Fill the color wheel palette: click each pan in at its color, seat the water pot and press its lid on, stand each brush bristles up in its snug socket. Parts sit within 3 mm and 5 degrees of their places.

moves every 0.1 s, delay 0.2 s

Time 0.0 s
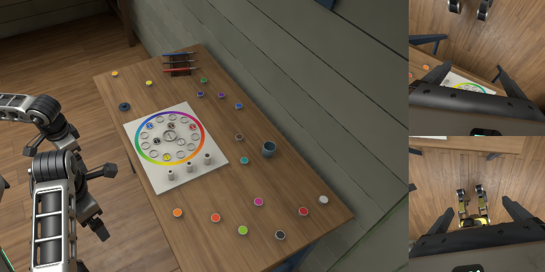C551 R433669325500600500570500429110e444638258 L401691382500600500430500571110e331648394

hold
B501500503
B505500510
B510500520
B515500531
B520501541
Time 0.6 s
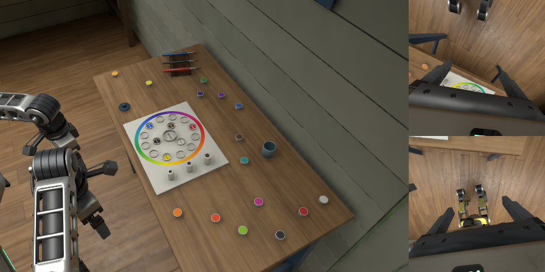C551 R434669329500600500572500431110e446638262 L400691384500600500428500569110e330648395

R500500501 L499500501 B524501550
B528502558
B531502565
R499500501 B534502571
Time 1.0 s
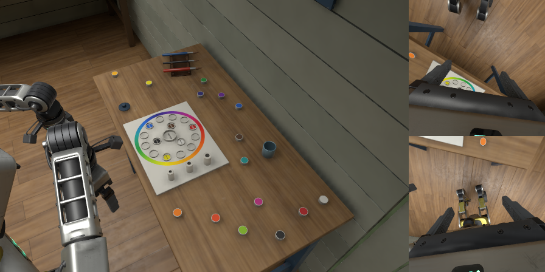C551 R434669344500600500580500440110e453638276 L394691395500600500420500560110e324648397

B537502575
B538503579
B539503581
L499500500 B539503582
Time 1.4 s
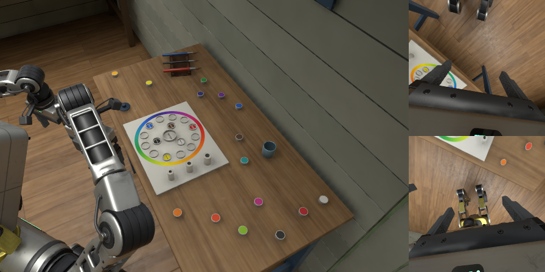C551 R430669375500600500592500461110e465638317 L379691415500600500408500539110e309649400

B539503581
B538503579
B536503576
B534502571
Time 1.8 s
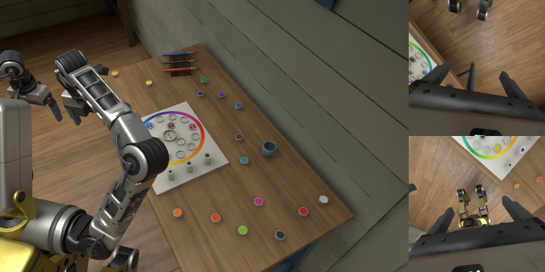C551 R418669404500600500599500484110e466638356 L359691430500600500401500516110e295649399

B531502565
B528501558
B524501550
B520501541
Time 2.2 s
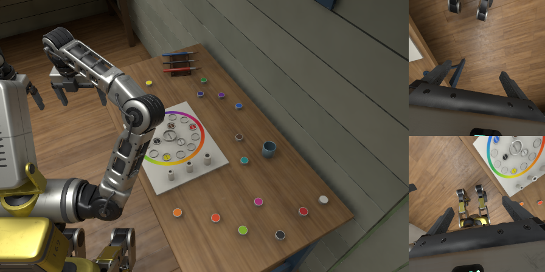C551 R404669425500600500600500504110e460638387 L340691439500600500400500496110e284649395

R501500499 L501500500 B515501531
B510500521
B505500511
B502500501
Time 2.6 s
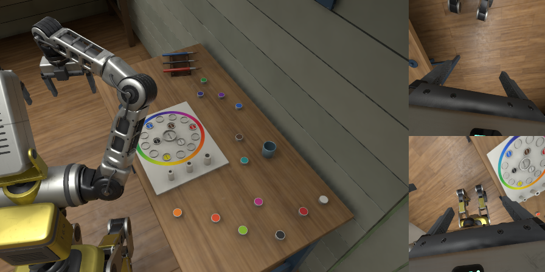C551 R395670434500600500599500514110e455638402 L330691442500600500401500486110e279649393

R501500500 B503500492
R501500500 L501500500 B506500483
B510500475
B513499467
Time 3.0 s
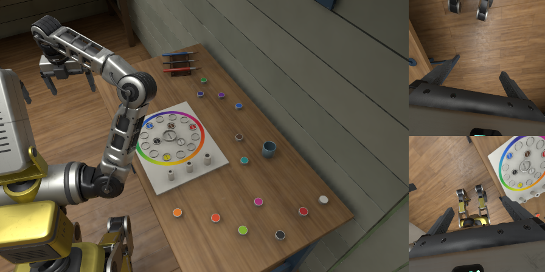C551 R396669435500600500599500513110e455638402 L331691443500600500401500487110e279649394

B516499459
L501500501 B519499451
R501500500 B521499445
B523499439
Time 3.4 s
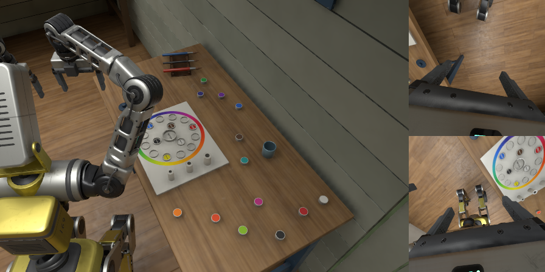C551 R406669438500600500600500500110e461638398 L343691455500600500400500500110e285648414

B525499433
B527498428
L501500500 B529498424
B530498421
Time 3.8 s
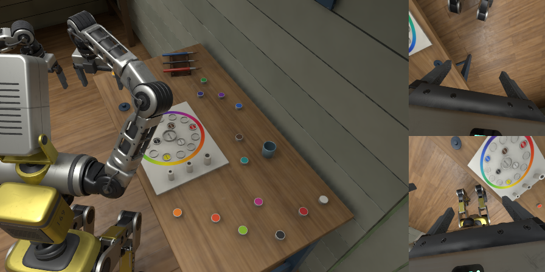C551 R419669441500600500599500483110e466638393 L360691468500600500401500516110e294648433

B531498418
B532497416
B532497415
B532497416
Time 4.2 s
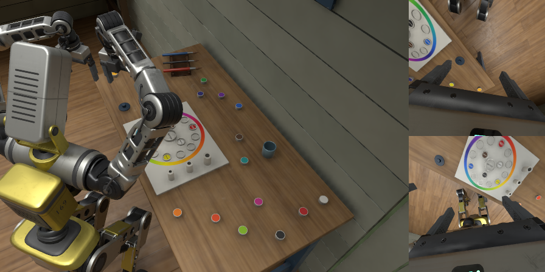C551 R441669440500600500591500458110e475638381 L392691482500600500409500542110e322648469

B531498417
B531498419
B530498421
B529498424
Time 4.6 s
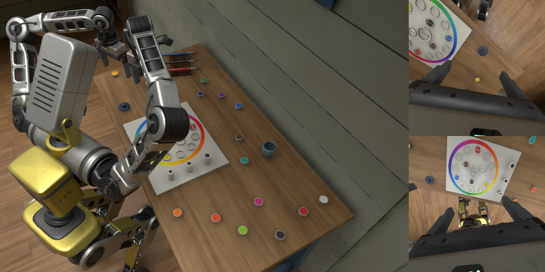C551 R459669435500600500579500439110e478638372 L419691487500600500421500561110e344648487

B527498429
B525498434
B522499440
B520499446
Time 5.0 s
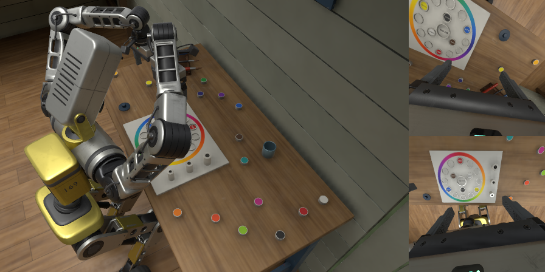C551 R476669426500600500562500422110e479638358 L451691486500600500438500578110e382648505

B518499453
L499500501 B515499460
B512500468
B509500476
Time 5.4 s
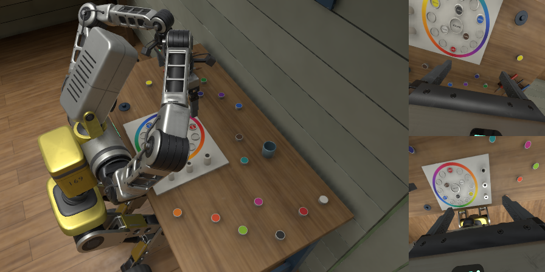C551 R485669419500600500551500414110e479638352 L467691481500600500448500586110e400648510

R500500501 B506500484
R500500501 B503500492
hold
hold
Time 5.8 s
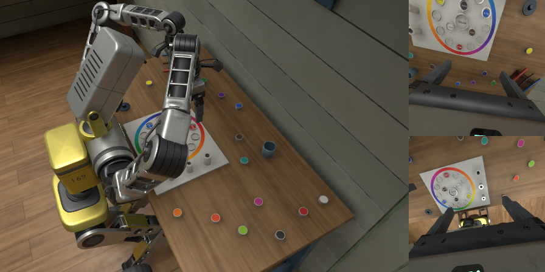C551 R489670415500600500546500411110e478638348 L475691479500600500454500589110e412648512

hold
L500500500
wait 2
L502503505499497500460
L504507512498493501460
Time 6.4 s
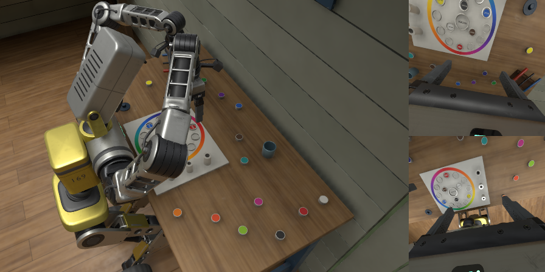C551 R488669415500600500546500411110e478638348 L475691479500600500454500589110e411649512

L508514520496488502460
L511519526494483503475
L513525534493478503500
L515529539492475503500
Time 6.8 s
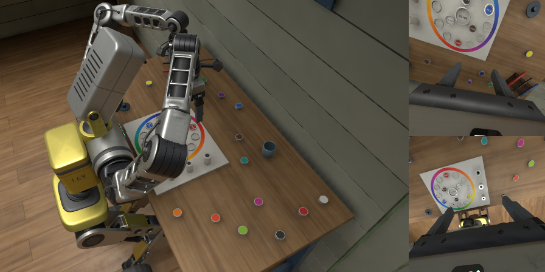C551 R488669415500600500546500411110e478638348 L477695485498600496443503582052e412651514

L516532540492474503500e505518512
L516532540492474504500e507518510
L516532539492474504500e509521510
L516533539491474503500e510522509
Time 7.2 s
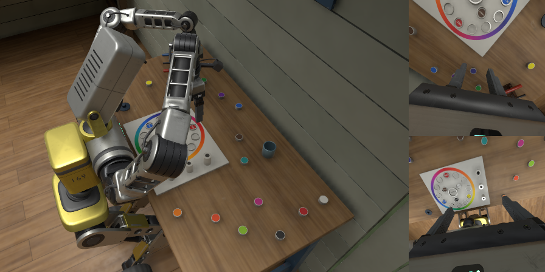C551 R488669415500600500546500411110e478638348 L484708501497598483417507556046e414659519

L517533539492474503500
L517533539492473503500
L517534538492473504500e516533507
L516535536492475503500
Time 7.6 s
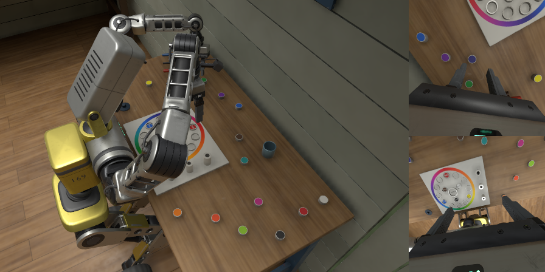C551 R488669415500600500546500411110e478638348 L492723520502595468401506514046e420671524

L513532530493478503500
L510526522495483502500
L506517512497489501500
L503511506498493501500
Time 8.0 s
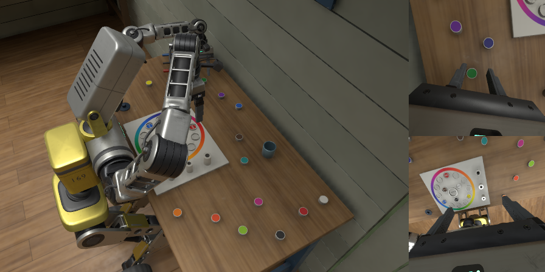C551 R489669415500600500546500411110e478638348 L498737533509591460402501481046e428683524

L501505502
hold
hold
hold
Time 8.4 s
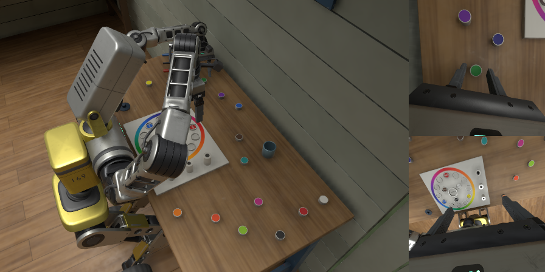C551 R489669415500600500546500411110e478638348 L499740534510591459403499475046e429686524

L500505500
L500510501
L500512501
L500509500
L500506500
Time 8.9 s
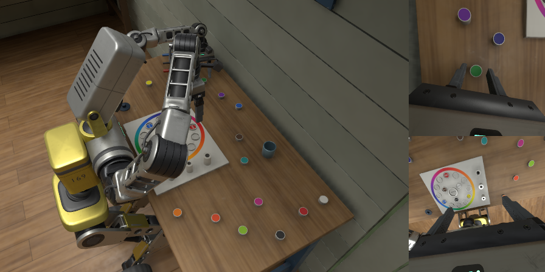C551 R488669415500600500546500411110e478638348 L499743534510591459403500475046e429687525

L500504500501500500460
L500502500501500499460
L500501500500500499471
hold
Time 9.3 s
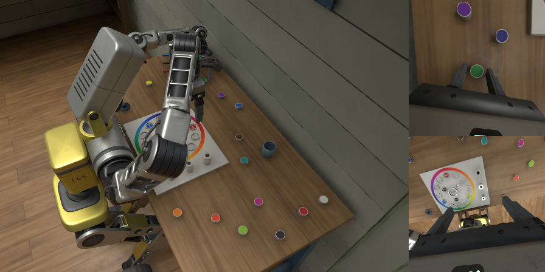C551 R489669415500600500546500411110e478638348 L499745534510591459403500475028e428688525

R501500500500501500500 L500500500
R505502499501504500500 L499494499500501501500
R510505497502508501460 L498487496500504501500
R518509495503515501460 L493481486500509500500
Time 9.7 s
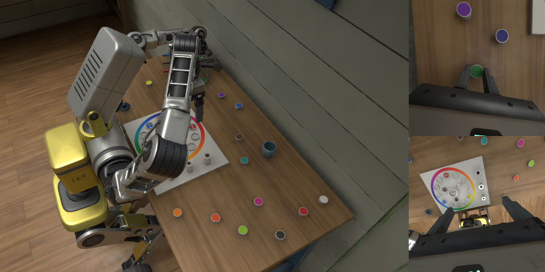C551 R489669415500600500545500411110e478638348 L499745534511591459403501475027e428688525

R524512493505520501460 L485480474500515500500
R530515491506526501476e513515483 L477483462500520500500e478479506
R535518489507530502500e517520482 L473486454500524500500
R539520489507532502500e517521482 L471489451499526500500
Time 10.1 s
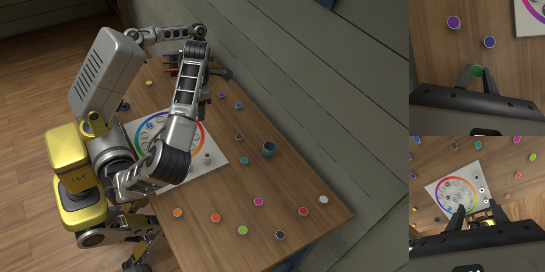C551 R496673413499600505527505404052e480640344 L495738529505591458401500488027e425683526

R538520490507532501500e515521482 L470492450499526501500
R538519490507532501500e513521483 L470494450499526501500
R538520489507532502500e510519485 L471495450500526500500
R538520489507532502500e510521486 L471496450500525500500
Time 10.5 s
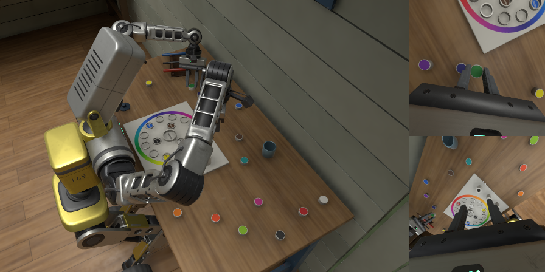C551 R511681409501599515481515403046e487649336 L483733509490591459403500524027e417676528

R538520489507532501500 L471497450499525501500
R539520489507533501500 L471499450499526501500
R539520489507532501500 L471499450499526500500e511491492
R539520489507532501500e508517492 L471500451500526500500e514490489
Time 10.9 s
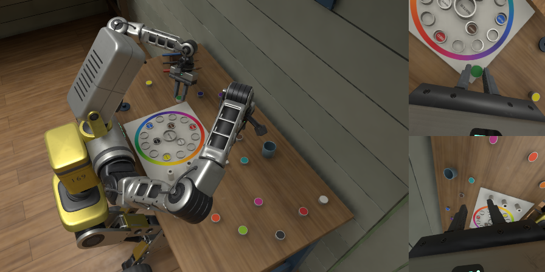C551 R529691403509597524434524428046e491659329 L469732485474591467421500561027e416672526

R538520488507532502500 L472501451500525501500e519491487
R539521488507532502500 L472503451499525501500e524492483
R538520488507532501500e506512497 L472504451499525501500e528491479
R538521488507532501500e508515498 L472505452499525500500e531492474
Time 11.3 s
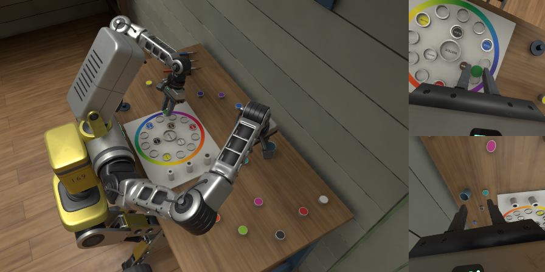C551 R546699398518594527409527469046e494665327 L456732465464591479449499586027e423668521

R538522488508532501500 L474507453499525500500
R538522488507533501500 L478509460499521500500
R538522487507533502500e509512506 L483510469500516500500
R537522487507532502500 L489509480500511500500
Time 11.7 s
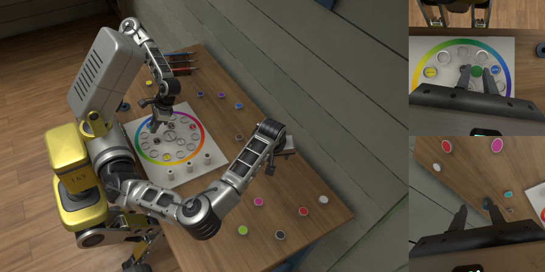C551 R560707393528592526404526511046e497669326 L445734447459591492480500598027e433665512

R537522486507532501500 L494508488499507500500
R537522488507532501500 L498506495499504500500
R536523488507532501500e513511516 L499504499500502500500
R536524487507532501500e513513518 L500502500
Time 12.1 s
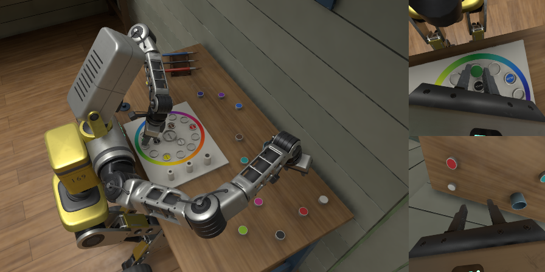C551 R578718387538591519424519562046e502674332 L440738437458591500499500600027e442666503

R535524487507532501500
R534525487507532502500
R532526488507531501500
R526524490506527501500
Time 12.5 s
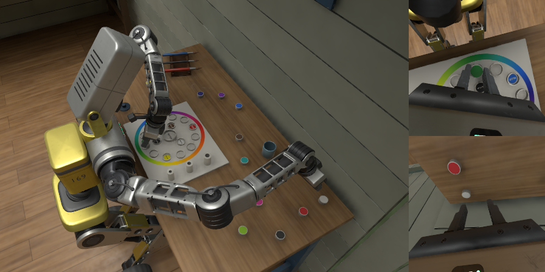C551 R593728381542590509460509591046e508680342 L440739437458591500501500600027e443666502

R519521493504521501500
R511514496503514500500
R505509499502508500500
R501504499501504500500
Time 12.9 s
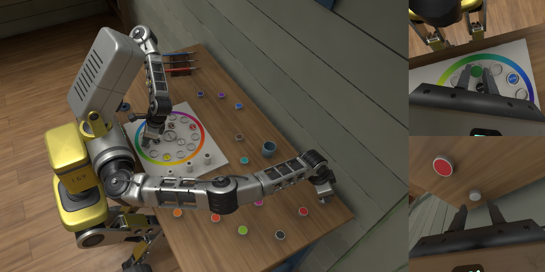C551 R603738377542591501495501600046e512686352 L440739437458591500500500600027e443666502

hold
hold
hold
R500504500 L499502499
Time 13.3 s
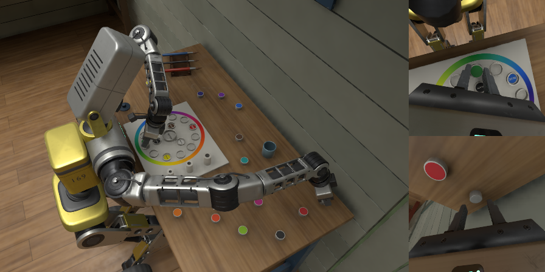C551 R604740377542591500501500600046e512687352 L440739437458591500500500600027e443666502

R500507500 L499505499
R500510500 L499507500
R500509501 L500509500
R500508501 L500512500e504503497
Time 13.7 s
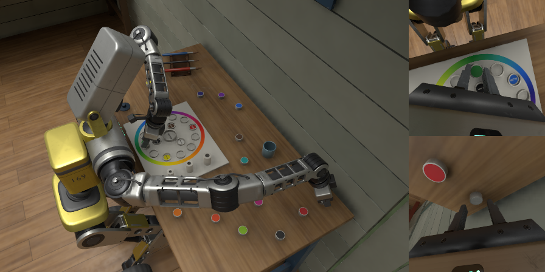C551 R604742376542591500501500600046e513687352 L439741437458591500500500600027e443667502

R500505500 L500514500e504504498
R500504500 L500515500e504505498
R501503500500500500460 L500513500e503505498
R501501500500500500460 L500504500e500501500
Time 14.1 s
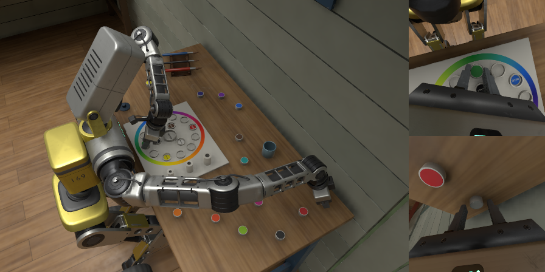C551 R603744377542591500501500600046e513688352 L439742437457590501500500600028e444667502

R500500500500500500460 L500498500e498498500
R500500501500500500490 L500496500
R500500500500500500490
R500500500500500500490
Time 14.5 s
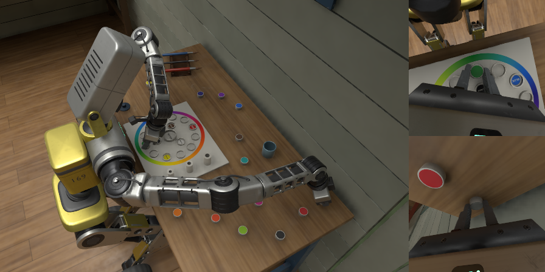C551 R604745377542591500501500600027e513689352 L439743437458591501500499600028e444667501

hold
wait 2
L500496500499501501510
L500496500499500501508
L500497500500500500500
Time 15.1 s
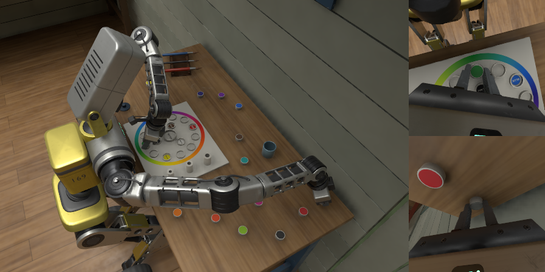C551 R604745377542591500501500600027e513689352 L439742437458591501501500600036e444667502

hold
R500497500500499500500 L500497500500500500500
R499490501500498500500 L501491501500499500500
R493484504500494500500 L507486506501497499510
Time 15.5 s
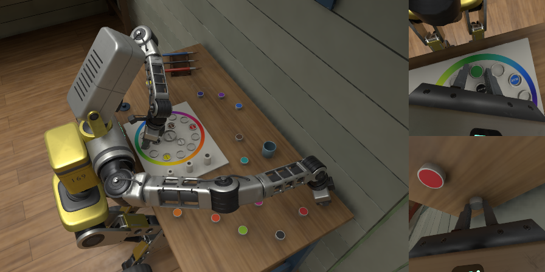C551 R604745377542591500500500600027e513688352 L439741437458591501501500600036e443667502

R482480510500488500500 L516485514502493497500
R471481516500482500500 L525486523502490496500e482493515
R461483522500478500500 L533489531503487495500e481495517
R454486525500476501500 L538492536503486495500e483498515
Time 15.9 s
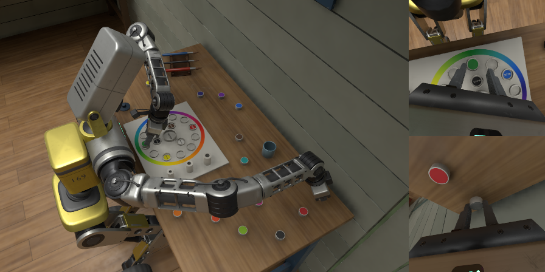C551 R597737381542590507484500599027e510683344 L446735442461592498491498600046e438664506

R451488526500475501500 L539495537503486495500e486501513
R451491526500474501500 L540497537504486494500e489502511
R451493526500474501500 L540497537504485494500e493502508
R451494526500475501500 L540498537504485494500e496503506
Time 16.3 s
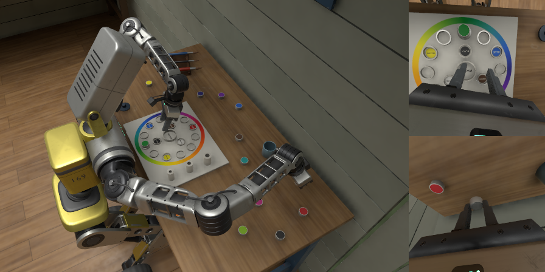C551 R580732390538590519454501589027e505680334 L460732456468595495473496596046e433664511

R450495526500475501500 L540500537504486494500e499504503
R450496526500475501500 L540501537504486494500e501505502
R449496526500475501500 L540502537503486494500e504505500
R449497525500474501500 L539502537503486494500
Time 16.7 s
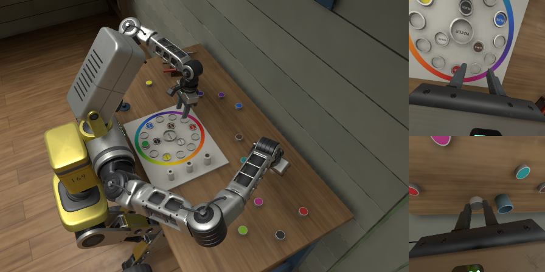C551 R556730403527591532422501563027e501679326 L480732473478597494450494587046e431666514

R450498525500474501500e499497500 L540503537504486494500
R450499525500475501500e501497503 L540504537504486494500
R449499525501475500500e502496506 L540505537504485494500
R449500524500475500500 L540507537504485494500
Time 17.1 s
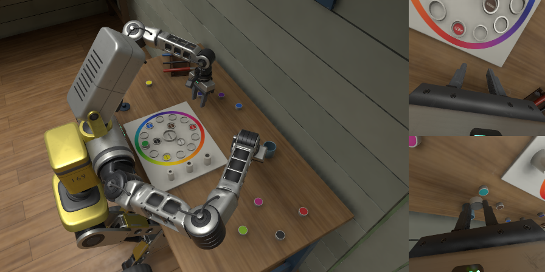C551 R537728412515591539406500534027e500679325 L494733487486599495435495576046e434668513

R450500524500475501500 L540509536504486494500
R449502524500475501500 L536511533503487494500
R449503524500475501500 L529513526503489495500
R449504523500475500500 L520512517502493496500
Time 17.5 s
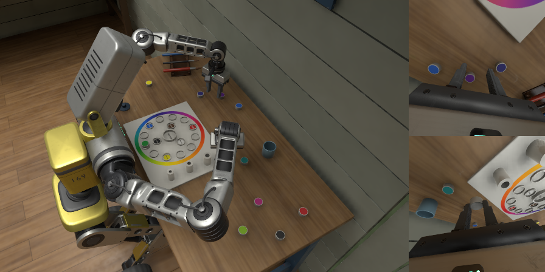C551 R516728423499591542400500498027e502677329 L511736503495600498420497560046e441674510

R450505523501475500500e508493527 L511511509502496497500
R450507522501475501500 L505507503
R451509522500475501500 L502503500500499499500
R456511519500477500500
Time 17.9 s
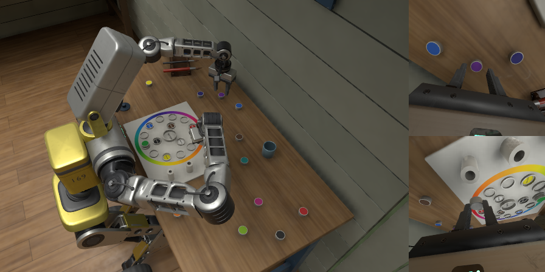C551 R492731435482591538409500458027e506674342 L518741509500600500414500551046e447681506

R465513515500481500500
R476513510500487500500
R487512506500491501500
R494509503501495500500
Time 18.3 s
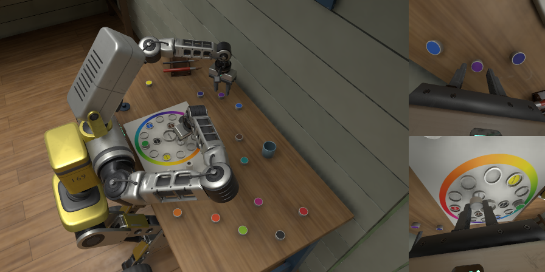C551 R477736441473591531425500434027e510675355 L519741509500600500414500551046e447681506

R498506501500497500500
hold
R500501500
hold
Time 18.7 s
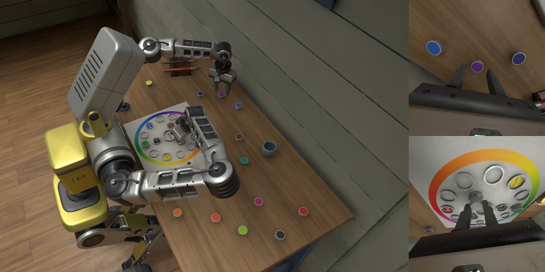C551 R475739442470591530429500430027e511677358 L519741509500600500414500551046e447681506

hold
R500501500
R500502500
R500502500
R500503500
R500503500
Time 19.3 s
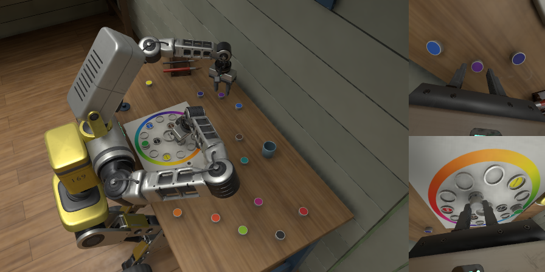C551 R475739442471591530429500430027e511677358 L519741509500600500414500551046e447681506

R500503500
hold
hold
hold
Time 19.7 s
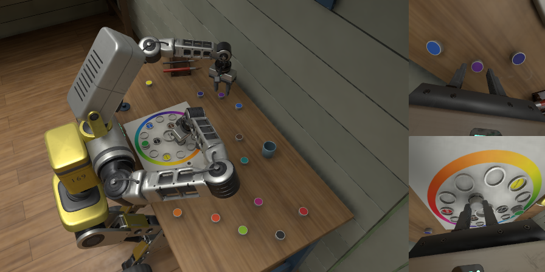C551 R475741442470591530429500430027e511678358 L519741509500600500414500551046e447681506

R500500500 L500504500
R500501500 L499508500
R500502500 L499511501
R500503500 L500510501
R500508500 L500507500
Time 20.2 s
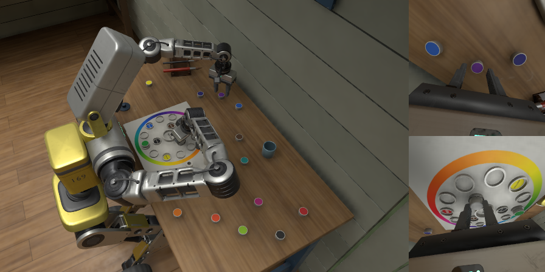C551 R475741442471591530429500430027e511678358 L518743509500600500414500551046e446682507

R500511500e501502502 L500505500
R500511500500500500500e501501501
L501503501500500501460
R500504500 L501502501500500501460
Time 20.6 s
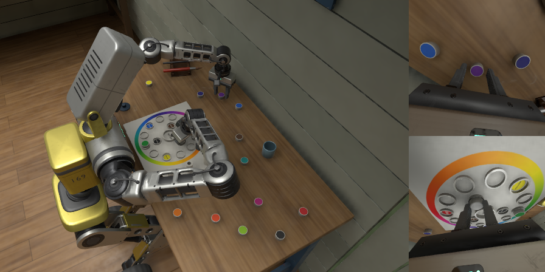C551 R475742442470590531429501430027e511678358 L518745509500600500414500551046e447683507

R500498500 L501501500500500500471
R500496500
hold
hold
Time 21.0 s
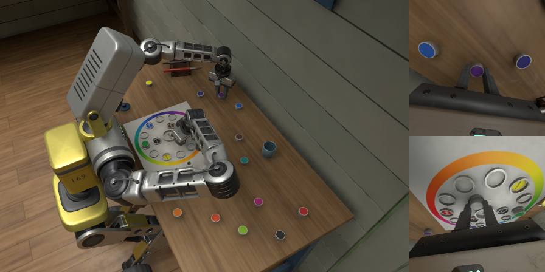C551 R475741442470591530429500430027e511678358 L518746509500600500414500551027e447683507

hold
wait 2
R500499500
R500498500
R500500500
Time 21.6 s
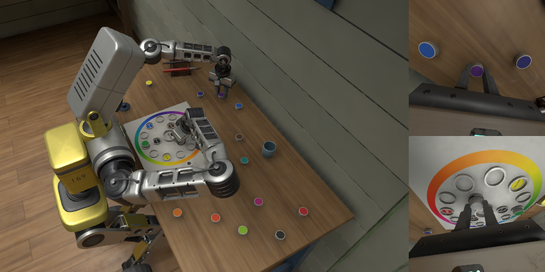C551 R475741442470591530429500430027e511677358 L519746509500600500414500551027e447683507

R500503500500500500513
R500504500
hold
hold
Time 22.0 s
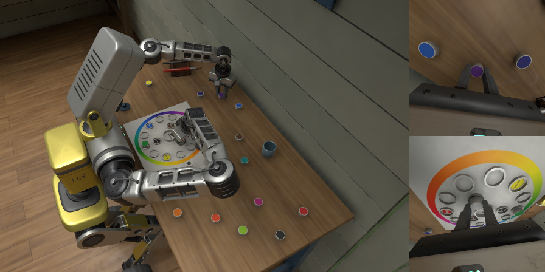C551 R475741442470591530429500430039e511677358 L519746509500600500414500551027e447683507

R500499500
R500492500
R500487500
R499490502
R497496503
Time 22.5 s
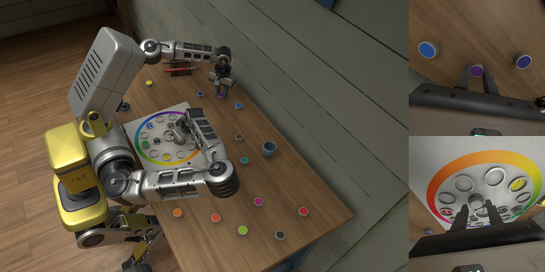C551 R475739442470591530429500430040e511677357 L519746509500600500414500551027e447683507

hold
hold
hold
R500500500500500500460
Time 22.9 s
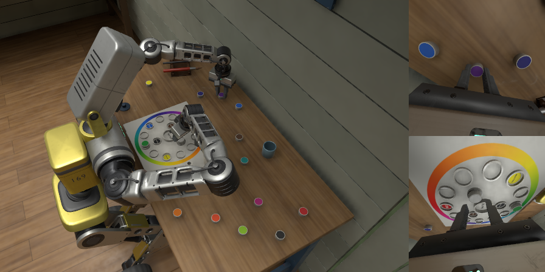C551 R474737443470591530429500430040e510676358 L519746509500600500414500551027e447683507

hold
hold
hold
R500503500
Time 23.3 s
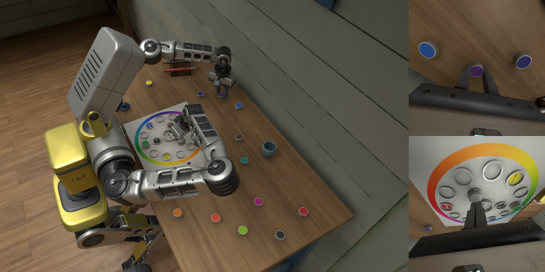C551 R474737443470591530429500430000e510676358 L519746509500600500414500551027e447683507

R500506500
R500512500
R500519500
R500519499
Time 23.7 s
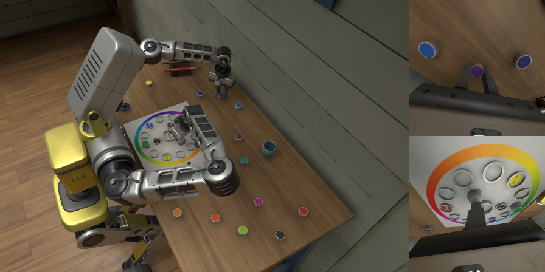C551 R474740443470591530429500430000e511677359 L519746509500600500414500551027e447683507

R500520499
R500513499
R500503500e499496503
R500498500
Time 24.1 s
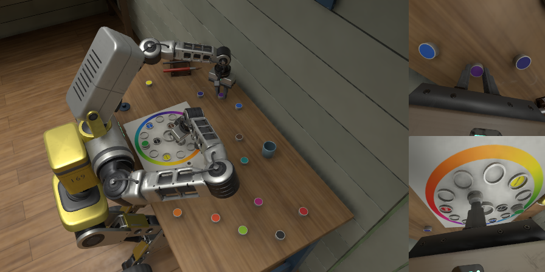C551 R474740443470590532429501430000e511678358 L518746509500600500414500551027e447683507

R500497500
hold
hold
hold
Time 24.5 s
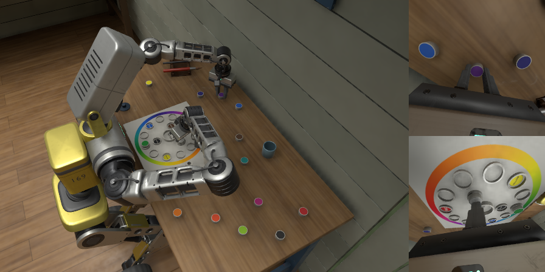C551 R474739443470591530429500430000e511676359 L519746509500600500414500551027e447683507

R501493498500499500500
R503487495500498500540 L500500501
R509484486500497499540 L499495500
R515484476500496499528 L497487498
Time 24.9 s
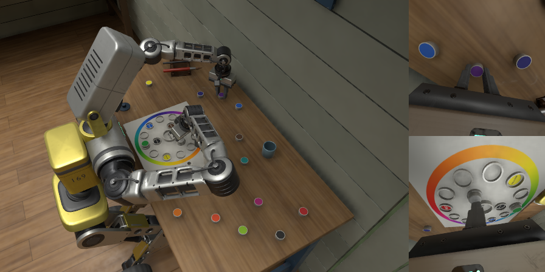C551 R474736442470591530430500429018e510676357 L519746509500600500414500551027e447683507

R522485465499494499500 L487481491
R526489457499493499500 L476481484e477473513
R528492454499493499500 L464485477
R529495452499493499500e486511456 L457488472
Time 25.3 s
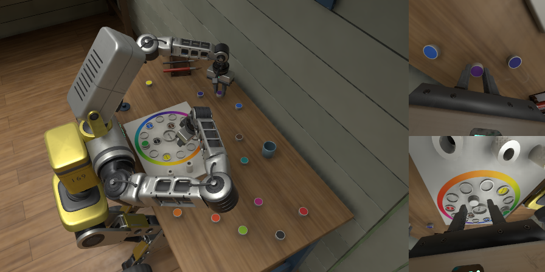C551 R481731431469591527435501424046e509677347 L515740507500600500414500551027e444679509

R529497453499492499500e484510460 L453492470
R530499453499492499500 L452495469
R530501453498493499500 L452498468
R530502452498493499500 L453500468
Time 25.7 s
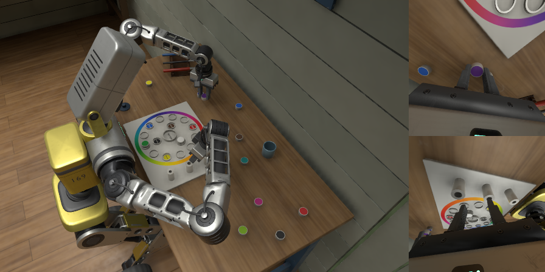C551 R495729408468592523444501417046e501683324 L494736494501600500414500551027e427666517

R529502452499492499500 L453503469e477488505
R530503452499492499500 L454505470
R530505453498493498500 L460507474
R530506453498493498500 L470510480
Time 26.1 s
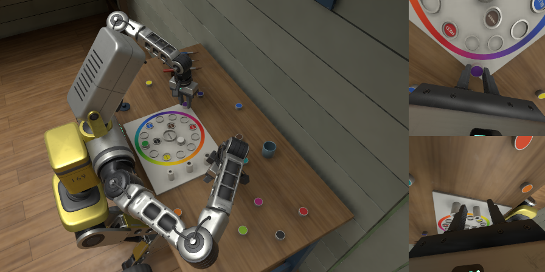C551 R505729390467592519452501412046e496688316 L476736483501600500414500551027e419663520

R530507453499493499500 L483510488
R530509453499493499500 L492507494
R530511453498492498500 L497504498
R529512455498492498500
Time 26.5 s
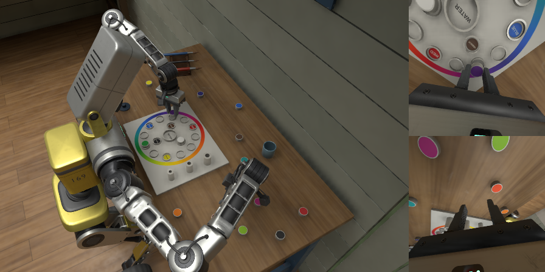C551 R517731370466593515462501408046e490693309 L465740476500600500414500551027e414661521

R524514462499494499500
R518515471499495499500
R511513483
R506510492499498499500
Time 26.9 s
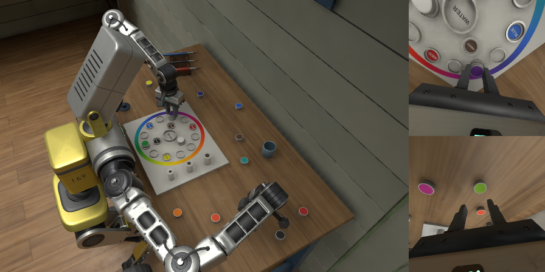C551 R527737353467594511471501404046e487695306 L465741475500600500414500551027e414662521

hold
R501502499
hold
hold
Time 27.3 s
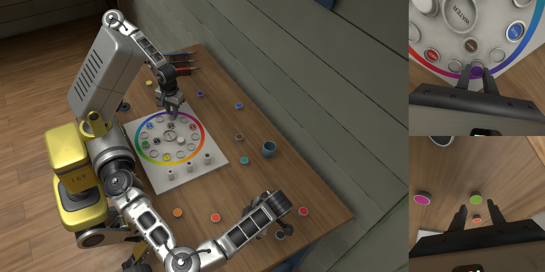C551 R530740349467594509474500404046e487696306 L465741475500600500414500551027e414662521

R500504500 L500501499
R500508500 L500503499
R500510500 L500506499
R500509500 L499508500
R500508500 L500513500e505501499
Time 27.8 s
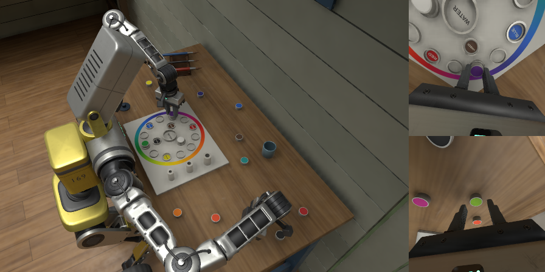C551 R530742349467594509474500404046e487697306 L465741475500600500414500551027e415662521

R500506500 L500515500
L500515500
R501502501500500500460 L500514500
R501501501500500500460 L500506500
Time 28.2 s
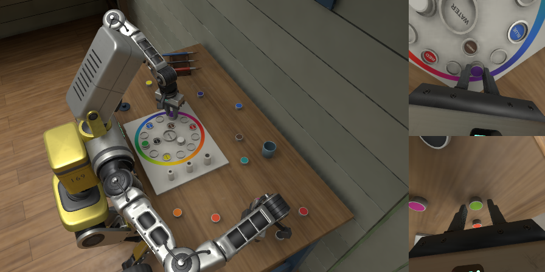C551 R529745349467594509474500404046e487697306 L464743475501600501414500551028e416661521

R501501500500500500471 L500498500
L500496500
hold
hold
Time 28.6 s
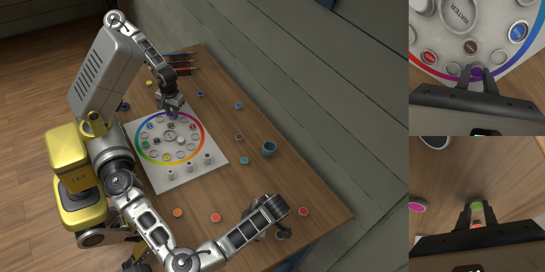C551 R530745349467594509474500403027e487697306 L464743475500600500414500551027e415662521

L500496500500500500510
L500496500500500500509
hold
hold
R500497500 L500498499
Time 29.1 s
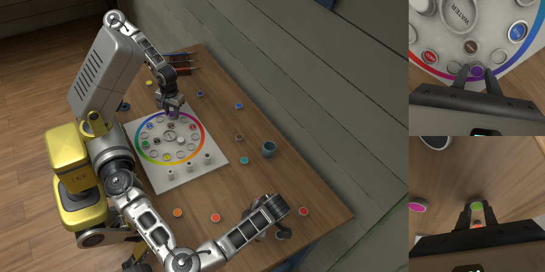C551 R530745349467594509474500404027e487697306 L464742475500600500414500551037e415662521

R499491500500499500500 L501491499500499500500
R495483505500497500500 L507486495499496500510
R487477512500494500500 L516485488496490500500
R479475520500490500500e501491503 L526487479494486499500
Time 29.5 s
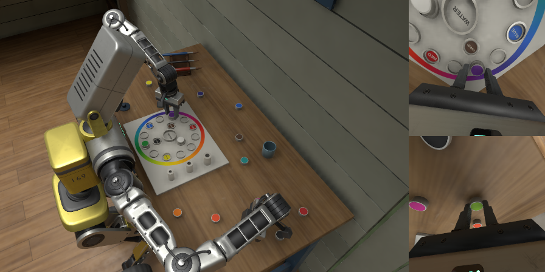C551 R530744349467594509474500403027e487697306 L465740475500600500414500550036e415661521

R470477527500488501500 L535489472492482499500e525495483
R464481533500487501500 L540492468491480499500e529496479
R462485535500487501500 L542495467491480498500
R461488536500487500500 L542496467491480498500
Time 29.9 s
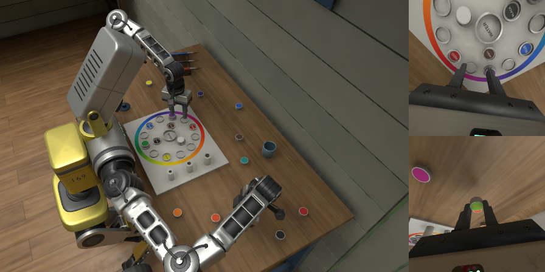C551 R519733359466594504489500401027e488693307 L477734465502600490404505529046e425659514

R461490537500487500500 L542497467491480498500
R460493537500486501500 L542499468491480498500
R460494537501486501500 L542500468491480498500e526505475
R460495537501487501500e518482527 L543500468491480498500e525505473
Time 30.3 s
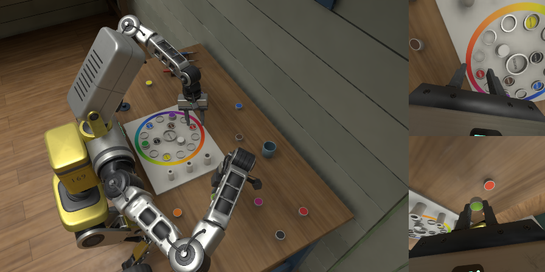C551 R503728374467594496509499400027e493689313 L495733451508597479400508499046e437661504

R460497537501487501500e518478532 L543501468491480498500
R460499538500487501500e520480539 L543503469491479498500
R460499538501487501500e519481545 L543504469491479498500
R460501538501487501500 L543505469491480498500
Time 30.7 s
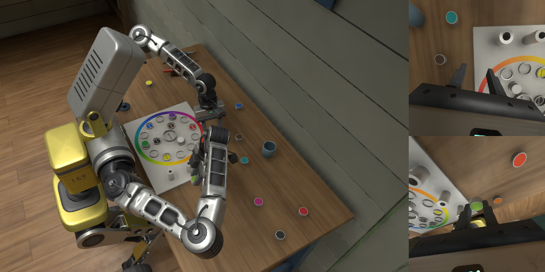C551 R489726388468594491526499403027e499683322 L510733438516594471404508473046e445663495

R460503538501487501500 L543507470492480498500
R460505539501487501500 L538510473492481498500
R461507539501487501500e506487564 L531511478493484498500
R461511538501487501500e501490565 L521511486495489498500
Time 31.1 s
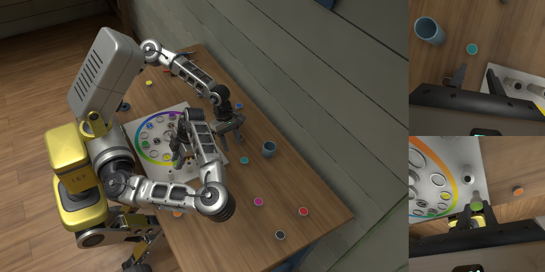C551 R470727406470594483546499411027e508674349 L530735423528590465419503442046e456671479

R462515537501486501500e497496566 L512510494498493499500
R467519532501487501500e494503559 L505507499499496499500
R475523524501490501500e494507545
R485521515501493501500 L500501500
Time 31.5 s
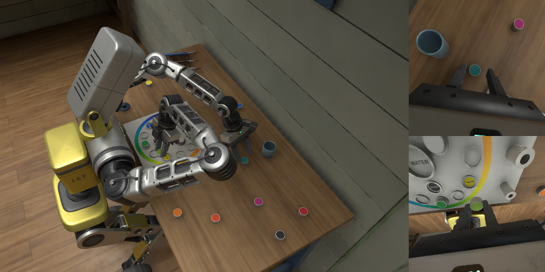C551 R456731419473594478561499421027e508671370 L537739418534587464428500431046e459675474

R493515507501496500500 L500500500
R498508503501498500500
hold
hold
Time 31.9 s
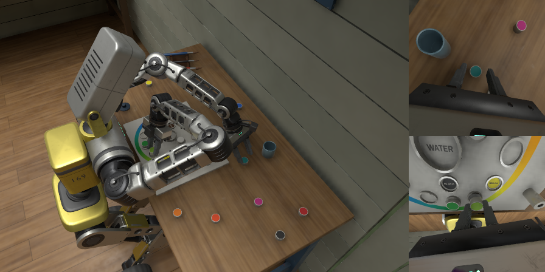C551 R449740426476594476570500429027e507674384 L538740418535587464429500430046e459675474

hold
R500501500 L500504500
R500503500 L500508500
R500506500 L499510500
R500509500 L499509500
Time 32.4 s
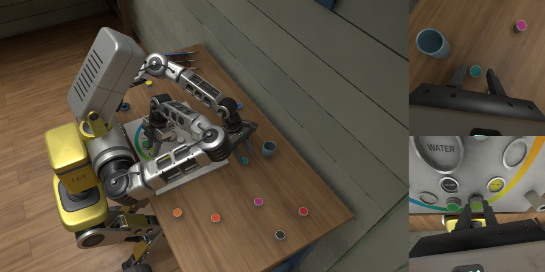C551 R449740426476594476570500429027e507674385 L538741418535587465429500430046e459676474

R500512500 L500507500
R500514500 L500506500
R500515500
R500513499 L501502501500500500460
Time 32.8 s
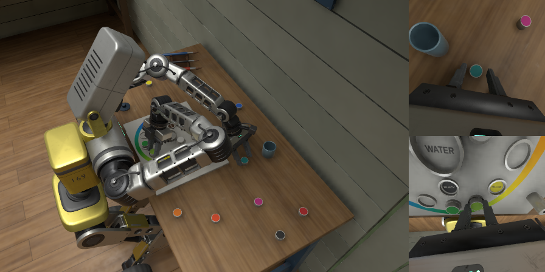C551 R449742426476594476570500429027e507675385 L538744418535587464429500430046e459677474

R500504499 L501501501500500500460
R500497499 L500500500500500500469
R500496499
hold
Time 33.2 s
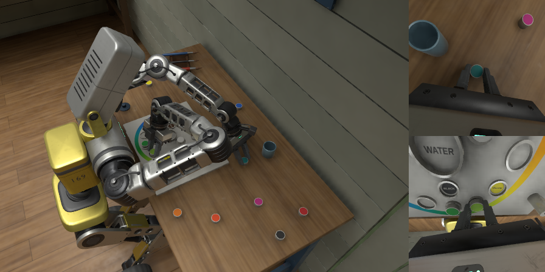C551 R449743426475594476570500429027e507676385 L538745418536586464429500430028e459677474

hold
R500496499500500500510
R500496499500500500509
hold
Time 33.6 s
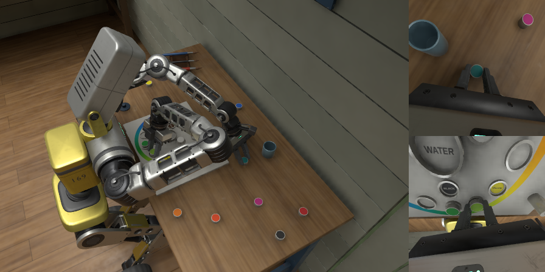C551 R449743426476594476570500429027e507676385 L538745418535587465429500430028e459677474

hold
R500496500 L500497500500501500500
R500490500 L500491500500502500500
R506484497500502499510 L494483502500507500500
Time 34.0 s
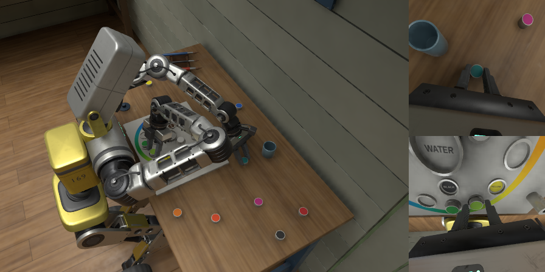C551 R449741426476594476570500429036e507675385 L538745418535587464428500430028e459677474

R516481492501504498500 L483478504500514501500
R527481484502506496500e504488461 L470477507500521501500
R536484476503507495500e504491449 L458480509500526500500
R541488471503508495500e503497442 L451484512500529500500
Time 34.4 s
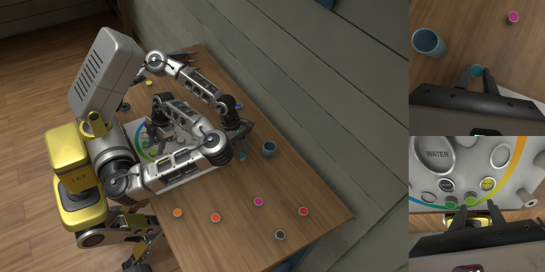C551 R454735424477595478567500426046e508673380 L533737419530587460419500441028e458675478

R542491469502508496500e501504441 L448487513500530501500
R541494467502508495500e497508442 L446491514500531501500
R540496465502508495500e493511442 L445494515500531501500
R539498463502508495500e489515443 L445496515500530501500
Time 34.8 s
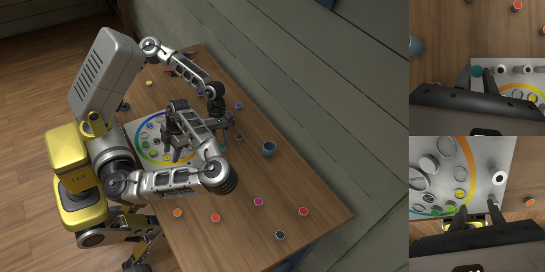C551 R470730411481597485558499419046e508672356 L513731424511587452402501479028e451672493

R538500462502508495500e485518445 L445497516500530501500
R537502460502508494500e480519447 L445499516500530501500
R535503459502508494500 L445500516500530501500
R533504458502508495500 L445502517500530501500e485503517
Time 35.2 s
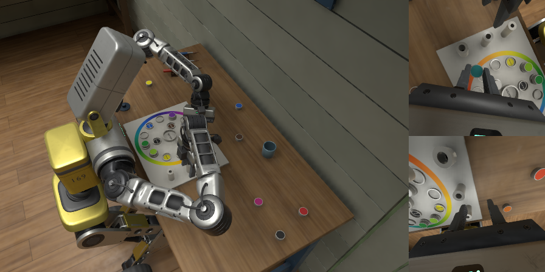C551 R488729393487599491546498411046e501680326 L487729432487587452404501527028e442674508

R532506457502508495500 L445503518500530501500
R530509456502508495500 L445504518501530501500
R527513455502508495500 L446506518501531501500
R522516459502507495500 L447509518500531501500
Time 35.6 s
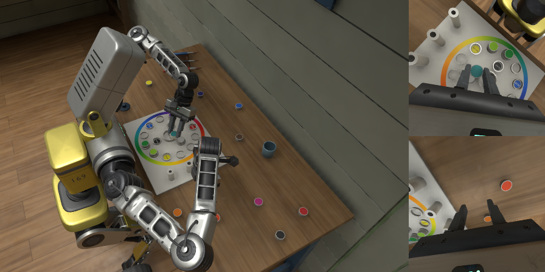C551 R500731377493600496537499407046e492688312 L467729439470587460421501561028e437675514

R516519468502506495500 L448512518500530501500e490507510
R510517479501505496500 L454514516500527501500e492504507
R505513490 L465516513501523501500
R502508497 L477516509501516501500
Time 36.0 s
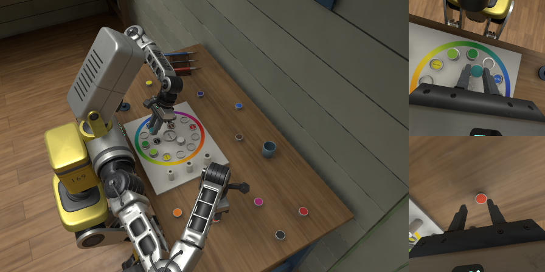C551 R508738362499600500527500404046e478699300 L445733447456587477454501589028e432678520

R500504499 L489513505500510501500
R500501500 L496507502500505500500
hold
L500501500
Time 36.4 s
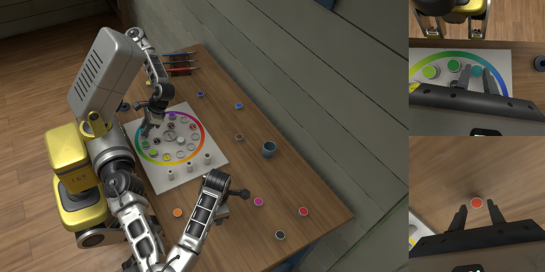C551 R508741360500600500526500403046e475701298 L436739450451586487474500597028e431680521

R500500500500501500500
hold
hold
R500504500 L500501500
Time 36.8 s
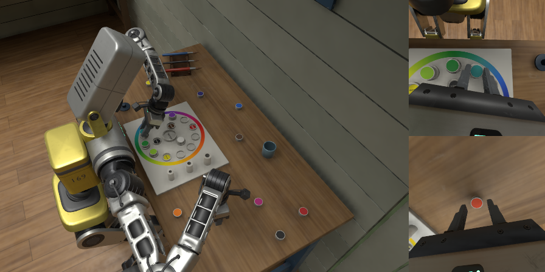C551 R508741360500600500525500403046e475701298 L436740450452587488475500597028e432681521

R500508500 L500503500
R500510500 L500506499
R500509500 L500508499
R500507500 L500511500
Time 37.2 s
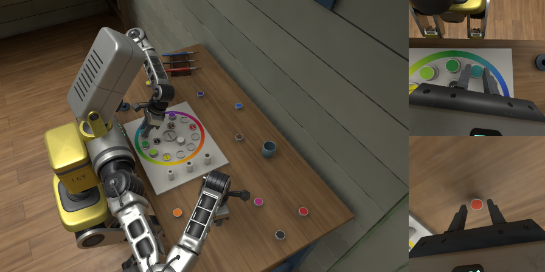C551 R508743360500600500525500403046e475701298 L436741450452587488475500597028e432681521

R500505500 L500513500
R500504500 L500513500
R500502500500500500460
R500501500500500500460 L500504500
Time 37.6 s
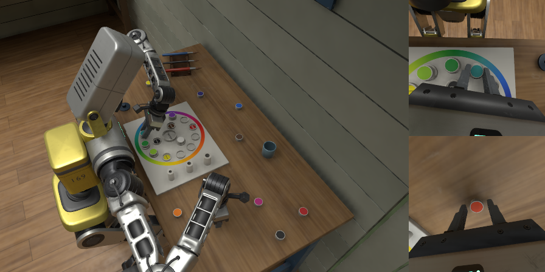C551 R508746360500600500525500403046e474701298 L436742450451586488475500597028e433683521

R501500500500500500468 L500498500
L500497500
L500496500
hold
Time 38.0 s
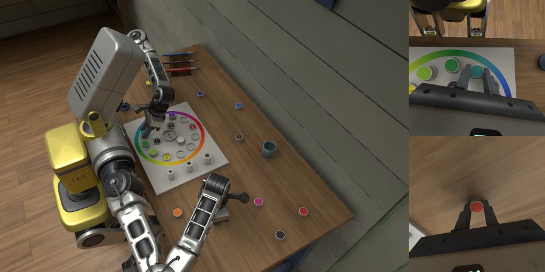C551 R508746360500600500525500403028e474702297 L436742450452587488475500597028e432683521

hold
L500496500500500501510
L500496500500500501508
hold
hold
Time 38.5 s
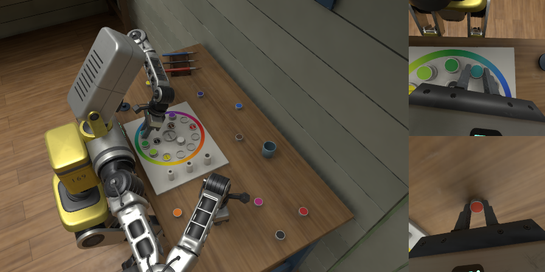C551 R508746360500600500525500403028e474701297 L436742450451587488475500597038e432682521

R500496501 L500498500
R499490501 L500492500500499500500
R498483506 L500486508501497498511e487490506
R496477516 L499485521502494497500e473489514
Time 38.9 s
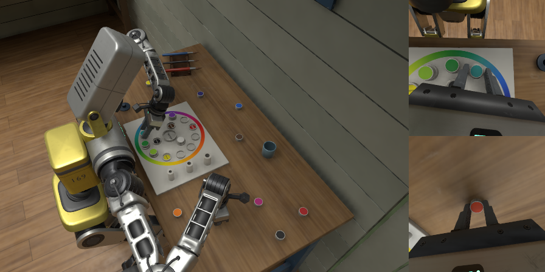C551 R508746360500600500525500403028e474701298 L436741450451586488475499597036e432682521

R494475529 L497487534503490496500e459493520
R491477541 L497490544503488495500e448501524
R489481548e536471532 L497493550504487495500e444505522
R488485551e534468537 L497496552505486495500e445508517
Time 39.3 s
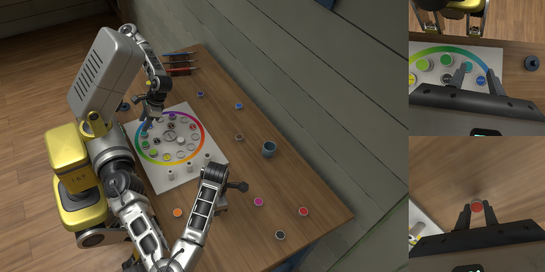C551 R507736369500600500525500403028e485695304 L436734460457589485464498593047e416679529

R488489552 L497498552505486495500e446512513
R488491553 L497499552505486495500e449515509
R488494553 L497500552505487495500e453515505
R488496553 L497501552505487494500e458516501
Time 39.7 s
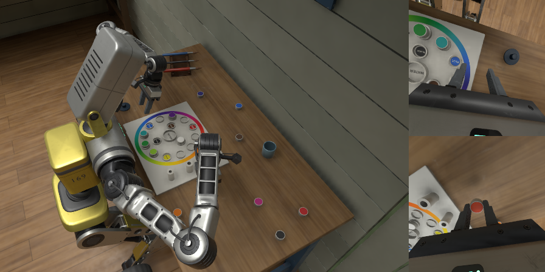C551 R502730388500600499525499403028e496684317 L435733479467593483448497585047e398682534

R488498553 L497503553505486494500e463515498
R488499554 L497504553505486495500
R488502554 L498506553505487495500
R488505553 L498508553505487495500
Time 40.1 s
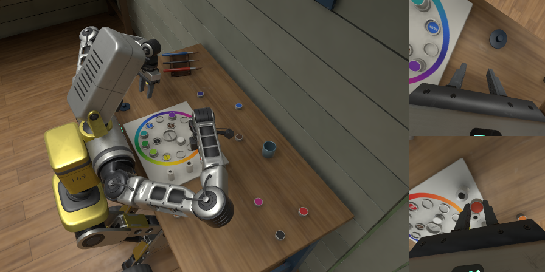C551 R497728413500600499525499403028e507673345 L434733504479596483429497571047e376690535

R489509552 L498510547505487495500
R489514551e499499552 L498511538504489496500
R491519543 L499511526503493497500
R493522531 L500510514502496498500
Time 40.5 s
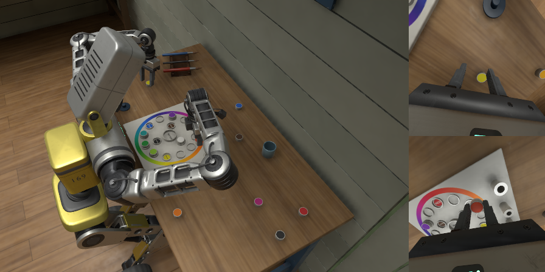C551 R493730433500600499525499403028e509672363 L433736523488598486418499557047e369694534

R497521518 L501507505502498499500
R499515508 L500503501501499499500
R500508502
R500503500 L500499500500500500500
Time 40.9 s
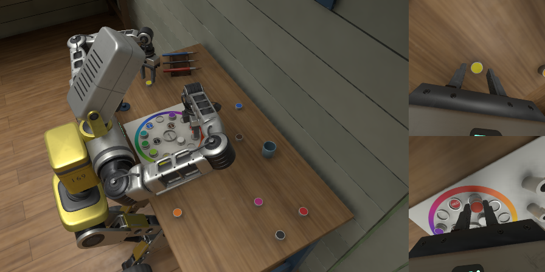C551 R490738447500600499525499403028e509675379 L433740531492599488414500551047e366696533

hold
hold
hold
R500502500 L500504500
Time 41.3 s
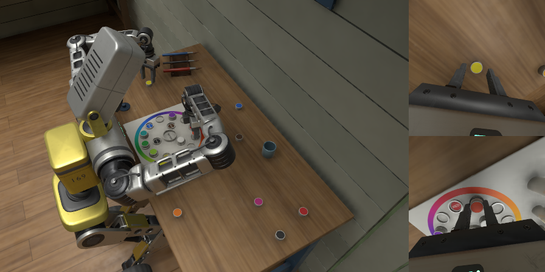C551 R490741448500600500525500403028e509676379 L433740531493599488414500551047e366696533

R499504500 L500508500
R499506500 L500510500
R500509499 L500509500
R500512500 L500507500
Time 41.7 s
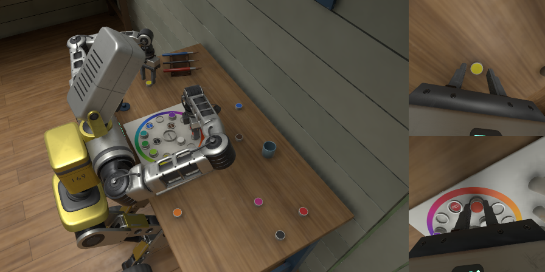C551 R490742448500600500525500403028e509677380 L433743531493599488414500551047e366697533

R500515500 L500506500
R500516500
R500514499 L501503501500500500460
R500507499 L501501501500500500460
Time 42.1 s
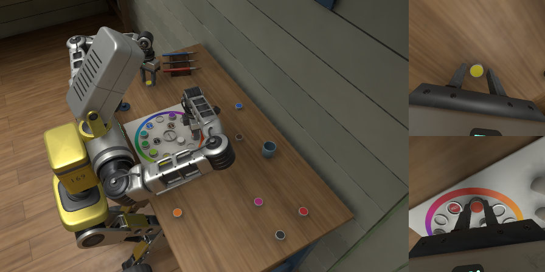C551 R490743448501600500525500403028e509677380 L433745530493599488414500551047e365697533

R500500499 L501500501500500500465
R500498499
hold
R500498500500499500500
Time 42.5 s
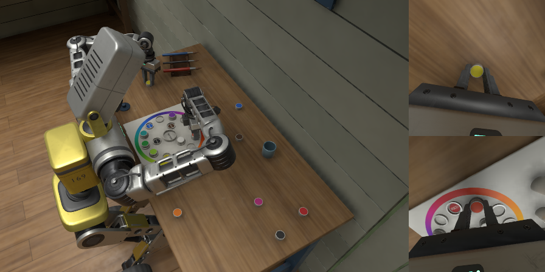C551 R490743448500600500525500403028e509677379 L433746531493599488414500551028e365697533

hold
hold
hold
R500498500500499500510
R500498499500499500508
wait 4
R500497500 L500497499
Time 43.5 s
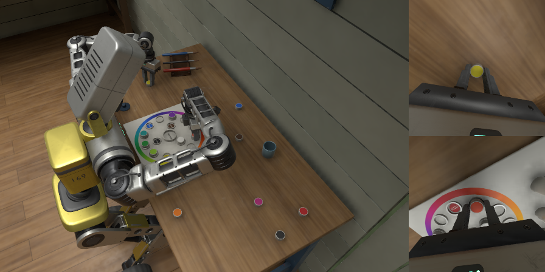C551 R490743448500600500525500403036e509677379 L433745531493599488414500551028e365697533

R500491500 L500490498
R504484495500502501510 L503484491500501500500
R510479486500505501500e500489481 L506482479500502500500
R518479475500507501500e501490469 L510483465500503500500
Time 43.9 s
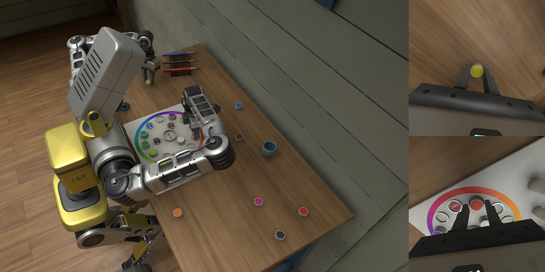C551 R490739447500600500524500403046e509676378 L433742529493599488414500551028e366696533

R524482465500508501500e502495459 L513485454500503500500
R529486459500509502500e502500453 L515488448499504501500e525484505
R531489457500509502500e500503452 L516490446499504500500e530480504
R530492456500509502500e497505453 L516493446499503500500
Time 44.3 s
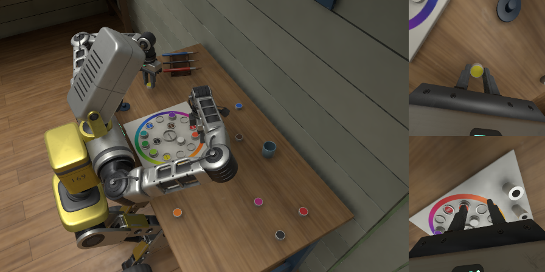C551 R500731434498600501513501401046e509673362 L438735511492599489417500555028e374692535

R530494456499509502500 L516496446499503500500
R531495457499509501500 L516497445499504500500
R531496457500509501500 L516498445500504500500
R531498456500509501500 L516498445500504499500e552477489
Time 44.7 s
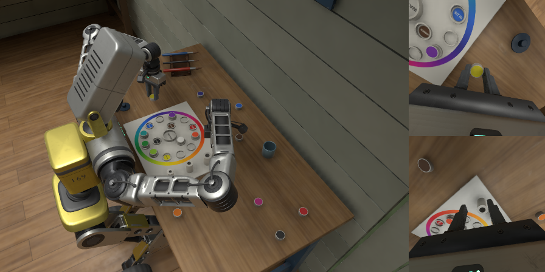C551 R511728417495600501501501400046e508675347 L444733491491599489419499559028e385685536

R531499456500509502500 L516499444499503499500e552477484
R531499457500509502500 L517500445499503500500e555480478
R531500457500510502500 L517501445499504500500e555483473
R531501456499510501500 L517502445499504500500e554486468
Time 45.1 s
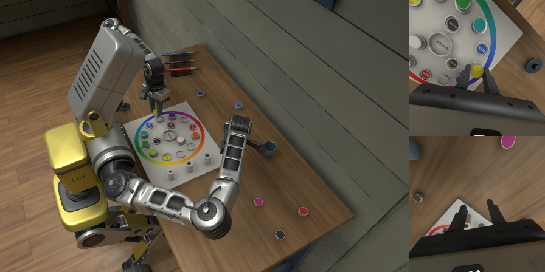C551 R525727396493600503486502401046e503681328 L451733465491599490423499564028e413674528

R530502456499509501500 L517503445499503499500e551489464
R531504457500509501500 L517506445499503499500e548493460
R531505457500509501500 L517508445499504499500e544496456
R531506457500509501500 L516509450499504500500e537499458
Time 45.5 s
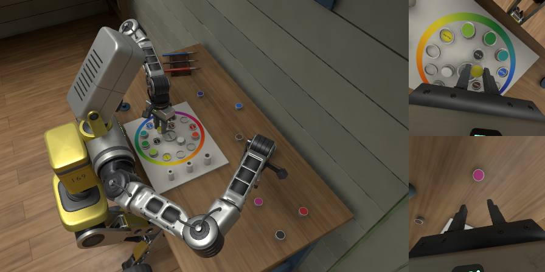C551 R538728377491600504472501404046e498685319 L457734441490599491426499568028e435669512

R530507457500509502500 L513510460499503500500
R530510458500509502500 L509511473
R530513459500509501500 L505510486499501499500
R526516464499508501500 L503506494
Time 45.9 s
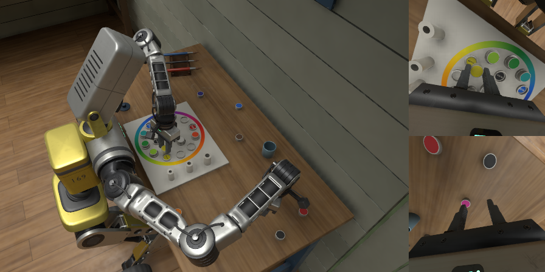C551 R551731358489599506460501408046e497688317 L462738424489599491429499571028e448669497

R520518472499507501500e503501504
R513517483500505500500 L501501500
R507512492500503499500
R502508497
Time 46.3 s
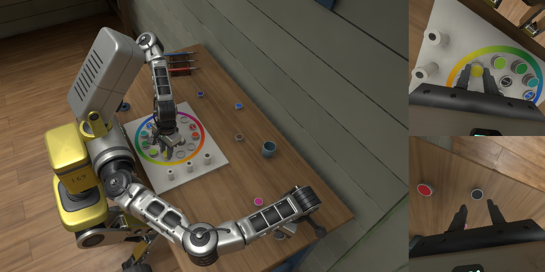C551 R559738346488599507451500413046e498689318 L462740423490599490430500571028e449670496

R501504499
hold
hold
hold
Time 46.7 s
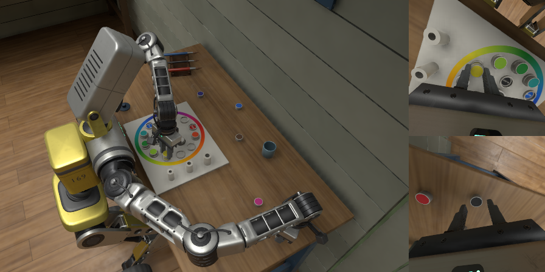C551 R560741345488599507450500414046e498690318 L462740423490599490430500571028e449670496

hold
R500503501 L499501500
R500508500 L499503500
R500510500 L500506500
R500509500 L500509499
R500507500 L500512500
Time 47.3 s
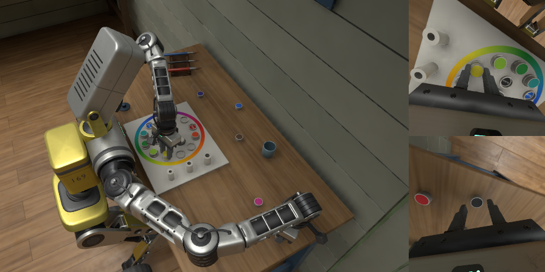C551 R560742345489599507450500414046e498691318 L462741423490599490430500571028e449670496

R500506500 L500514500
R500504500 L500516500
R501503500500500501460 L500514500
R501502500500500501460 L500505500
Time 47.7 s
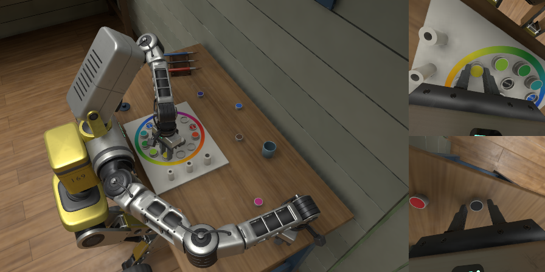C551 R560745345489599507450500414046e498691318 L462743423490599490430500571028e449671496

R501501500500500500466 L500498500
L500496500
hold
hold
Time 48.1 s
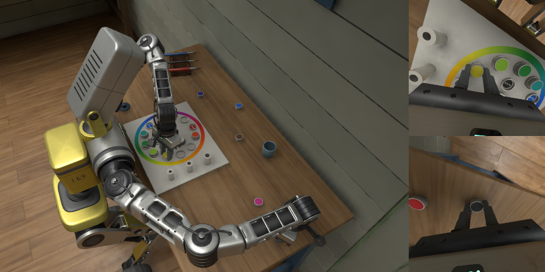C551 R560746345488599507450500414027e498692318 L462743423490599490430500571028e450672496

hold
hold
L500496500501500500510
L500496500501500500508
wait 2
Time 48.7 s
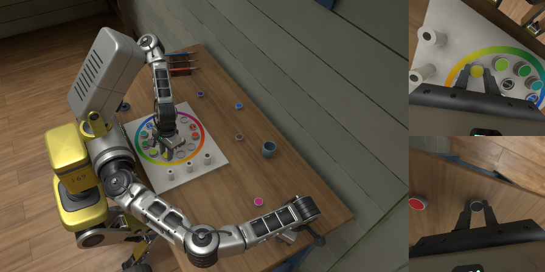C551 R560746345488599507450500414027e498692318 L462742423490599490430500571038e449671496

R500497500 L500497500
R499491501 L501491500499498500500
R494484506500499500500 L509486503499493500510
R485480513500498500500 L522485508498485500500
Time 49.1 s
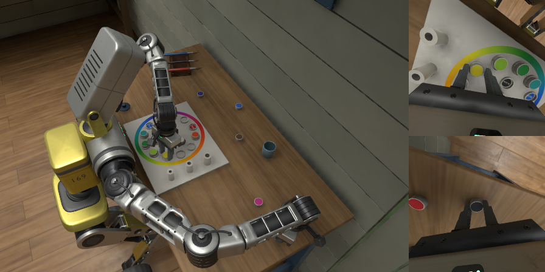C551 R560745345488599507450500414027e498691318 L462741422490599490430500571036e449670496

R476480520500496500500 L535486512496477500500e493497509
R468481528500495500500 L546489515495471500500e494499509
R463484533500495501500 L552493517496469500500e497502506
R461487534500495501500 L553496519496468500500e500504503
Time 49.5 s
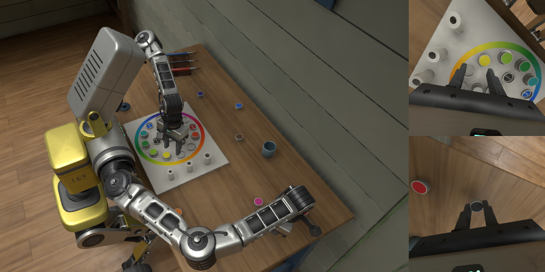C551 R552737352489599506453500412027e495690314 L473735426493598484414502551046e446669500

R460489534501495501500 L553498519495468500500e502504500
R459490535501495501500 L554500519495468499500e505506497
R460492535500495501500 L555502518496468499500
R460493535500495501500 L555503519496468499500
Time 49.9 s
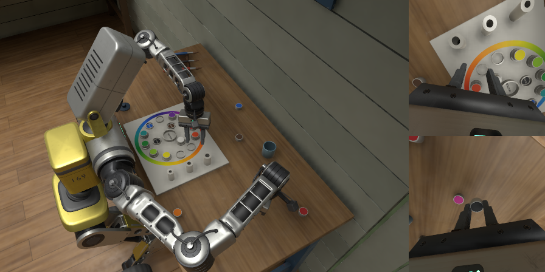C551 R536731366488599505460500408027e493689313 L496733434502597476400504506046e447671500

R459493535501495501500e505491508 L554504519495468499500
R459494536501494501500e507489511 L553507519495468500500
R460495536500494500500e509486515 L549510517496470500500
R460497536500495500500 L540512514497475499500
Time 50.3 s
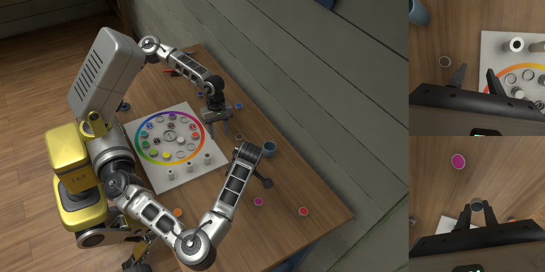C551 R519728381487599504467500406027e495686316 L519734441514595473409502459046e452676495

R459497536501495501500 L527511509498482499500
R459498536501495501500 L514510505499489499500
R459498536500495501500 L506507501500495499500
R459499536500495501500e512481536 L502504500
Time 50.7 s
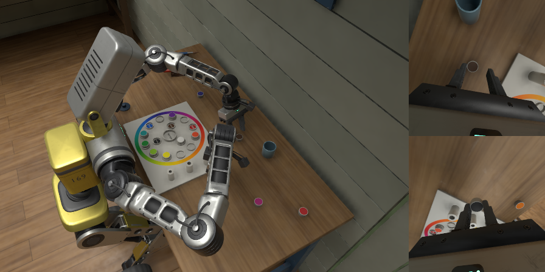C551 R502727396487599503475500403027e501680325 L534739447523594475427500432046e456681490

R459500536501495501500e510480539
R460501536501495501500e509482542 L500500500500500500500
R460502536501494501500e507483547
R459504536501494501500
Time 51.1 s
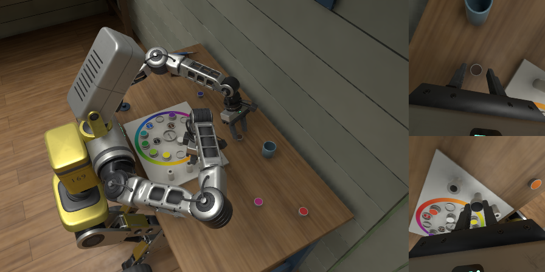C551 R487726410487599502481500402027e504674337 L535740447524594476429500430046e456681489

R459506536501495500500
R460507536500495500500
R461510535500495501500e493491555
R461514534501495501500
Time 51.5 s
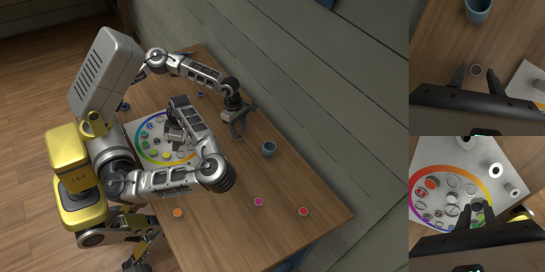C551 R470728425487599501489500401027e507667358 L535740447524594476429500430046e456681489

R467518529501495500500
R476521522501496500500
R486520514501497501500
R493514507
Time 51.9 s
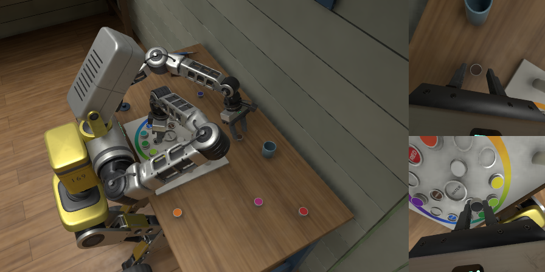C551 R454735440487599500497499400027e503666385 L535740447524594476429500430046e456681489

R498508502
hold
hold
hold
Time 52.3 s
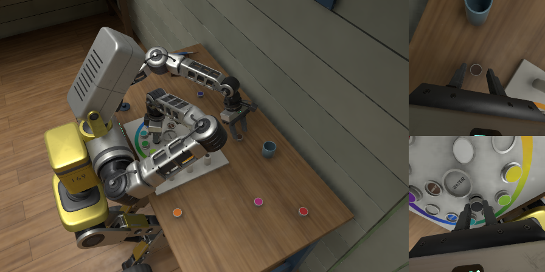C551 R451740443486599500499500400027e503668388 L535740447524594476429500430046e456681489

R500501501 L499504500
R500503501 L499508500
R500506500 L500510500
R500509500 L500509500
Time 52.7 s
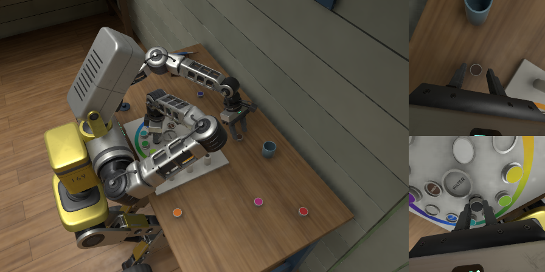C551 R451741443486599500499500400027e503668388 L535742447524594476429500430046e456682490

R500512500 L500507500
R500515500 L500506500
R500516500
R500514500 L500503501500500500460
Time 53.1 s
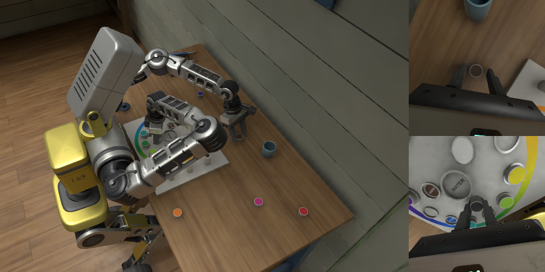C551 R451742443486599501499500400027e503669389 L535744447524594476429500430046e457683490

R500505500 L500501501500500500460
R500497500e497495500 L501500501500500500471
R500496500
hold
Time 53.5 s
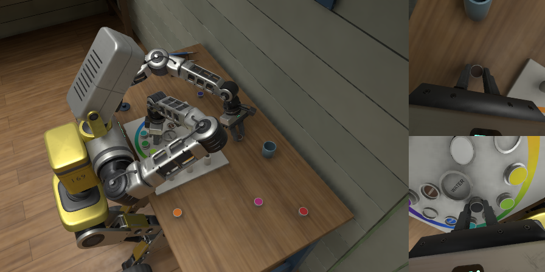C551 R451743443486599501499500400028e503669389 L535745447524594476429500430028e457683490

hold
R500495500500499499510
R500495500499499499508
hold
L500501500
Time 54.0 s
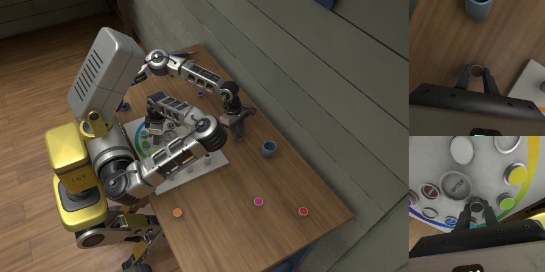C551 R451743443486599501499501400028e503668389 L535745447524594476429500430028e457683490

R500497500500500501500 L499497500
R500491500 L499491500500501500500
R505484495500499501511 L492485501499505500500
R512480485499498503500 L480482504499510500500
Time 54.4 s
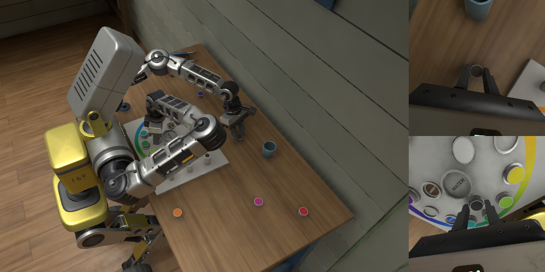C551 R451741443486599500500500400036e502667389 L535745447524594476429500430028e457683490

R519480474499497505500 L467483507500515500500
R525483463499496506500 L456486508500519501500
R527487456499495507500 L449490510500521501500
R526491452499495507500e508515437 L446492511500522501500e470491534
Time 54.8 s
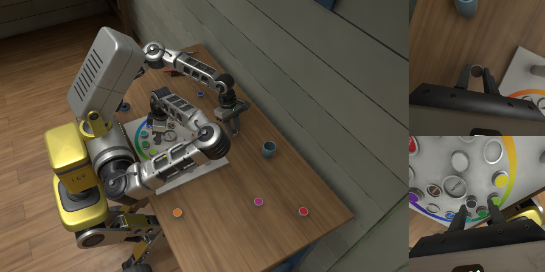C551 R457733435481598499503500400047e507669372 L525737449520594472418501443028e449678501

R524495450498495507500e501516437 L446495511500522501500e469493532
R522497448498495506500e496518438 L446498510500522501500
R519499447498495506500e491522439 L446500511500522501500
R516501446498496507500e485523440 L445501511500522501500
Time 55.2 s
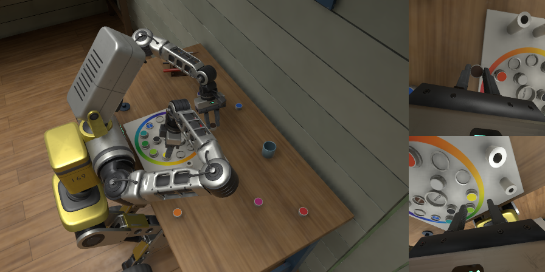C551 R466729417472596497509500400047e509674352 L505734453512594468405500468028e440675512

R514504445498496507500e479524443 L446502511500522501500
R512506445498495506500e475525447 L446505512500522501500
R509508444498494506500e470526450 L451507511500520501500
R506511445498495507500e465524454 L460510509500517501500
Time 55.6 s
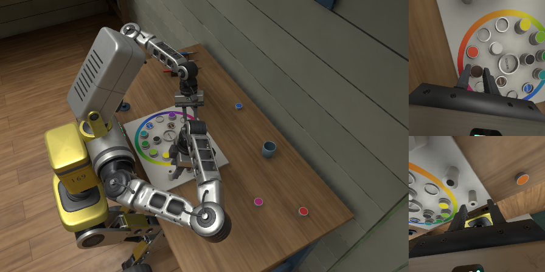C551 R474730391462592494516500401047e499687321 L480735459500594466400501503028e423677525

R504515451498496506500 L473510506500512501500
R502517461498496505500 L485509503500507501500
R500517474498497504500 L494506501500504500500
R500514487499498502500
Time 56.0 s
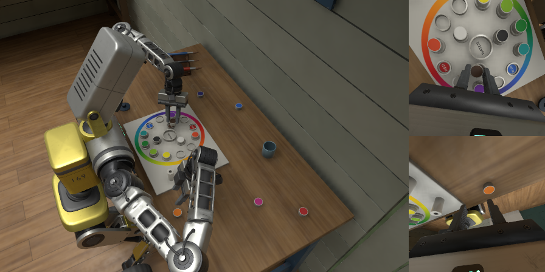C551 R475734372455589490522500402047e488694307 L466738462492594467403500523028e417679529

R500508496
R500503499
hold
L500500500
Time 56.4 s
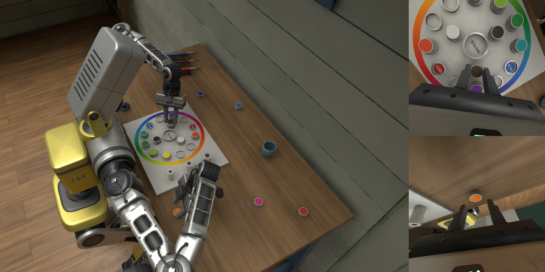C551 R475740365452587488525500403047e482698302 L464740462491594467404500527028e416680529

hold
R500502500 L500501500
R500506500 L500502500
R500509500 L500505500
R500510500 L500507499
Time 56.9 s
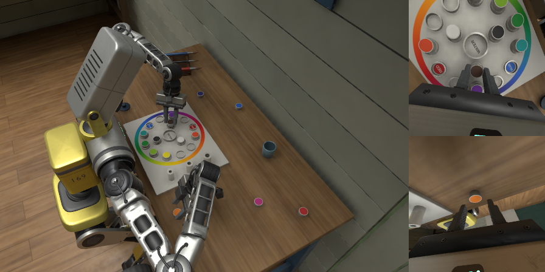C551 R475741365452587488525500403047e482698302 L464740462491594467404500527028e416681529

R500508500 L500510499
R500506500 L500513500
R501505500 L500515500
hold
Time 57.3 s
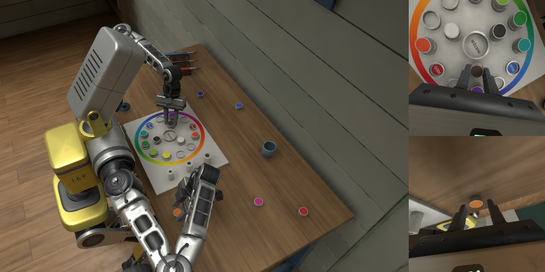C551 R475744365452587488525500403047e482698302 L464742462492594467404501527028e417682530

R501501501500500501460 L500510500
R501500501500500501460 L500502500
R501500500500500500462 L500498500
L500497500
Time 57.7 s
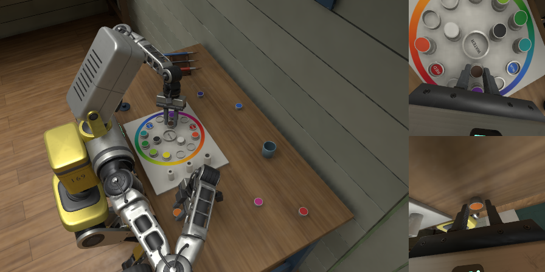C551 R475745365451586488525500403028e482699302 L464742462491594466404501526028e416682530

hold
hold
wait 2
L500497500500500501510
L500497500500500501508
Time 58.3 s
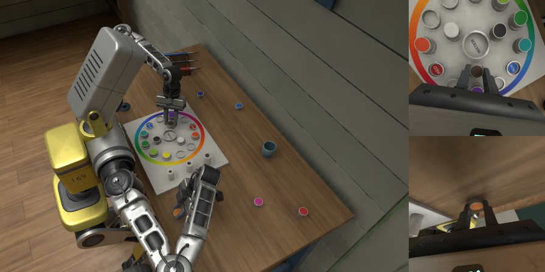C551 R475745365452587488525500403027e482699302 L464742462491594467404500526028e416682530

hold
hold
R500497500 L500498500
R500490500 L500492500
R500482504500501500500 L504486507501500499510
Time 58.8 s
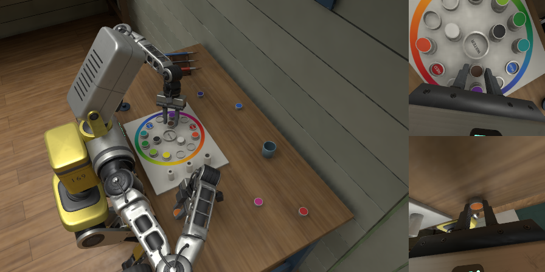C551 R475745364452587488525500403027e482699302 L464741462491594467404500526036e417682529

R501475511500502500500 L510485517
R502471522500503500500 L517488529502500500500e496496500
R504472534500504501500 L523491537502500500500e499497499
R505476543500505501500 L526494542502500500500
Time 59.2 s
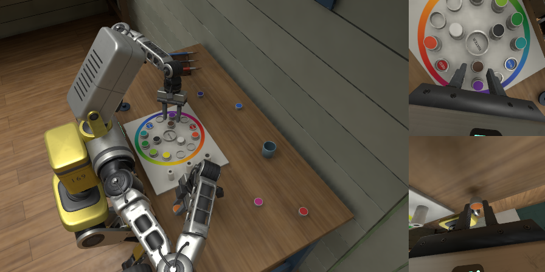C551 R476736368452587489523500403027e486696305 L467736467492594468404500526046e415680530

R506482548500505500500e532477540 L527498544503500499500
R506488550500505500500e529479543 L526500544503501499500
R506493551500505500500e525481544 L526502543503500499500
R506497552501505500500 L527504543503500499500
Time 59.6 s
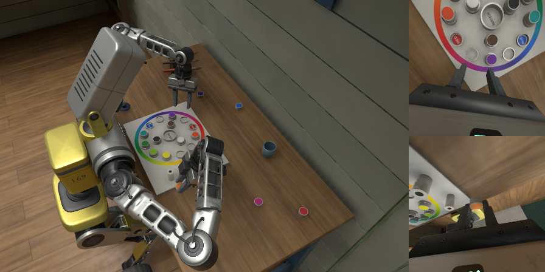C551 R478728383451587491517500402027e497689317 L477734482492595471403500526046e416680529

R506500552501505500500 L527507543503500499500
R507504552501505500500 L523509539
R507507552501505500500 L519511532502500500500
R507512550501505500500e509497544 L513510521502500499500
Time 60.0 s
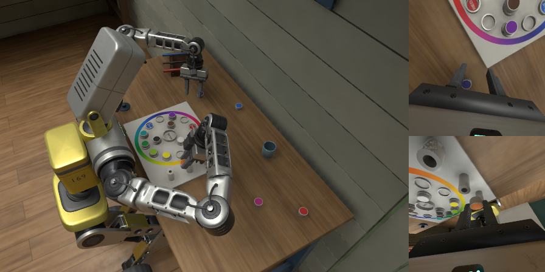C551 R481726408450586495510499400027e509682341 L490736503493596474404500527046e423683527

R507517548500505500500 L507509511502500499500
R506522540500504499500 L503507505
R504525529501504499500
R503522516
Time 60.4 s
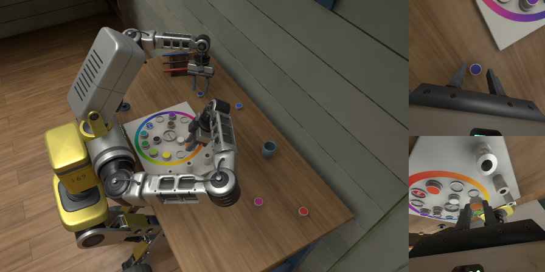C551 R484731429449586498503499400027e512683360 L494740511493597476404500527046e426685526

R502516506501502500500
R501509502500501500500
hold
hold
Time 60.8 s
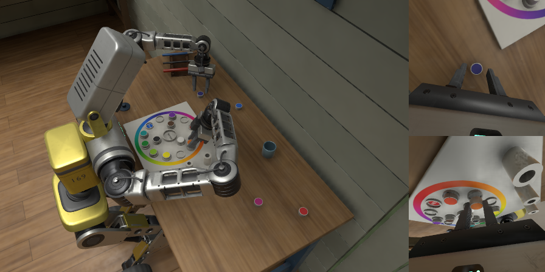C551 R485739435450587500499500400027e513686363 L494740511494597477404500527046e426686526

hold
R500501499 L500504500
R500503500 L500507500
R500506500 L499509500
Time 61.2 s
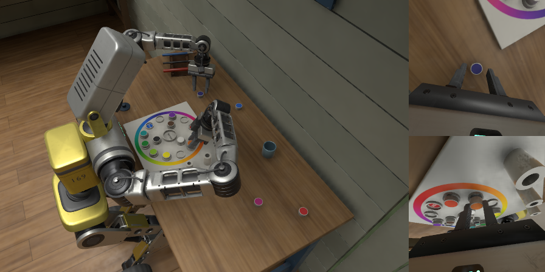C551 R485740435450587500499500400027e513686363 L494741511494597477404500527046e426686526

R499509500 L499509500
R499511500 L500508500
R500513500 L501506500
R500514500 L501504501
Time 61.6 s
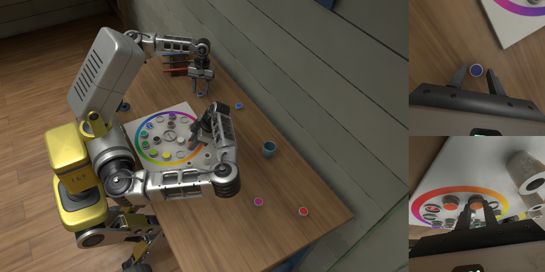C551 R485742435450586501499500400027e514688363 L494744511494597477404500527046e426687526

R500513499 L501503501500500500460
R500506500 L501501500500500500460
R500499500 L500500500500500500460
R500498500 L500500500500500500490
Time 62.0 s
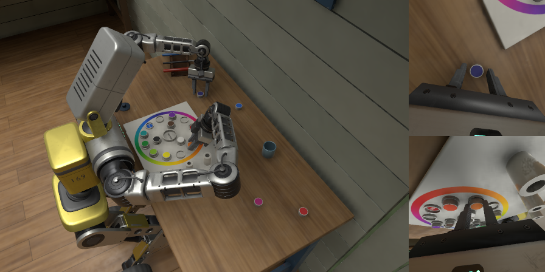C551 R485742435449586501500500400027e514688363 L494745511494597477404500527028e426688526

L500500500500500500490
L500500500500500500490
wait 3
R500498500500500500510
R500498500500500500508
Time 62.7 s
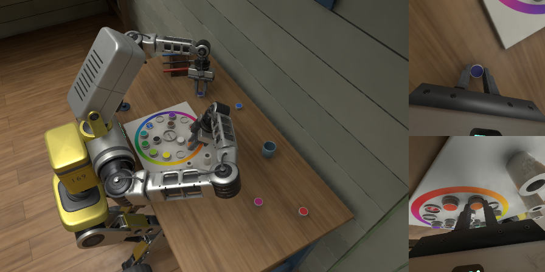C551 R485742435450587500500500400027e514688363 L494745511494597477404500527027e426688526

hold
hold
R500497500 L500497500
R500490500499501500500 L499490500500501500500
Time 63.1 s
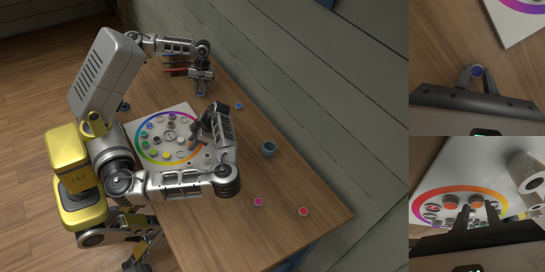C551 R485741435450587501500500400035e514688363 L494745511494597477404500527027e426688526

R505482496499503498511e497486494 L494484495500505500500
R512476489499505497500 L486480487500509500500e491487502
R521475479499506495500 L476480478500514500500e486485504
R531479470499508494500 L468483470500517501500
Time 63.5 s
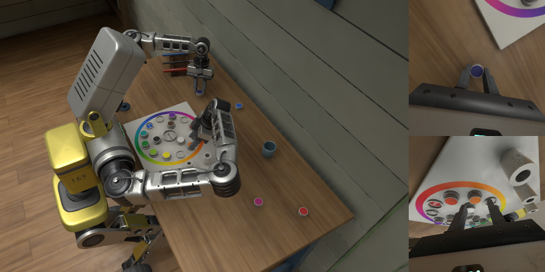C551 R486736434452588501497499400046e513685362 L493741509493597477405500531027e425686527

R538487464498509494500 L462488465500518501500
R541493461498509494500 L461491464500519500500
R541497460498509493500 L460494464499519500500
R542500460498509493500e490501467 L461497463499519501500e488495503
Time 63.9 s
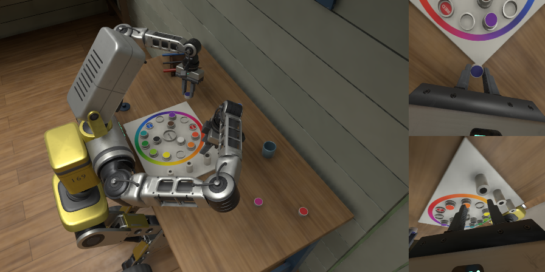C551 R502728419460592505483498401046e510681345 L476734495487597481418500557027e416681530

R542503460498509493500e490502471 L461500463500519501500e492495501
R542505460498509493500e490505473 L461504464500519501500e495497501
R541507460498509493500e491507476 L465509468499517501500e498501501
R541509460498509493500e491507479 L473513475499514500500e501502500
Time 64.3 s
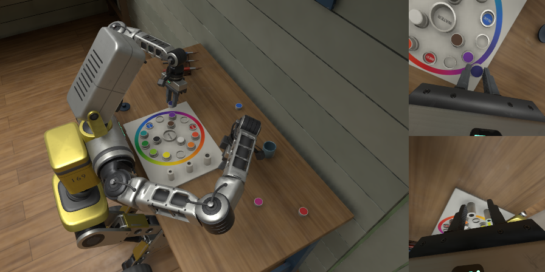C551 R519729401471595507469498405046e505683332 L459734480482597485436500577027e412679531

R541512461497509493500e492507483 L483514484500510500500
R540514461497509493500 L492512492500507501500
R536515465498508494500 L497507497
R529516472499507495500 L499503499
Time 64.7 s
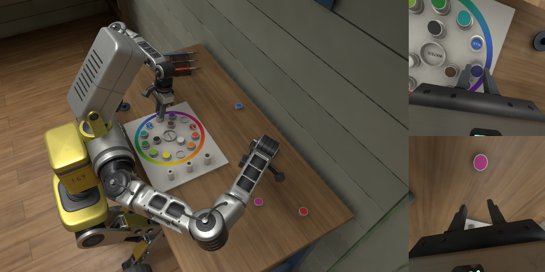C551 R536733384481598508457499410046e502686324 L451739472479597488450500587027e413680531

R520515482499505495500
R511512490499503497500
R504507496
R501503500500501499500
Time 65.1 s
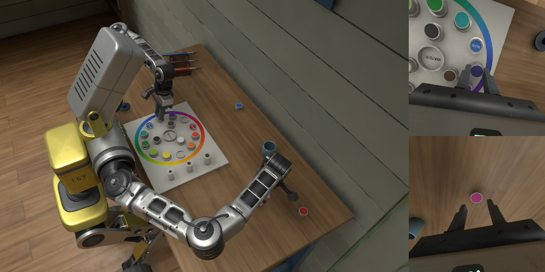C551 R545740375487599507450500413046e500689321 L451740472478597488451499587027e413681531

hold
hold
hold
R500503500 L500502500
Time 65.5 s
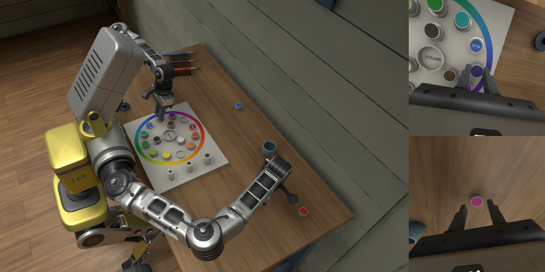C551 R546741375488599507449500414046e500689321 L451740472479597488450500587027e413681531

R500507500 L500504500
R500510500 L500506500
R500510500 L500509500
R500508500 L500512500
R500505500 L500514500
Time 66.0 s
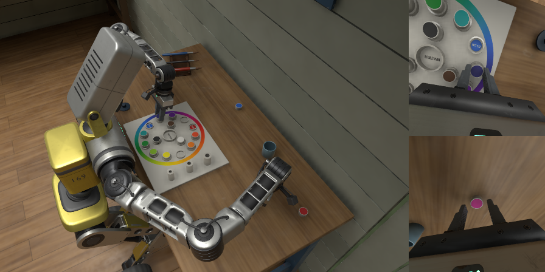C551 R546743375488599507449500414046e500690321 L451742472479597488450500587027e413682531

R500504500 L500515500
R501503500499500500460 L500513500
R501501500499500500460 L500505500
R501500501500500500460 L500498500
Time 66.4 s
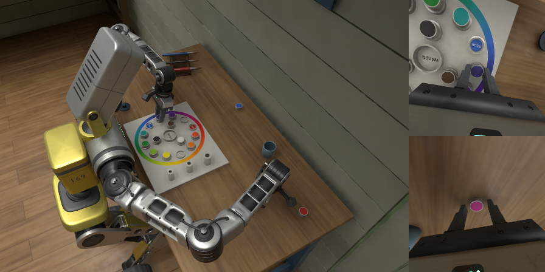C551 R545746375488599507449500414046e500691321 L451743472478597488450499587028e414683531

L500496500
hold
hold
hold
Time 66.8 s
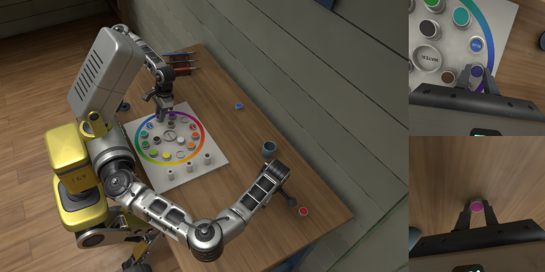C551 R546746375488599507449500414028e500691321 L451743472479597488450499587028e414683531

hold
L500496500500501499510
L500496500500501499508
L500498500500500500500
hold
R500497500 L500497500
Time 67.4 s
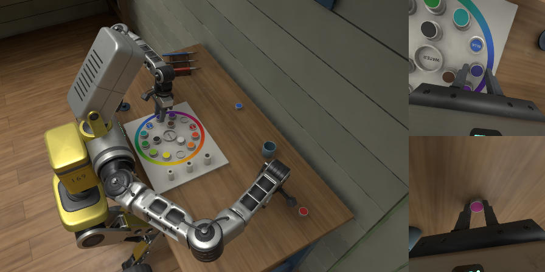C551 R546746375488599507449500414028e500691321 L451742472479597489451500587036e413682531

R499490501 L499490501500499500500
R495484507 L494485507500496500510
R488480517 L485485517501492499500
R480480528e503488508 L477487528503489498500e456500509
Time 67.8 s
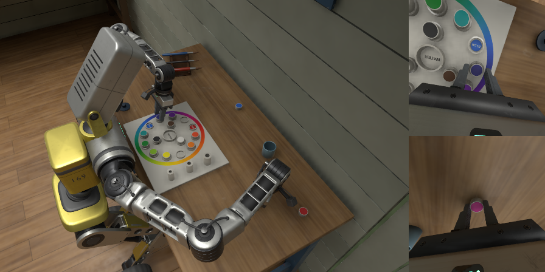C551 R545743375488599507449500414028e500690321 L451739472479597488450500586037e411681531

R472483537e505487512 L470489536503486499500e444506509
R469487541e507488516 L466492540503484499500e436514507
R468489544 L464495542504483498500
R468491544 L464497543504484498500
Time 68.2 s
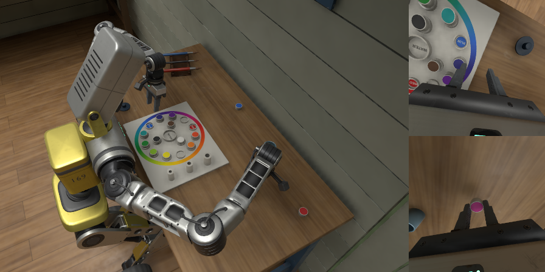C551 R538736386489599507449500414028e502686324 L442734483483598488437499578046e395682535

R468493544 L464498543504484499500
R468494544 L464499543504484499500
R467495545e508486533 L464500543504483499500
R467496545 L464501544504483499500
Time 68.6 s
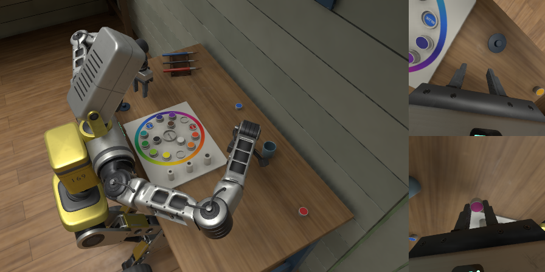C551 R523732407489599507449500414028e507681337 L425732503489599490419497558046e362696532

R468497544 L465502544504484498500
R468499544 L465503543504484498500e465515475
R468500544 L464504543504484499500e466505474
R468500545 L464506544504483499500e471497475
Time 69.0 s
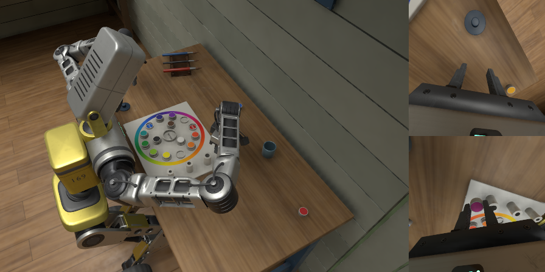C551 R509730426489599507449500414028e510676353 L411733522495600492407498537046e345707522

R468501545 L464508544505483499500e473492475
R468503544 L468510540504485499500e479485479
R468504544 L474512532504488499500e484482483
R468507544 L483512522503491499500e490486489
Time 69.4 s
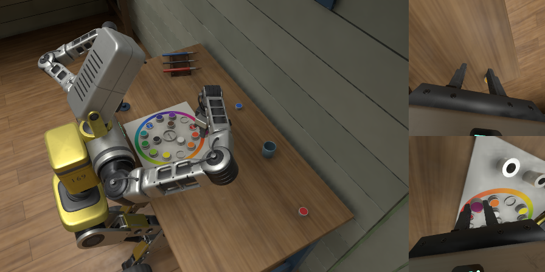C551 R498731443488599507449500414028e510673368 L398735538498600496401499515046e336705514

R468510543 L491510512502495500500e495490493
R472513538 L497507506501497500500e496494496
R478515530 L499503502e498498498
R486515520 Le499500499
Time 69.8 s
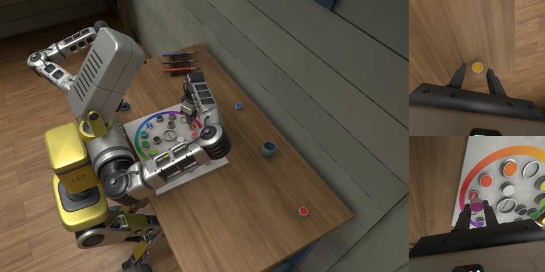C551 R484733462488599506449500414028e505673388 L390740548500600499400500502046e331699509

R494512509
R498507503
R500503500
hold
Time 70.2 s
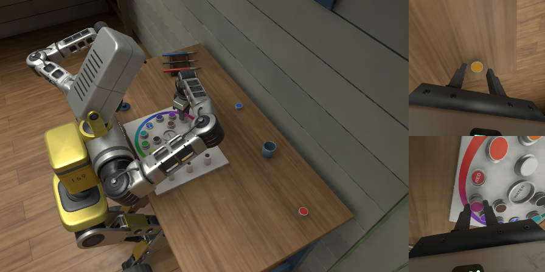C551 R478740471488599507449500414028e502676398 L389741548500600500400500500046e331699509

hold
hold
R500501500 L500504500
R499503500 L500508500
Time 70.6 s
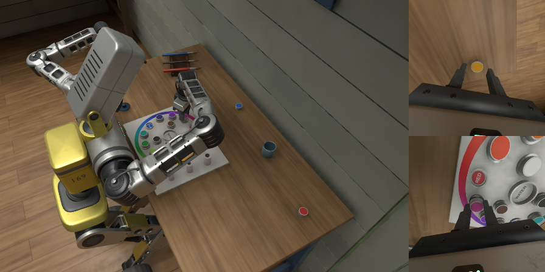C551 R477740471488599507449500414028e502676398 L390741548500600500400500500046e331699509

R499506500 L499510500
R500509500 L499509500
R500512500 L500507500
R500515500 L501505500
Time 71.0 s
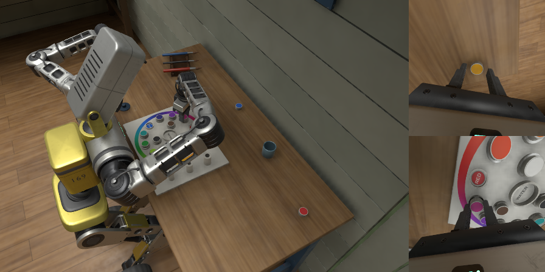C551 R477742471488599507449500414028e502677399 L389744548500600500400500500046e330699508

R500516500 L501504501
R500514500 L501503501500500500460
R500507500 L501502501500500500460
R500499500 L500501501500500500471
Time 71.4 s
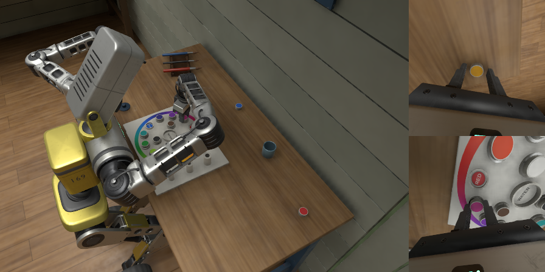C551 R477743471488599508449501414028e502678399 L389746548500600500400500500029e330698508

R500498500
hold
hold
R500498500499499500510
R500498500499499500508
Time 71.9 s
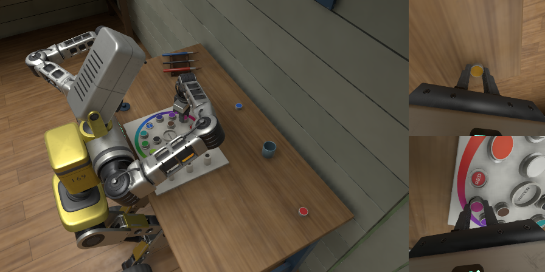C551 R477743471488599508449501414028e502678398 L389746548500600500400500500027e330699508

hold
hold
R500496499500501500500 L501497500
R501490499 L501491499500501500500
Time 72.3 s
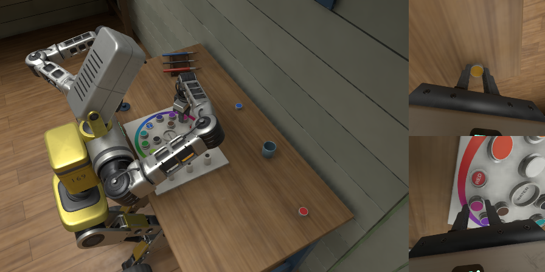C551 R477742471488599507450500414036e502678399 L389746548500600500400500500027e330699508

R507485494500504500510 L508485495500502500500
R517483484500508500500e505486480 L518482489500503500500
R527484474500512501500 L529482481500503500500
R535487467500515500500 L538485474500504500500
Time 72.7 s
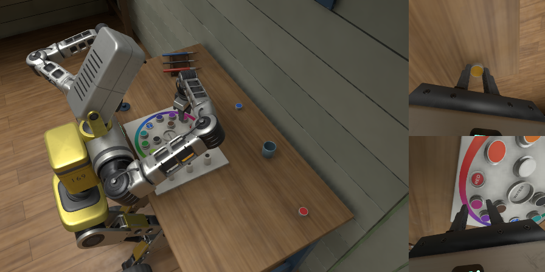C551 R480737468489599508444500417046e503674394 L393740546500600500400500503027e332698510

R539490462500516500500 L542488470500505500500
R541492461500517500500 L543490467500506500500
R541494460500517500500 L542492465499505500500
R541495460499517500500 L541494464499505500500
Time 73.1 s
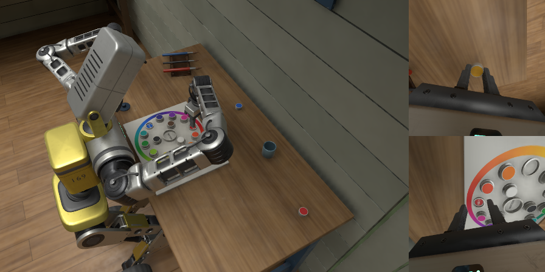C551 R496732453491599511427500432046e508671375 L410735533500600501401500510027e341698520

R541496460499517500500e502501459 L539495463500505500500
R541498461500517500500e499501461 L539496462500505499500
R542498461500516500500e498503463 L538496461500505499500
R542498460499516500500e497505466 L537497460499505500500
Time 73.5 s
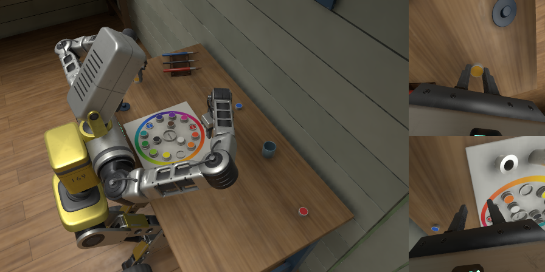C551 R511730438493599512413500450046e509672361 L424733520499600501401499516027e354698528

R542499460499517500500e496506469 L536497459499505500500e557496516
R541500460500517500500e496507471 L535498458500505500500e559494510
R541500460500517500500e495507474 L534498457500506499500
R541501460500517499500e495506478 L532500456499506500500
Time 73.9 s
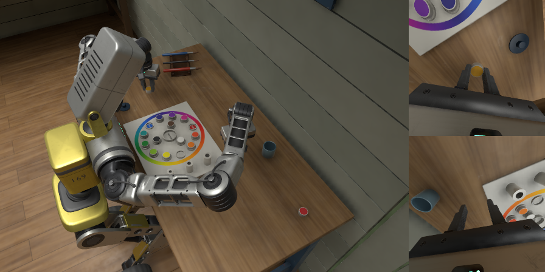C551 R531730418496599514403500476046e507675343 L442731500500600501403499525027e384697537

R541502461499516499500 L531500455499505500500
R541502460499516500500 L530500454500505499500e558488488
R542504460500517500500 L529501453500505499500e554482483
R542504460500517500500 L527502453500505500500e553485478
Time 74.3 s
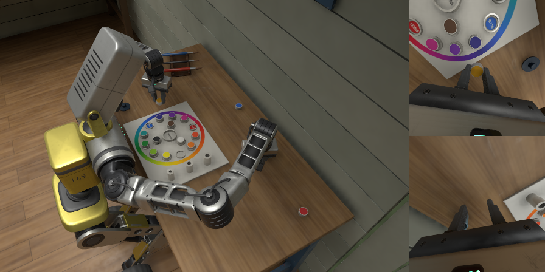C551 R548730401500599514400500500046e505678335 L455731480500600500405500532027e410694534

R541505460500517500500 L526502452499505500500
R541506460500517499500 L524503451499505499500
R541508460499517499500 L522504450500506499500
R541509461499516500500 L521505450500506500500
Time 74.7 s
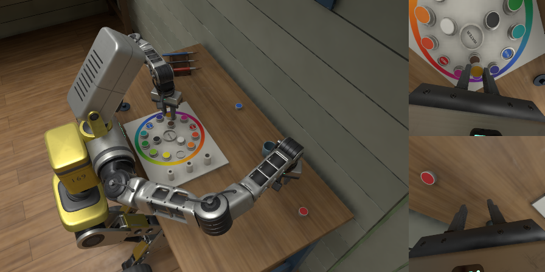C551 R565732384503599514403499525046e505681334 L465732460500600500408500539027e432690522

R536512466500515500500 L519507450500505500500
R529514473500513499500 L517509449499505500500
R519513482500509499500 L513511453499505499500
R511511491499505499500 L509512463499504499500
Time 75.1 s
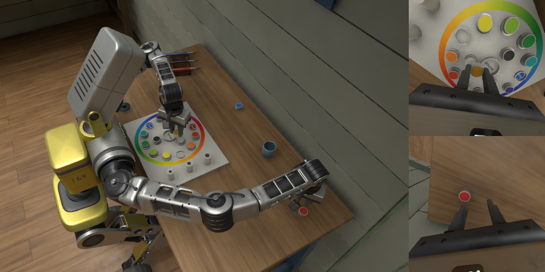C551 R579736370505599513410499544046e508684337 L472734441499600501411499546027e446689510

R504507497499503499500 L505512475
R501503500 L503510487500502500500
L501506495
R500500500 L500502499
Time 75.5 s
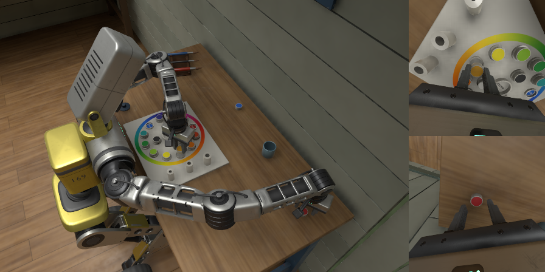C551 R583740366507599512414500551046e509687340 L476740426500600500414500550027e456691495

hold
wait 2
R500504500 L500501500
R500508500 L500503500
R500510500 L500506499
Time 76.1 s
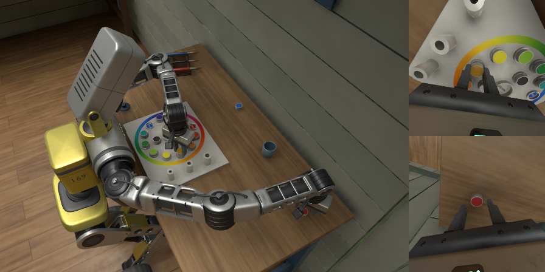C551 R583740366507599512414501551046e509687340 L476740426500600500414500551027e456691495

R500509500 L499509500
R500507500 L499513500
R500505500 L500515500
R500504500 L500516500
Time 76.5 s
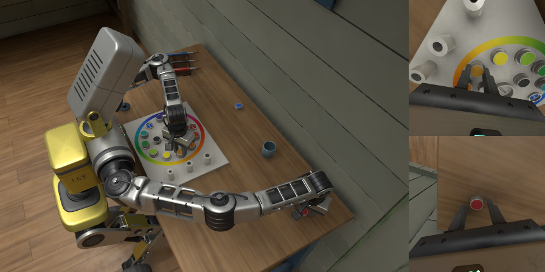C551 R583744366507599512414501551046e510688340 L476743426500600500414500551027e456693495

R501504499500500501460 L500514500
R501502499500500501460 L500506500
R501501501500500500466 L500498500
L500497500
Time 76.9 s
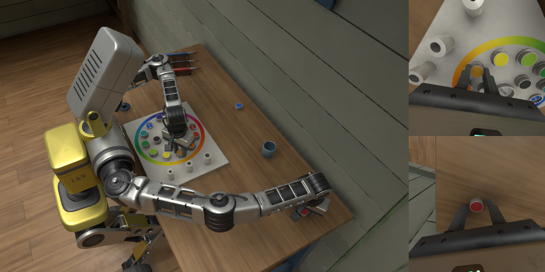C551 R583746366507599512414500551028e510689340 L476743426501600500414500551027e456693495

hold
hold
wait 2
L500496500500500501510
L500496500500500500509
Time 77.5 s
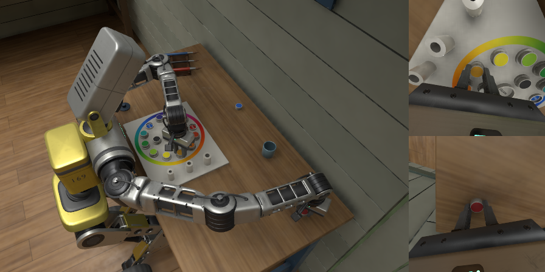C551 R583746366507599512414500551027e510689340 L476743426500600500414500551027e456693495

hold
hold
R500497500 L500498501500499501500
R499490500 L501492501
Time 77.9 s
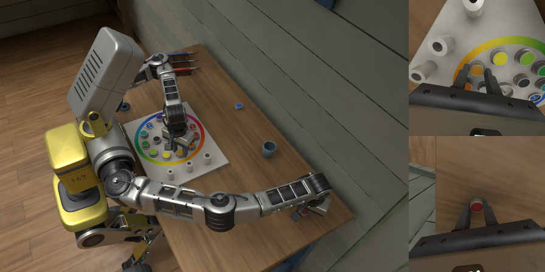C551 R583746366507599512414500551027e510689340 L476742426501600500414501551036e456692495

R493484506500498500500 L505486505499495500510
R484481515500497500500e494486490 L513484514497489499500
R474482525500495500500e491485485 L522486524496482499500
R466484533500494500500e491487485 L529489532495478498500
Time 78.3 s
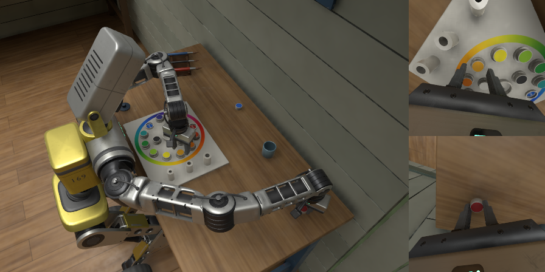C551 R580740369507599512413500549027e508686337 L478737429501600498410501543046e455690497

R462487537500494501500e492489489 L533492535494476498500
R460490539501494501500e494490493 L534494537494476498500
R459493540501494501500 L534496538494476498500
R459494540500494501500 L535498538494476498500
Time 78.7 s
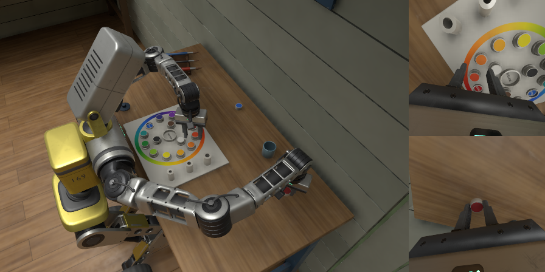C551 R567735382506599512409501542027e505682333 L490733441504600491401505515046e450690504

R459495540500494500500 L535499538494475498500
R459496540500494500500 L535500538495475498500
R459497540501494501500 L535500537495476498500
R459498540500494501500e503489517 L535501538495476498500
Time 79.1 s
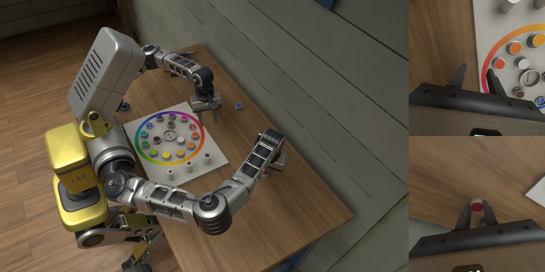C551 R550733399505599513406501534027e504678333 L505733457510598485403507478046e446692511

R459499539500494500500e503488520 L535502538494476498500
R459499539501494500500e503488523 L535503538494475498500
R459500539501494501500 L535506538494475498500
R460501540500493501500 L535508537495476498500
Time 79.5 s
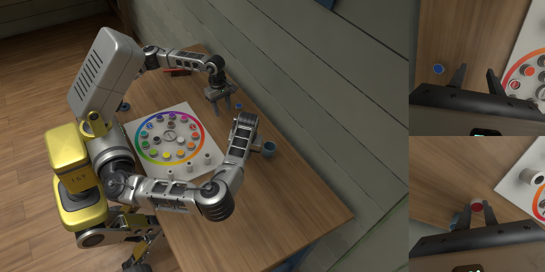C551 R530732418504599513403500524027e506673342 L522733475519596482419505441046e446694511

R459502540500493500500 L531509533495478498500
R459503539500494500500 L525510527496482498500
R459503539501494500500e499491538 L517511518497487498500
R459504540501494500500e497492541 L510510509499492499500
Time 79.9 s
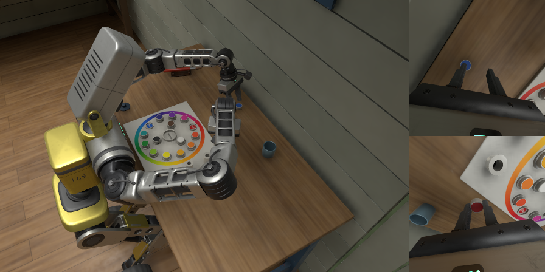C551 R513732435502599513401500515027e508669357 L535737489527594482442501418046e449696507

R460505539500494500500e495494543 L504507503500496500500
R460508538500494501500e493498544 L501502500500498500500
R464510535501494501500 L500500500
R471512528501495500500
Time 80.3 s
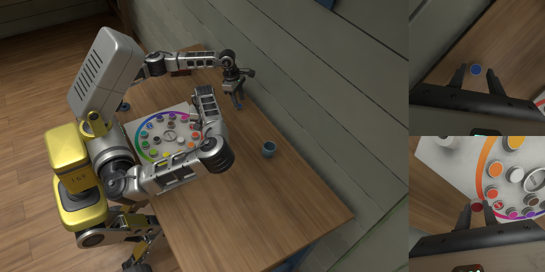C551 R498734450501599513400500507027e507667370 L538740491529594483449500414046e450697505

R481512519
R490510510500498500500
R496506504
R499503501
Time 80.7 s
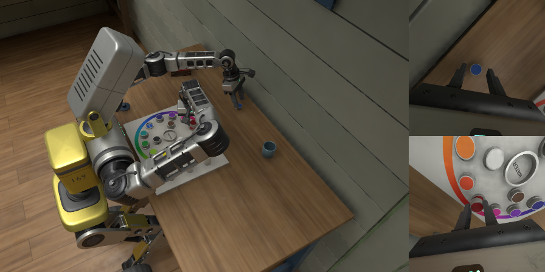C551 R487739461500599514400500502027e504668385 L538740491529594483450500414046e450698505

hold
hold
hold
R500501499 L500504500
R501502499 L500508500
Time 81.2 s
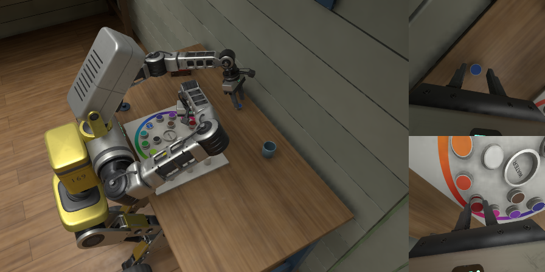C551 R487740462500599514400500501027e504669386 L538740491529594483449500414046e450698505

R501505499 L500510501
R500509500 L500509501
R500513500 L500508500
R500514500 L500506500
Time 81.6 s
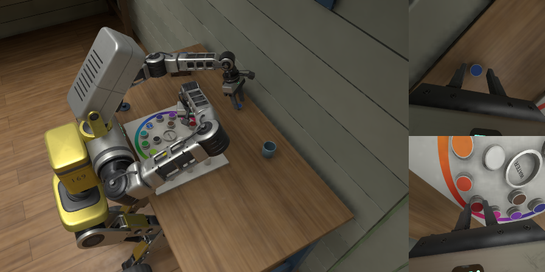C551 R487742461500599514400500501027e504670386 L538743492529594483449500414046e450699506

R500516499 L500505500
R500514499 L501504501500500500460
R500506500 L501502501500500500460
R500499500 L501501501500500500471
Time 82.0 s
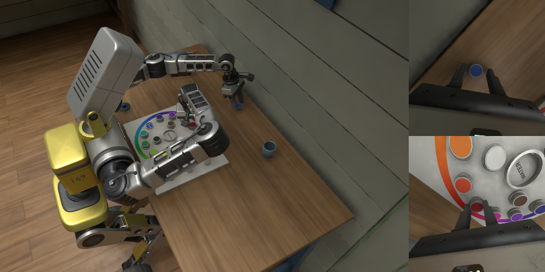C551 R487743461501599515400500501027e505670386 L538745491529594483449500414029e450700506

R500498500
hold
hold
R500497500500500500510
R500497500500500500509
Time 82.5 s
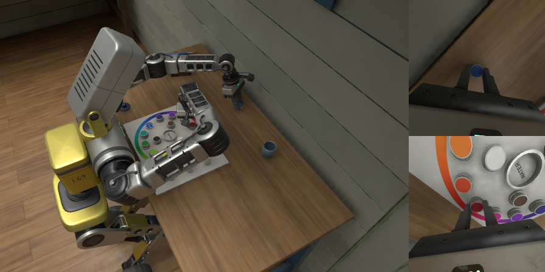C551 R487743461500599514400500501027e504670386 L538745492529594483449500414027e450700506

hold
hold
R501498500
R501491500
R507484497500501500534 L499497500500501500500
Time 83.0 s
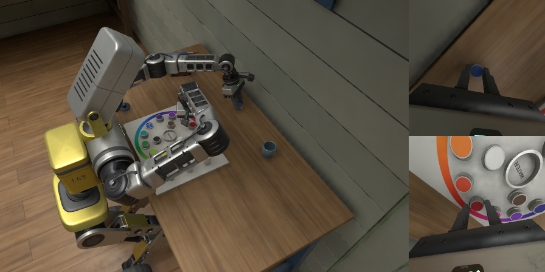C551 R487742461500599514400500501036e504669386 L538745492529594483449500414027e450700506

R516480493499502500500 L499491499500503500500
R529480488498503501500 L493484496500508500500
R539483484498504501500 L482482492500516500500
R546488481497505500500 L470484489499523500500
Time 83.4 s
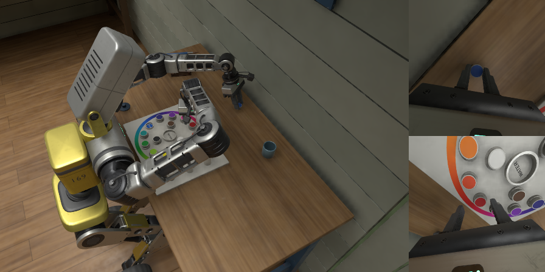C551 R491735459501599513400500503070e505668381 L537743491529594482447500415027e450699507

R548491479497505500500e504500482 L460486486499529500500
R549494479497505500500 L453489484500533501500
R549495480498505500500 L450491483500534501500
R549497480497504500500 L450494482499534501500
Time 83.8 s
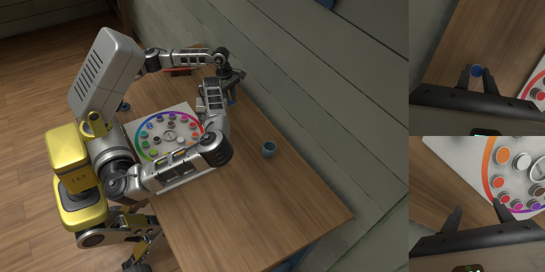C551 R511730451500600509400499510070e507668373 L523736487521594473420501440027e441698516

R549498480497504500500e503505497 L450496483499534501500e480501516
R550500479497505500500e504508497 L450497483500534501500
R549500479498505500500e504509500 L450497484500533501500
R549503480498505500500 L450498484499533501500
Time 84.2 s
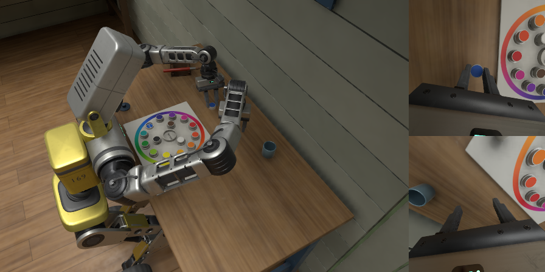C551 R529729443500600506401499515070e508671371 L505734481508594467402501479027e434699522

R549505481497505499500 L449500485499534501500
R544507482497504499500 L449500485500534501500
R536508485498503500500 L450501485500534501500
R525508490499502500500 L450502485500534501500e490501506
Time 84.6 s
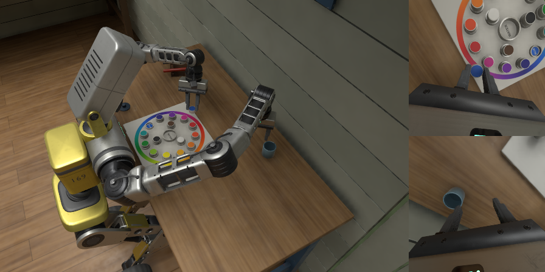C551 R552730433500600502403500523070e510677374 L481733474489594468406500533027e426701527

R514508494499502499500 L451503486499534501500e491494505
R506506498 L451504486500534501500e493492503
L451507486500533501500e496497502
R500501500 L456509488500530501500e498496501
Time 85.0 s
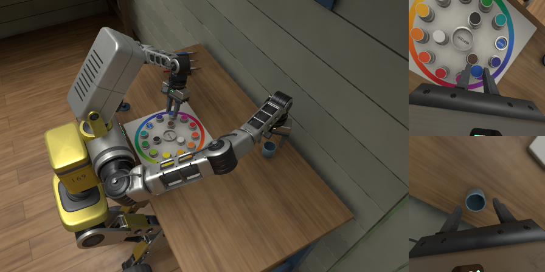C551 R561733429500600500403500526070e511680378 L462734469477594476428500570027e423700529

R500498500500500500500 L465510491499525500500e498493500
L477510493499518500500e501498499
L488509497500511501500
L496505499500506501500
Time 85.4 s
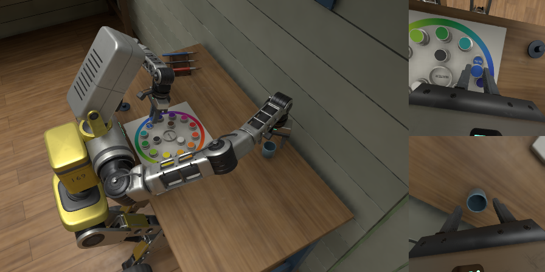C551 R562733429500600500404500527070e511681378 L443738464468594489468500595027e422698530

hold
hold
hold
R500507500 L499501499
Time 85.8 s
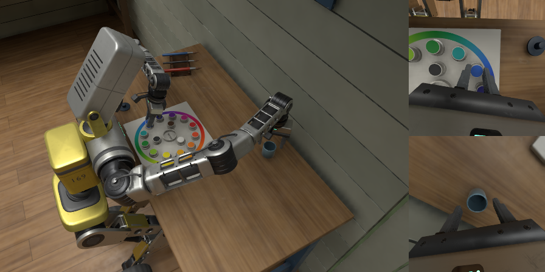C551 R562733429500600500404500526070e511680378 L441740463466594491475500597027e423699529

R499514500 L499503499
R499517499 L499506500
R500516500 L500509500
R500513500 L500512500
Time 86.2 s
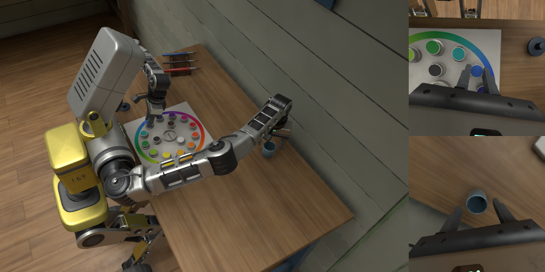C551 R561737429500600500404500527070e511682377 L441741463466594491475500597027e423699529

R500510500 L499514500
R500506500 L500515500
R500504501500500500474 L499513500
L499504500
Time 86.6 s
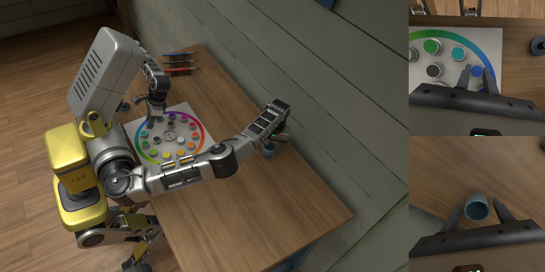C551 R561742429500600500404500527070e512684376 L441742463466594491475500597028e423700529

L499497500
L499496500500500500500
hold
hold
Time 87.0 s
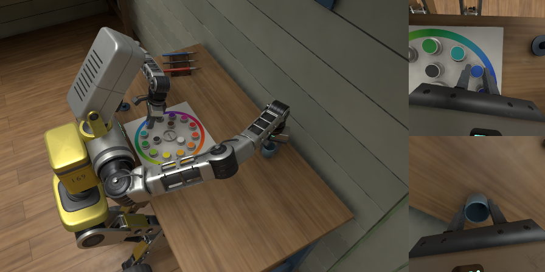C551 R561742429500600500404500527049e512684376 L441743463467594491475500597027e423701529

L499495500500500500510
L499495500500500500509
hold
L501500500
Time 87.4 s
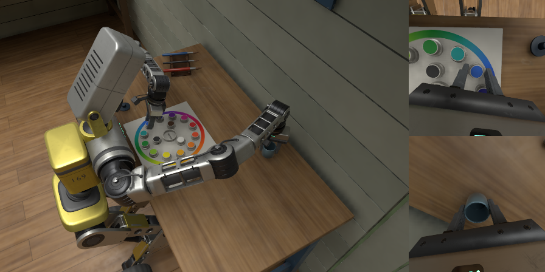C551 R561742429500600500404500526049e512684376 L440742463467594491475500597037e423700529

R500497500 L501497500
R499490500 L500492500
R492483502500499500500 L495487504500498501500
R479480504500498500500 L487484512499496503500
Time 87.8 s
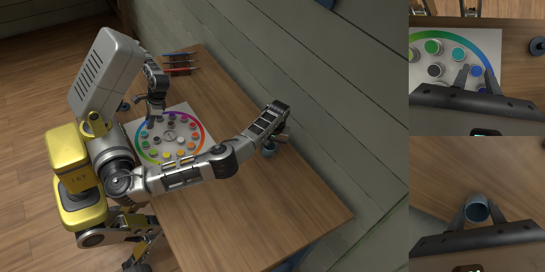C551 R561742429500600500404500527049e512684376 L441741463467594491475500597036e423700529

R466481507500497500500 L477486521498495504500
R454484509500496500500 L470490528498493504500
R448487510500496501500 L466494531498492505500e440499515
R445490510500496501500 L465497532498492505500
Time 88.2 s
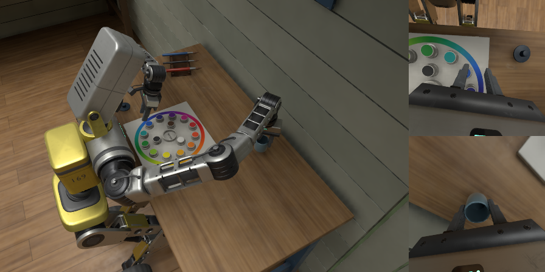C551 R551734431501600500403501523049e511678372 L434735469464592488469501595036e415698533

R445493510500496501500e494484494 L465500533499493505500
R445495511500496501500 L464503533499493505500
R444496511500496501500 L468506529498493505500
R444497511500496500500 L475509523499494504500
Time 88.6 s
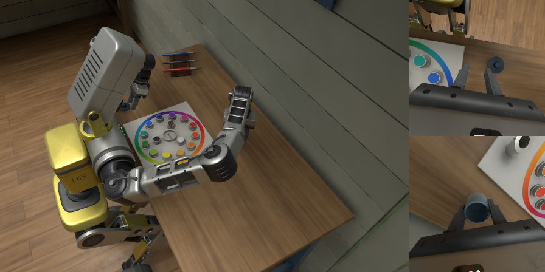C551 R528730436500600500402500517049e509671366 L419734483460589481458501591036e389698537

R445498511500496500500 L483510516500496503500
R445500511500496501500 L491509509500498502500
R445501510500496501500 L497506504
R445502510500496501500e490487520
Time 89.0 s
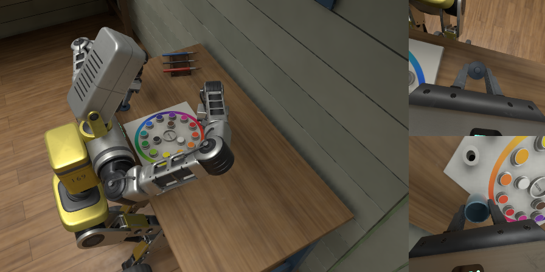C551 R501729441500600500401500511049e506665370 L409738492457587476451500587036e367700534

R445503511500496500500 L500501500500500500500
R445505511500496500500
R450507509500496500500
R459508508500497501500
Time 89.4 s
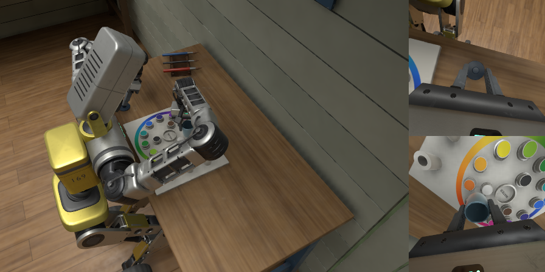C551 R481730445501600500400501506049e502661377 L409738493457587475451500587036e367700534

R471509506500498501500
R483509503500498501500
R491507501
R497504501
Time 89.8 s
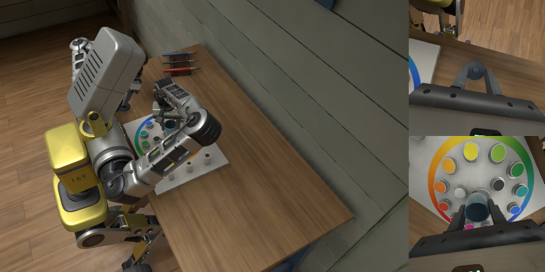C551 R465734449500600500400500502049e498659387 L409739493456587475451500587036e367700534

R499502501
hold
hold
hold
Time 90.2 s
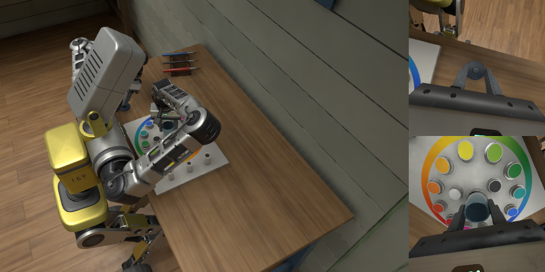C551 R463735449500600500400500501049e498660389 L409738493457587475451500587036e367700534

R501502499 L500504500
R501503499 L500508500
R500504499 L500510500
R499505500 L500509500
R499506500 L500507500
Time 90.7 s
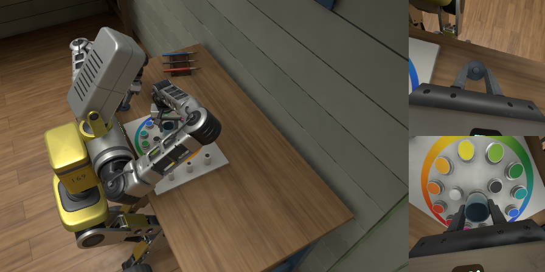C551 R464736449500600500400500501049e498660389 L409741493456587475451500587036e367700534

R500507500 L500506500
R500506500 L500504500
R500505500 L500502500
hold
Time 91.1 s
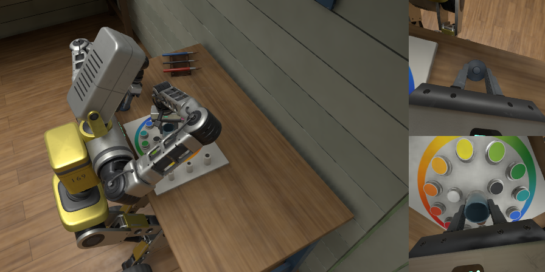C551 R464739449500600500400500501049e498661390 L409744493456587475451500587036e367701534

hold
L500500500
L500500500500500500464
R500501500500500500500
hold
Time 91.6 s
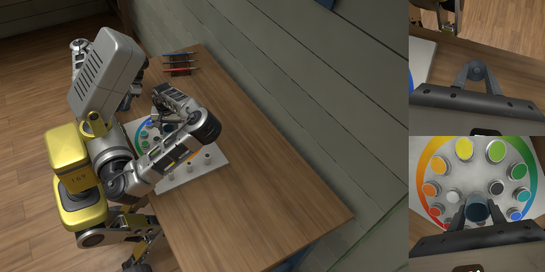C551 R463739449500600500400500501049e498661390 L409744493457587475451500587025e367701534

hold
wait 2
R501501500500500500510
R501501500500500500509
hold
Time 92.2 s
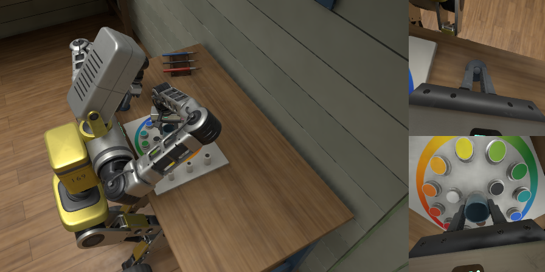C551 R463739449500600500400500501049e498661390 L409744493457587475451500587016e367701534

hold
R500496500 L500496500
R500490500 L500490500500499500500
R501481498 L504483496500498500500
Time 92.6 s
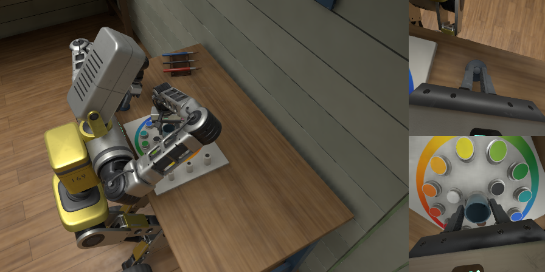C551 R464739449500600500400500501058e498661390 L409743493457587475451500587016e367701534

R503473496 L511477491500497500500
R511471487 L521474484500497500500
R522476474e507492462 L530476476500496500500
R530482464e510497452 L537480470500495501500e556492507
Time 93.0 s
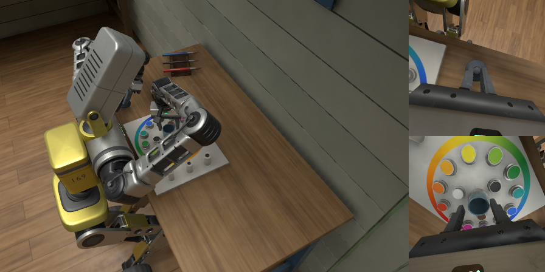C551 R465731448500600500400500501058e498659387 L412736490458587474448500585016e370700535

R533487461e510503448 L540485468500494501500
R534492460e509508448 L541489468499494500500
R534494460e506511449 L541491468499495499500
R533495460e503513450 L541493467500495499500
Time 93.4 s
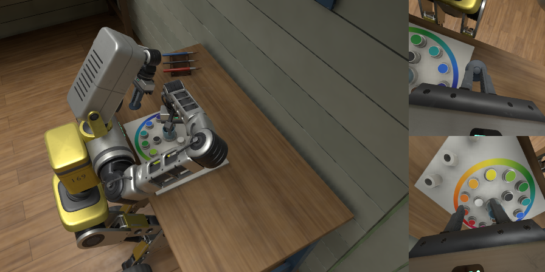C551 R479723430500600500400500501058e502659362 L430728476459586471441499581016e399697537

R533497459e500515451 L542496467500494500500
R534498459 L542498467499494500500
R534498460 L542499467500494499500
R534499460 L538501470500495499500
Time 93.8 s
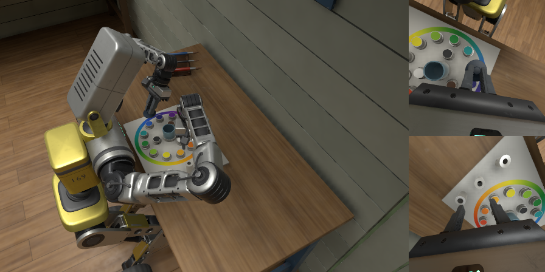C551 R493722413500600501400500501058e502665341 L448725461461586468435499576016e420694530

R534500460 L531503476500496499500
R534502460e488520465 L523504483500497499500
R534503460e487519469 L515504489
R534504460e487519472 L508503494500499500500
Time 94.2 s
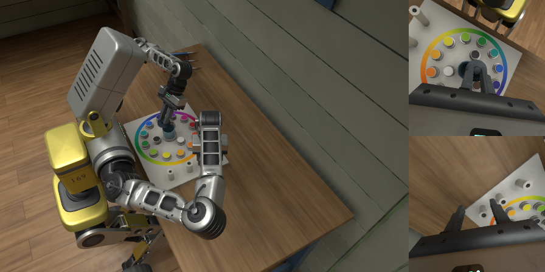C551 R507722395500600500400500501058e498675324 L461726451464587466431499572016e434694522

R534506460 L504503497
R530507464
R524509470
R517509480
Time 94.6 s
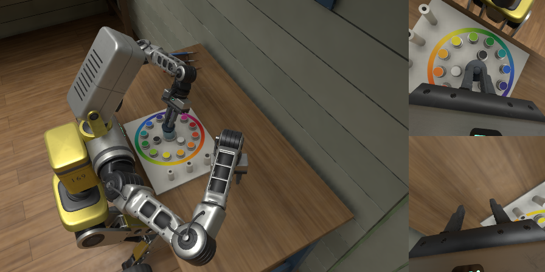C551 R519724380500600501400500501058e493681315 L463727449464587465430499571016e436694520

R511510488
R506508494
hold
hold
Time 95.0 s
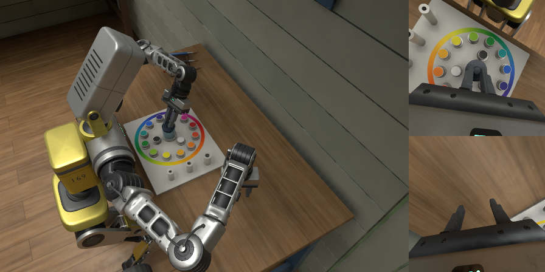C551 R526728372500600500400500501058e491686311 L463727449464587465430499571016e436694520

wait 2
L500502500
L500505500
L500507500
L500509500
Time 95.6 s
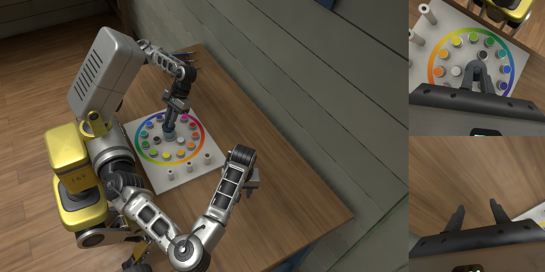C551 R526728372500600500400500501058e491687311 L463728449464587465430499571016e436694521

L500514500
L500518500e497506503
L500519500
L500516500
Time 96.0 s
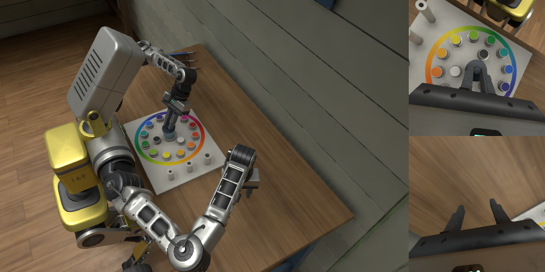C551 R526728372500600500400500501058e491687311 L463730449464586465430500572016e436696521

L500509500
L500502500
L500501500
hold
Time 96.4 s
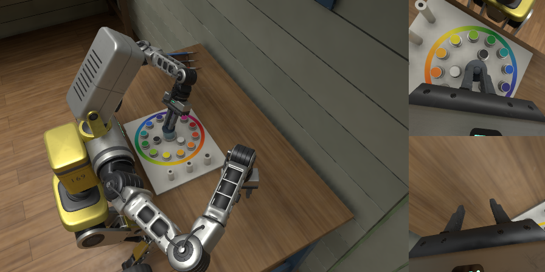C551 R526728372500600500400500501058e491687310 L463730449464586464430500572016e435695521

hold
hold
L500501500500500499510
hold
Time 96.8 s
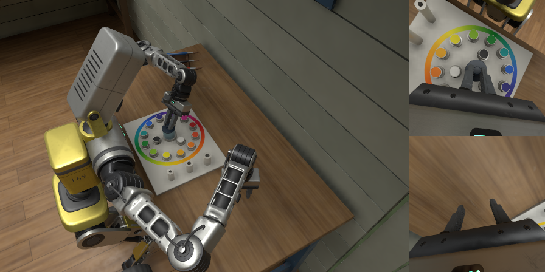C551 R526728372500600500400500501058e491687311 L463730449464586465430500572016e435695521

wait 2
L500499500
L500494500
L500488503501498501504
L501487514503491502500
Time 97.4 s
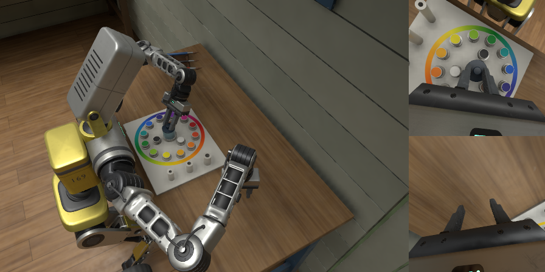C551 R526728372500600500400500501058e491687311 L463730449465587465430500572026e435695521

L502490528505483502500
L502494541507475503500
L502497550508471504500
L502499553509470505500e461492518
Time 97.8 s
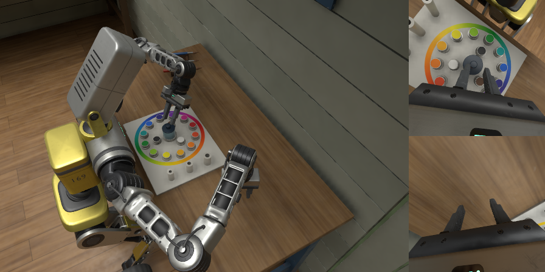C551 R526728372500600500400500501058e491687311 L464725457469588464419495558030e427692526

L502501553509470505500
L503501553509469504500
L502502554509469504500
L502503555509470505500
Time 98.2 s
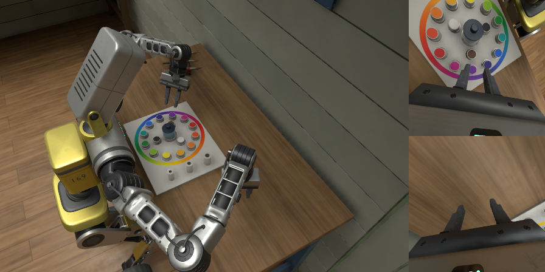C551 R526728372500600500400500501058e491687311 L465725476478590463403485522030e416690532

L502504554509470505500
L502504554510470505500
L502504554510470504500
L502504554509470504500
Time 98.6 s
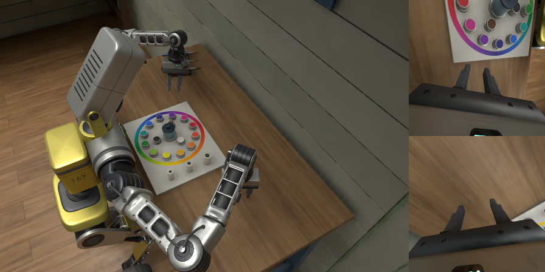C551 R526728372500600500400500501058e491687311 L466726502489594468407479469030e403690535

L502505554509469504500e492497501
L501506555509469505500e497496500
L501506555510470505500e500496499
L501507554510470504500
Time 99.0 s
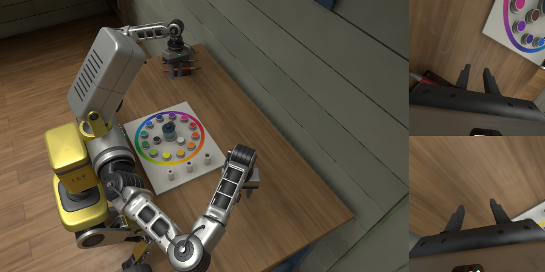C551 R526728372500600500400500501058e491687311 L467728526495597477432480429030e399689536

L502508554510470504500
L501510554509470504500
L501512552509471504500
L501513543508475504500
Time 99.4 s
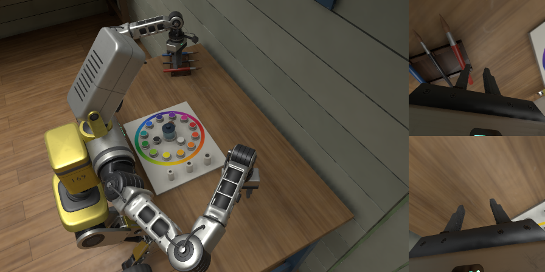C551 R526728372500600500400500501058e491687311 L468731546497599487466487407030e401689535

L501513533507480503500
L501511521505486502500
L501509512503492501500
L501507505502496501500
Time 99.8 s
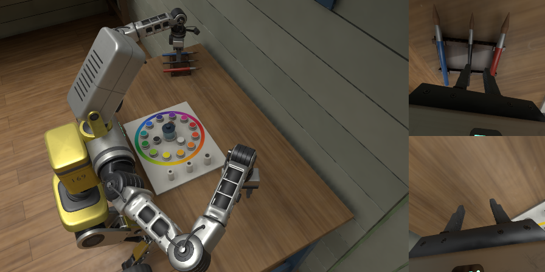C551 R526728372500600500400500501058e491687311 L468736566494600497507498400030e408690534

L501504501501498500500
hold
hold
L500500500
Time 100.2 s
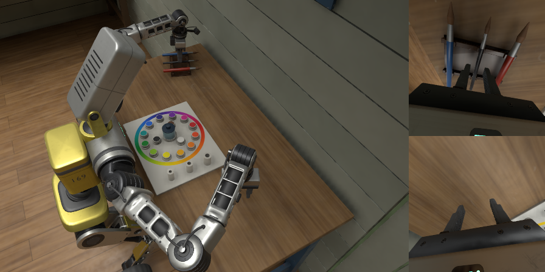C551 R526728372500600500400500501058e491687311 L468739568493600499513500401030e409690534

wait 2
Le500492499
Le500487498
Le501485497
Le502486497
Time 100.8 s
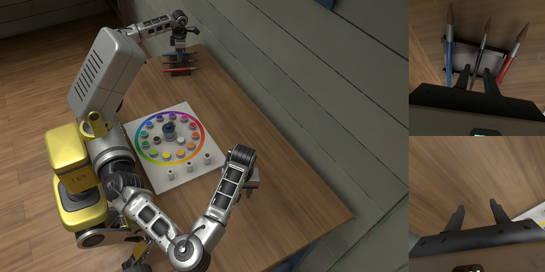C551 R526728372500600500400500501058e491687311 L468739568493600499513500401030e409688534

Le502487497
Le502487496
Le503486495
Le504486495
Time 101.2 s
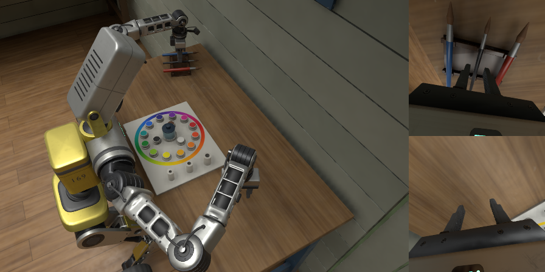C551 R526728372500600500400500501058e491687311 L468739568493600499513500401030e410682532

Le505487495
Le505488494
hold
hold
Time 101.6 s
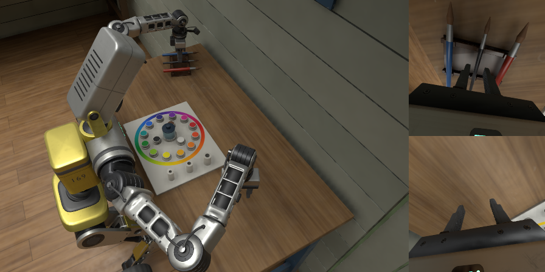C551 R526728372500600500400500501058e491687311 L468739568493600499513500401030e412676530

hold
hold
L500507500
L500514500
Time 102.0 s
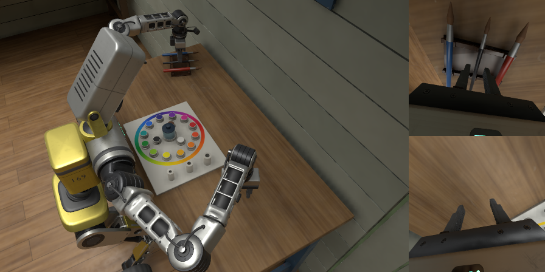C551 R526728372500600500400500501058e491687311 L468739568493600499513500401030e412676529

L499516500e498509504
L500513500e498509504
L500509501e498508503
L501505500500500500478e499506502
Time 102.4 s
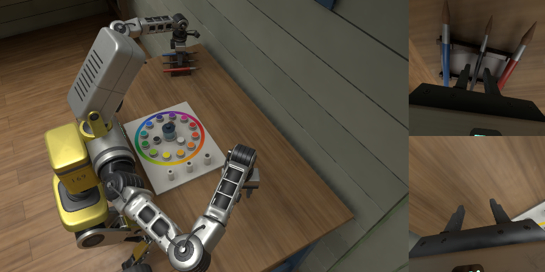C551 R526728372500600500400500501058e491687311 L468745568493600499513500401030e411679531

L500502500
hold
hold
L500499500
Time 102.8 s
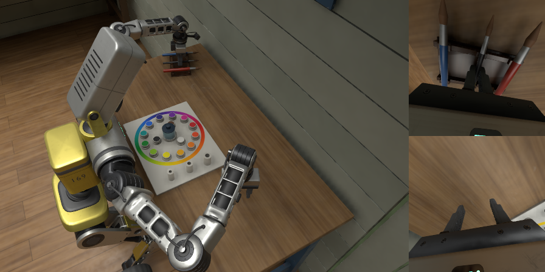C551 R526728372500600500400500501058e491687311 L468746568493600499513500401009e411681531

L500494500500500500497
L500486499500501500505e496501501
L501476494497504498500e491502502
L501470486493508495500e488499503
L502466472489512493500
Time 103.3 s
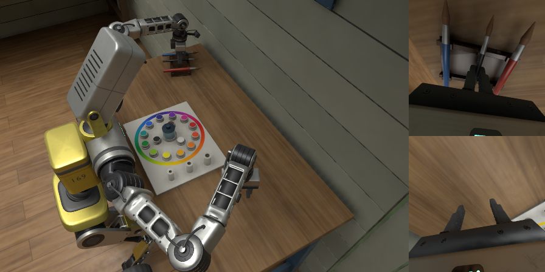C551 R526728372500600500400500501058e491687311 L468742568494600498511499401009e411680531

L503467459487514492500
L503472451486514491500
L503477447485514491500
L502480445485515491500
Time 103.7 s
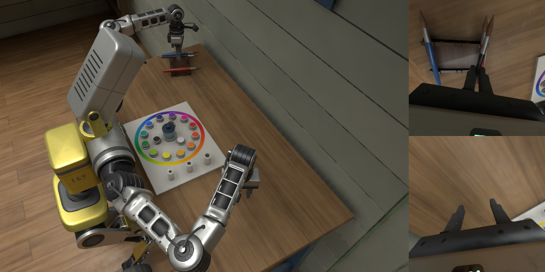C551 R526728372500600500400500501058e491687311 L469727552504598481490481402009e401678533

L503482444486515490500
L503484444486515490500e489502502
L502486443485515491500e491501501
L502487443485515491500
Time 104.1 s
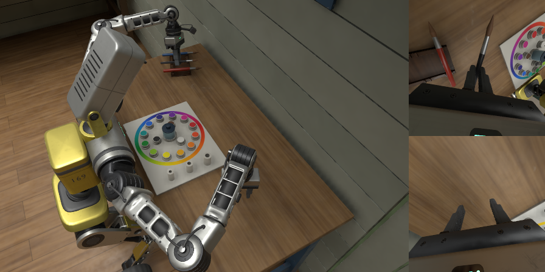C551 R526728372500600500400500501058e491687311 L470720531510592462469467411009e396679534

L502488443485515491500
L502489442485515491500
L501490442485515491500
L501490443485514491500e505502500
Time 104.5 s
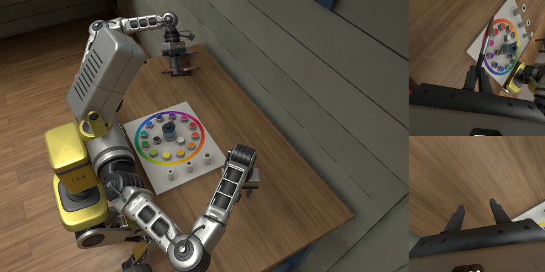C551 R526728372500600500400500501058e491687311 L470714504510579440443455431009e393681535

L501490443486514491500
L501491443486515491500
L501492443485515490500
L501493444485514490500
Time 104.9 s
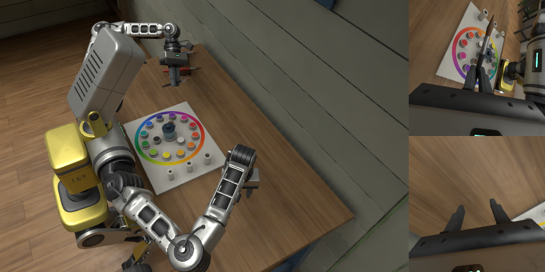C551 R526728372500600500400500501058e491687311 L470709480504564424424452456009e397682535

L500493444486514491500
L500493444486515491500e528505496
L499494444485515491500e533506493
L499495444485515491500
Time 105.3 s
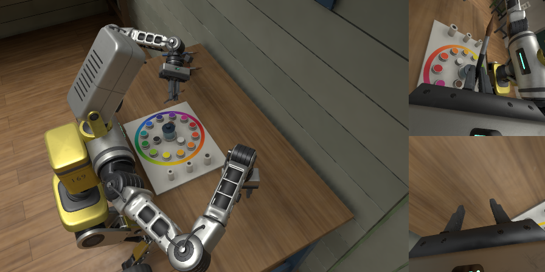C551 R526728372500600500400500501058e491687311 L469706459495549413413456480009e404685534

L499496445486514491500
L499496446486514491500
L499497446486514491500
L499499446486514491500e545518474
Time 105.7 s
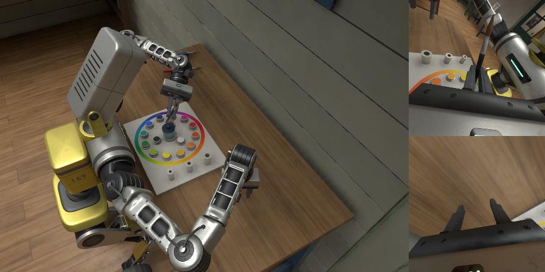C551 R526728372500600500400500501058e491687311 L468704433478530407406468512009e423691528

L499500447486514491500
L499502448486515490500
L499504450487514491500
L498509458489512492500
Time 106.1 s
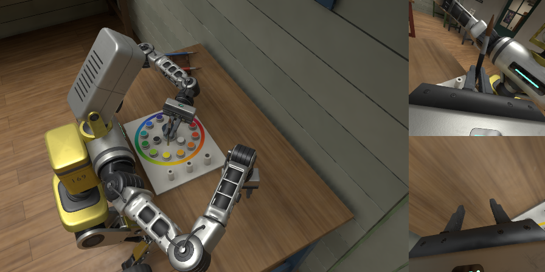C551 R526728372500600500400500501058e491687311 L468704410461515409408486537009e443700515

L498513470491509494500
L499513485495505497500
L500512496
L500509501
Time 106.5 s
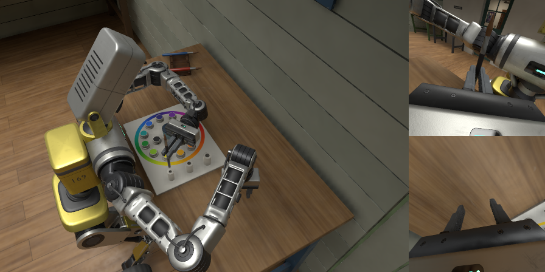C551 R526728372500600500400500501058e491687311 L467708396449507414414500551009e452709502

L500505501
L500502500
hold
hold
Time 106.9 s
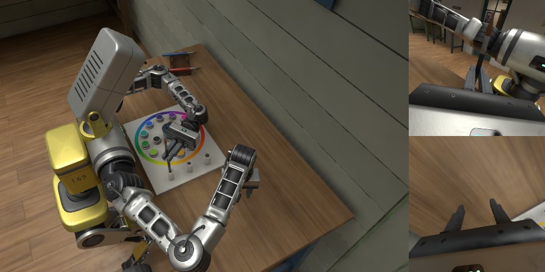C551 R526728372500600500400500501058e491687311 L467711397449507414414500551009e452711502

hold
L500502500e500497500
L501503500
L501504500
L500505500
L500505500
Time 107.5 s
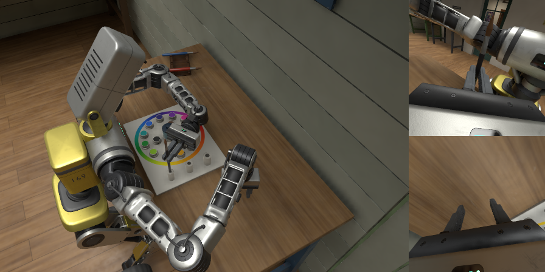C551 R526728372500600500400500501058e491687311 L467712397449507414414500551009e452710502

L500506500
L500510500
L500513500
L500516500
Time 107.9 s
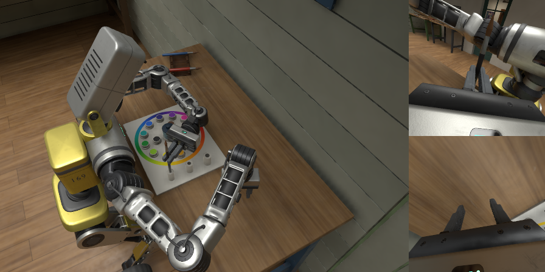C551 R526728372500600500400500501058e491687311 L467714397449507414414499551009e452712502

L500517500
L500515500
L500511500500500499500
L500508500
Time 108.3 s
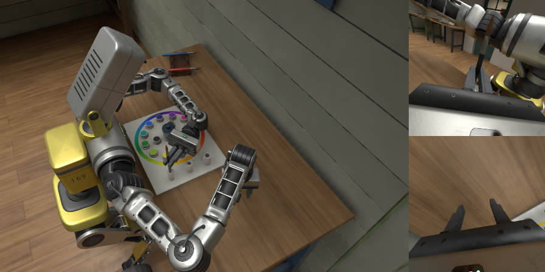C551 R526728372500600500400500501058e491687311 L467721397449507414414499551009e451716501

L500506500
hold
L500501500
hold
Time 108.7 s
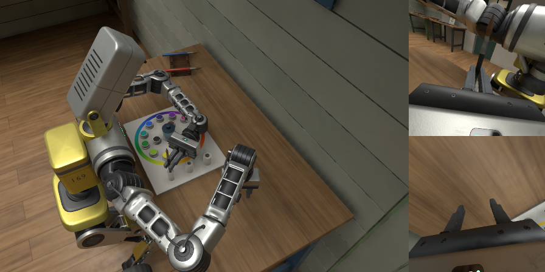C551 R526728372500600500400500501058e491687311 L467724397449507414414500551009e451717501

hold
L500500500500500500519
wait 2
L500500500
L502499503
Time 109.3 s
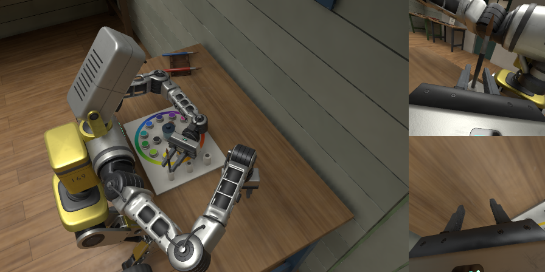C551 R526728372500600500400500501058e491687311 L467724397449507414414500551028e451717501

L505497508
L509494517502498501508
L511492527504495503500e491484519
L511492537508491506500e482478530
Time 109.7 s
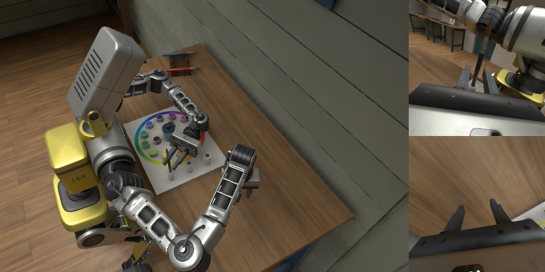C551 R526728372500600500400500501058e491687311 L469723400450508414413499550036e450716503

L508495547513486509500
L505498553516483511500
L503501555517482511500
L502502555517482512500
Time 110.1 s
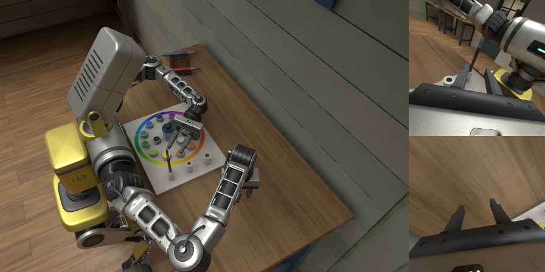C551 R526728372500600500400500501058e491687311 L473720416463516408407485535036e443709514

L501502555517482512500e456470526
L500503556517482511500e457470520
L500504557517482511500
L499504557517482512500
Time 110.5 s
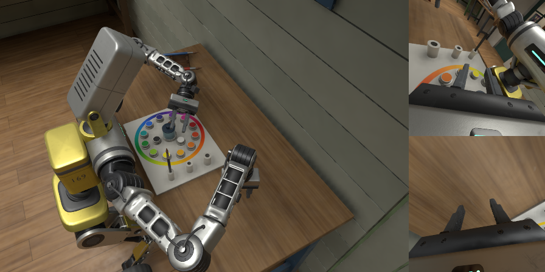C551 R526728372500600500400500501058e491687311 L474721440484535408407464502036e425697528

L499505557518482512500
L498505557518482512500
L498505558517482512500e473484502
L497505559517482512500e477485500
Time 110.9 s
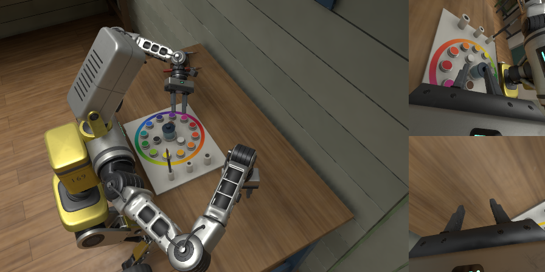C551 R526728372500600500400500501058e491687311 L474723464501556417418453467036e407688534

L497506559518482511500e482487499
L497507559518482511500
L496506559517482512500
L495507560517482512500
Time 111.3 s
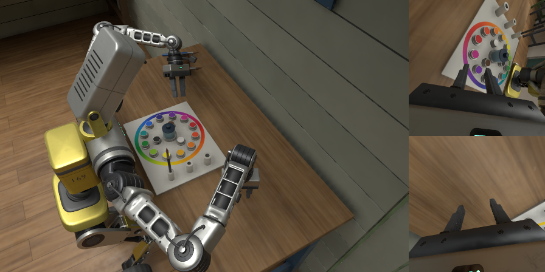C551 R526728372500600500400500501058e491687311 L473726492511578439443454432036e395681534

L495507560518482512500
L495508560518482512500e502490497
L495509559518483512500
L494510559518483512500e509497498
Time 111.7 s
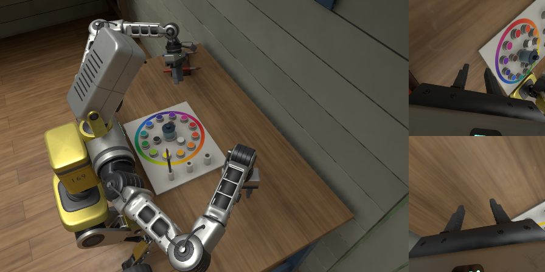C551 R526728372500600500400500501058e491687311 L471728518509592463471467410036e394678534

L494512559518482512500
L494513553516484510500
L495513542513487509500e513506501
L497513529510490507500
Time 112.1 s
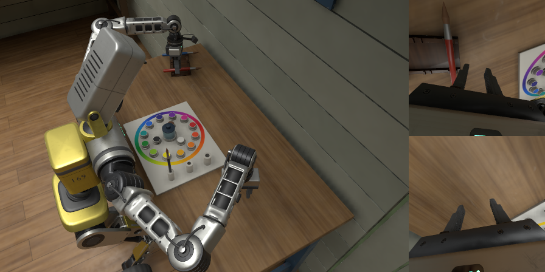C551 R526728372500600500400500501058e491687311 L468733542500599488500488401036e398677533

L499512517507494504500
L500509509505497502500
L500506503502498501500
L500503501501499501500
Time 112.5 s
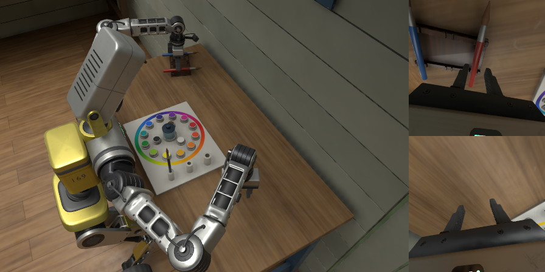C551 R526728372500600500400500501058e491687311 L467738551494600498511499401036e401679533

L500501500
hold
hold
L500507500
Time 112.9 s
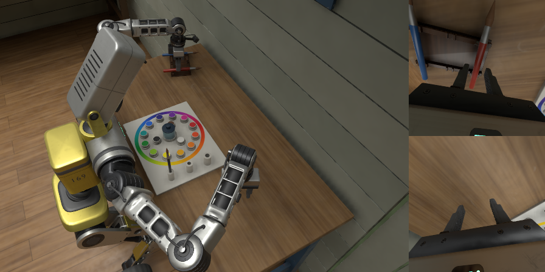C551 R526728372500600500400500501058e491687311 L467738551493600499512500401036e401679533

L500513500
L500515500
L500513500
L500510500
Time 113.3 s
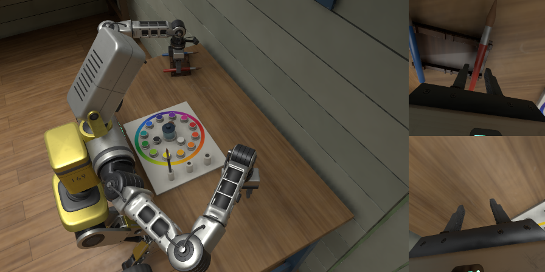C551 R526728372500600500400500501058e491687311 L467742551493600499512500401036e401680534

L500506500500500500475
hold
hold
hold
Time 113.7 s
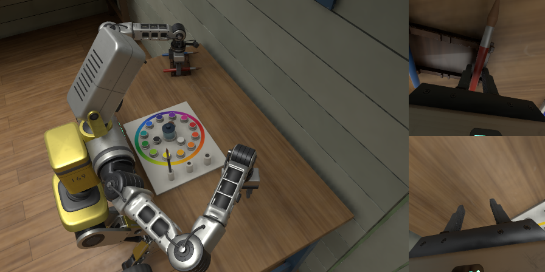C551 R526728372500600500400500501058e491687311 L467746551493600499512500401015e402682534

L500499500
L500493500500500500496
L501485499499501499500
L503476493496504496500
L505469485492508493500
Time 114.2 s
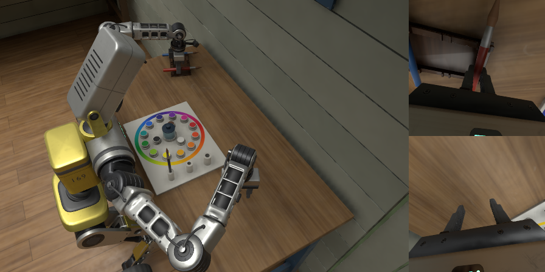C551 R526728372500600500400500501058e491687311 L467743551493600499512499401015e401681534

L509468471489513490500
L514469458486516488500
L516474449485516487500e494497500
L516479447485516487500e496498500
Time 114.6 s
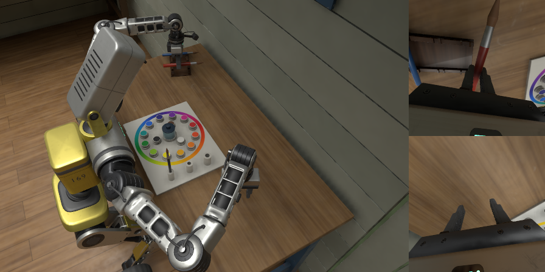C551 R526728372500600500400500501058e491687311 L471730540505599484493484401015e397680534

L516482445485516487500
L517485444484517487500
L517487444484517487500
L516488444485516487500
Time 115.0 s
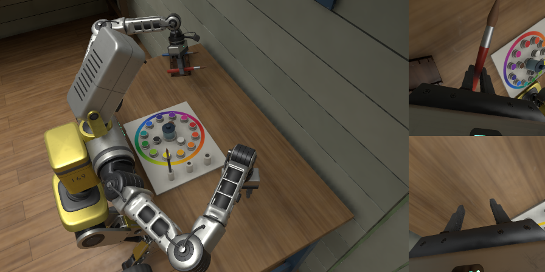C551 R526728372500600500400500501058e491687311 L477721516516590460466467412015e397680534

L515488444485516487500e510505500
L515489443484516486500e514505499
L516490443484516486500
L515491444485516487500
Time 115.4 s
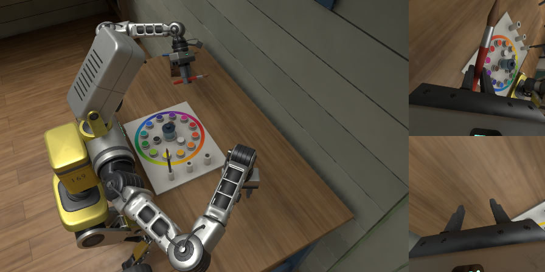C551 R526728372500600500400500501058e491687311 L484716492520575437440459432015e401682534

L514492444485517487500
L513493444485517487500
L513493445485516487500e533514492
L514493445485516487500e535516489
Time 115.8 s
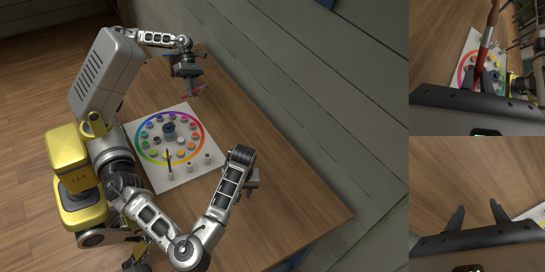C551 R526728372500600500400500501058e491687311 L489713468514556418418460459015e412688532

L513494445485516486500e537520486
L513495446485516487500e538522482
L512495446485516487500
L512496446485516487500
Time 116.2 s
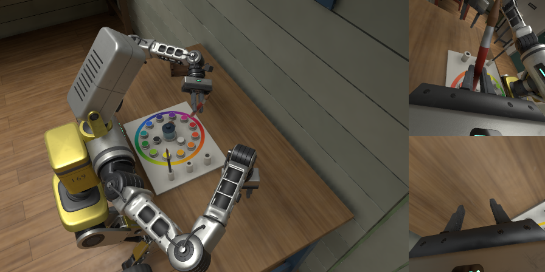C551 R526728372500600500400500501058e491687311 L494710448503537407406470485015e424693528

L511498447485516487500
L511500449485515487500
L509503457487513489500
L507506467490510492500
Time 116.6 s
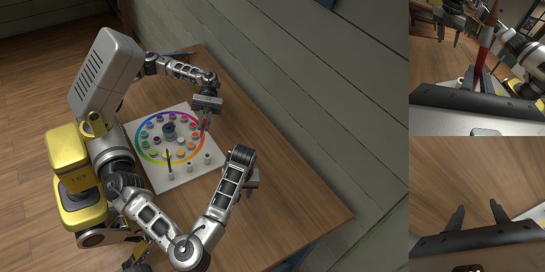C551 R526728372500600500400500501058e491687311 L499709422482514403402490516015e446707511

L504509482495506495500
L501511494
L500509501
L500506501
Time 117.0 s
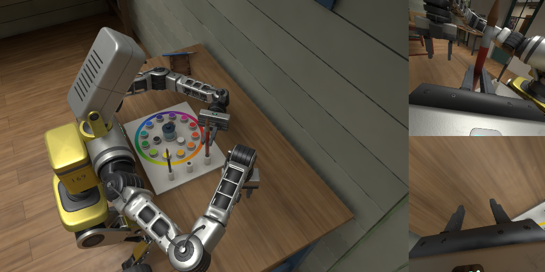C551 R526728372500600500400500501058e491687311 L501712413473507404404500527015e452713501

hold
L500501500
hold
hold
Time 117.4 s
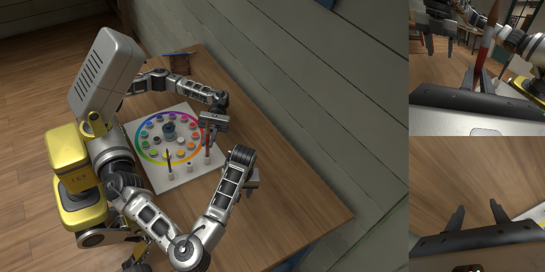C551 R526728372500600500400500501058e491687311 L501714413474507404404500527015e452714500

L500502500e500497501
L500503501
L500504501
L500504500
L500505500
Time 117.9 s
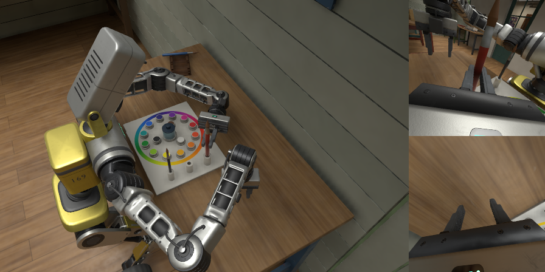C551 R526728372500600500400500501058e491687311 L501715413474507404404500527015e452713501

L500507500
L500510500
L500513500
L500516500
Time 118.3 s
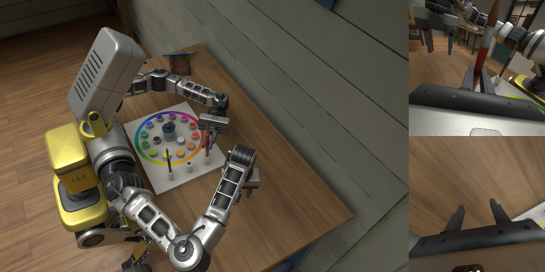C551 R526728372500600500400500501058e491687311 L501718413474507404404500527015e452715500

L500517500
L500514500
L499511500
L499508500
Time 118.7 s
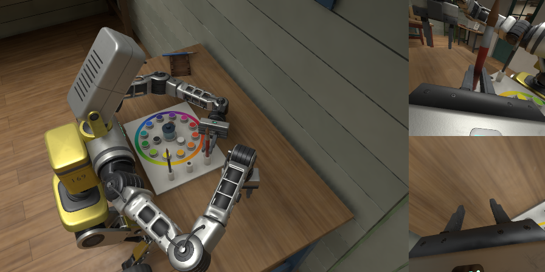C551 R526728372500600500400500501058e491687311 L501724413474507404404500526015e451718500

L500506500
hold
L500501500
hold
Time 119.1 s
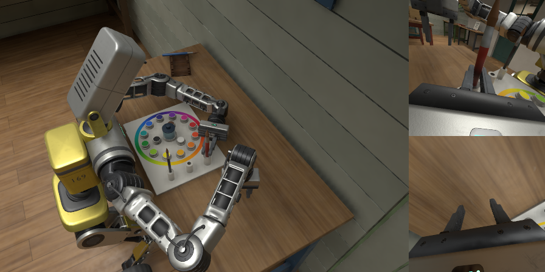C551 R526728372500600500400500501058e491687311 L501727413474507404404500527015e451720499

hold
L500501500500500500519
hold
hold
hold
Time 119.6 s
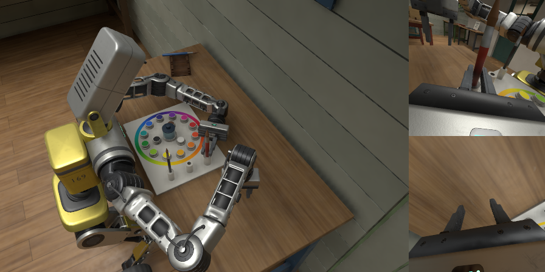C551 R526728372500600500400500501058e491687311 L501727413473507404404500527033e451720499

L501499501
L502497506
L503495513
L505493523502497502500
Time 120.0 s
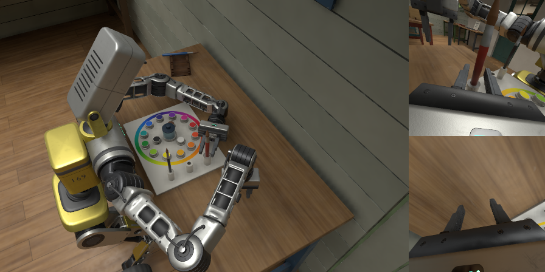C551 R526728372500600500400500501058e491687311 L501727414473507404404500527034e451720500

L504491532504495504500
L501492543507491507500
L497495550510487509500e471479540
L494498553512485510500
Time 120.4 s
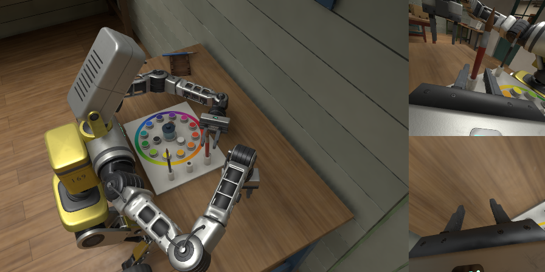C551 R526728372500600500400500501058e491687311 L502724425478510403402495521034e446716508

L492499553512485510500
L491500553512485511500
L490500553512485510500
L489501553511486510500
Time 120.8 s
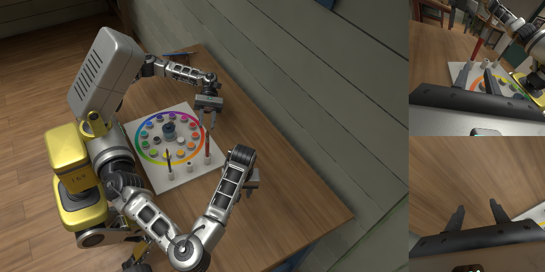C551 R526728372500600500400500501058e491687311 L500723447497525403402479497034e431707524

Re500500500 L489502554511486510500e466479517
L489502554512486511500
L489501554512486511500
L488503554512485511500
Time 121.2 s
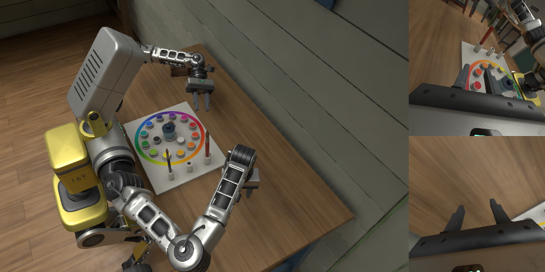C551 R526728372500600500400500501058e491687311 L496723470513542410410468472034e416698532

L487503555512485510500
L487503555512486510500
L487503555512486510500e480486502
L487504555512485510500
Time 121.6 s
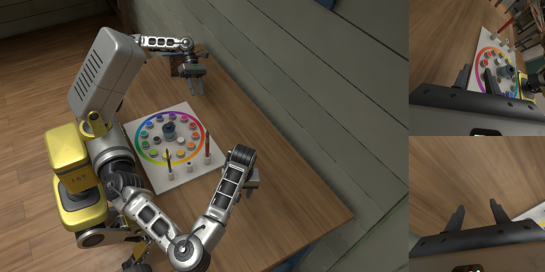C551 R526728372500600500400500501058e491687311 L492724491522557421422462450034e407694535

L486503555512485510500
L486504555512485511500
L485505555512485511500
L485505555512486511500
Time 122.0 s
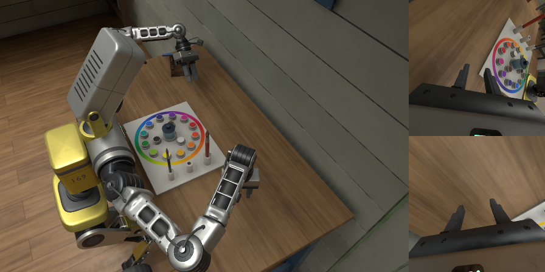C551 R526728372500600500400500501058e491687311 L486726514528573438441463428034e400690536

L485505556512486510500
L484506555512485510500e502491499
L484506555512485510500
L484507555512485510500
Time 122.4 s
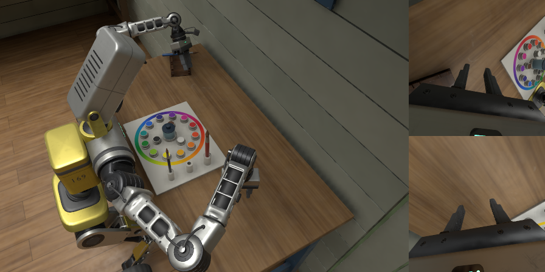C551 R526728372500600500400500501058e491687311 L479728541527588461467470410034e398686535

L484509555512485511500
L483510555512485511500
L484511552512486510500
L486513544510488509500
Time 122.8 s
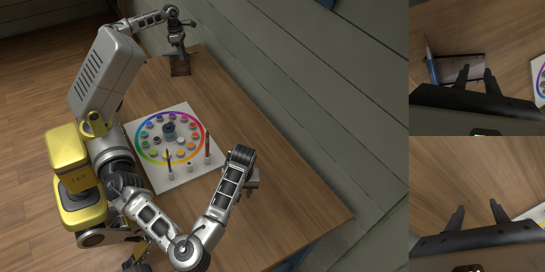C551 R526728372500600500400500501058e491687311 L472731565519597482492484402034e404685534

L490514534508491507500
L494513521506494505500
L497511511504496503500
L499507505
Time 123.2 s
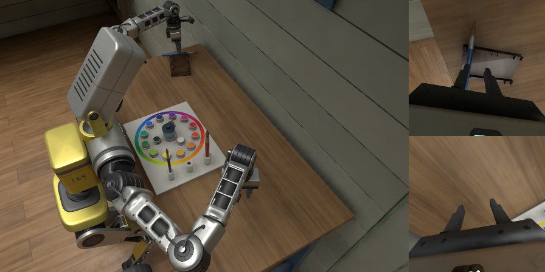C551 R526728372500600500400500501058e491687311 L467736582509600498509497400034e411687533

L500504502501499501500
hold
hold
hold
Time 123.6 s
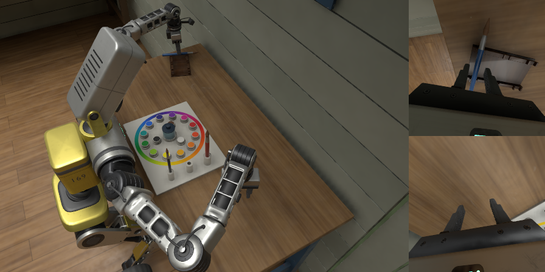C551 R526728372500600500400500501058e491687311 L466739584507600500512500401034e412687532

hold
Le500494498
hold
Le502492497
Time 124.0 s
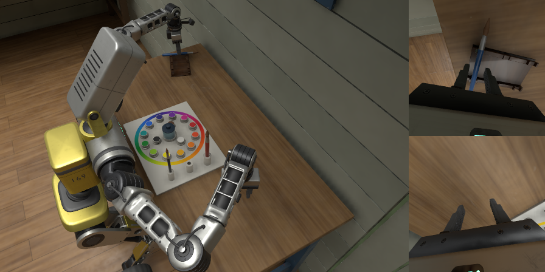C551 R526728372500600500400500501058e491687311 L466739584507600501512500401034e412686532

Le503492497
Le503491496
hold
Le503494497
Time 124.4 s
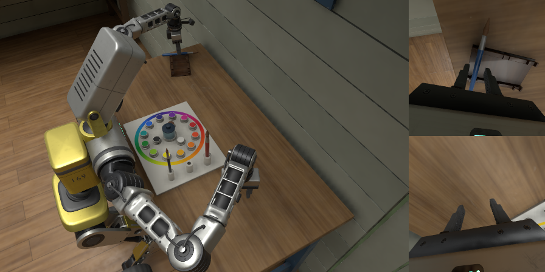C551 R526728372500600500400500501058e491687311 L467739584507600501512500401034e414683531

hold
hold
hold
L500507500
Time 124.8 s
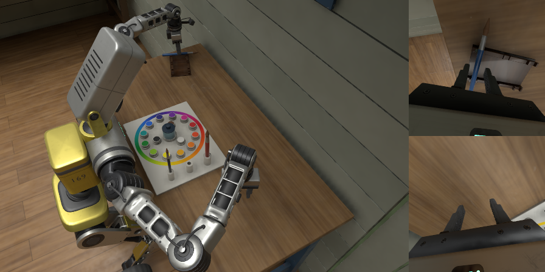C551 R526728372500600500400500501058e491687311 L467739584507600501512500401034e414682530

L500514500e496509503
L500516500
L500513501
L501509500
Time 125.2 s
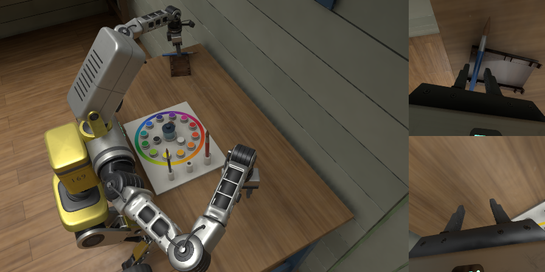C551 R526728372500600500400500501058e491687311 L467743584507600500512500401034e414684531

L500505500500500500475
L500502500
Le497504501
hold
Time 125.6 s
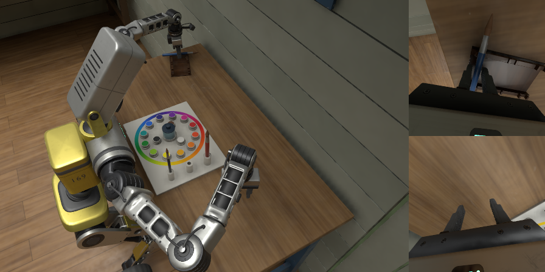C551 R526728372500600500400500501058e491687311 L467746584507600500512500401012e414685532

L500499500
L500494500
L500486499500501499500
L502475493497504497500e493496501
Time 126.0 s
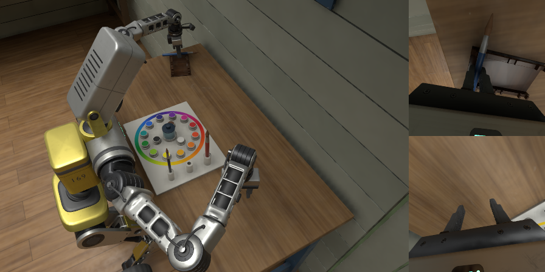C551 R526728372500600500400500501058e491687311 L467745584506600500512500401012e413686532

L503468484494507494500e487495503
L505467470491510492500e478490503
L507468457489512490500
L508472448487513489500
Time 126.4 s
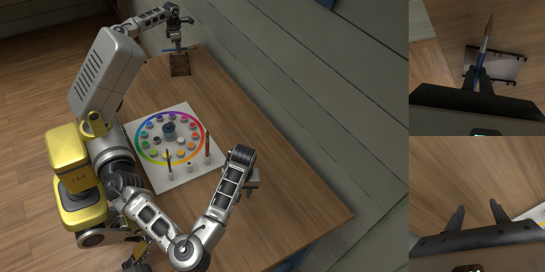C551 R526728372500600500400500501058e491687311 L468733577514599492503492400012e407683533

L508478445487514489500
L509482443487514490500
L509484442487513490500
L509485441487513490500
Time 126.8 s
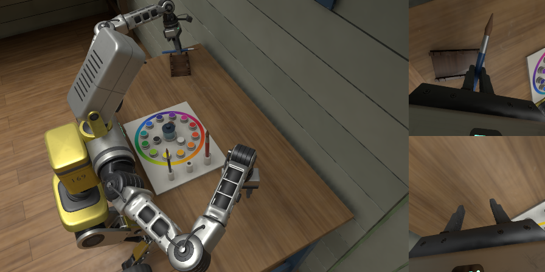C551 R526728372500600500400500501058e491687311 L471723555525592471481476405012e396682535

L508486441487513489500e485503501
L508488441487513489500
L508489441487513489500
L508491440487514490500
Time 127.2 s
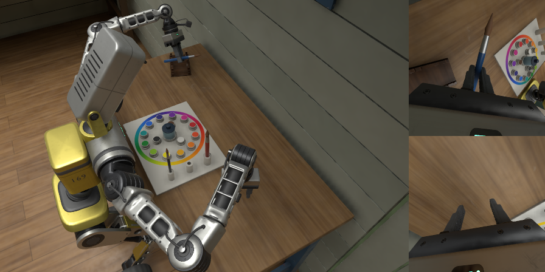C551 R526728372500600500400500501058e491687311 L474716530531581450459464416012e390683535

L508491440487514490500
L508491441487513489500
L508491441487513489500e506504501
L507492441487513489500e510501500
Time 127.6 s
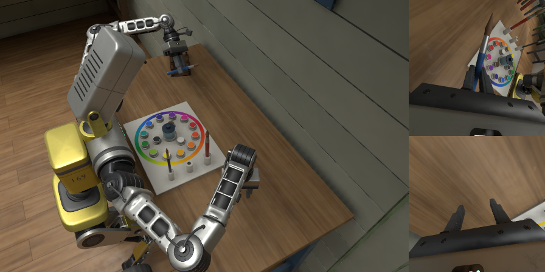C551 R526728372500600500400500501058e491687311 L477712505530566431438459434012e390686536

L507493441487513490500
L506493442487513490500
L506493442488513489500
L506494442488513489500
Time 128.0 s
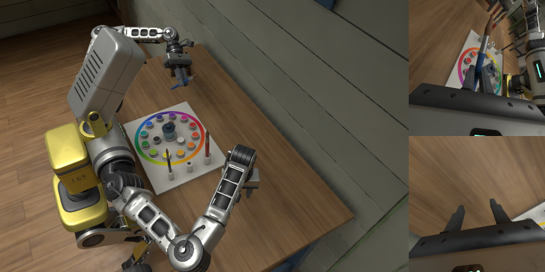C551 R526728372500600500400500501058e491687311 L479709483524550417422459452012e393687536

L505495442488513490500
L505495443487513490500e533510495
L505495444487513489500
L505496444488513489500
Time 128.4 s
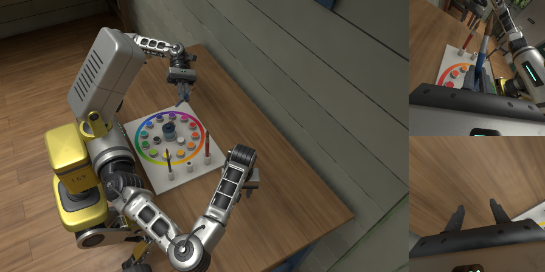C551 R526728372500600500400500501058e491687311 L481706455511529405408466479012e408692534

L505497444488513490500
L505498444488513490500
L504499445488512490500e545523474
L504500445488512489500e545523468
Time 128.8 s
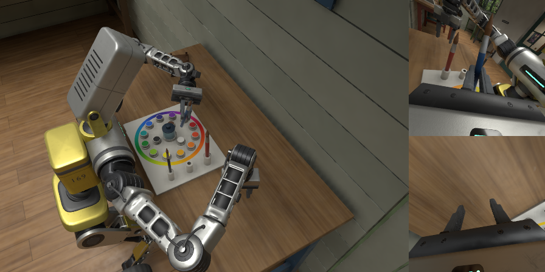C551 R526728372500600500400500501058e491687311 L483705431495511401402479503012e427701527

L504501447488512489500e543524463
L503505455490511491500
L502508467492508494500
L501510483496504497500
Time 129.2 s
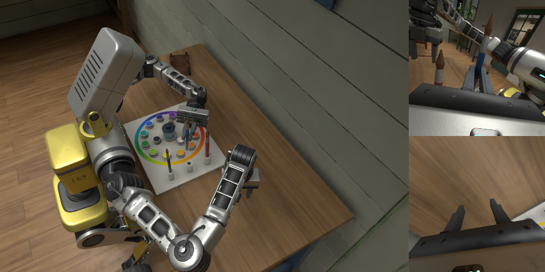C551 R526728372500600500400500501058e491687311 L484706409477496403403496523012e444710512

L500511494
L500509500500500499500
L500506500
hold
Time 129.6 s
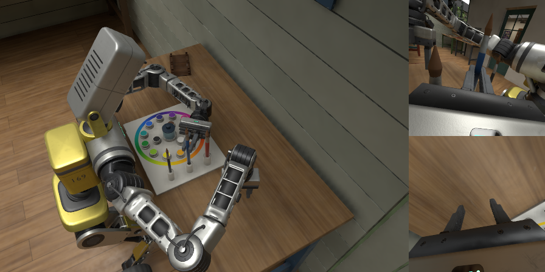C551 R526728372500600500400500501058e491687311 L484709405474493404403500526012e447715508

hold
hold
L500502501
L499504502
L500505501
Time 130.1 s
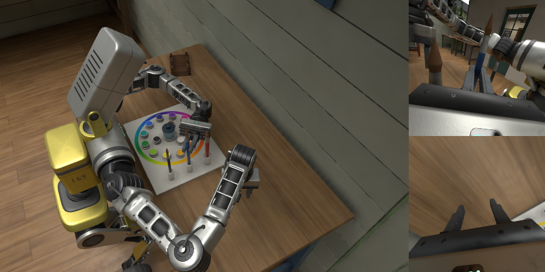C551 R526728372500600500400500501058e491687311 L484711405474493404404500526012e447716508

L500504500
L500503500
L500503500
L500502500
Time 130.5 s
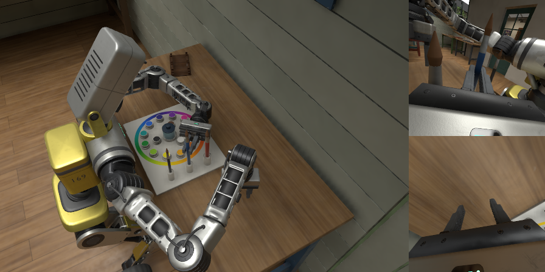C551 R526728372500600500400500501058e491687311 L484713405474493404404500526012e446717508

L500501500
hold
hold
L500506500
L500513500
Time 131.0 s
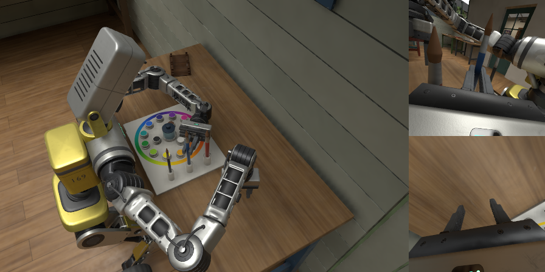C551 R526728372500600500400500501058e491687311 L484713405474493404404500526012e446717508

L500518500
L500518500
L500516500
L500512500
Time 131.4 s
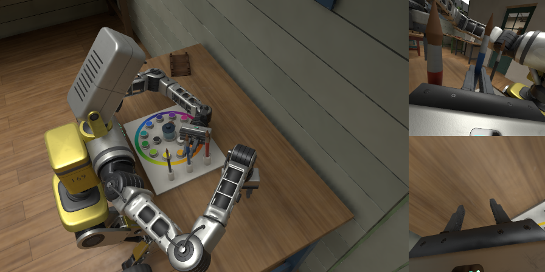C551 R526728372500600500400500501058e491687311 L484720405474493404404500526012e446721507

L500509500
L500506500
L500502500
L500501500
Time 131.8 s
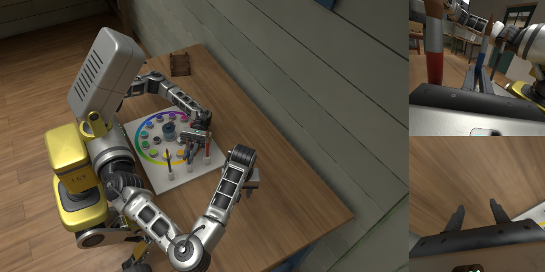C551 R526728372500600500400500501058e491687311 L484723405474493404404500526012e445723506

hold
hold
L500501500501500500519
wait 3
L501499503
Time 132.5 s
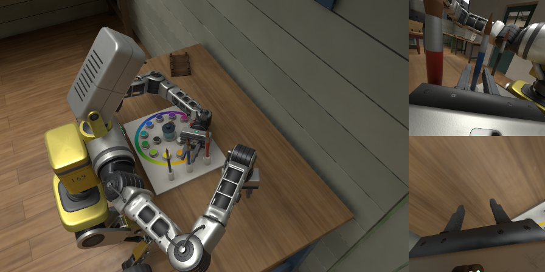C551 R526728372500600500400500501058e491687311 L484724405474493404404500526031e445723506

L502500509
L505500518e496495507
L507499527e494495509
L508494530e494493510
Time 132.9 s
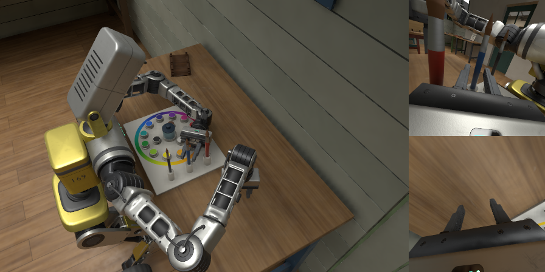C551 R526728372500600500400500501058e491687311 L485724407474494404404500526031e444722508

L507488527e495491509
L505485521e498489507
L504487515
L503492510
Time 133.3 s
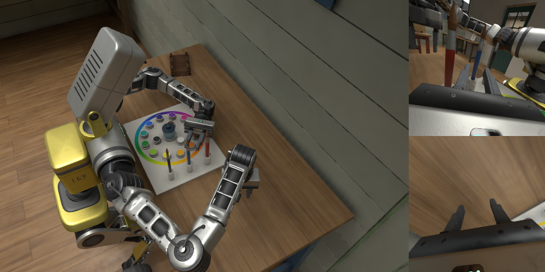C551 R526728372500600500400500501058e491687311 L488720419474494404403500526031e442718512

L501496504
hold
hold
hold
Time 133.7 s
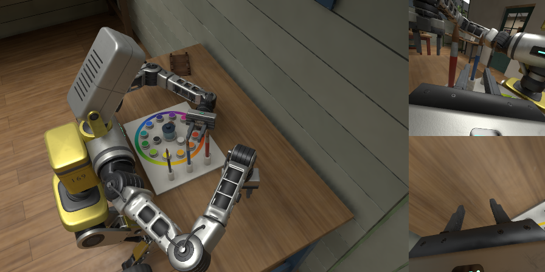C551 R526728372500600500400500501058e491687311 L489717423474494404404500526031e442717513

L500500500
hold
hold
hold
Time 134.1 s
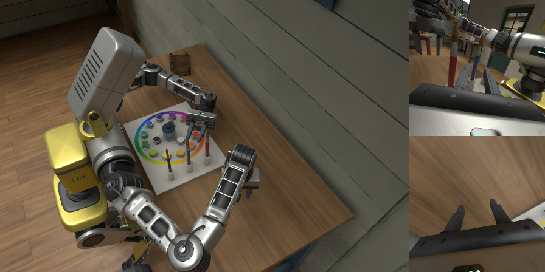C551 R526728372500600500400500501058e491687311 L489717423474494404404500526031e442717513

hold
hold
hold
hold
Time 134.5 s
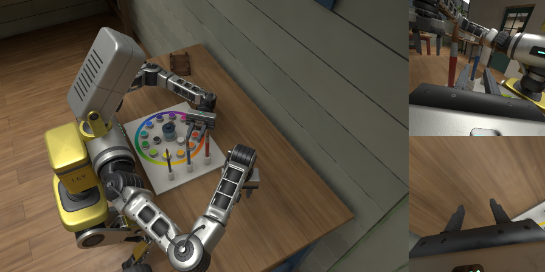C551 R526728372500600500400500501058e491687311 L489717423474494404404500526031e442717513

hold
hold
hold
hold
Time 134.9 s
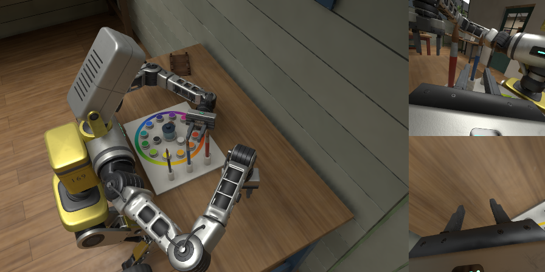C551 R526728372500600500400500501058e491687311 L489717423474494404404500526031e442717513

done
